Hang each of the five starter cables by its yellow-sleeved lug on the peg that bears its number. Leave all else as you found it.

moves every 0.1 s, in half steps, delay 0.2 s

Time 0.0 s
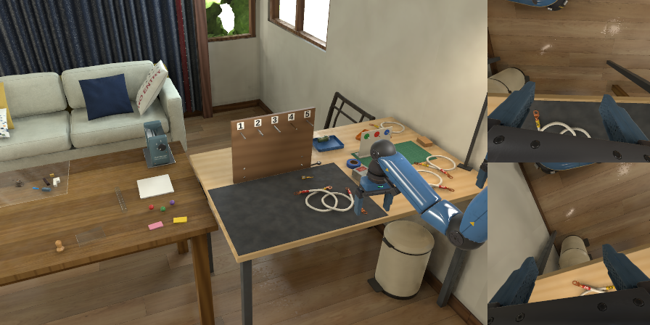C532 R724716547500600500402500482094e753682476 L605717514500600500402500482094e646684450

hold
B501501501
B503503502
B507507504
B511510506
B514514507
B517517509
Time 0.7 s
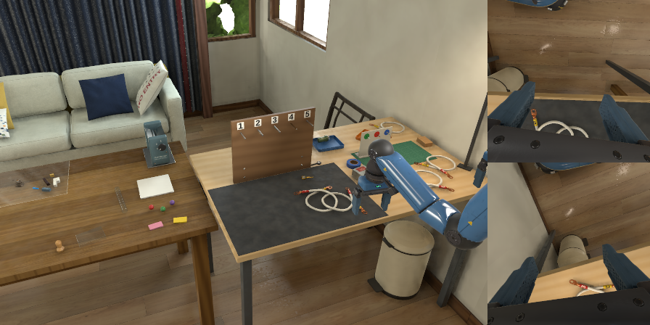C532 R718716549500600500402500481094e750682479 L600717515500600500402500480094e642684451

B520520511
B523522513
B525525514
B528527516
B530529517
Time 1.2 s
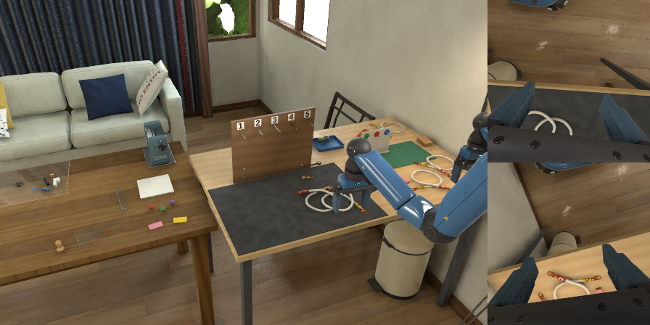C532 R697716559500600500403500476094e733682490 L581717519500600500403500476094e627684457

B532531518
B533533518
B534534519
B535535520
B536536521
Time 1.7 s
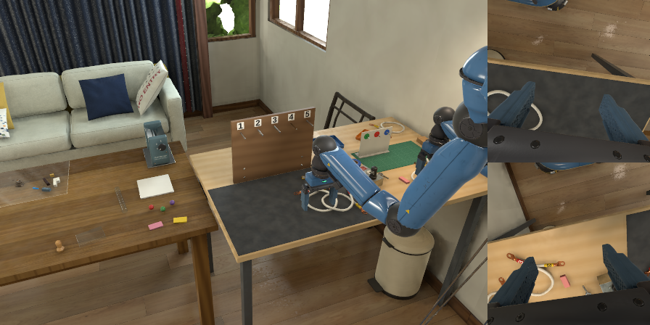C532 R665716572500600500405500469094e707682505 L553717524500600500405500469094e604684465

B536536520
B536536520
B536535520
B535534520
B534534519
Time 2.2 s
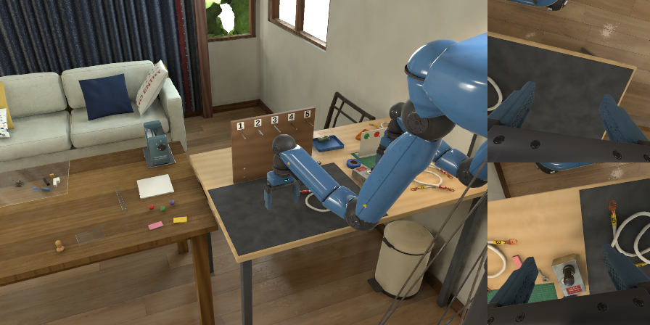C532 R633716582500600500407500462094e677682519 L524717526500600500407500462094e577684471

B532533519
B531530518
B529528516
B527526515
B524524514
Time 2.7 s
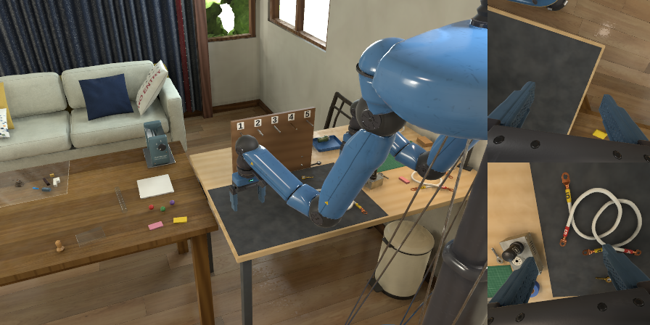C532 R601716589500600500410500456094e649682530 L496718526500600500410500456094e552684475

B522521512
B519518510
B515515509
B512512507
B509509505
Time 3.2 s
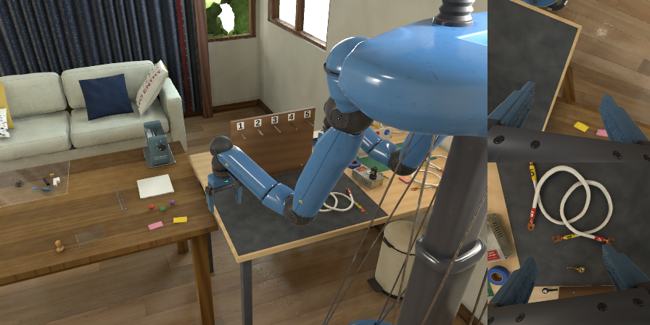C532 R580716593500600500412500452094e631682536 L478718525500600500412500452094e537684477

B506505503
hold
hold
hold
hold
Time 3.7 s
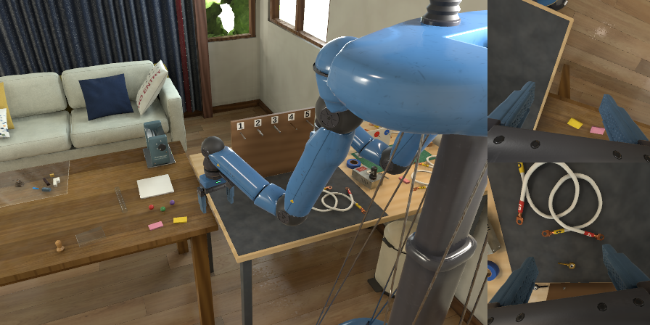C532 R575716594500600500413500451094e627682537 L474718525500600500413500451094e533684477

hold
R498500500
hold
hold
hold
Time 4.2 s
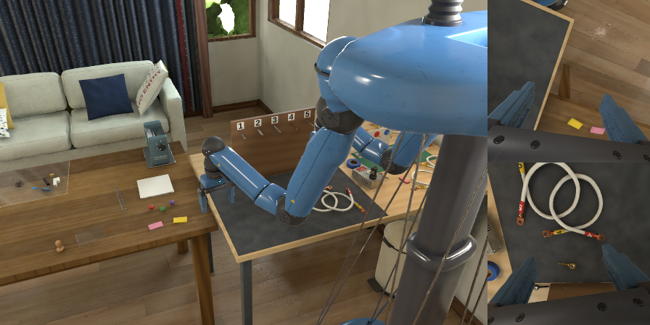C532 R576716594500600500413500451094e627682537 L474718525500600500413500451094e533684477

R514502502500506500460
R526504505500514500460
R538506509500520500460
R550506512500526500500
R561510514500530500460
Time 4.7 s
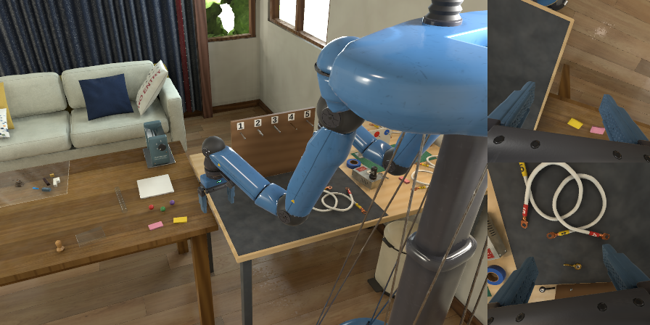C532 R582717595500600500408500462081e629683536 L474717525500600500413500451094e533684477

R567510514500532500460
R569510514500534500462
R565508514500534500500
R561510514500532498500
R555508514500528498500
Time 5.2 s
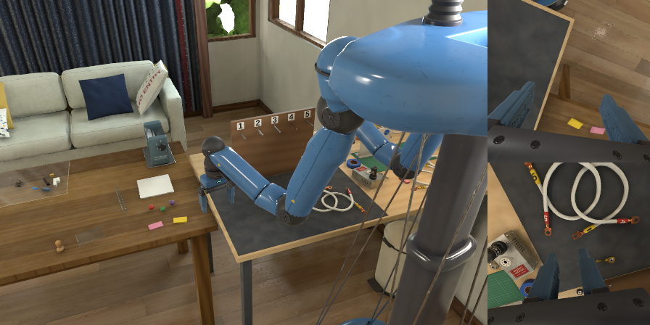C532 R599720599499600500401499489022e637685533 L474717525500600500413500451094e533684477

R544506510500522500500
R530504505502516500500
R516502503
R506500502500502498500
R500500500
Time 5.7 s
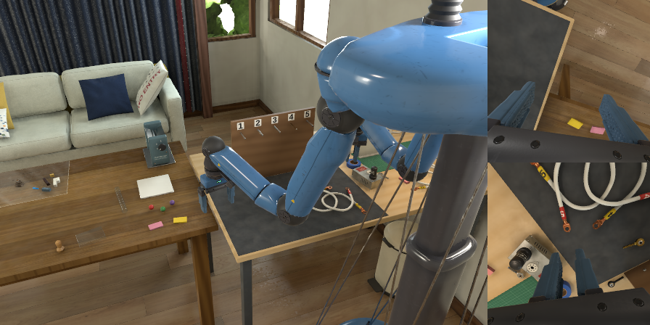C532 R609721602500600500400499508022e641686532 L474717525500600500413500451094e533684477

hold
hold
R500508500e500510500 L500508500e500508500
R500522500e500524500 L500524500e500524500
R500538498e500538498 L500538500e500538500
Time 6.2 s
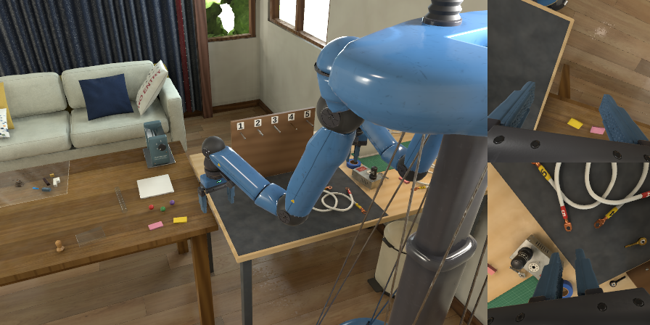C532 R609722602500600500400500508022e640686532 L474718525500600500413500451094e533684477

R500548500e502542498 L500548500e502542498
R500550500e502542498 L500550500e502542498
R500544500e502540498 L500544500e502540498
R500540500e500540498 L500538500e500540500
R500538500e500540500 L500538500e500540500
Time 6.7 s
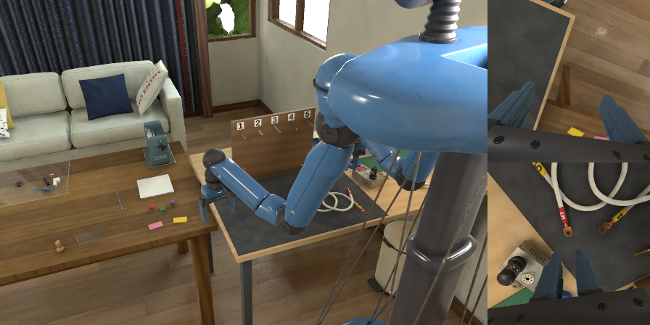C532 R609735602500600500400500508022e641697532 L474731525500600500413500451094e534695477

R500536500e500540500 L500538500e500540500
R500532500e500540500 L500532500e500540500
R500520500e500534502 L500518500e498532502
hold
hold
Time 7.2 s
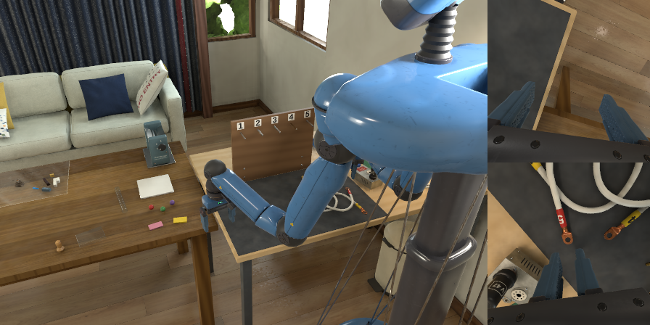C532 R609744602500600500400500508022e640708532 L474740525500600500413500451094e533706477

L502500498
L502502498
hold
R500502494
R499506482500498500500
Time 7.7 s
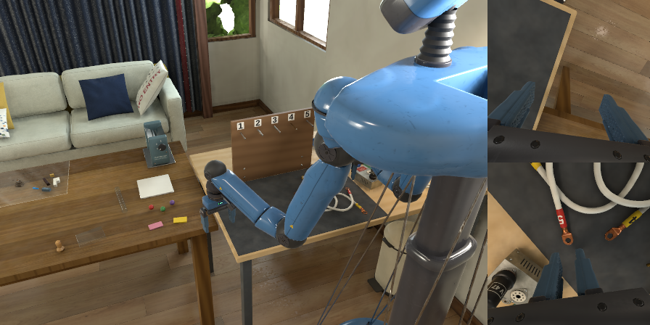C532 R609744602500600500400500508022e640708532 L474740525500600500413500451094e533706477

R499510474
R499514470500498500500
R499518470500496502500
R499524468
R499526474500498500500
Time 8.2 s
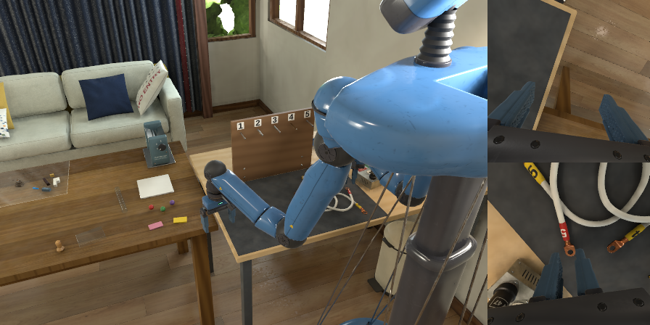C532 R609747595500600500400500506022e643709526 L474740525500600500413500451094e533706477

R499528484
R500528492
R500522496
R500512498
R500504500
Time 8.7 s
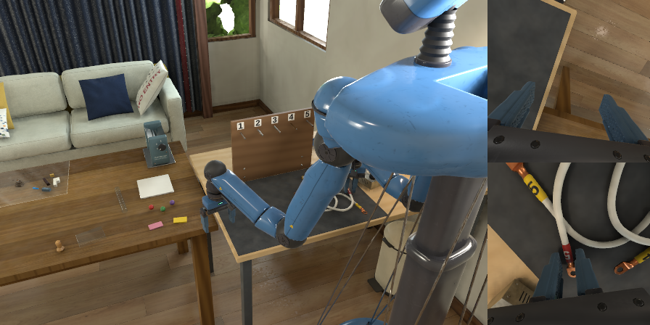C532 R609754591500600500400500505022e645710521 L474740525500600500413500451094e533706477

hold
R500500500
R500500500500500500478
hold
hold
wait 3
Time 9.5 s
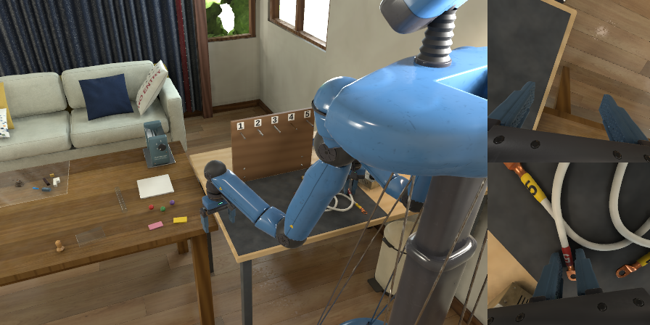C532 R608755591500600500400500505016e645710521 L474740525500600500413500451094e533706477

hold
hold
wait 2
R500486498506500500500
R500470498512500500500
R500464498516500499500
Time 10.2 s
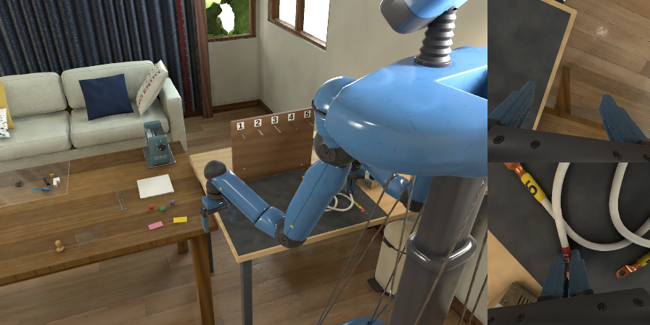C532 R608754591500600502400500505009e645710520 L474740525500600500413500451094e533706477

R500464498516500499500
R498464498516498499500
R496464500516498499500
R492462502516494499500
R490460500516490499500
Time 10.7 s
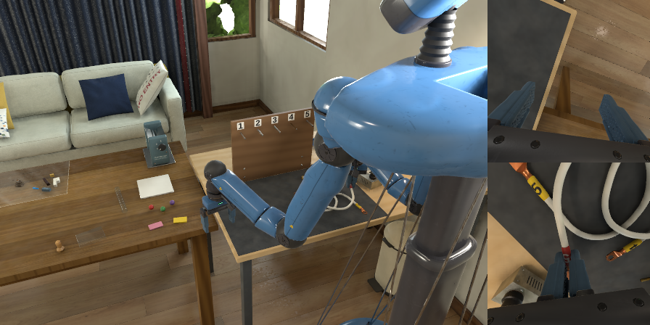C532 R608743591500598519400499503009e647710516 L474740525500600500413500451094e533706477

R488460500516486499500
R486462502516482499500
R484464503514480502500
R482466501514480502500
R484468501512480502500
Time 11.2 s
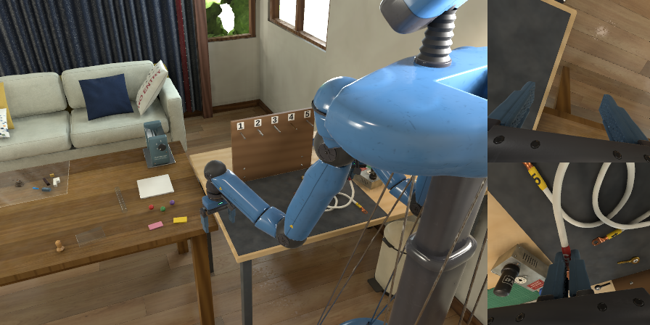C532 R604733591497595532401500489009e649711513 L474740525500600500413500451094e533706477

R484472501510478504500
R484474501510476504500
R482474499510476504500
R482476499508474504500
R482480499508474504500
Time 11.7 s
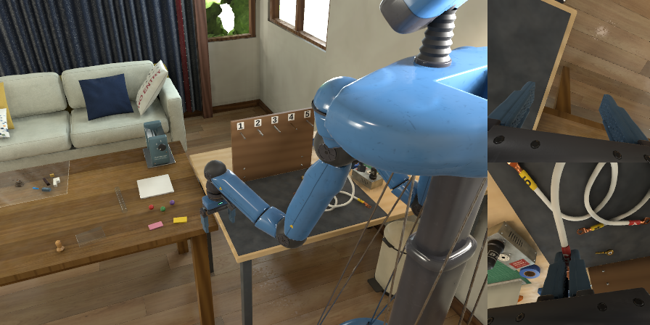C532 R599725591485590541406500466009e650711512 L474740525500600500413500451094e533706477

R482484499506472504500
R482486499504472504500
R482488499504472504500
R482490497502472502500
R482492497502472502500
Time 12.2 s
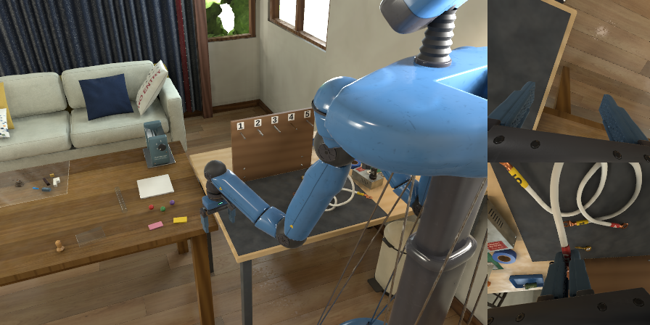C532 R594721591472587540418500442009e650711511 L474740525500600500413500451094e533706477

R482494497502470502500
R484494497500470502500
R484492495500470502500
R484494495500470500500
R484494495500472500500
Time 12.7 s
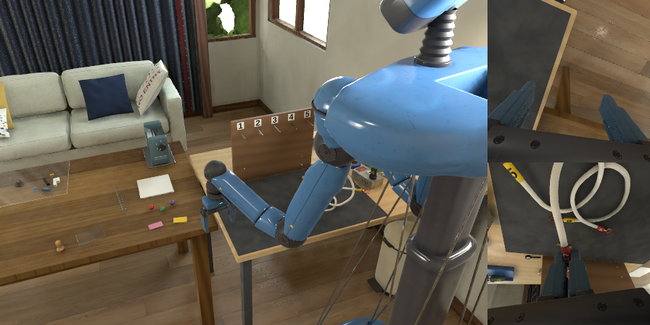C532 R590720590461586532436500423009e649711513 L474740525500600500413500451094e533706477

R484494495498472500500
R486494492498470500500
R486494490500470500500
R486494490500472500500
R484494491500472500500
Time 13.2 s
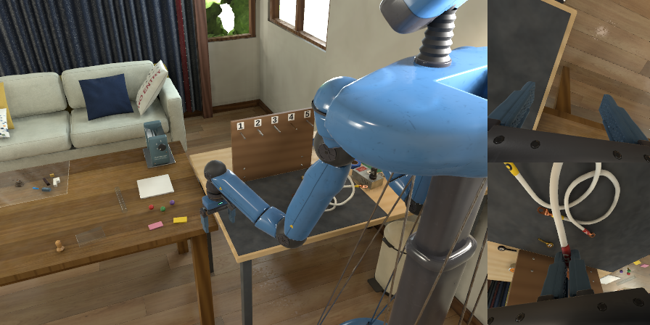C532 R585718588454586520460500408009e646710518 L474740525500600500413500451094e533706477

R484492491500472500500
R484492489498472500500
R484492487498472500500
R483492485502472502500
R483492483506474504500
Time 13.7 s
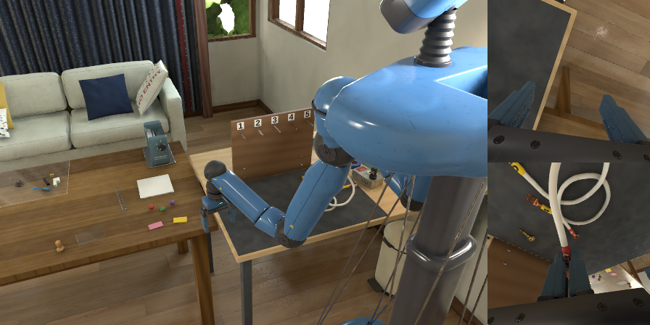C532 R581717586450586507486500401009e643710523 L474740525500600500413500451094e533706477

R481490481508474504500
R479486477510474504500
R473484471510474506500
R471482465510474506500
R469478461508476506500
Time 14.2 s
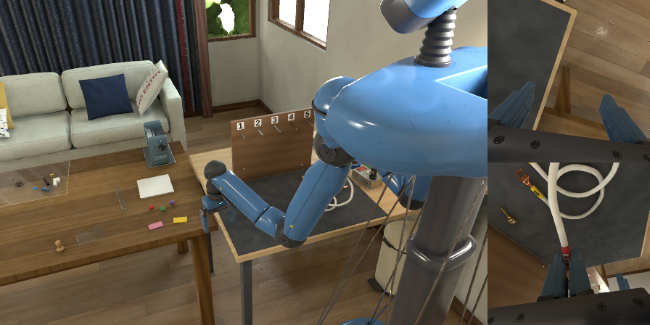C532 R575714580446584501511508401009e642710523 L474740525500600500413500451094e533706477

R469478459508478506500
R473476461508482506500
R475474463508484506500
R477472465506488506500
R479472467506490506500
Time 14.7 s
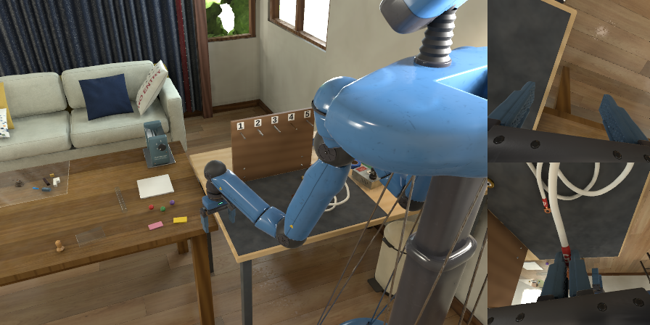C532 R566707568442581497531519407009e641710522 L474740525500600500413500451094e533706477

R483470469506490508500
R483470471504492508500
R485470472504494506500
R487474476504496506500
R494484486
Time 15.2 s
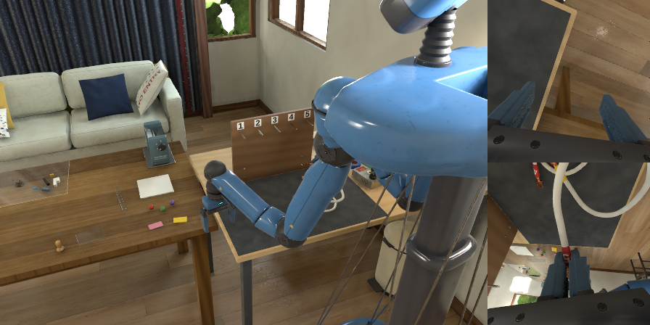C532 R562700560437578497536525410009e640710522 L474740525500600500413500451094e533706477

hold
hold
hold
hold
hold
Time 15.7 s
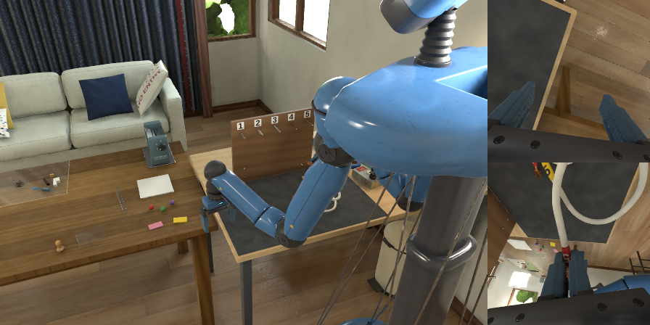C532 R561698559436577497536526410009e640710521 L474740525500600500413500451094e533706477

hold
hold
hold
hold
hold
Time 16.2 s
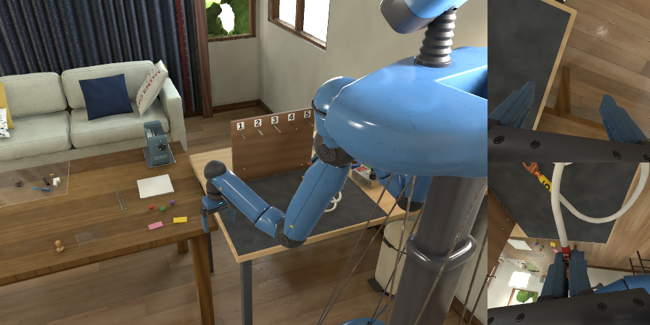C532 R561698559436577497536526410009e640710521 L474740525500600500413500451094e533706477

hold
hold
hold
hold
hold
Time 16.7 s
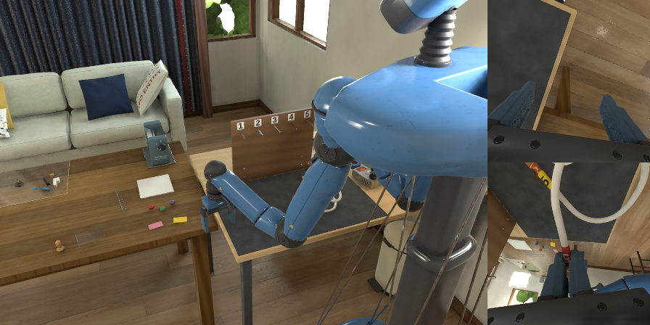C532 R561698559436577497536526410009e640710521 L474740525500600500413500451094e533706477

hold
R476498499500496498500
R450500500500490496500
R436502500498488496500
R430502500496488496500
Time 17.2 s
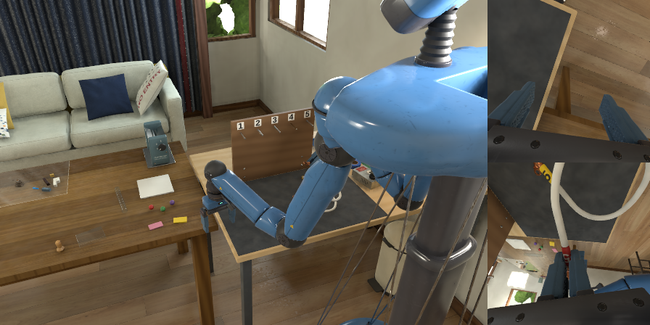C532 R556699559437578494540526412009e635709524 L475740525500600500413500451094e533706477

R428502498496488494500
R428502498494488492500
R430506498494488490500
R432510498494488490500
R434518500492488486500
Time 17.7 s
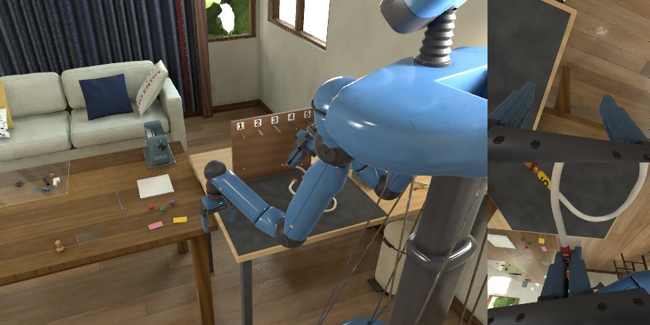C532 R536700558444581483551518416009e619703533 L474740525500600500413500451094e533706477

R440532500489490482500
R448556498491492480500
R454578498493494478500
R464586495501496480500
R474586493509498482500
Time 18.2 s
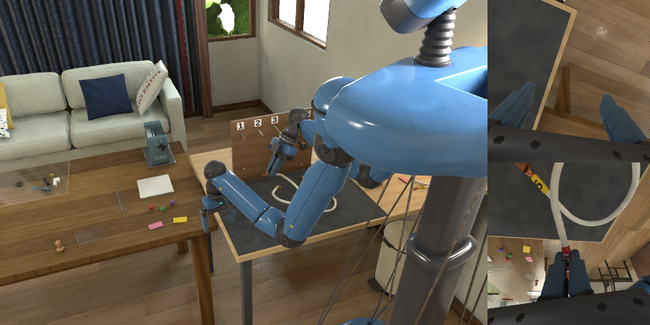C532 R519713558461588471561501420009e605695538 L474740525500600500413500451094e533706477

R482584491517500479500
R486578490519502477500
R488572492519502477500
R490564496517500479500
R492556498515500481500
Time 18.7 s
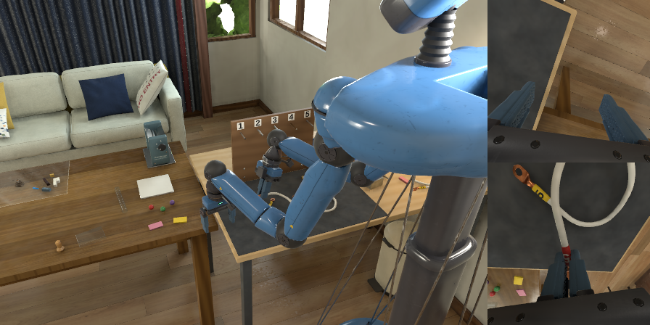C532 R513736556480597484561499421009e598691534 L474740525500600500413500451094e533706477

R494552496513500484500
R496546496512500486500
R498540498512500486500
R500536498510500488500
R500530500508500490513
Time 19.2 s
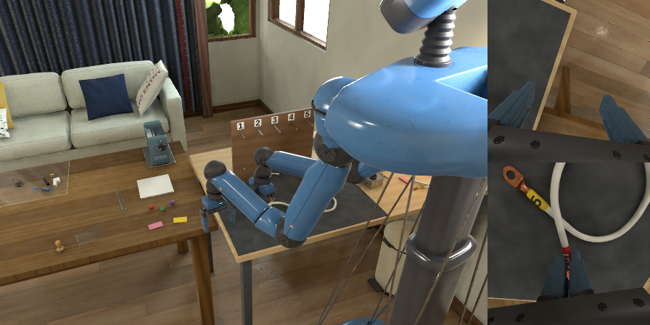C532 R512751555497600497561500421009e590686532 L474740525500600500413500451094e533706477

R500518500506500494500
hold
hold
hold
hold
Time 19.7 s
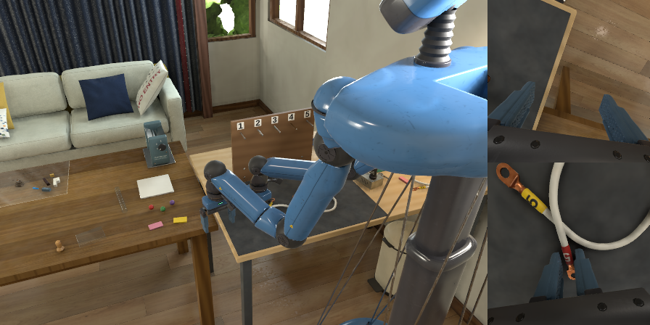C532 R511754555500600500561500421022e587683531 L474740525500600500413500451094e533706477

R500498500
R498486498
R496470496
R496454496
R496446494
R494450494
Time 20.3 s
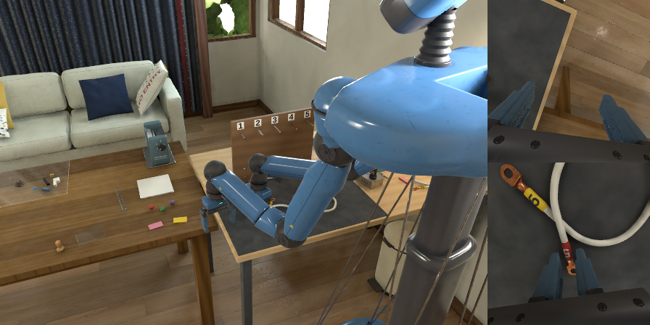C532 R511750554500600500561500421022e587683531 L474740525500600500413500451094e533706477

R494458496
R498476498
hold
hold
R508494512498490500500 L496498502502490500500
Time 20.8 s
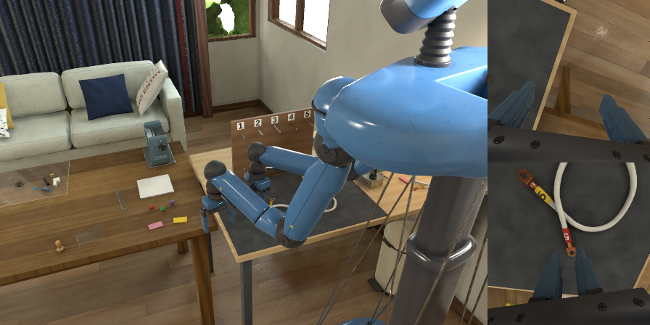C532 R510739553500600500561500421022e586683531 L474740525500600500413500451094e533706477

R517490523496480502500 L490496504504480498500
R525488533496472504500 L486496504506472496500
R531488539496466502500 L486496504506466496500
R533486543494464502500 L484494507506464498500
R533488541494462504500 L484494507506466498500
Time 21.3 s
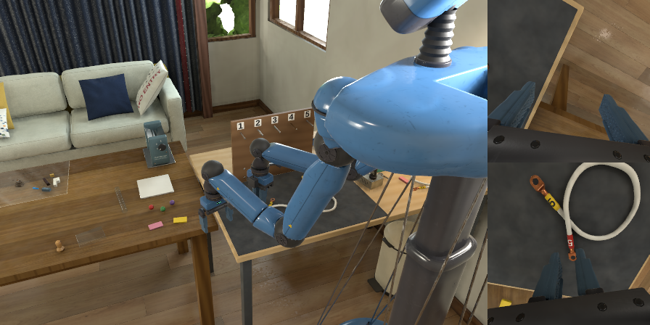C532 R515737560499600497576499435022e590685534 L472739526502600504425504434094e531705478

R533494541496462504500 L484494507508466496500
R531502539496464502500 L482494507508464496500
R525522531494468502500 L482494507506464496500
R519538521496472502500 L484496507506464496500
R510540512498480502500 L484496507508464498500
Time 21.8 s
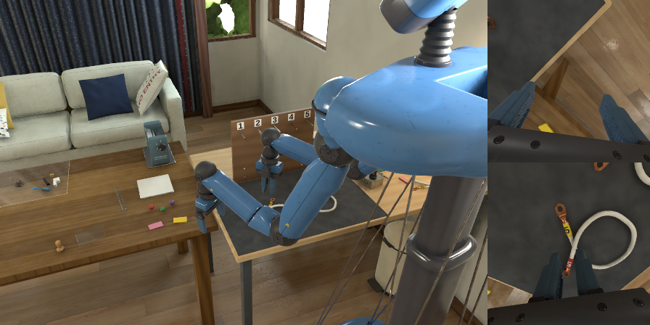C532 R523736570497600492593499462022e595687540 L467738528503599510448510415094e528704478

R504534504498490502500 L484494505508466498500
R500518500500496500500 L484494505508466496500
L484494507508464496500
L482496507506464498500
L482496507506466498500
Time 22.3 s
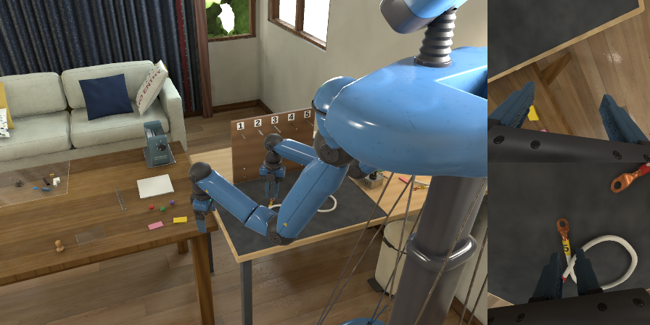C532 R525745573498599490597500475022e596688541 L463737529502598518480518404094e526704478

L484494507508466496500
L484494507508464496500
L486494504508464496500
L486494504508464498500
L486496506506466498500
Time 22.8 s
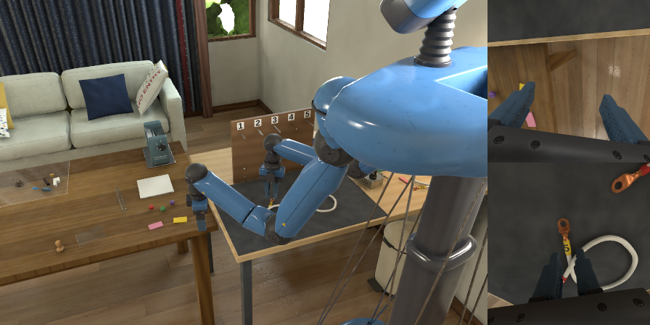C532 R524745573498599490597500475022e596688541 L458736531498597524515524404094e525703478

L486496506506466496500
L488496506508464496500
L490496506508464498500
L492496508508466498500
L494496508508466496500
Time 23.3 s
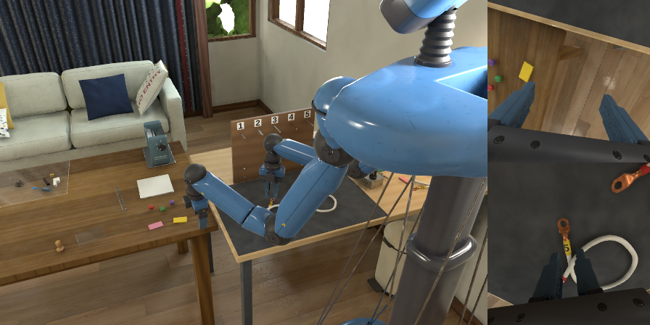C532 R524745573498599490597500475022e596688541 L454735533492595529547530417094e525703477

L496498508508464496500
L498498508506464498500
L498498508506466498500
L500496510508466498500
L500496510508464498500
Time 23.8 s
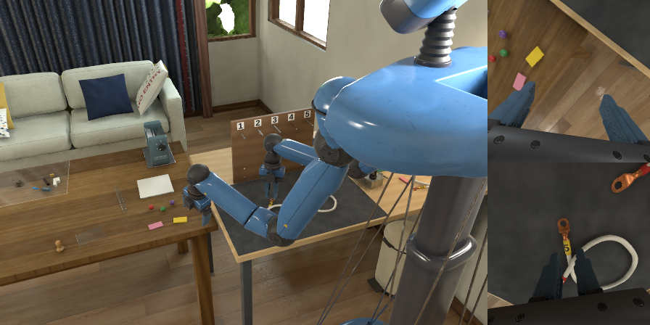C532 R524745573498599490597500475022e596688541 L453734535484593532575533442094e527704477

L502498508506464496500
L502498508506466496500
L504498508506466498500
L504500508508464498500
L504500510508464498500
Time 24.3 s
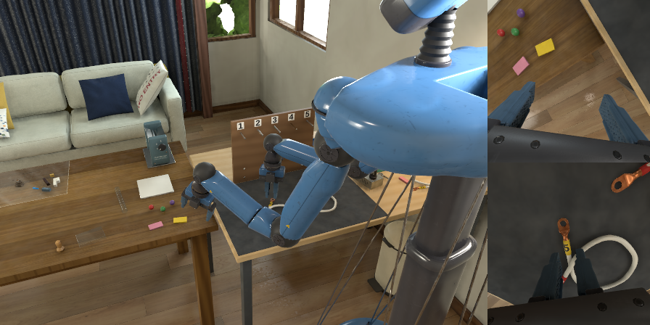C532 R524745573498599490597500475022e596688541 L453733538476592531591533473094e530705477

L506498510506466498500
L506498508506466498500
L504498506506472498500
L504500504504478498500
L502500502502488500500
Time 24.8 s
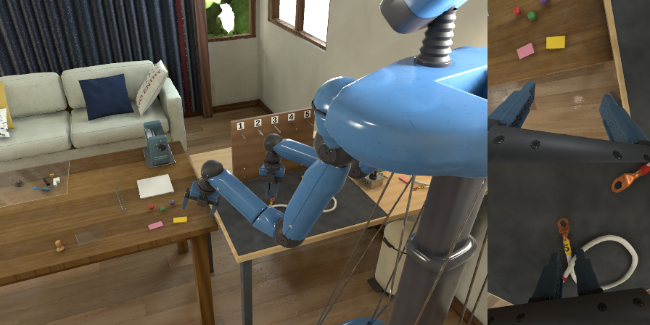C532 R524745573498599490597500475022e596688541 L455733540469591528595532503094e533706477

hold
hold
R502516508500502502500
R502532514500506502500
R502536512
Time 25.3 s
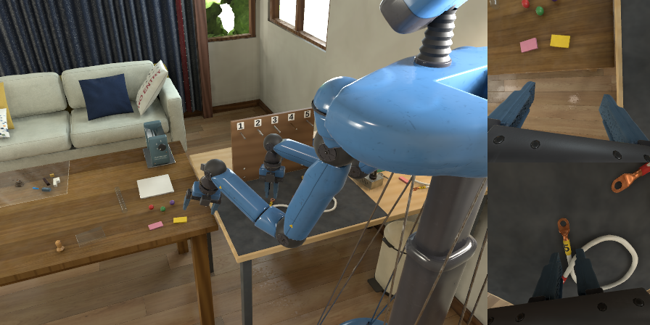C532 R525746573497599490597500474022e596688541 L455733540467591526594531511094e533706477

R500534506500502500500
R500528500
R500518498
R500510498
hold
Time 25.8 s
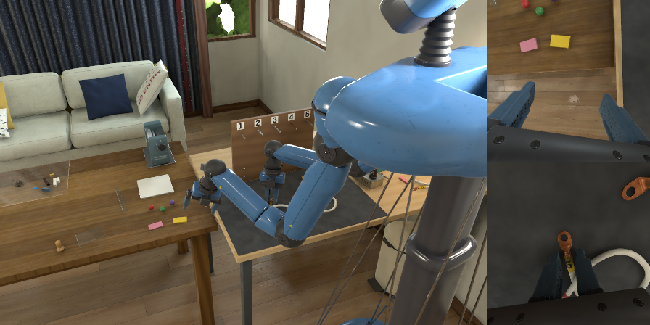C532 R525754575497599490596500472022e596687542 L455733541467591526594531511094e533706477

hold
R500498500500500500478
hold
hold
hold
hold
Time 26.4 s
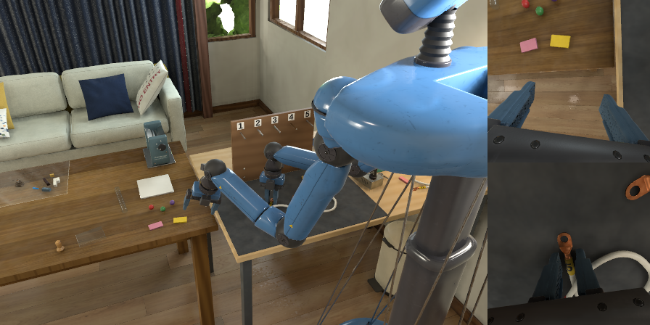C532 R525755575497599490596500472021e596687542 L455733541467591526594531511094e533706477

hold
hold
hold
R500484502506500500500
R502464504512500500500
R502446506518498501500
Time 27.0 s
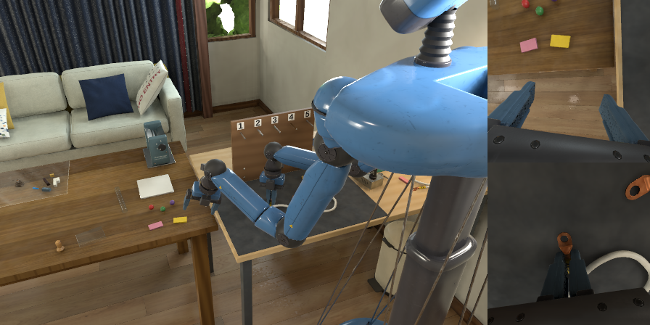C532 R525754575497600492596501472009e596688541 L455733541467591526594531511094e533706477

R504430512524494503500
R511418516530494505500
R515410520534494505500
R519408523536494505500
R521410525536494505500
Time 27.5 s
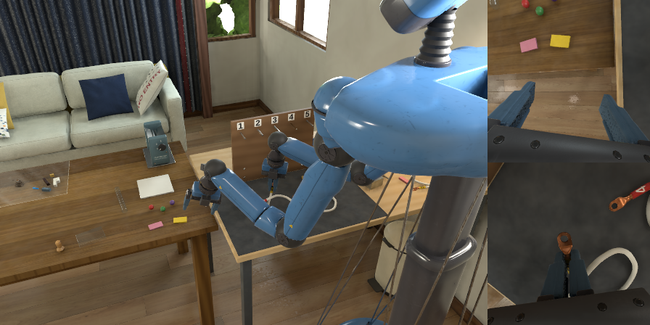C532 R527731579492598520597512478009e601693535 L455733540467591526594531511094e533706477

R527414525534494507500
R533418527534494507500
R539428529536494507500
R543440531536494507500
R549454532536494505500
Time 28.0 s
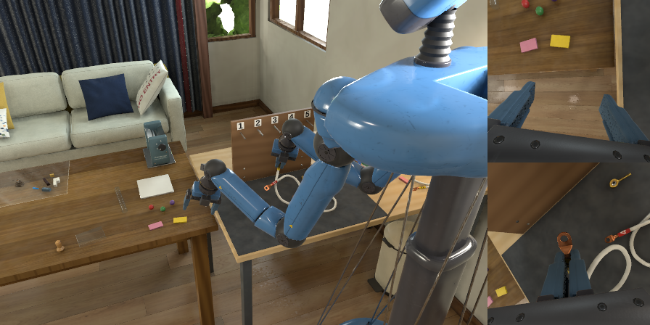C532 R535711586484586548596524489009e608699530 L455733541467591526594531511094e533706477

R553466536536494505500
R555474536536494505500
R557480536538494505500
R559486534538494505500
R561488532538494505500
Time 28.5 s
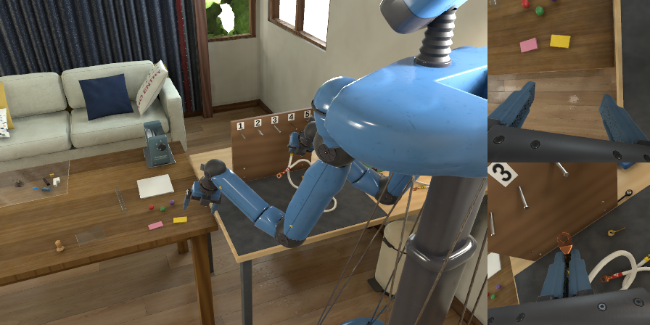C532 R551701597475561575595530507009e625706524 L455733541467591526594531511094e533706477

R561490534538494505500
R559492534536496505500
R555494534536496503500
R549498538538496503500
R537502543536494503500
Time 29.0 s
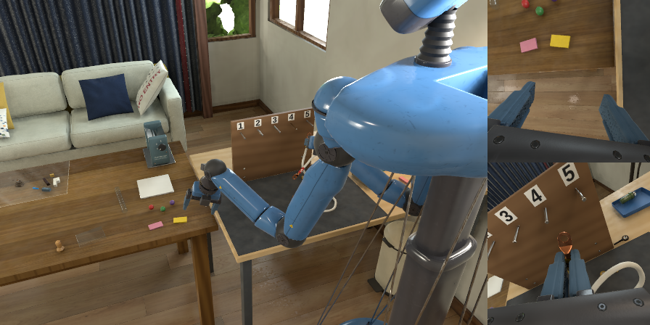C532 R567699607469531590593529522009e646710514 L455733541467591526594531511094e533706477

R523506543532494501500
R507506538524496501500
R497506528514496502500
R497502516
hold
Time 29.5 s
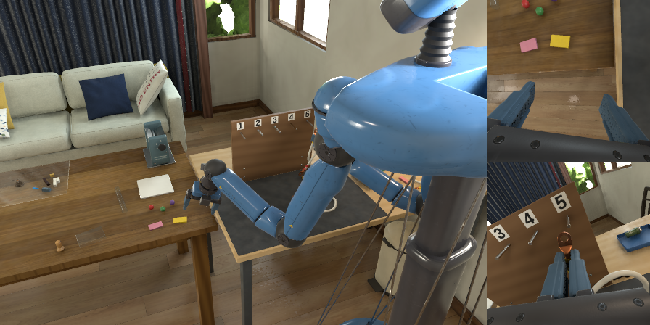C532 R571701617465510593592524532009e651710511 L455733541467591526594531511094e533706477

R500498498
hold
hold
hold
hold
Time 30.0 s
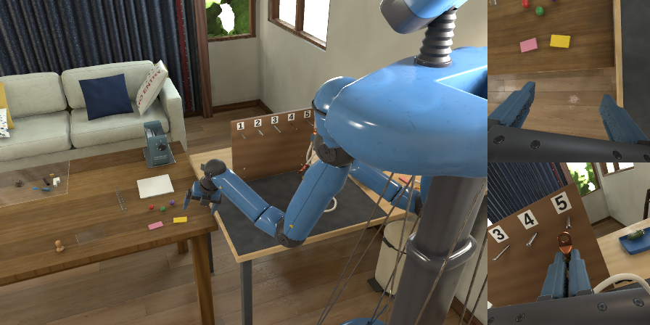C532 R571701617465510593592524532009e651710511 L455733540467591526594531511094e533706477

hold
hold
hold
R499500516
R497500534
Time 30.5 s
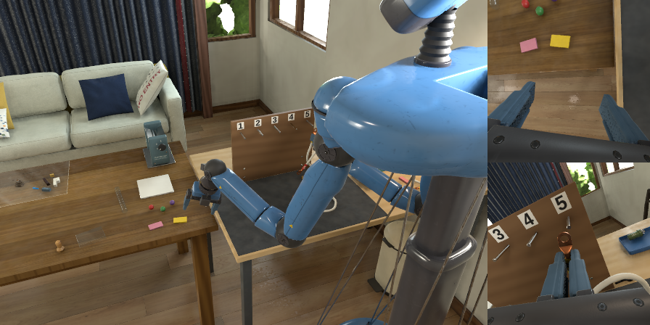C532 R571701617465510593592524532009e651710511 L455733541467591526594531511094e533706477

R495500540
R493500536
R495498526
R497498516
R496498512
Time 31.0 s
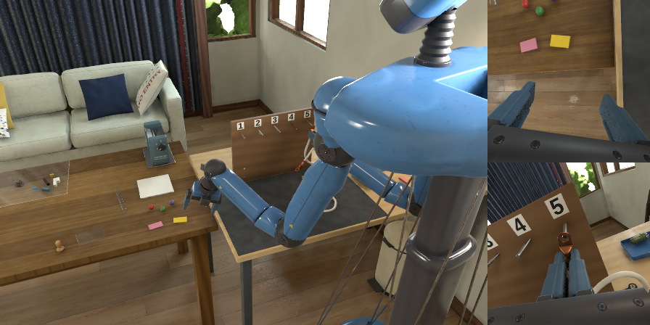C532 R569701626465511593592524532009e646710516 L455733541467591526594531511094e533706477

R494498514
R493500522
R491500528
R489500530
R491500526
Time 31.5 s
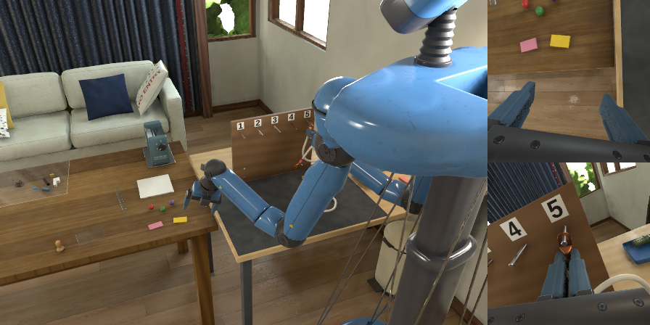C532 R567701632465510593592525532009e642710520 L455733540467591526594531511094e533706477

R496500514
hold
R500498500
hold
hold
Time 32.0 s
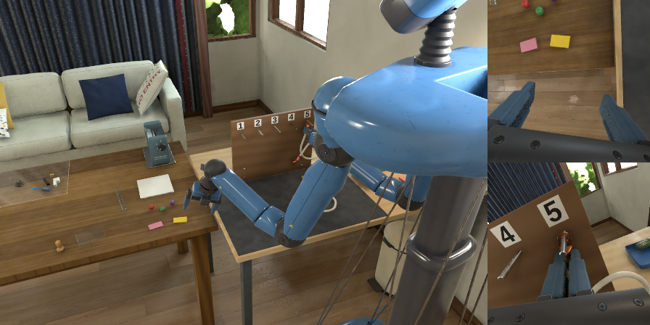C532 R566702635465510593592524532009e640709523 L455733540467591526594531511094e533706477

hold
hold
hold
hold
hold
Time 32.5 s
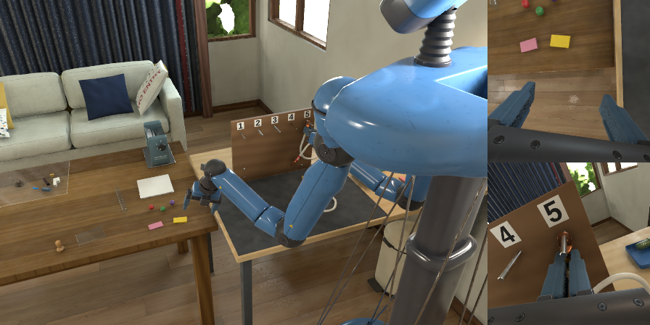C532 R566702635465510593592524532009e640709523 L455733541467591526594531511094e533706477

R500500500500500500522
hold
hold
hold
hold
hold
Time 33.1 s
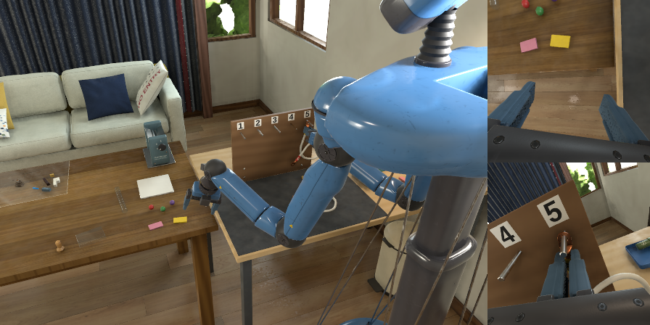C532 R566702636465510593592525532022e640709523 L455733540467591526594531511094e533706477

R502500494
R505498484
R511498476500504504500
R515496471498510510500
R519496471495516518500
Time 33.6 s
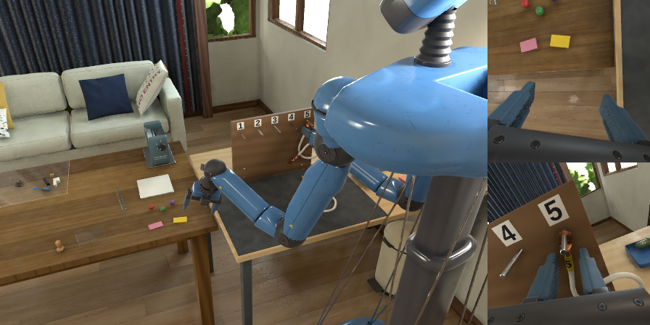C532 R567701633466510593592526531031e641710520 L455733541467591526594531511094e533706477

R527492475495520524500
R531494477495522526500
R535492481495524528500
R537492485497524528491
R538494487497524528500
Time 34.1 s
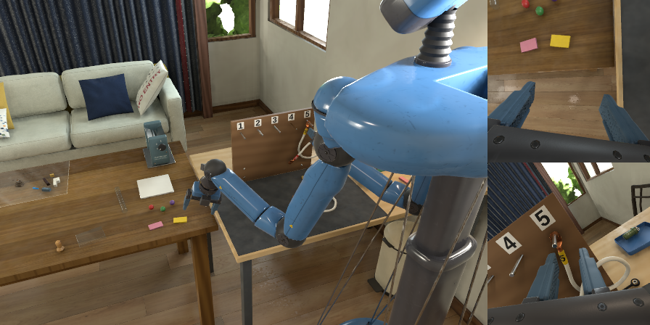C532 R574700626480509597588544514031e645710516 L455733540467591526594531511094e533706477

R538496489499524528500
R538496489499524528500
R538496489499524528500
R540496491501524528500
R540498491501524530500
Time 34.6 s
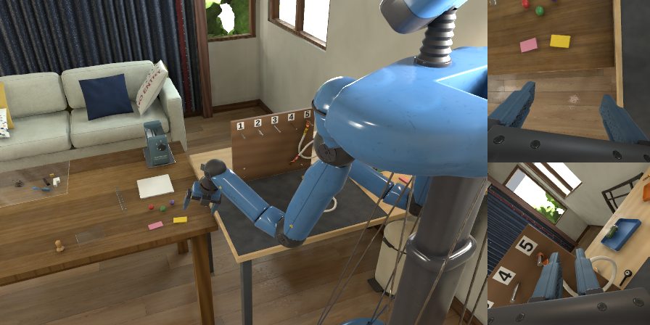C532 R584699623500509600574567494022e646710515 L455733540467591526594531511094e533706477

R540500491501526530500
R540502491501526528500
R540504491501524528500
R540504491501524528500
R540506489501524526500
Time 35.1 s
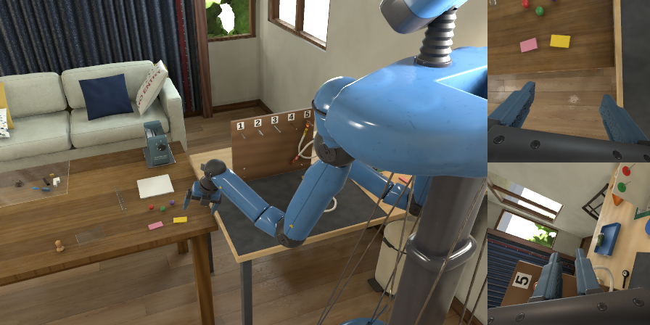C532 R596699620520511597549585480022e645710515 L455733540467591526594531511094e533706477

R540508489501524526500
R540508489501526528500
R540508489501526528500 L508500502500502500460
R540510489501524528500 L520500509498504498460
R540512489501524528500 L535500517496508498460
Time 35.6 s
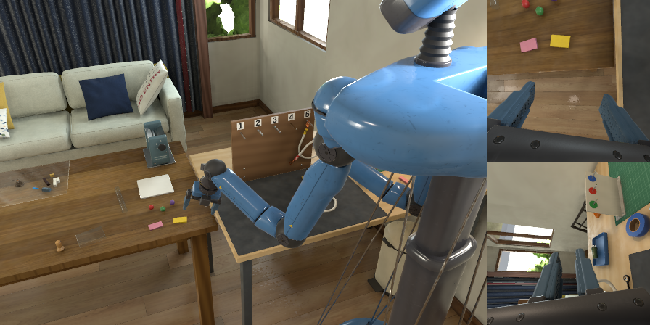C532 R607701617539518590519594473022e644710516 L455733541467591527594531511094e533706477

R538512489501526528500 L551500524492512498500
R538512489501526528500 L569502532490514498460
R538512489501524528500 L585504539490518498460
R538512489501524526500 L596504543488522496462
R536512489503526526500 L600502545488522496500
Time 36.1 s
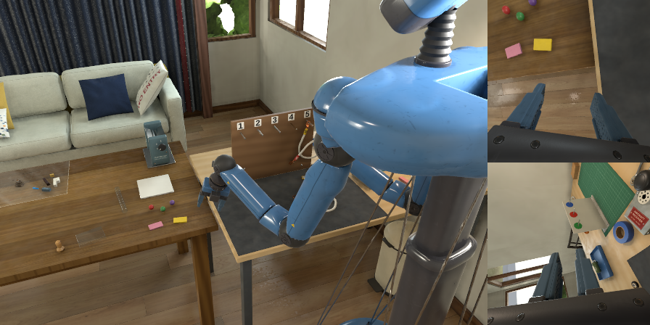C532 R617704614553530580487595473022e644710517 L469734547471593524595530499052e538707479

R536514489503526528500 L600502545488522496500
R534514487501524528500 L600504545488522494500
R534514487501524528500 L598504545488522494500
R534516489501524528500 L600502545488522496500
R532516489501524528500 L600502545488524496500
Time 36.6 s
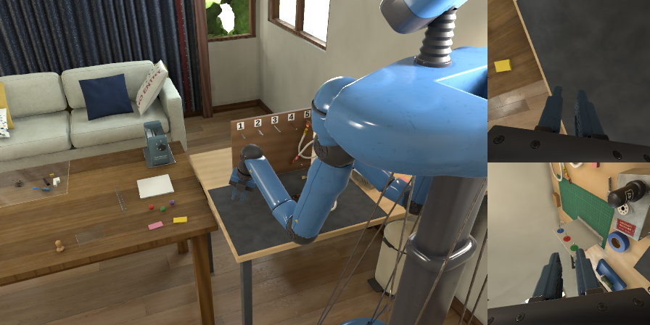C532 R627708611560543567457588482022e644710518 L496735560478596518593526475022e544706484

R532516487503526528500 L600502545488524496500
R532516487503526526500 L600502543488522496500
R530516487501524526500 L600502543488522496500
R530516485501524528500 L600502543488522496500
R530516485501526528500 L600500543488522496500
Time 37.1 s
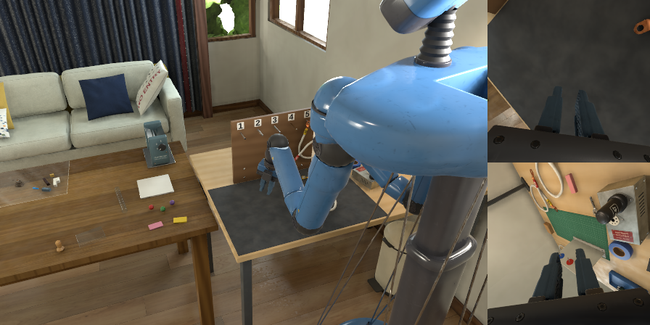C532 R636713608561559553432574497022e645710518 L524735572484598510586519453022e549704493

R530516487501526528500 L602500543488524496500
R528518487503524526500 L601502541490524496500
R526518487503524526500 L599502541490524496500
R526516487501526528500 L599502539490524496500
R526518487501526528500 L601504539492524496500
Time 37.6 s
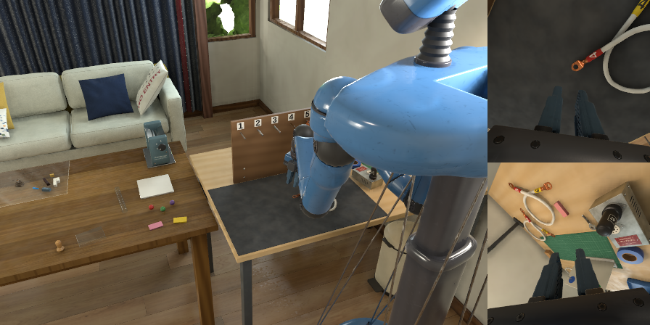C532 R644718604555573540417553516022e646710517 L552736584487599502574510433022e558697507

R524518487503524526500 L599506537492524496500
R524518485503524526500 L591510531494522496500
R524518487503526528500 L573520524496520496500
R522518487501526528500 L553528516496516496500
R520518487501524526500 L528530509498510496500
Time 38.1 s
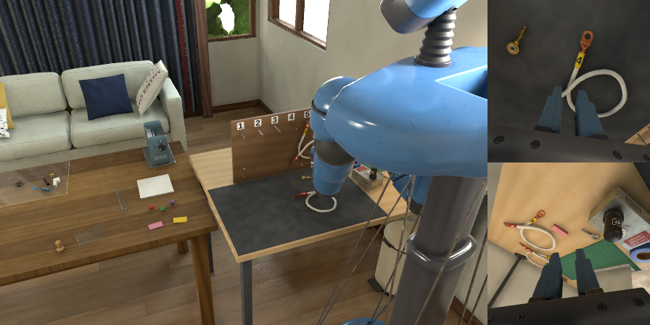C532 R651723600542586530412530538022e648710516 L578739594490599496557503418022e568687519

R518518487503524526500 L510524504498506498500
R518518487503526526500 L502512500
R518518489503526526500 L500502500
R518518489503524526500
R518518489501524528500
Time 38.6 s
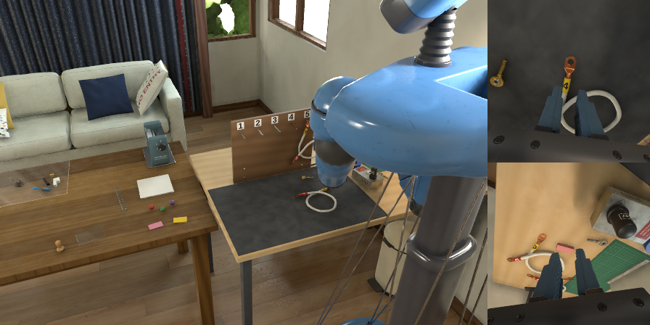C532 R657729597523595523421504561022e649711513 L584745596491599494551499414022e570684522

R518516489501526528500
R516516489503524524500
R512514492503518518500
R508508494500512512500
R502504498500506506500
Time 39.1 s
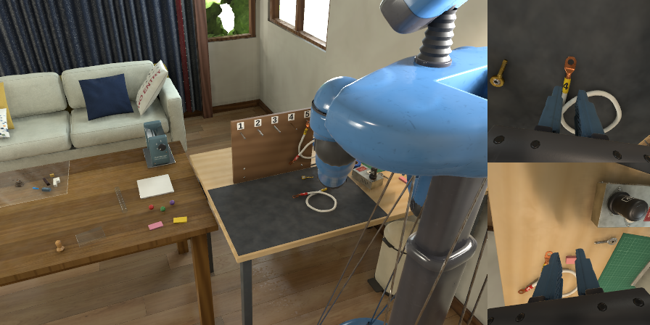C532 R661733594506597521436487576022e649710510 L584745596491599494551499414022e570684522

R500500500
hold
hold
L502516506502500500500
L506530510
L506536508
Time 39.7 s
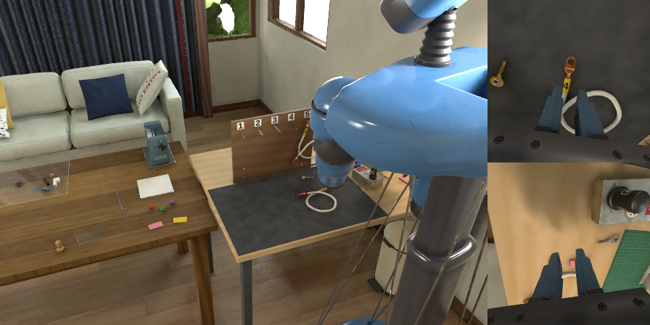C532 R662734594503598522440484578022e649710510 L584745596491599494551500414022e570684522

L502536504
L498530500
L498518500
L498508500
L500502500
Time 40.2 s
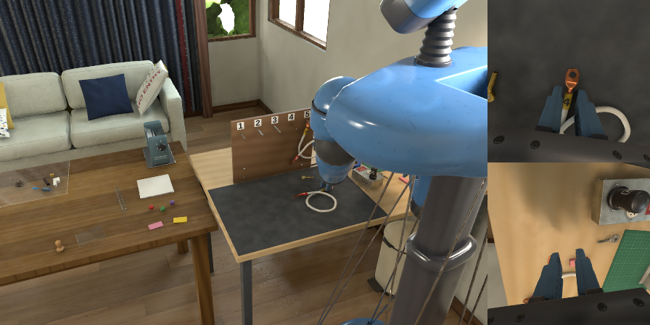C532 R662734594503598522440485578022e649710510 L584754597491599495551500414022e571682524

hold
L500500498500500500478
hold
L500500500
hold
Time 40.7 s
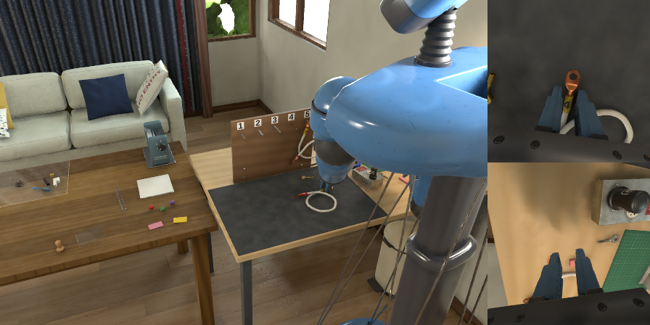C532 R662734594503598522440485578022e649710510 L584755597491599495551500414022e571682524

hold
hold
hold
hold
L500484502508498494500
L502470504516496487500
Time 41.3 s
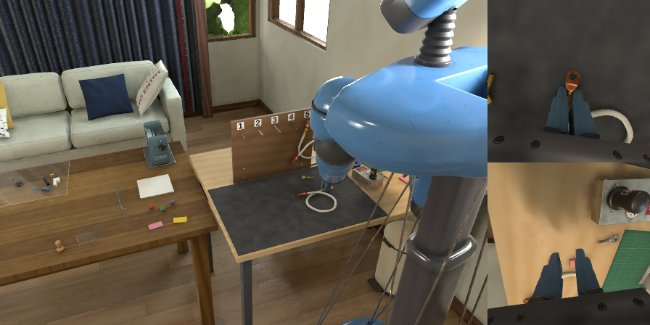C532 R662734594503598522440484578022e649710510 L584755597491599495551500414009e571682524

L500460500521496483500
L496456498527496481500
L492458494529498479500
L492460490529498479500
L490462488529496481500
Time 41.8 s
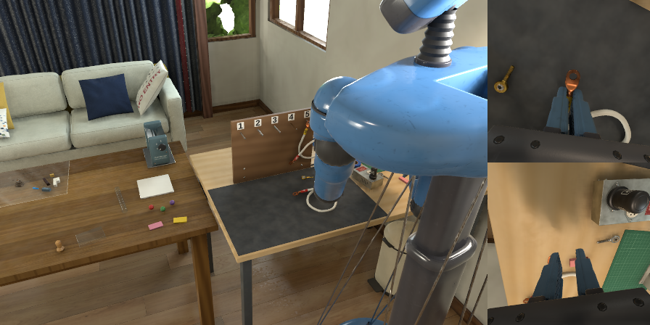C532 R662734594503598522440484578022e649710510 L584745597507598517555511417009e565695509

L488462486531496481500
L485462484531498481500
L481464483531498481500
L479466483531496481500
L479466483531496481500
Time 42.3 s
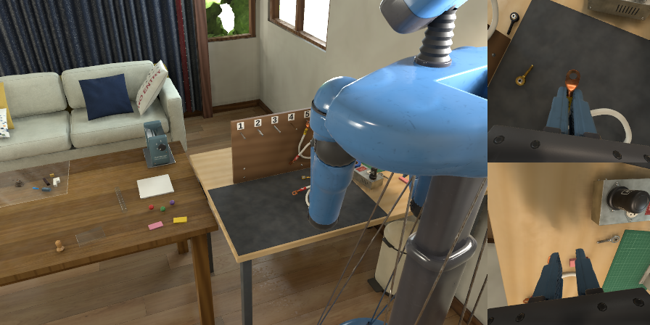C532 R662734594503598522440484578022e649710510 L580734593523586545560524424009e558705490

L479464483531496481500
L479464481531496481500
L479462481533496483500
L479460483533496483500
L477458483533496483500
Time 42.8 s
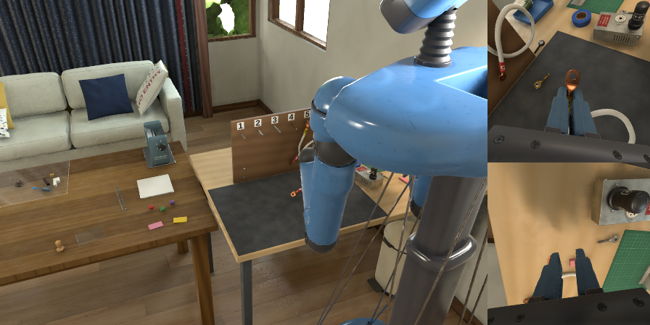C532 R662734594503598522440484578022e649710510 L574724588534563569568534435009e555710471

L477458483533496483500
L479456483531496483500
L481454485531496483500
L482454487533494483500
L480454491533492483500
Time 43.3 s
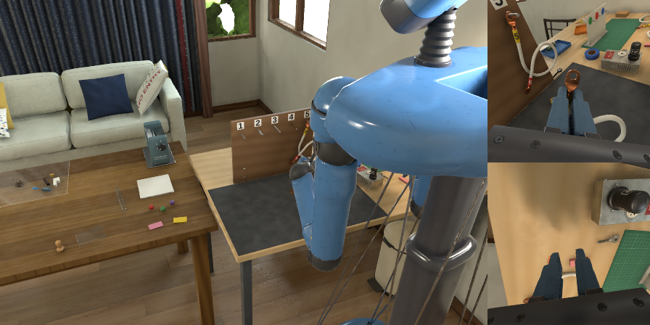C532 R662734594503598522440485578022e649710510 L568711583539530587577541451009e556710456

L476456495531490483500
L474458501532486485500
L476462509530482487500
L476470515526478487500
L481480523522472487500
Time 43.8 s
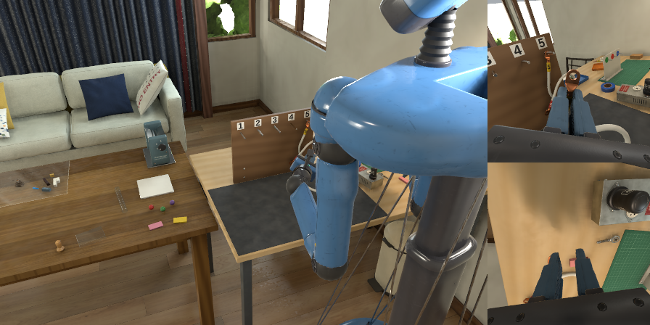C532 R662734594503598522440484578022e649710510 L562700583531500595587541472009e557710449

L487488528518470489500
L493496530512470492500
L499500530508472492500
L501498534504472492500
L499502540500468492500
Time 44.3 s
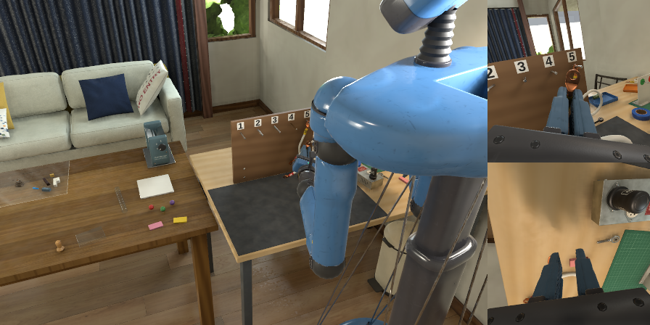C532 R662734594503598522440485578022e649710510 L559698590504485599594534502009e555710452

L496504548494466490500
L490506552486468488500
L486508555482472487500
L486510557478478487500
L486510551478484489500
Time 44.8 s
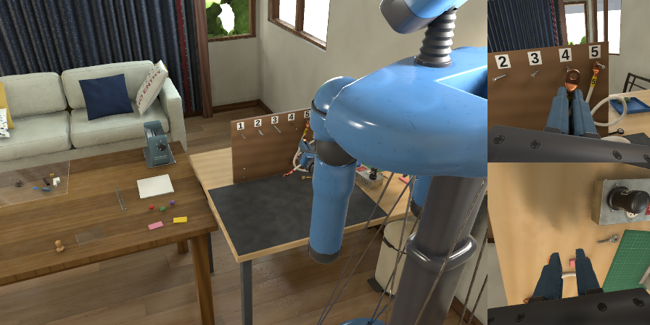C532 R662734594503598522440485578022e649710510 L556699604474494596593526527009e557710469

L487510536482490491500
L491506522488496494500
L496500508494498496500
L500498500
hold
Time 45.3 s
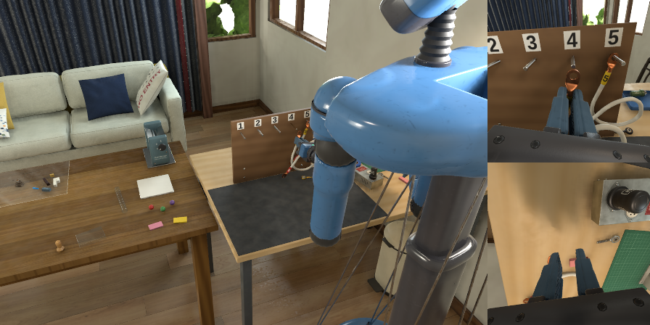C532 R662734594503598522440485578022e649710510 L554702613465510593592524531009e559708480

hold
hold
hold
hold
hold
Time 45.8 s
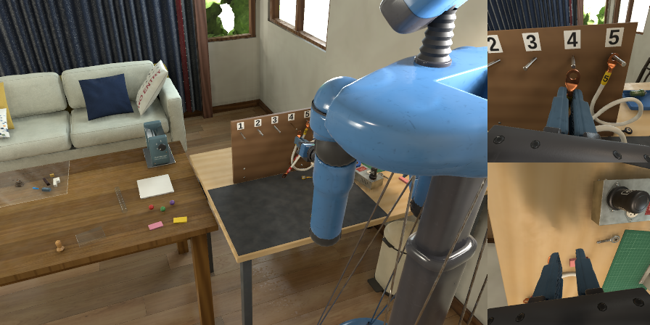C532 R662734594503598522440485578022e649710510 L554702613465510593592524532009e559708480

L496498512
L493496524
L491496530
L491498528
L493498520
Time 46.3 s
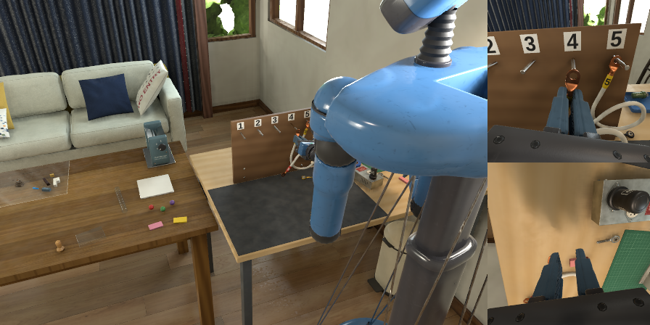C532 R662734594503598522440485578022e649710510 L552701618465510593592524532009e560707484

L494498514
L496498512
L496498514
L493500520
L491500524
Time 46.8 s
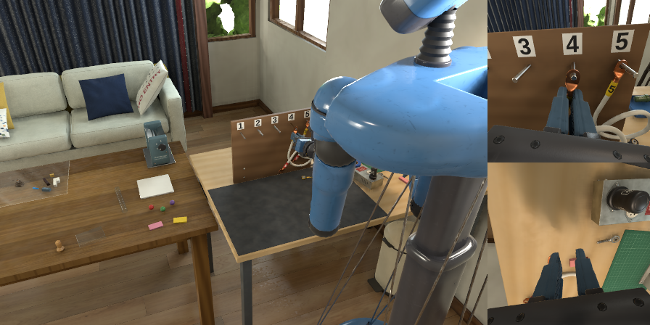C532 R662734594503598522440484578022e649710510 L551701622465510593592524532009e560705489

L493500524
L493500520
L496498512
hold
hold
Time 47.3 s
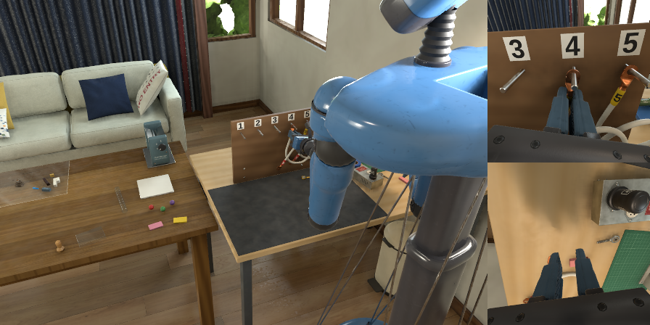C532 R662734594503598522440485578022e649710510 L549702628465510593592524532009e560704494

hold
hold
hold
hold
hold
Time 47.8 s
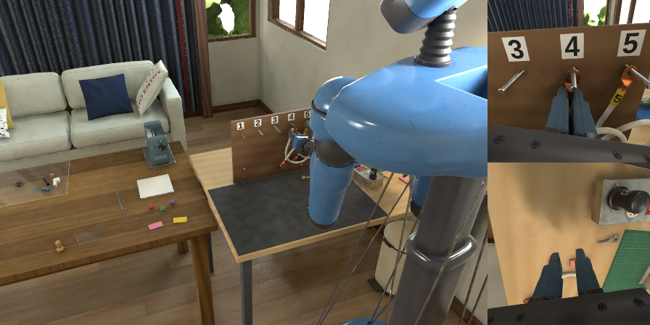C532 R662734594503598522440485578022e649710510 L549702628465510593592524532009e560704494

hold
L500500500500500500522
hold
hold
hold
hold
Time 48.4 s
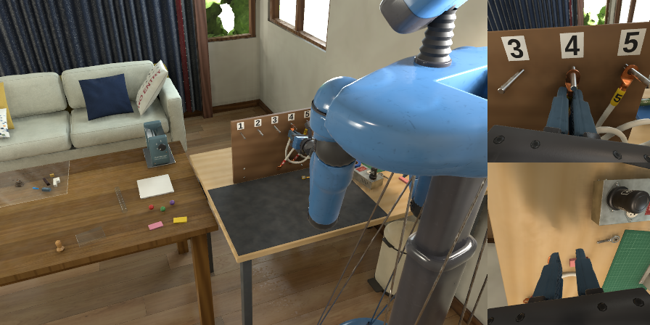C532 R662734594503598522440485578022e649710510 L549702628465510593592524532019e560703494

hold
R502500500 L500500498
R512502502498506500500 L502498490
R524502503498514500500 L505498478
R538502505496520500500 L507498462506502502500
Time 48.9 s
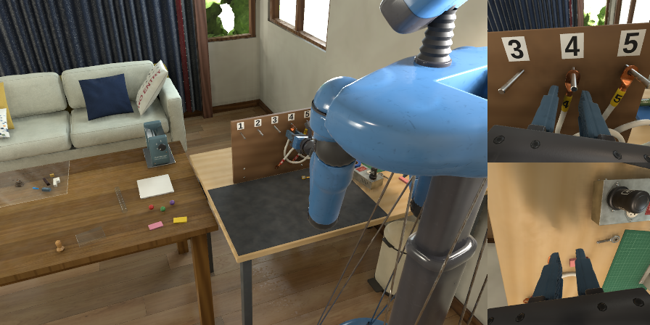C532 R663734594503598521441485579022e649710511 L549701627465510593592524532031e559704493

R552502506494526498500 L500496450512504506500
R558504506494530498500 L478496441516504507500
R562504506494532498500 L452496436520506507500
R560508506492532498500 L434498434520510505500
R556514506492532496500 L424498437518512503491
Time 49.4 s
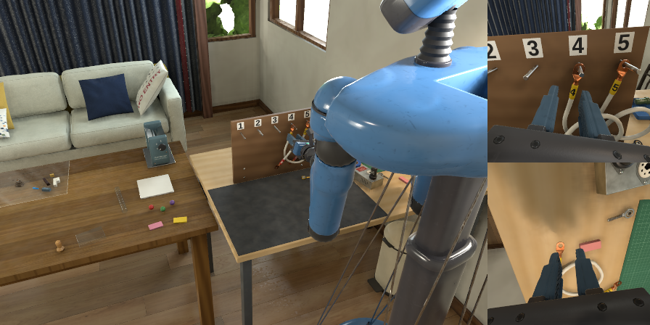C532 R675735596508599515460489591022e651710518 L546701615468500595592524531031e557709478

R544526504492528498500 L418496443514512502500
R528536501492520500500 L414494449512512502500
R514534500492514500500 L412490453510512502500
R504528498 L408490457508512500500
R498516498498502500500 L407490461506512500500
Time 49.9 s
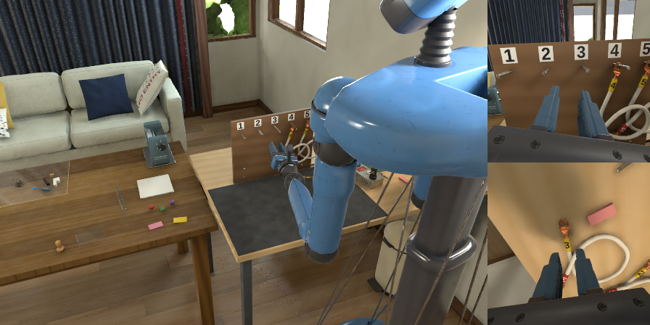C532 R687742597511599505484497599022e654710524 L525700599479486597595523524022e554710463

R498506498 L407492465502512500500
L405492473498512500500
L403492483494512502500
L404492495488510502500
L404490507482510501500
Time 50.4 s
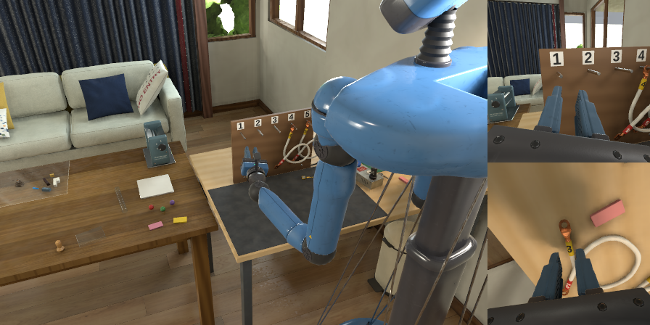C532 R687745597511599503486499599022e653710523 L499698589491484598597523512022e549710467

L405486519478510501500
L407484531478510501500
L411482539476510501500
L419482541476508501500
L433482536478506501500
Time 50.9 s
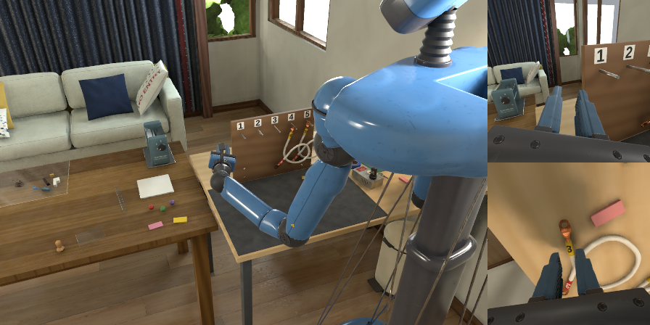C532 R687745597511599503486499599022e653710523 L470694595503504600597524496022e528703484

L445482530482506499500
L459486523486504498500
L470490515488502500500
L484494509
hold
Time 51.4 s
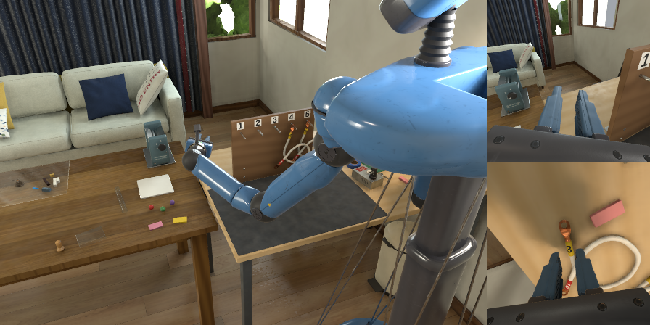C532 R687745597511599503486499599022e653710523 L457691602508519598597522488022e512691495

hold
hold
R496516502500498500500
R490530502498496500500
R492536500498496502500
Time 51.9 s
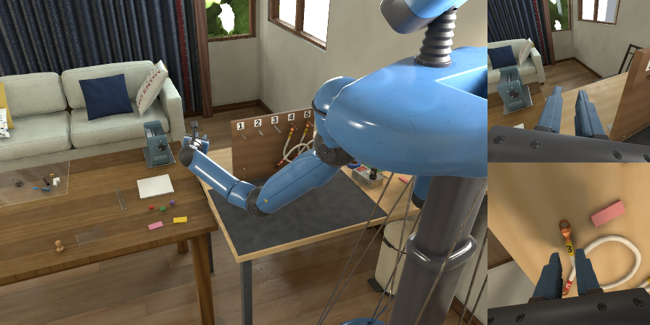C532 R686748597511599503485499599022e653710523 L455690603508521598597522487022e512691495

R496536500498496502500
R500530500500498500500
R502520500
hold
R500502500
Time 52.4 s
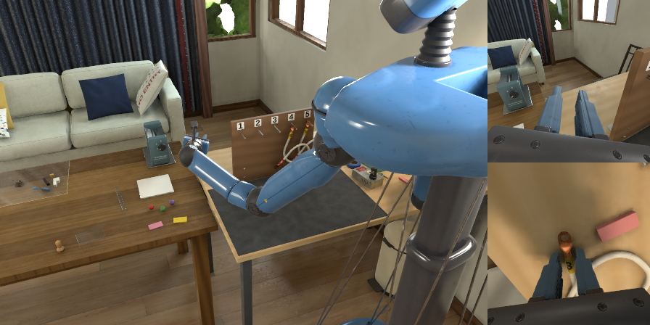C532 R686755597510599502483500599022e653710522 L455690603508521598597522487022e512691495

R500500500500500500478
hold
hold
hold
hold
hold
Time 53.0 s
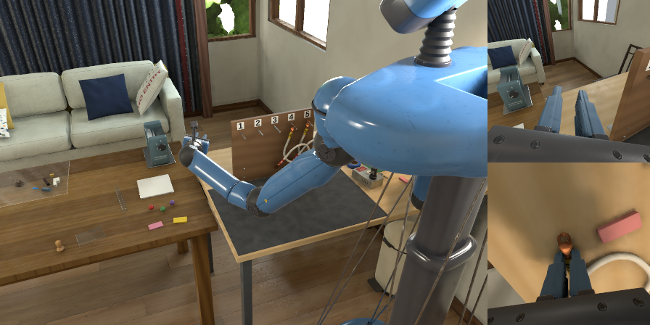C532 R686755597510599502483500599010e653710522 L455690603508521598597522487022e512691495

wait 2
R502484504504502504500
R506464510508502508500
R507446518512504512500
R503432526517506515500
R497422534523508519500
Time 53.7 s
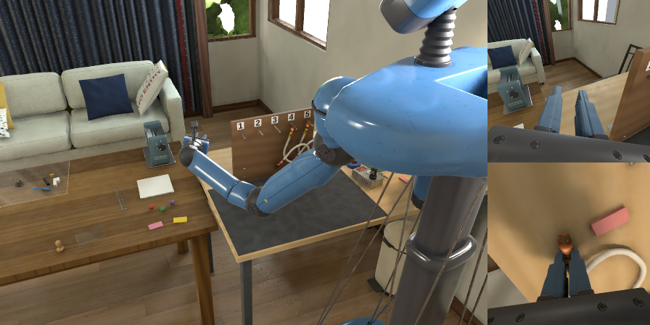C532 R686749599505600508485493599010e654710523 L455690603508521598597522487022e512691495

R491414542527508523500
R486412545527506525500
R482414545527506525500
R473418541527506525500
R463420539529506525500
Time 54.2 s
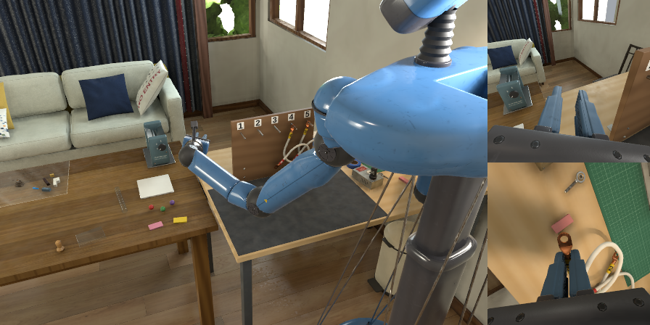C532 R683723612483593533498466594009e659708530 L455690603508521598597522487022e512691495

R453422534529504525500
R445424530527504525500
R435432524525504527500
R427438521525502529500
R420444515525502531500
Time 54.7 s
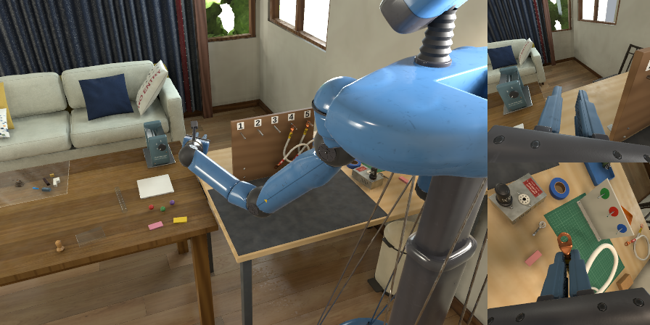C532 R669705619465577554511447584009e660708532 L455690603508521598597522487022e512691495

R416448509523500531500
R412454503521498531500
R410458501521498531500
R410464497519496533500
R410470491519496533500
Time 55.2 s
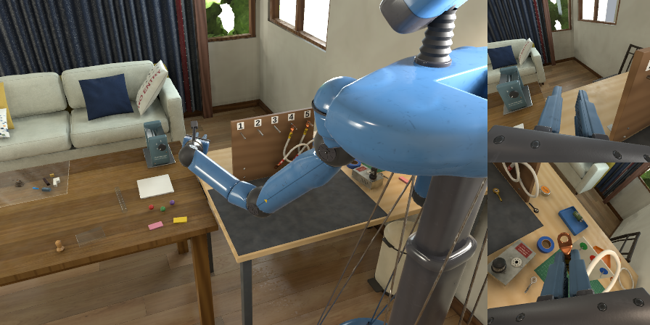C532 R646691622446551567529437572009e654710524 L455690603508521598597522487022e512691495

R412476487517496533500
R411478485517496535500
R413484483515498535500
R415490479513500536500
R415496475511502536500
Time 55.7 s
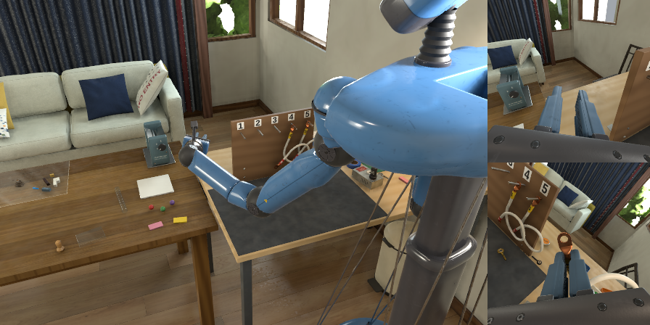C532 R621685618432521570548440564009e648710508 L455690603508521598597522487022e512691495

R415502473509502536500
R413510469505504536500
R413516467501506536500
R411524463497506536500
R409528463493506534500
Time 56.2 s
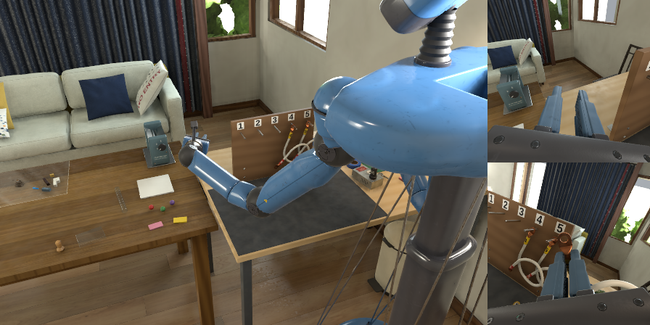C532 R597686611433493573569457559009e654708492 L455690603508521598597522487022e512691495

R409532463489506532500
R411530463487506530500
R409528469485510529500
R407526477481512525500
R406524489477514523500
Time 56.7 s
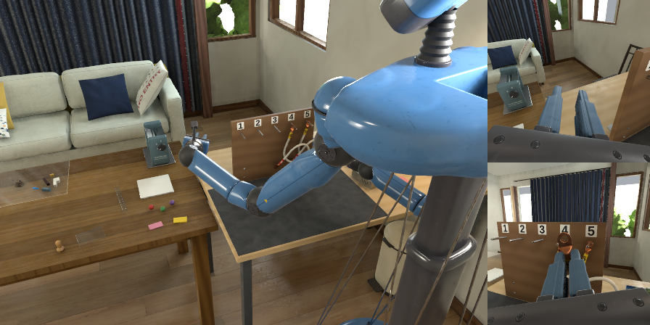C532 R572694601443481580582488556009e663708499 L455690603508521598597523487022e512691495

R406518497475516519500
R408514505470516515500
R410510511468516511500
R423508519470514507500
R439508524472512505500
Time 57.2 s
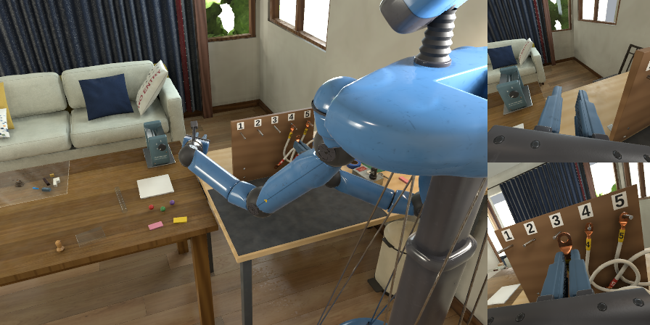C532 R546699600458495591589515542009e643710515 L455690603508521598597522487022e512691495

R461506525478508503500
R481506525486506500500
R495504516492504500500
hold
hold
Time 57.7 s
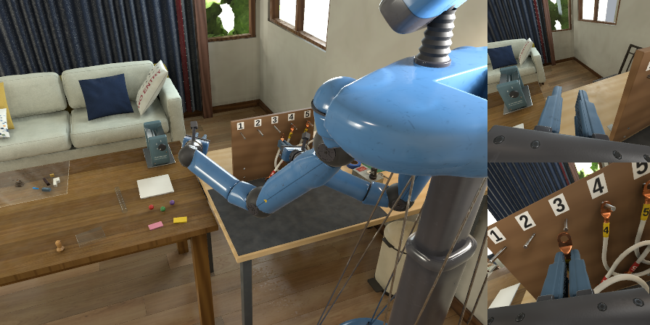C532 R536702607466510593592524531009e629708521 L455690603508521598597522487022e512691495

hold
hold
hold
hold
hold
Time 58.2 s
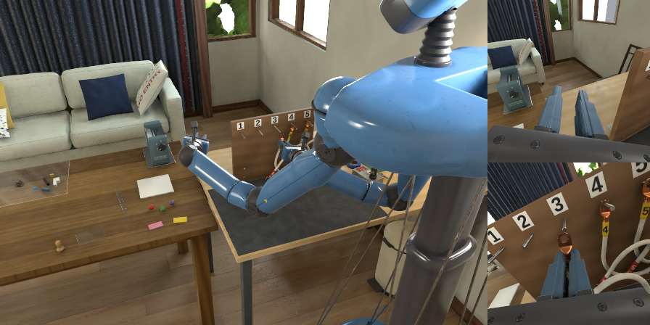C532 R536702606466511593592524531009e629708521 L455690603508521598597522487022e512691495

hold
hold
R496498512
R493496524
R491498528
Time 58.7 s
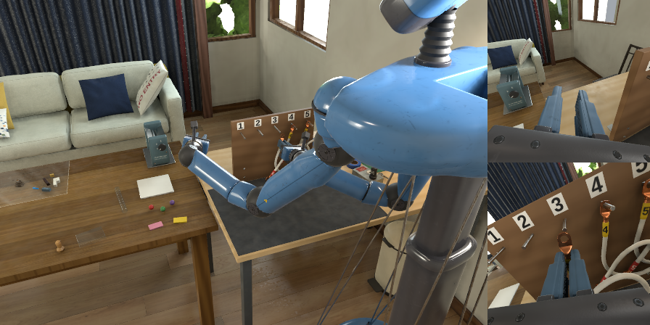C532 R536701608466510593592524531009e628708521 L455690603508521598597522487022e512691495

R493500528
R495498522
R496498514
R496498512
R494498514
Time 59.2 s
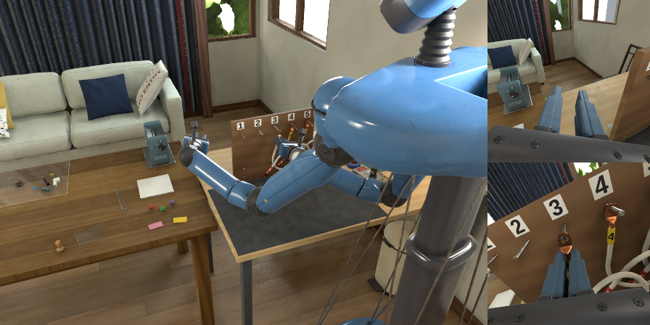C532 R534701614466511593592524531009e625706524 L455690603508521598597522487022e512691495

R493498518
R493498524
R493500524
R493500522
R496500512
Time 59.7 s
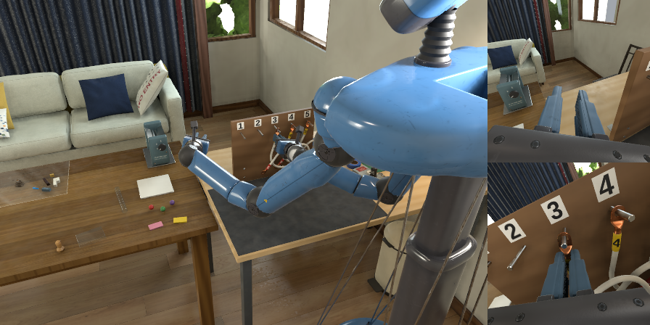C532 R531701621466510593592524531009e622705527 L455690603508521598597522487022e512691495

hold
hold
hold
hold
hold
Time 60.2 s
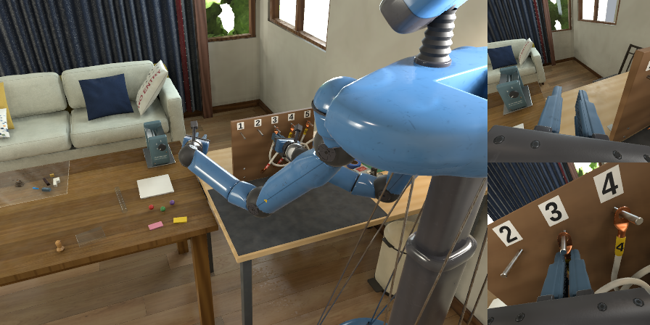C532 R531701622466511593592524531009e621704528 L455690603508521598597522487022e512691495

hold
hold
R500498500500500500522
hold
hold
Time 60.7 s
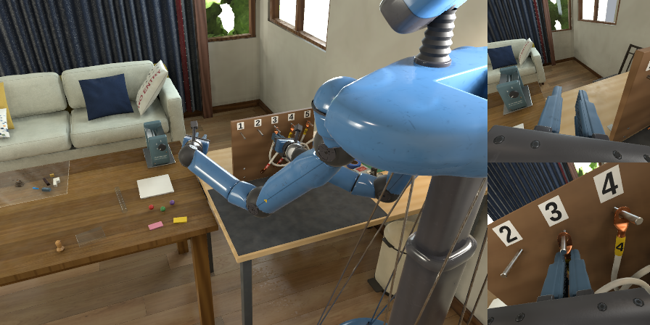C532 R531702622466511593592524531009e621704528 L455690603508521598597522487022e512691495

hold
hold
hold
R502500498
R504500490
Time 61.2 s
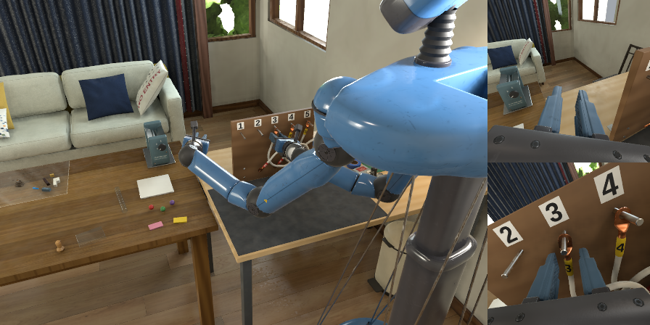C532 R531701622466511593592524531031e621704528 L455690603508521598597522487022e512691495

R507500478502500502500
R519500467508496502500
R531502463516492501500
R553506468524488503500
R575514475526484501500
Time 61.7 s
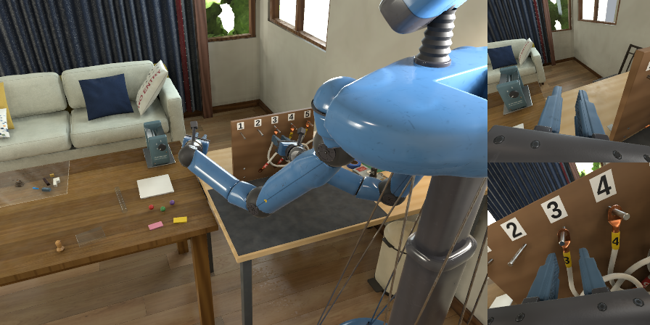C532 R535702615463504593591523535031e627707524 L455690603508521598597522487022e512691495

R592520485524480497500
R598522493520478495491
R600524501512478490500
R598524509506480486500
R598520513501482484500
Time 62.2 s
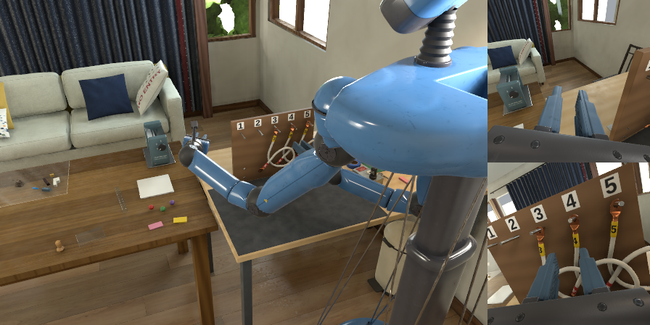C532 R562708612444490582582510557031e651710510 L456690603508520598597522487022e512691495

R601520517495484482500
R601516519491486480500
R601518519487488478500
R601522519485490476500
R601522521483490473500
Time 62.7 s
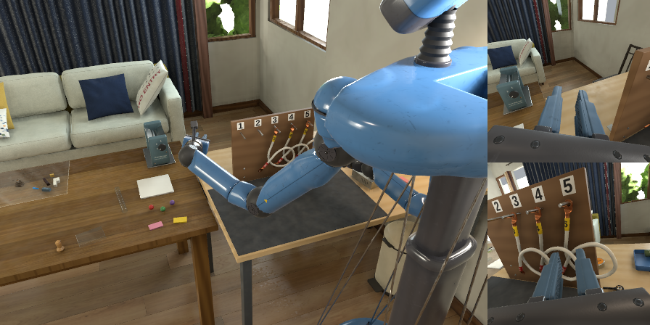C532 R587712617433505574574501567022e654709498 L455690603508520598597522487022e512691495

R601522525481492471500
R601524529479496471500
R599526529477500469500
R599526529477500469500
R599526531477500471500
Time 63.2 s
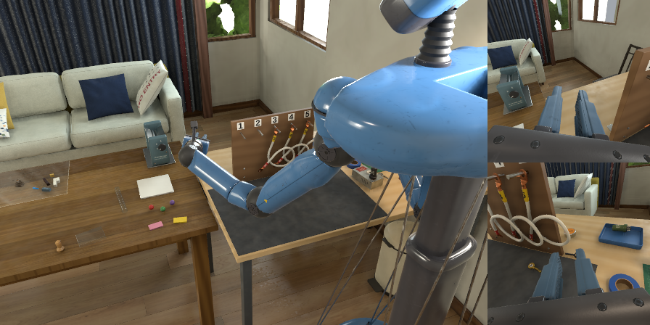C532 R616719623435536566569494572022e649710505 L455690603508521598597522487022e512691495

R599524529477502471500
R599524527477500469500
R597524527477500469500
R597522527475498471500
R597520525475496473500
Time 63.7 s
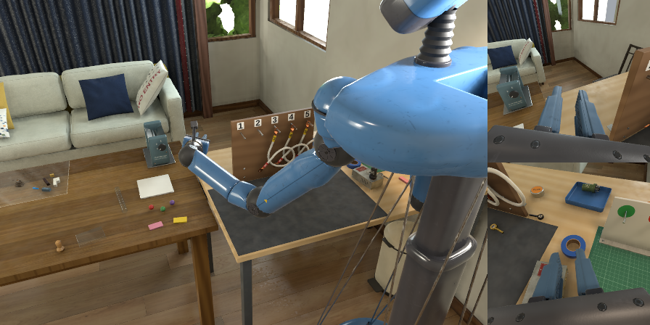C532 R644727630450566555568491573022e653710524 L455690603508521598597522487022e512691495

R597518523475496473500
R597518521473496473500
R597516521473496473500
R599514521473496473500
R599514519473496473500
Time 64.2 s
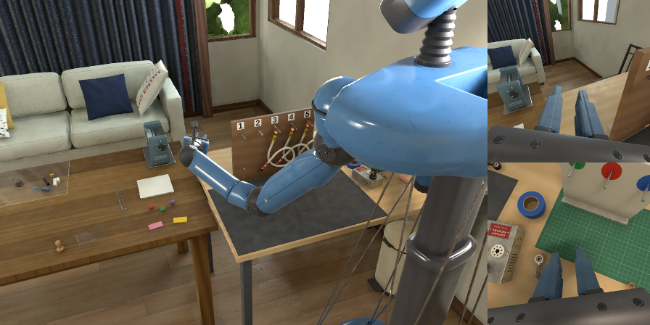C532 R674733637470590532563493578022e662703545 L455690603508521598597522487022e512691495

R597516517475498473500
R595518515475498471500
R588520513475496471500
R576526509475496473500
R564530504477496473500
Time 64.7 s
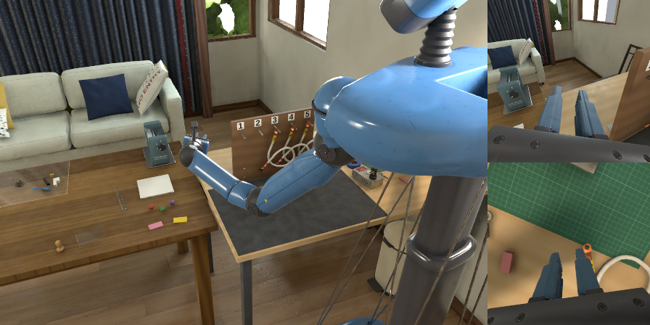C532 R698737641491599510559497580022e671692563 L455690603508521598597522487022e512691495

R542532503481496479500
R520530501487498484500
R508518502494498490500
hold
hold
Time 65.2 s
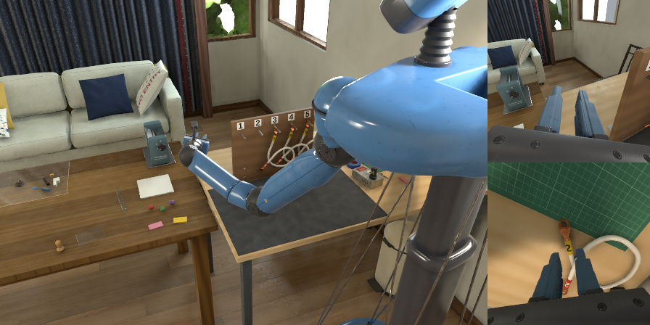C532 R708745641508599494557501582022e673685571 L455690603508521598597522487022e512691495

hold
R492516504502498500500
R486534506502496500500
R490538504
R496534502500498500500
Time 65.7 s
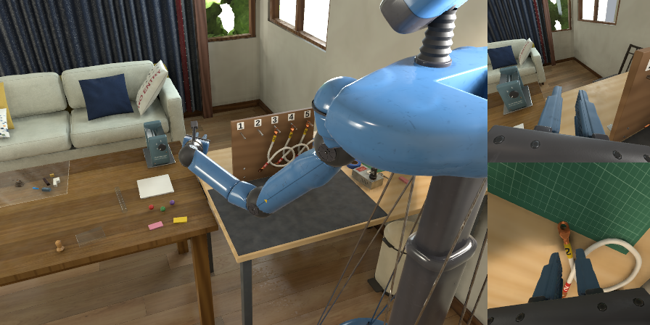C532 R707749642509599495556500583022e672685571 L455690603508521598597522487022e512691495

R500528500
R500520498
R502510498
R500502500
hold
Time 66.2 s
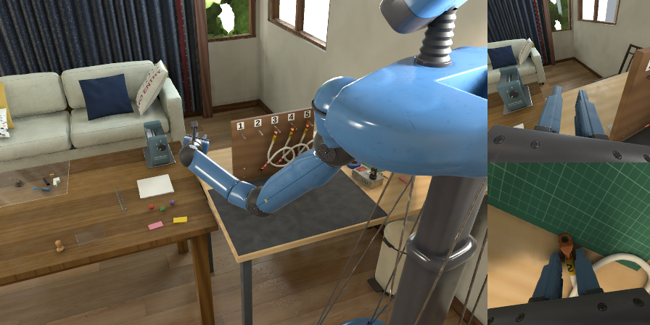C532 R706756642509599495555500584022e673684572 L455690603508521598597522487022e512691495

R500498500500500500478
hold
hold
R500500500
hold
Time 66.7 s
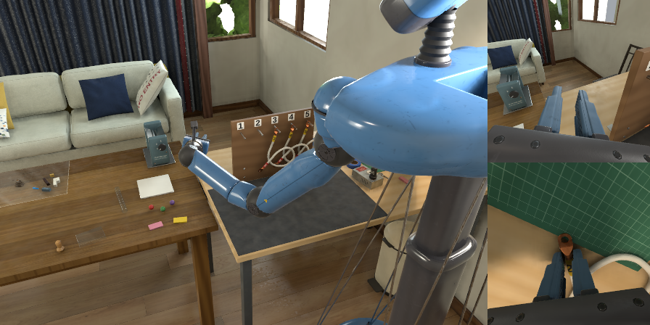C532 R706755642509599495555500584010e673684572 L455690603508521598597522487022e512691495

hold
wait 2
R498482500502500502500
R496464502506500506500
R492444502510502510500
R484428503512502514500
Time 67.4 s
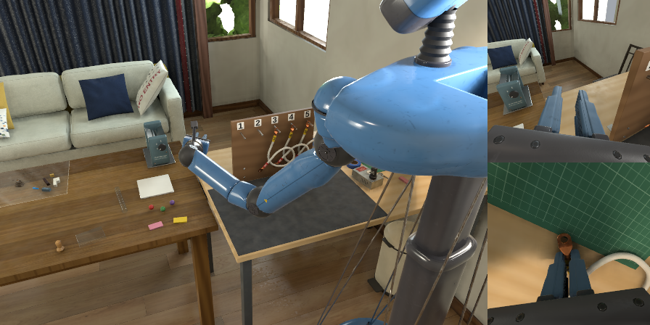C532 R706752643507600497555499584009e672686570 L455690603508521598597522487022e512691495

R472412503519502519500
R460404503523502521500
R450400504525502523500
R442402502527502523500
R436406498529502523500
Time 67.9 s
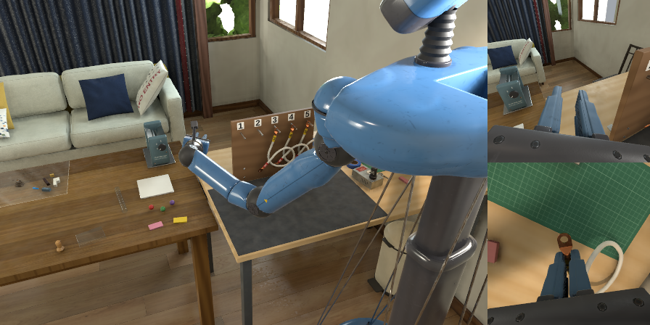C532 R697728644489598516557493582009e672691564 L455690603508521598597522487022e512691495

R430410494531500523500
R426418493531500523500
R420424491531500525500
R416432489529502525500
R413438485529502525500
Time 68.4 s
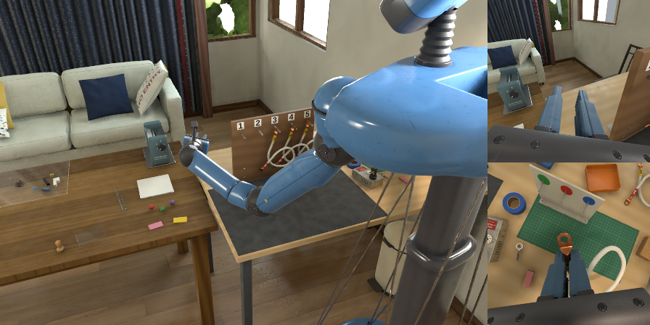C532 R677704642469585543561483578009e668698555 L455690603508521598597522487022e512691495

R409444483529500527500
R407450481527500529500
R405456479525500529500
R405460475525498529500
R403466473525496531500
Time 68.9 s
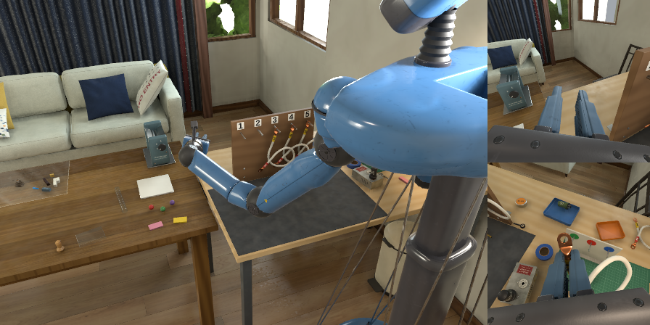C532 R652690637451561562567480572009e660705542 L455690603508521598597522487022e512691495

R401472469523496533500
R401480463521494533500
R399486459519494531500
R398494457519496531500
R400500453519496531500
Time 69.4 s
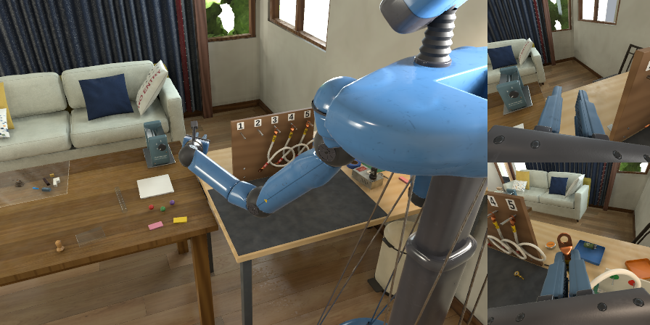C532 R625683628435531569569486571009e651710522 L455690603508521598597522487022e512691495

R404508451517498531500
R406514449517500529500
R408520449515502526500
R408522449513502524500
R408522451513504522500
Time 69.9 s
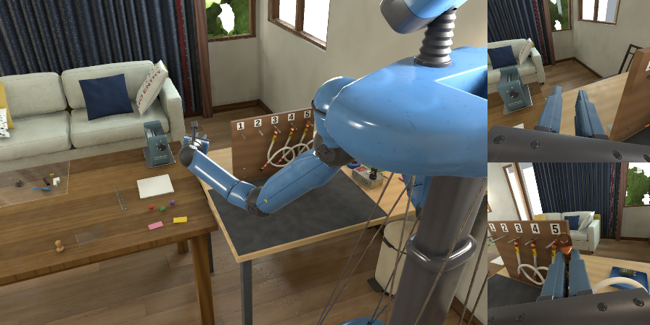C532 R598686614430500572572495570009e652709497 L455690603508521598597522487022e512691495

R408522453509504520500
R406524455507506520500
R406518457505506518500
R417514463502506514500
R429512472498506510500
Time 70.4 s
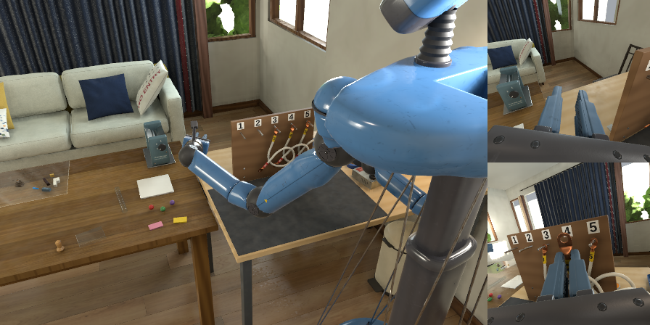C532 R573692601436481575575505566009e662708497 L455690603508521598597522487022e512691495

R431514476496508508500
R421514479494512508500
R407516481488514508500
R398518488484516505500
R396516494480518501500
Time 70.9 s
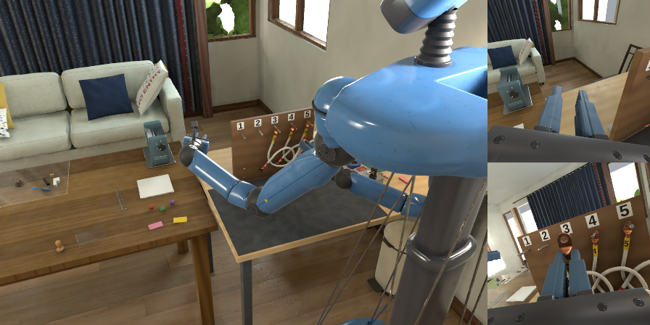C532 R551696595446480582581515557009e653710510 L456690603508521598597523487022e512691495

R398512502476518497500
R404508509474516495500
R421506517474514495500
R439506522478512495500
R461506525484508495500
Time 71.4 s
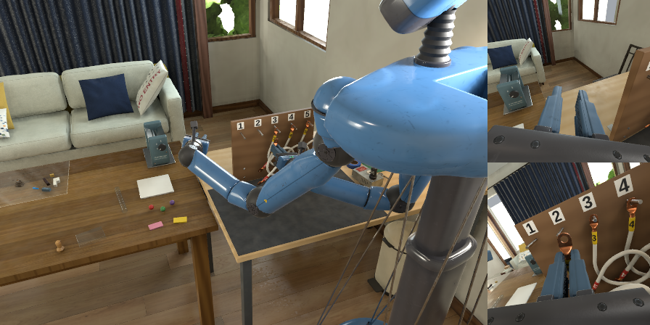C532 R522700596461502592590524537009e624707520 L455690603508521598597522487022e512691495

R481506523488506496500
R494504514
R500500504
R500498500500500500500
hold
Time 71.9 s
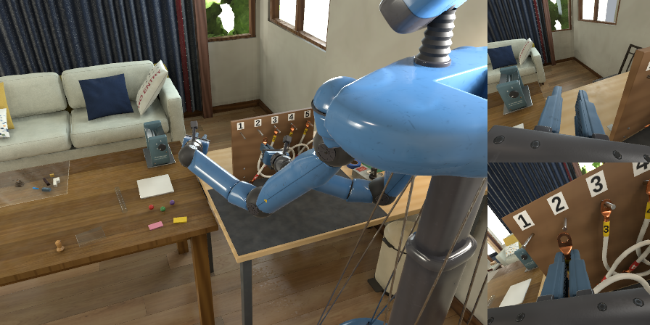C532 R518702600465510593592525532009e615703523 L455690603508521598597522487022e512691495

hold
hold
hold
hold
R498496512
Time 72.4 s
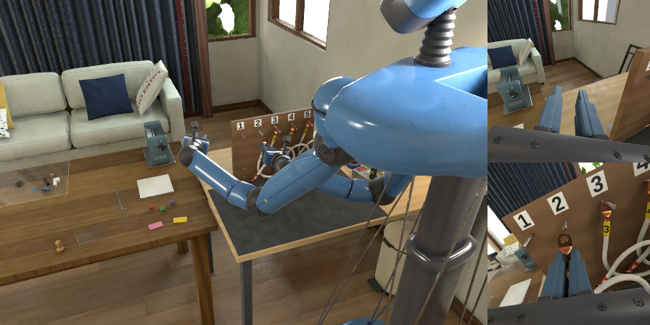C532 R518702600465510593592524532009e615703523 L455690603508521598597522487022e512691495

R495496524
R491496528
R491498526
R495498522
R496498514
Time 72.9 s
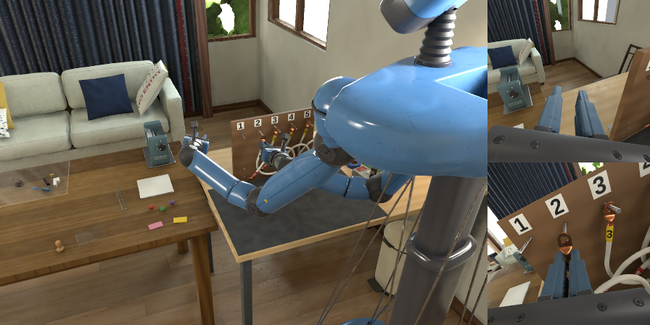C532 R516701607465510593592524532009e612701525 L455690603508521598597522487022e512691495

R496498512 L502498498
R494498514
R493498520
R493500524
R493500524
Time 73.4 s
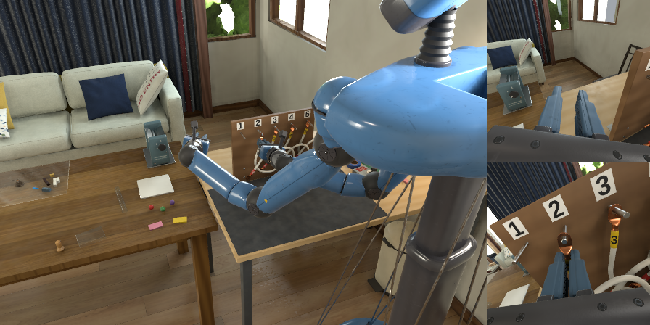C532 R514701612465510593592524532009e609700528 L455690603508521598597522487022e512691495

R493498520
R496500512
hold
hold
hold
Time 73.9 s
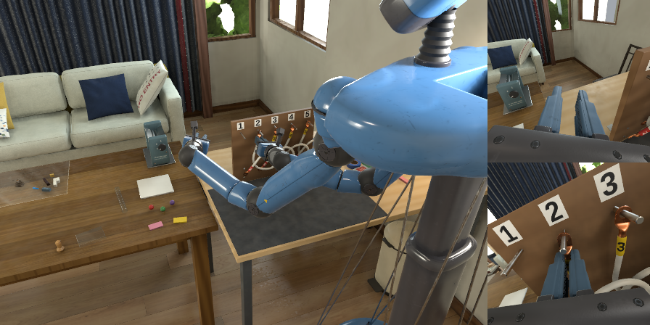C532 R513702615465510593592524532009e607698530 L455690603508521598597522487022e512691495

hold
hold
hold
hold
hold
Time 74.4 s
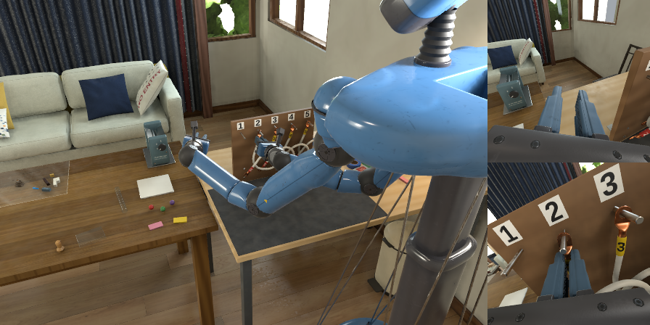C532 R513702615465510593592524532009e607698530 L455690603508521598597522487022e512691495

R500498500500500500522
hold
hold
hold
hold
hold
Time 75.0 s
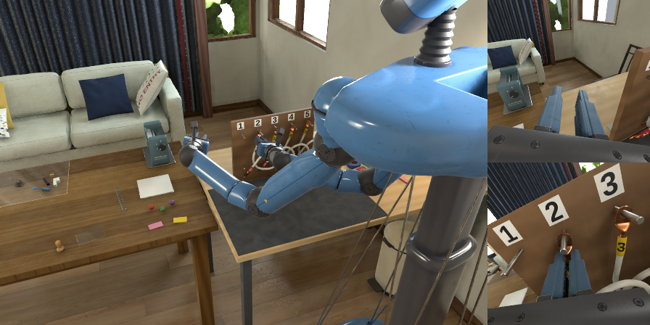C532 R513702615465511593592525532015e607698530 L455690603508521598597522487022e512691495

R502500498
R504500490
R509498478
R521498467506498502500
R537500461512494506500
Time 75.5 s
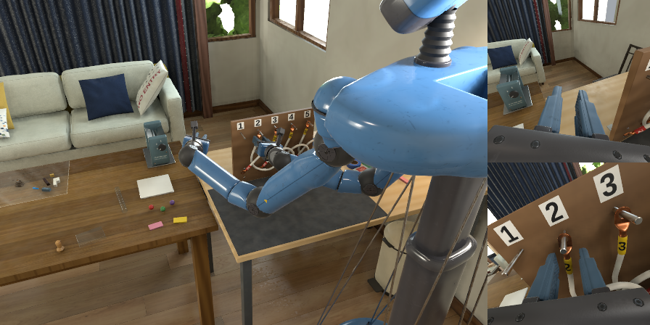C532 R513701614465510593592525532031e609699529 L455690603508521598597522487022e512691495

R561502466516490507500
R583506479520488507500
R598506493520488507500
R606506500518488505491
R606504506516486503500
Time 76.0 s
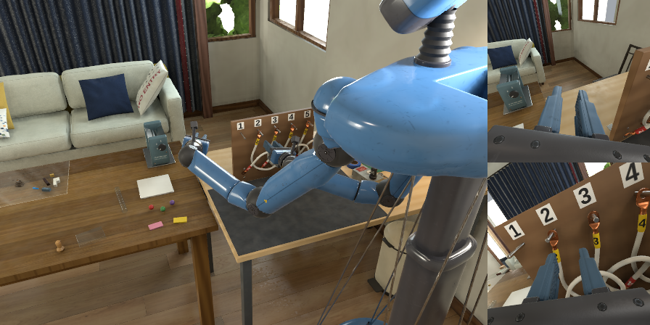C532 R529702606457496590587524542031e630708521 L455690603508520598597522487022e512691495

R604502510514486502500
R605502516508490500500
R603504522504490498500
R601506529500492496500
R601508535496494494500
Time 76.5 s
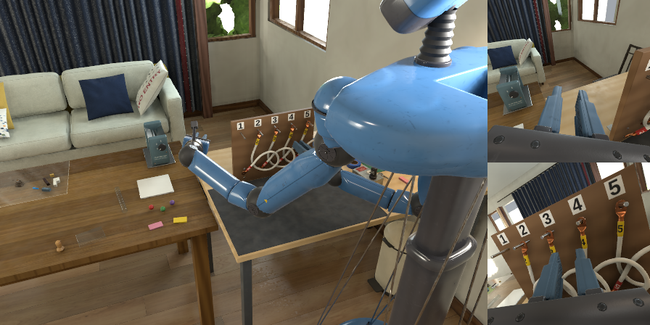C532 R558703609447486584581520555022e653710509 L455690603508520598597522487022e512691495

R597504541496494494500
R596502547494496494500
R592500555492496492500
R586498561492496490500
R580500569490498490500
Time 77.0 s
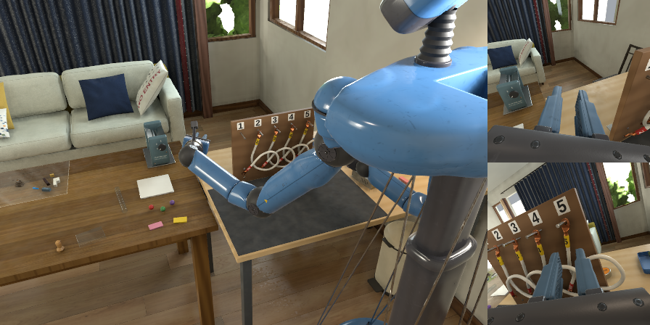C532 R585705621441493580578518559022e654710502 L455690603508520598597522487022e512691495

R577502575488500488500
R575500579486500486500
R575500577483502485500
R575498577481502485500
R575494577481502485500
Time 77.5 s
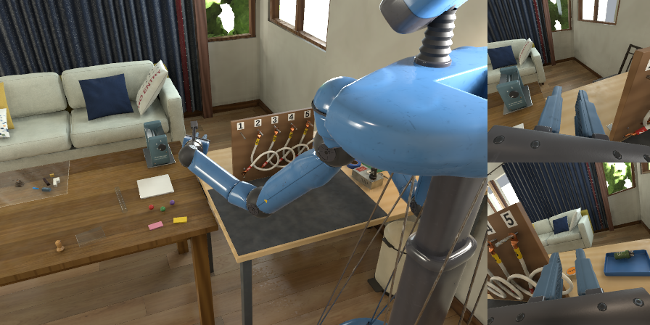C532 R607705641439508579579516559022e649710518 L455690603508521598597522487022e512691495

R573490576479502483500
R571490574479502483500
R562490564481502485500
R552490552484500487500
R539490539488500490500
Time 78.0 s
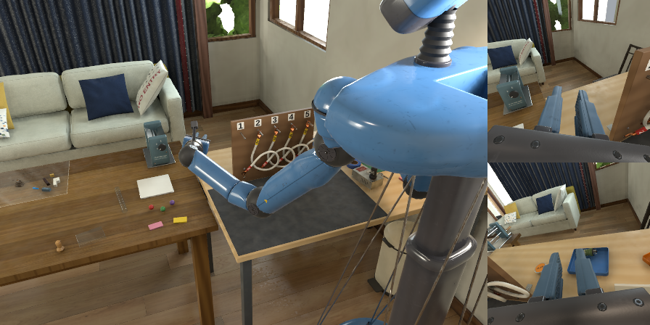C532 R629703664444534575582514555022e653705543 L455690603508521598597522487022e512691495

R529492525492502494500
R516496511496502496500
R504498504
hold
hold
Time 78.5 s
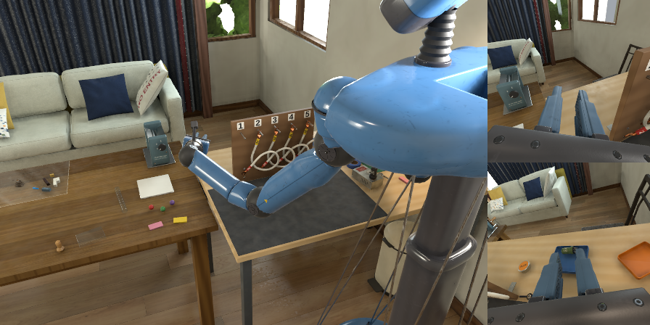C532 R635701670446542573583514554022e655701552 L456690603508521598597522487022e512691495

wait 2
B500498503
B501491512
B502479526
B503468539
B504459550
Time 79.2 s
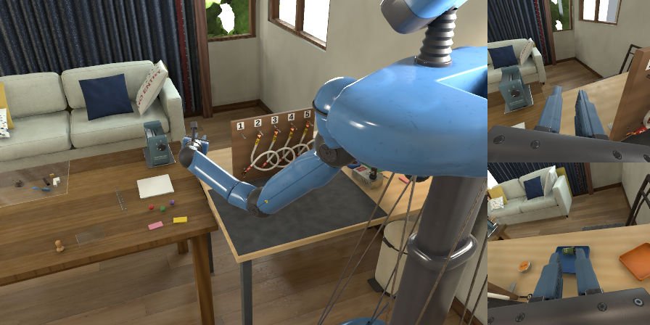C532 R630701673443542571581513557022e655701556 L453690598504520598597522491022e514691494

B506452560
B507446568
B507443572
B507443572
B508445570
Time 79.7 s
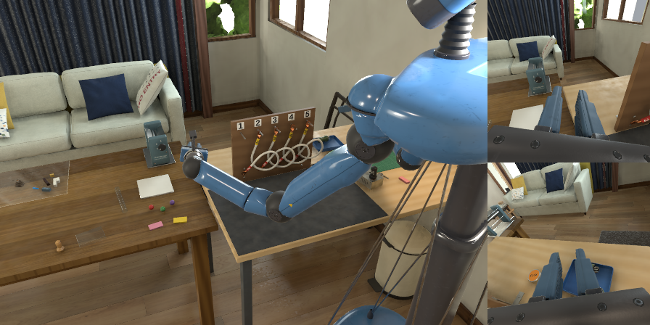C532 R607701688430542558567514573022e655701581 L449690578484520597597523512022e532691487

B507450564
B505456556
B504464545
B503474533
B501485520
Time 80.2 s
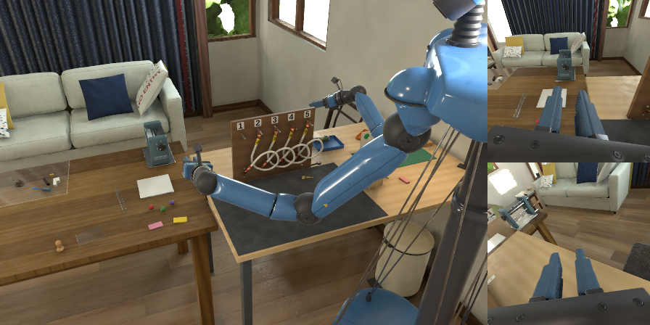C532 R575702699418542539548514587022e648701605 L449690554461521590591523535022e550691486

hold
hold
hold
hold
hold
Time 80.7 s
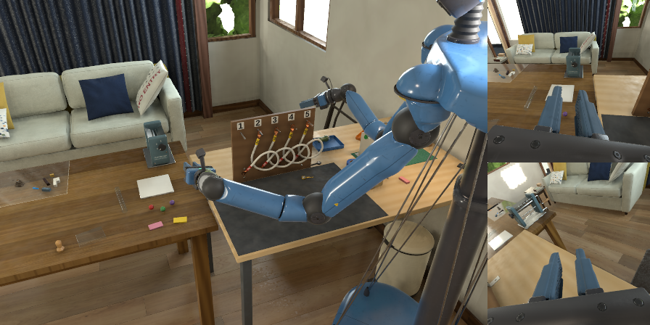C532 R568701699416542535543513589022e647701608 L449690548456520588589522539022e553691485

hold
hold
hold
hold
R514500506498502498500
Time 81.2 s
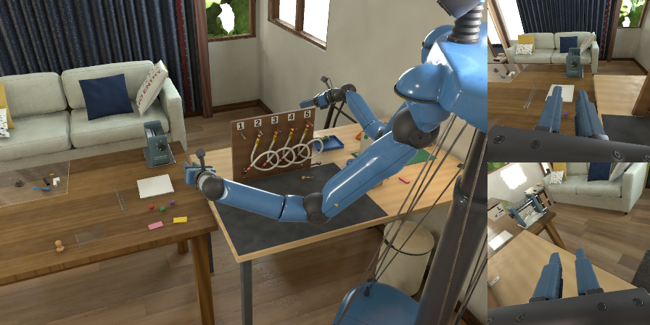C532 R569701699416542535544514589022e647701608 L449690549456521588589523539022e553691486

R530502513496502494500
R547504520494504490500
R563506528492506488500
R579508533489508484500
R591508537489510482500
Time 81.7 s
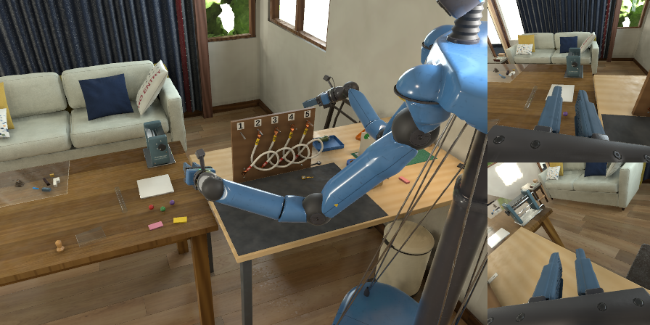C532 R578702703420549535547515587022e649700611 L449690549457521588589522539022e553691486

R597508541487510480500
R601508541485510480500
R601508541487510480500
R603510540487510478500
R603508540485510478500
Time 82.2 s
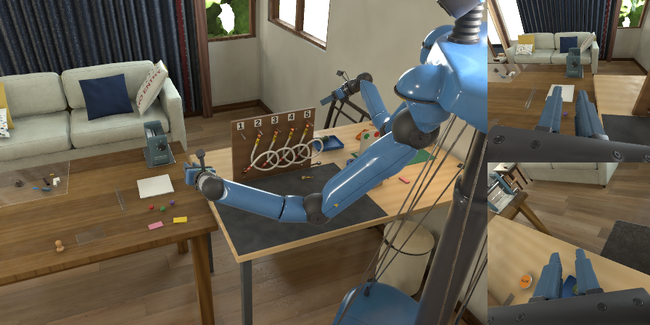C532 R602704713432564535557515581022e655696620 L449690549457520588589522539022e553691485

R601506539485510480500
R603504536487510480500
R605504536487510478500
R605504536487510478500
R605504536487510478500
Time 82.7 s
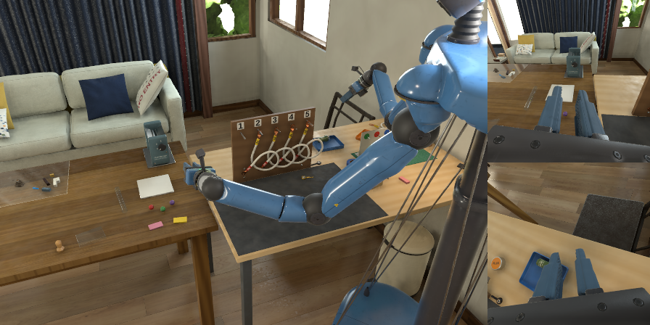C532 R631707724449580532567514573022e662687632 L449690549457521588589522539022e553691486

R605504534487510478500
R605504532489512480500
R603502528489512480500
R599500527491510480500
R589500523493510480500
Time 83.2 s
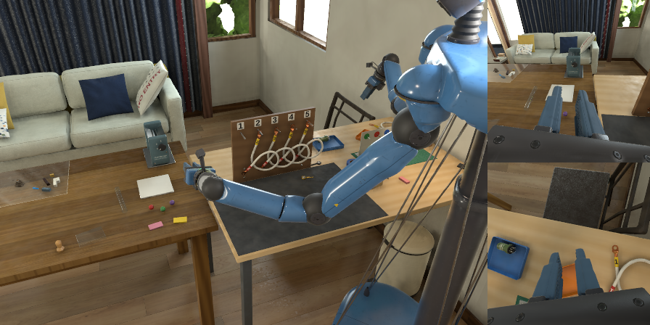C532 R660708734468591525576508565022e671674644 L449690549457521588589522539022e553691486

R575500517493510484500
R555500514496506488500
R538500509498504492500
R518500503
hold
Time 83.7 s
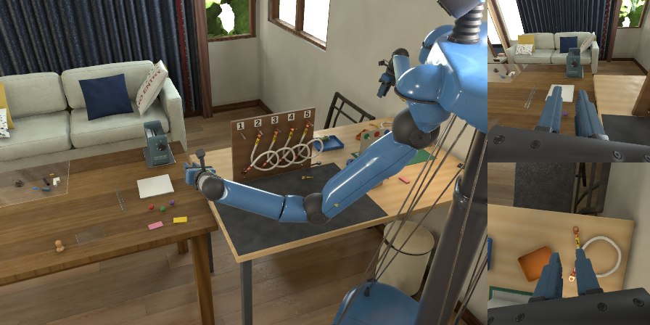C532 R681708740484596521581501558022e676663650 L449690549456521588589522539022e553691485

R500498500500500498500
hold
hold
hold
R500508500e500510498 L500506500e500508500
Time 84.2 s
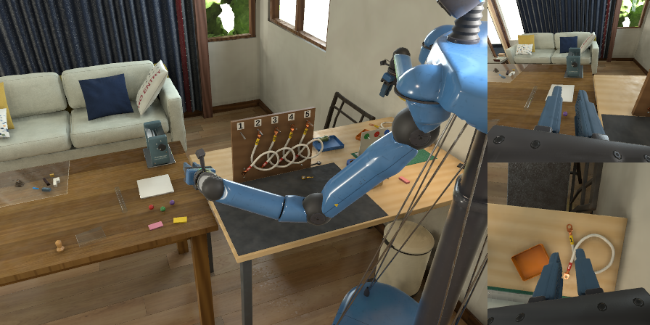C532 R682708740485597521581500558022e676663650 L449690549456521588589522539022e553691486

R500520500e500522498 L500518500e500520500
R498532500e500534498 L500532500e500532500
R498540500e500542498 L500542500e500540500
R500550500e500546498 L500552500e502544500
R500552500e500546498 L500552500e502544500
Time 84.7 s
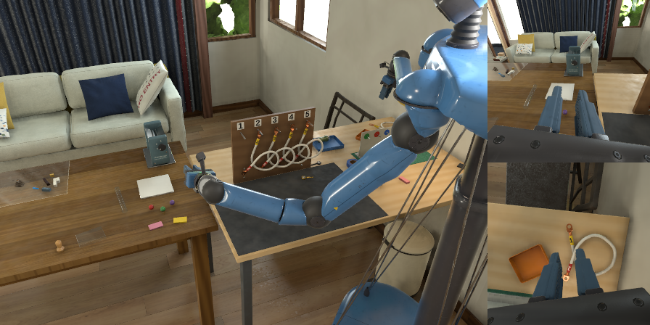C532 R682715740485597521581500558022e676670650 L449697549457521588589522539022e553697486

R502546500e500544498 L500544500e500542500
R502542500e500542500 L502542500e500542500
R500540500e500542500 L502540498e500542500
R500540500e500542500 L500540498e500542500
R500540500e500542500 L500540500e500540500
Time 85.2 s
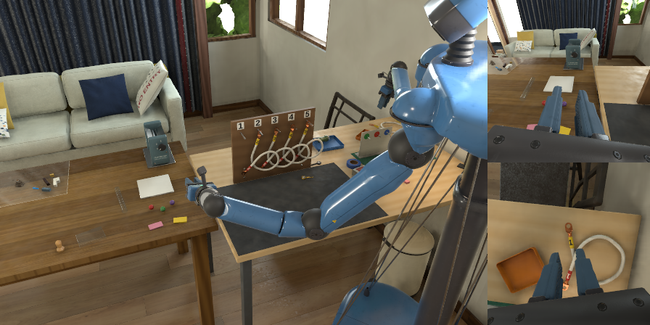C532 R682727740485597521581500558022e676682650 L449709549457521588589522539022e553710485

R500538500e500542500 L500538500e500540500
R500540500e500542500 L500540500e500540500
R500540500e500542500 L500540500e500540500
R500538500e500542500 L500538500e500540500
R500530500e500540500 L500530500e498540500
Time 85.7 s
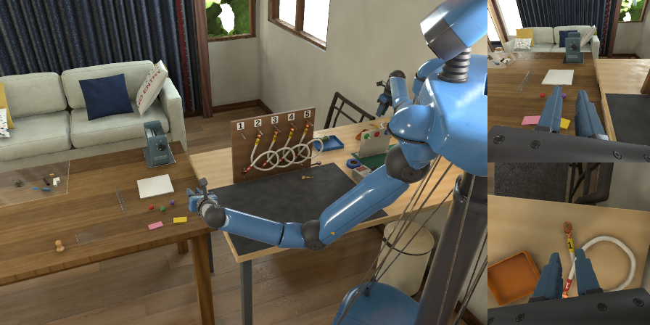C532 R682740740485597521581500558022e676693650 L449722549456521588589522539022e553721485

R500520500e500532500 L500520500e498532500
hold
hold
hold
hold
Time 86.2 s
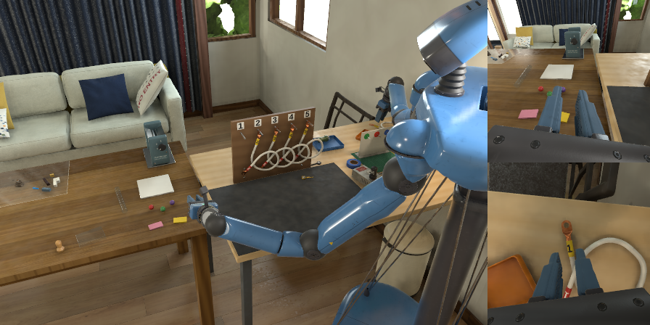C532 R682744740485597521581500558022e676699650 L449726549457520588589523539022e553727486

hold
R496506508
R491512516
R487518520
R489524520
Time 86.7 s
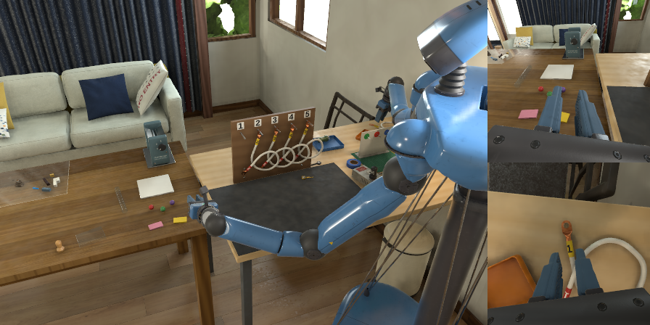C532 R681745741485597521581500558022e676697651 L449726549456521588589522539022e553727486

R494530514
R498532506
R500528500
R502520498
R502510498
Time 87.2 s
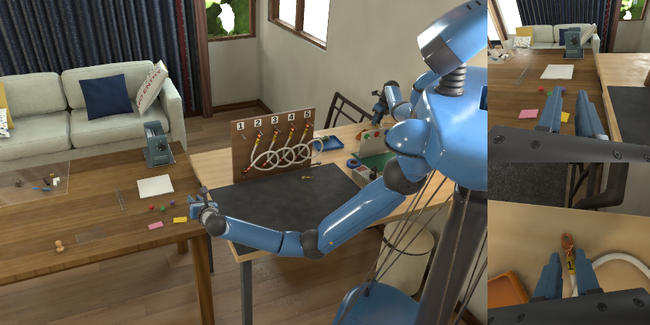C532 R679753745485597521581500558022e675692654 L449727549456521588589522539022e553727486

hold
hold
R500500500500500500478
hold
hold
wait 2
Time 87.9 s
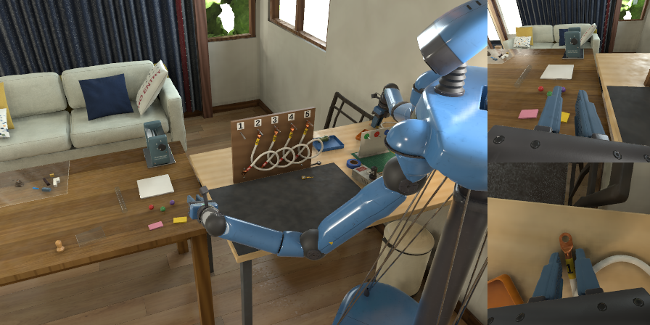C532 R679755745485597521581500558022e675692654 L449726549456521588589522539022e553727486

hold
hold
hold
R498482500502500504500
R496462504506498510500
R494444510510496514500
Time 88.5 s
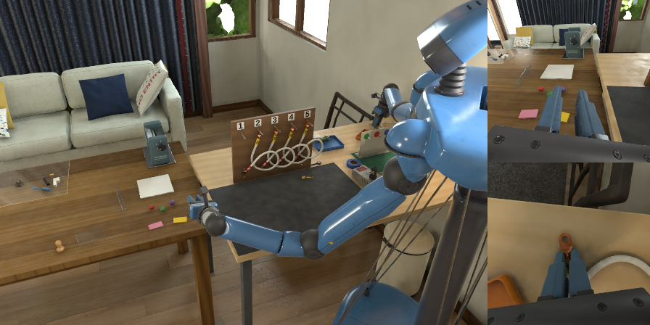C532 R679755745485597521581500558009e675693653 L449727549456521588589522539022e553727486

R490428514517494515500
R489412522523494519500
R489404528527494521500 L500500498
R491400530531494521500
R489400532531498521500
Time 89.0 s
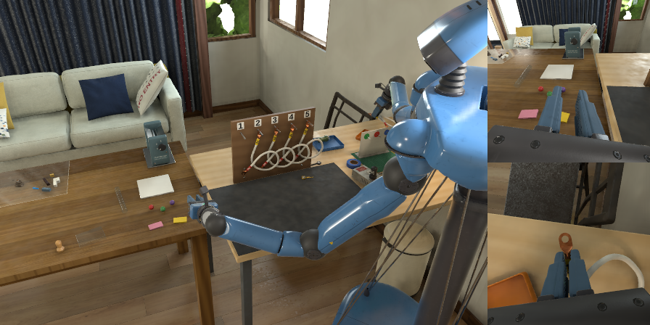C532 R677736749470589535579503562009e679696651 L449727549456521588589522539022e553727486

R483404535531500523500
R475410535531502523500
R467420537529504523500
R459430539529504525500
R453438544529504525500
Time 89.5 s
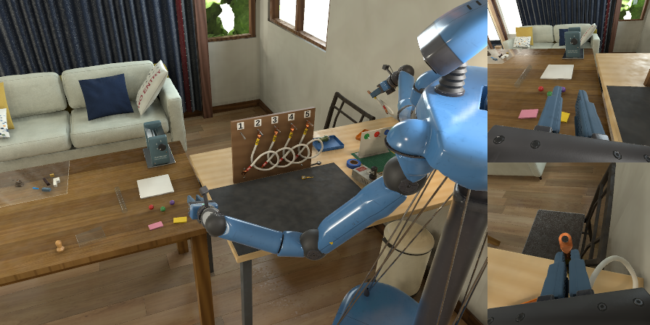C532 R670708760452565559578501563009e681695651 L449726549456521588589522539022e553727486

R451446544529504525500
R450450546529504525500
R450454546529504525500
R451456542527504523500
R455460536525504521500
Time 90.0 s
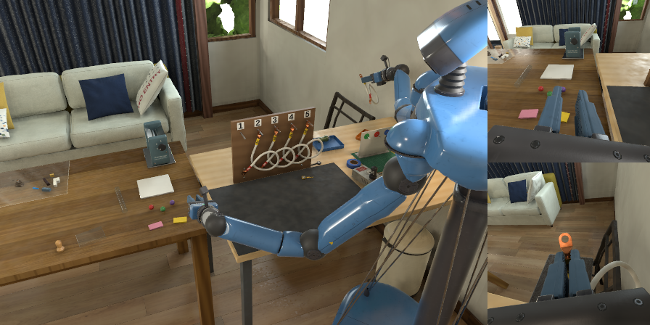C532 R658694771442537573579504561009e677694652 L449727549456521588589522539022e553727486

R463466527521504517500
R475474519514504514500
R486486508
R496494502502502502500
hold
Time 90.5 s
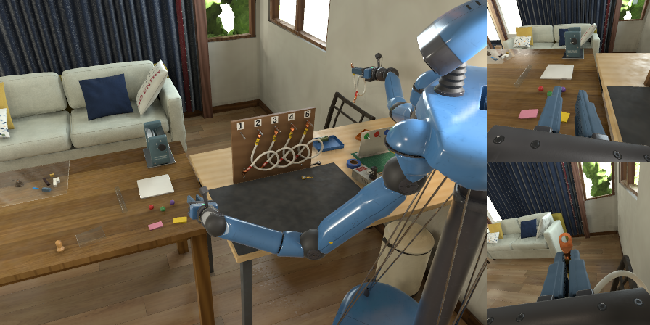C532 R648686779441513579580507559009e672692654 L449727549456521588589522539022e553727486

hold
hold
hold
hold
hold
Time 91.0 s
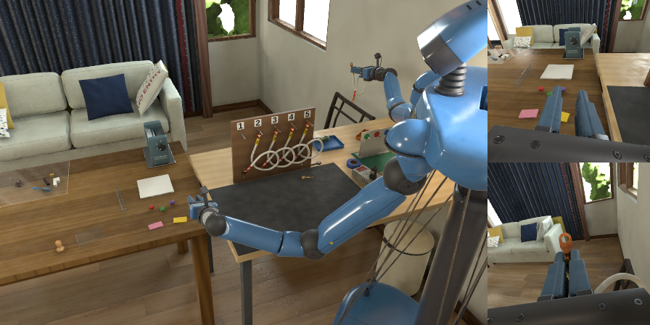C532 R648686779441512580581507558009e672692654 L449727549456521588589522539022e553727486

B500501500
B499507500
B499515500
B498524500
R498490492 B497532500
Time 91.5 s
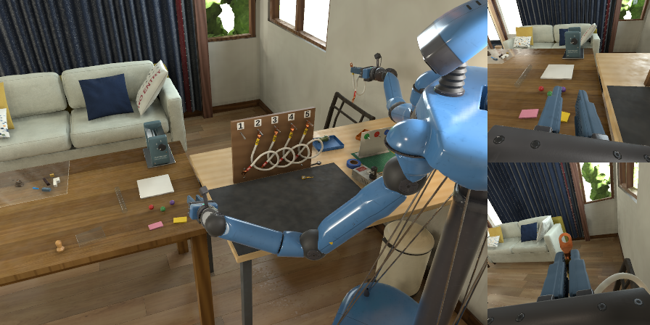C532 R647687778441513580581507558009e671692651 L449726548456521588589523539022e551727483

B496539500
B496546500
B496552500
B495556500
B495560500
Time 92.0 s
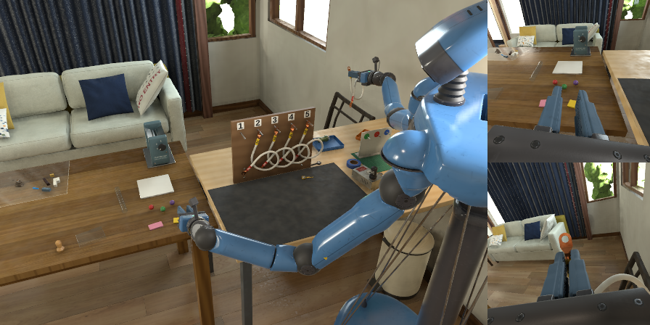C532 R637686756441513580581507558009e662692630 L439726525456521588589523539022e542727462

B494563500
B494566500
B494567500
B494567500
B494565500
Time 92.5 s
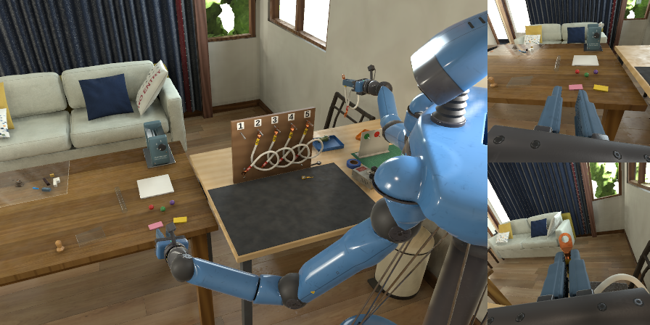C532 R624686726441512580581507559009e647692598 L425726496456521588589523539022e527727429

B495562500
B495559500
B495555500
B495550500
B496544500
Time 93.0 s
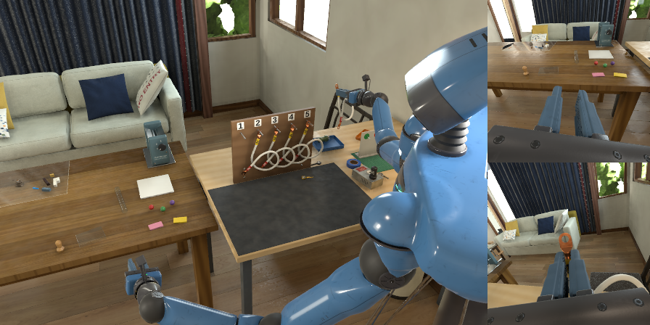C532 R609685694441512580581507558009e633692567 L411727464457521588589522539022e513727398

B497537501
B498530501
B498522500
B499513499
hold
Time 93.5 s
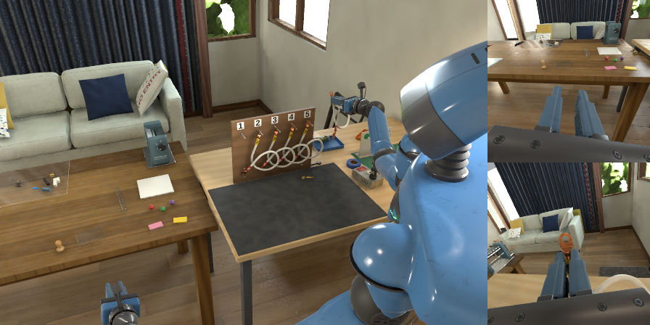C532 R599685674441512580581506559009e624692549 L401727443456520588589522539022e505727381

hold
hold
hold
hold
hold
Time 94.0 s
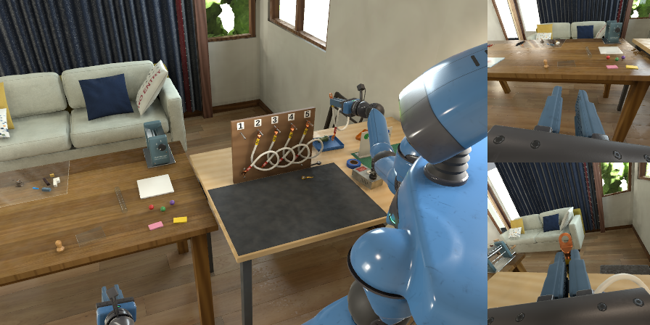C532 R600686674441513580581507558009e624692548 L401726444456521588589523539022e505727380

hold
hold
hold
hold
hold
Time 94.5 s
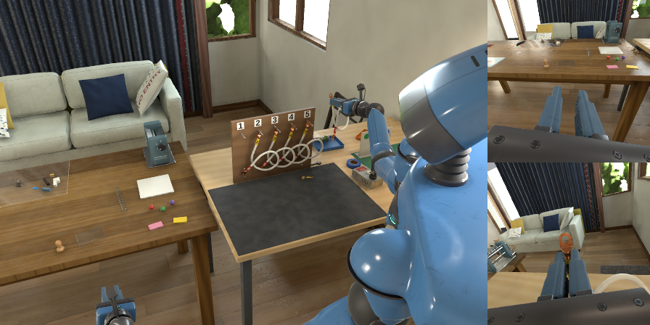C532 R599686673441513580581507558009e624692548 L401727443456521588589523539022e505727380

hold
hold
hold
R498500486502498502500
R495502468506494502500
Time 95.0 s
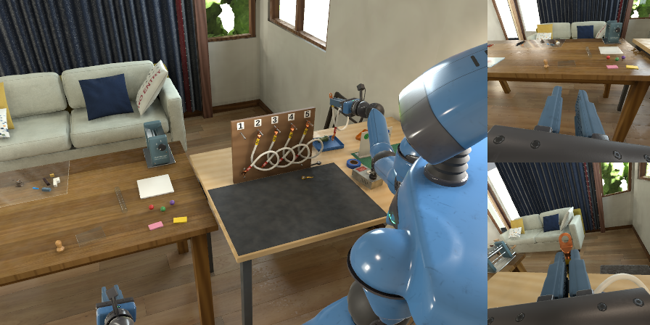C532 R599686673441513580581507558009e624692548 L401727443456521588589522539022e505727380

R494504450510492504500
R494502434512492504500
R493506416514490506500
R493506404518490505500
R489506398520494507500
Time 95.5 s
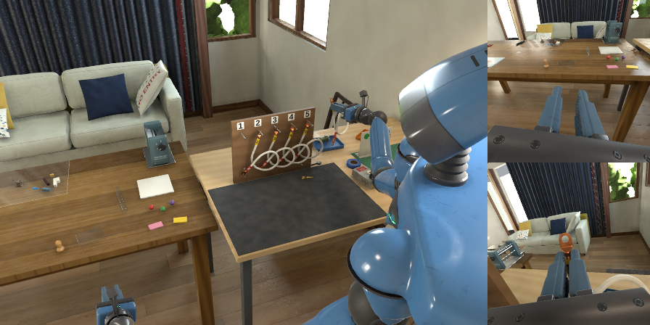C532 R598688656435502576576503565009e624710538 L401727443456521588589522539022e505727380

R482506397520496507500
R476508397520498509500
R469510399520502511500
R457508405520504513500
R447504410521506515500
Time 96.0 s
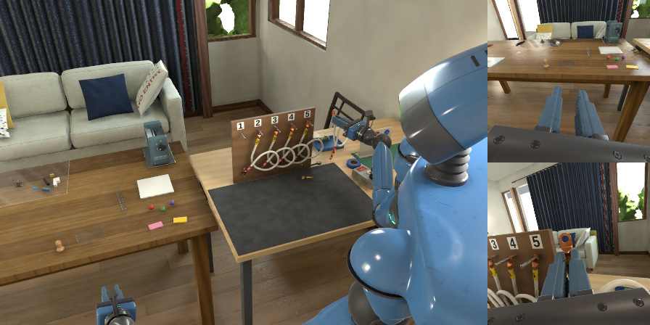C532 R592690628436483575576498565009e621732515 L401727443456521588589523539022e505727380

R437500418519508515500
R427498424517510515500
R422494433517510515500
R416494441515508516500
R410494449510508514500
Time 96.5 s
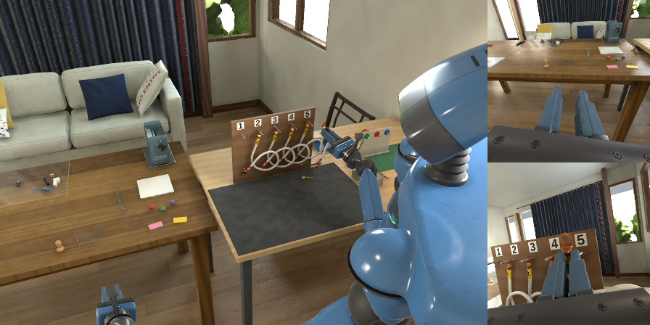C532 R575690608446464576581499558009e612743491 L401727443456521588589522539022e505727380

R408496455506508512500
R407496461502508512500
R403500465500508510500
R403502471498508510500
R401504475496508510500
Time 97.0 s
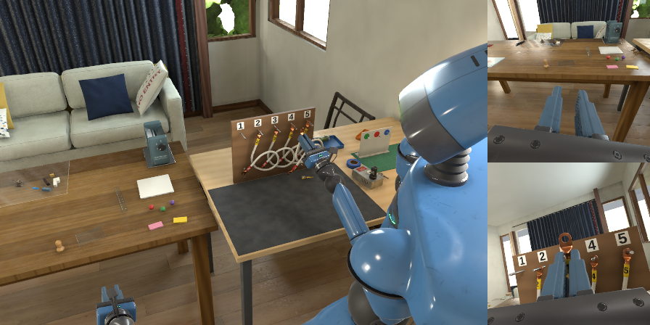C532 R550690596457455578586506551009e606745482 L401727443456521588589522539022e505727380

R401508479492508506500
R401512481490508506500
R399518483488508504500
R399522485486508502500
R406526489484508503500
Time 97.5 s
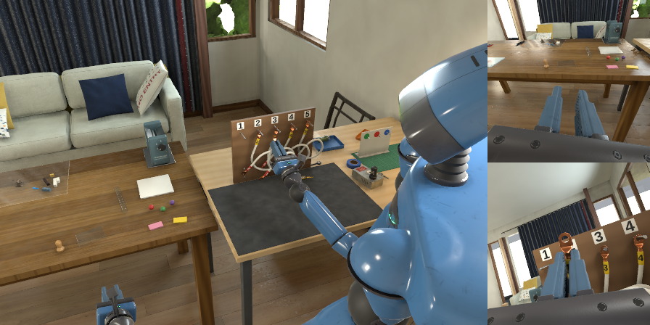C532 R522693590467458585589516543009e594742486 L401727443456521588589522539022e505727380

R412530493482506503500
R426528503482506501500
R442524512484504499500
R463518519490502498500
R481510521494502500500
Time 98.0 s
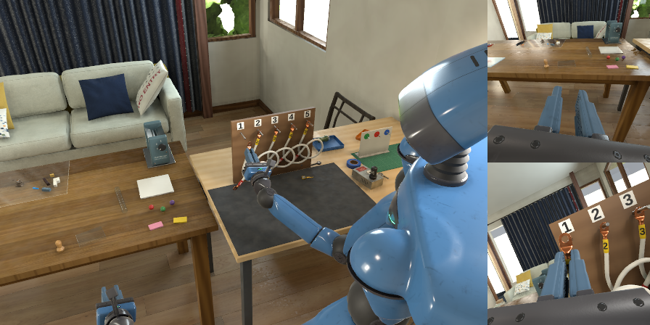C532 R499701590473472592591523534009e579736490 L401727443456521588589522539022e505727380

R492504514496502500500
hold
hold
hold
hold
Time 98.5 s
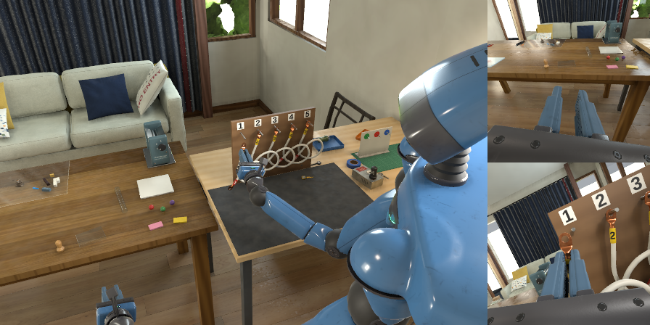C532 R497703593474475593592524532009e575734493 L401727443456521588589522539022e505727380

hold
hold
hold
hold
R506494510
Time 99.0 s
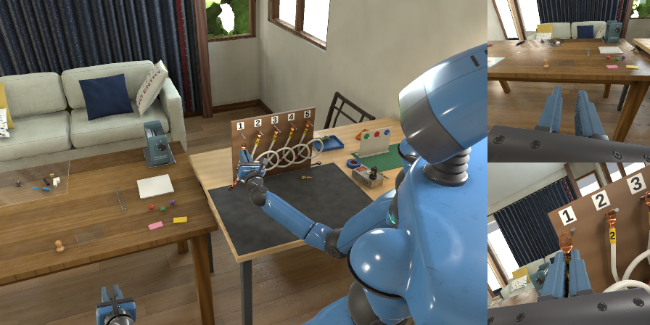C532 R497703593474475593592524532009e575734493 L401727443456521588589522539022e505727380

R511490520
R511490526
R509492526
R503492522
R499494518
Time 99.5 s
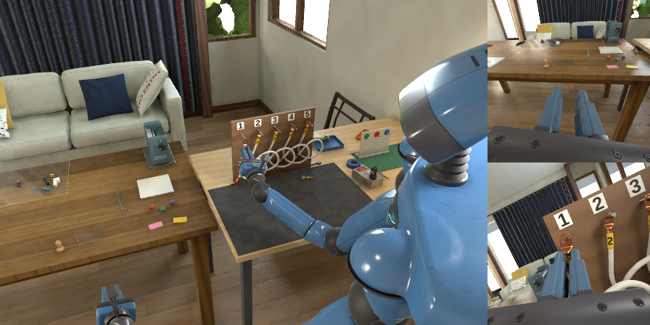C532 R499701598474475593592524532009e575733495 L401727443456521588589522539022e505727380

R497498516
R496500514
R494498512
R494498514
R495498520
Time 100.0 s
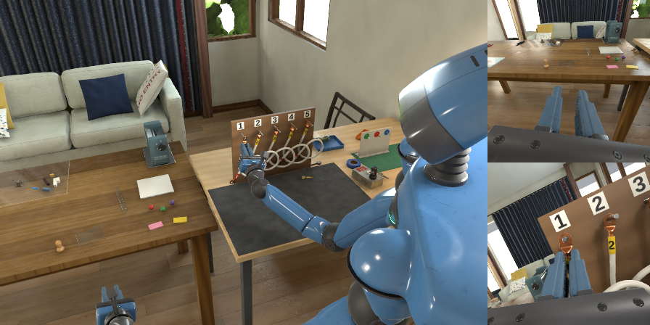C532 R498701603474475593592524532009e573731498 L401727443456521588589522539022e505727380

R493498524
R493498524
R493502522
R496500512
hold
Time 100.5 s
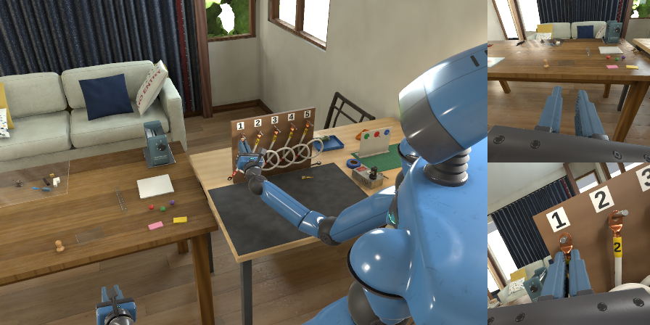C532 R495701609474475593592524532009e571727502 L401727443456521588589522539022e505727380

hold
hold
R500498500
hold
hold
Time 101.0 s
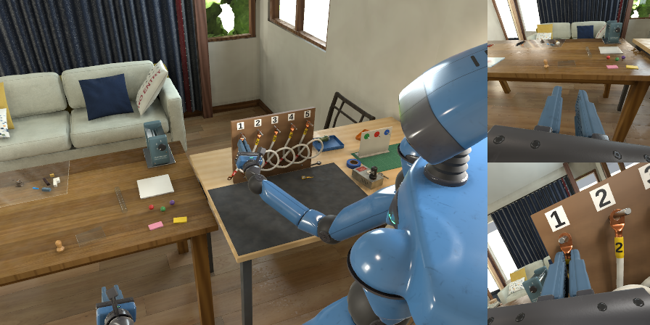C532 R495701609474475593592524532009e570727503 L401727443456521588589522539022e505727380

hold
R500498500500500500522
hold
hold
hold
hold
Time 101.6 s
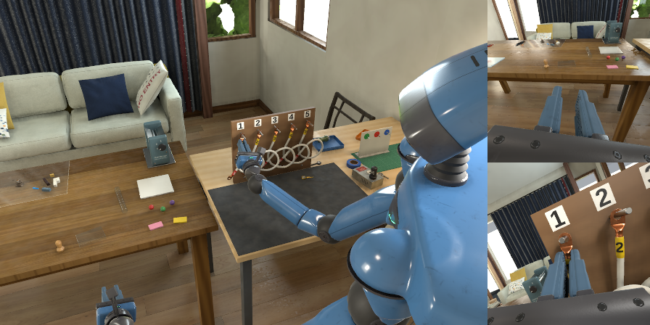C532 R495701609474475593592524532028e570727503 L401727443456521588589522539022e505727380

hold
R502500498
R504500490
R507502480
R511502464
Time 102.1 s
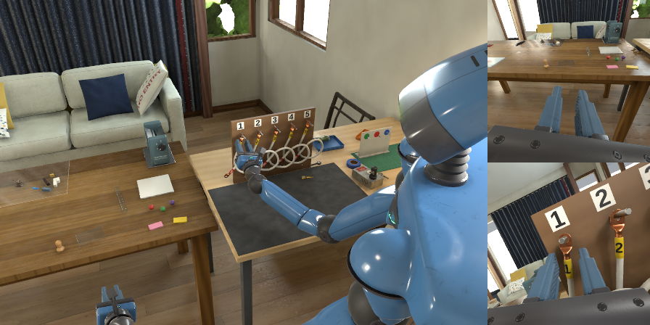C532 R496701608474475593592524532031e571727502 L401727443456521588589522539022e505727380

R514502449
R522492437502502502500
R525478425502504502500
R527464421
R529456421
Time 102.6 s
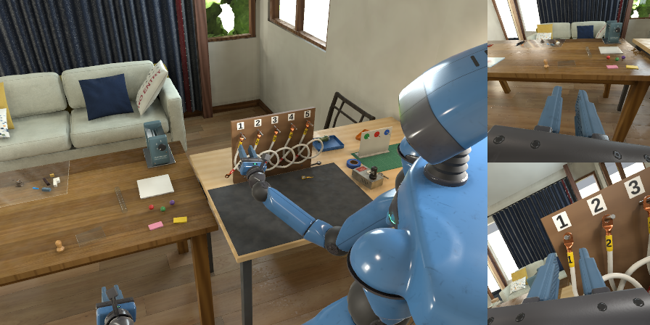C532 R501698591476474594592524531031e577735493 L401727443456521588589522539022e505727380

R526458431
R522466443500500500500
R517474457500498500500
R511480470500498500500
R505488482
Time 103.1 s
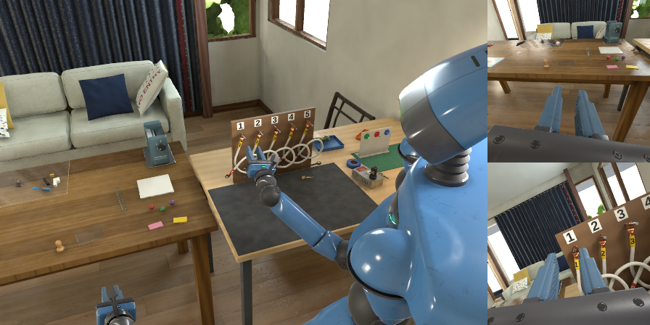C532 R507690576475475593592524531031e583740484 L401727443456520588589522539022e505727380

hold
hold
hold
hold
hold
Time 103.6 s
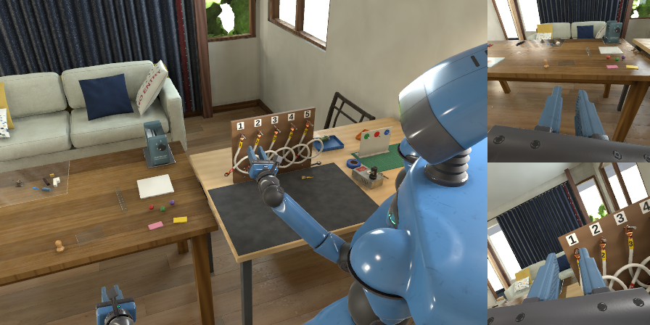C532 R507688574475475593592524532031e584740483 L401727443456521588589522539022e505727380

hold
hold
hold
hold
hold
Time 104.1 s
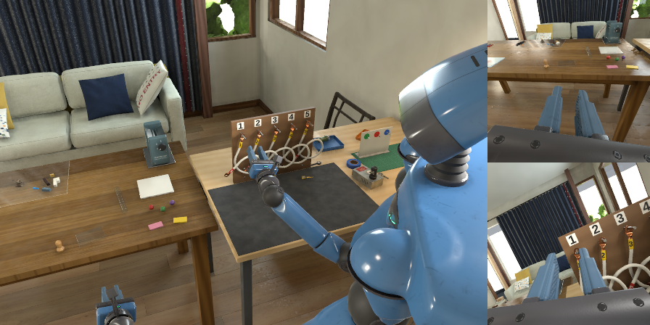C532 R507688574475475593592524532031e584740483 L401727443456521588589522539022e505727380

hold
hold
hold
hold
hold
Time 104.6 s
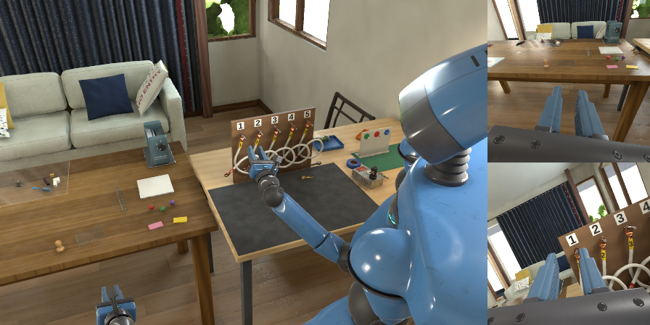C532 R507688574475475593592524532031e584740483 L401727443456521588589522539022e505727380

hold
hold
hold
hold
hold
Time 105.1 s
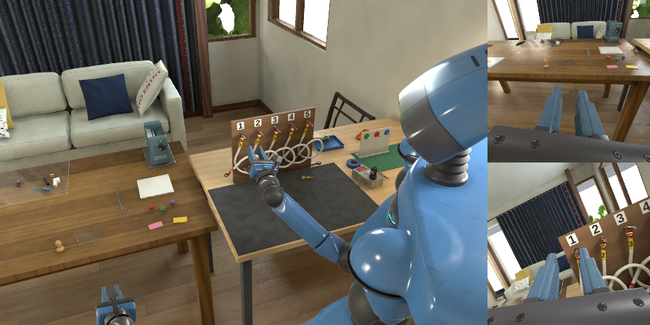C532 R507688574475475593592524532031e584740483 L401727443456521588589522539022e505727380

done
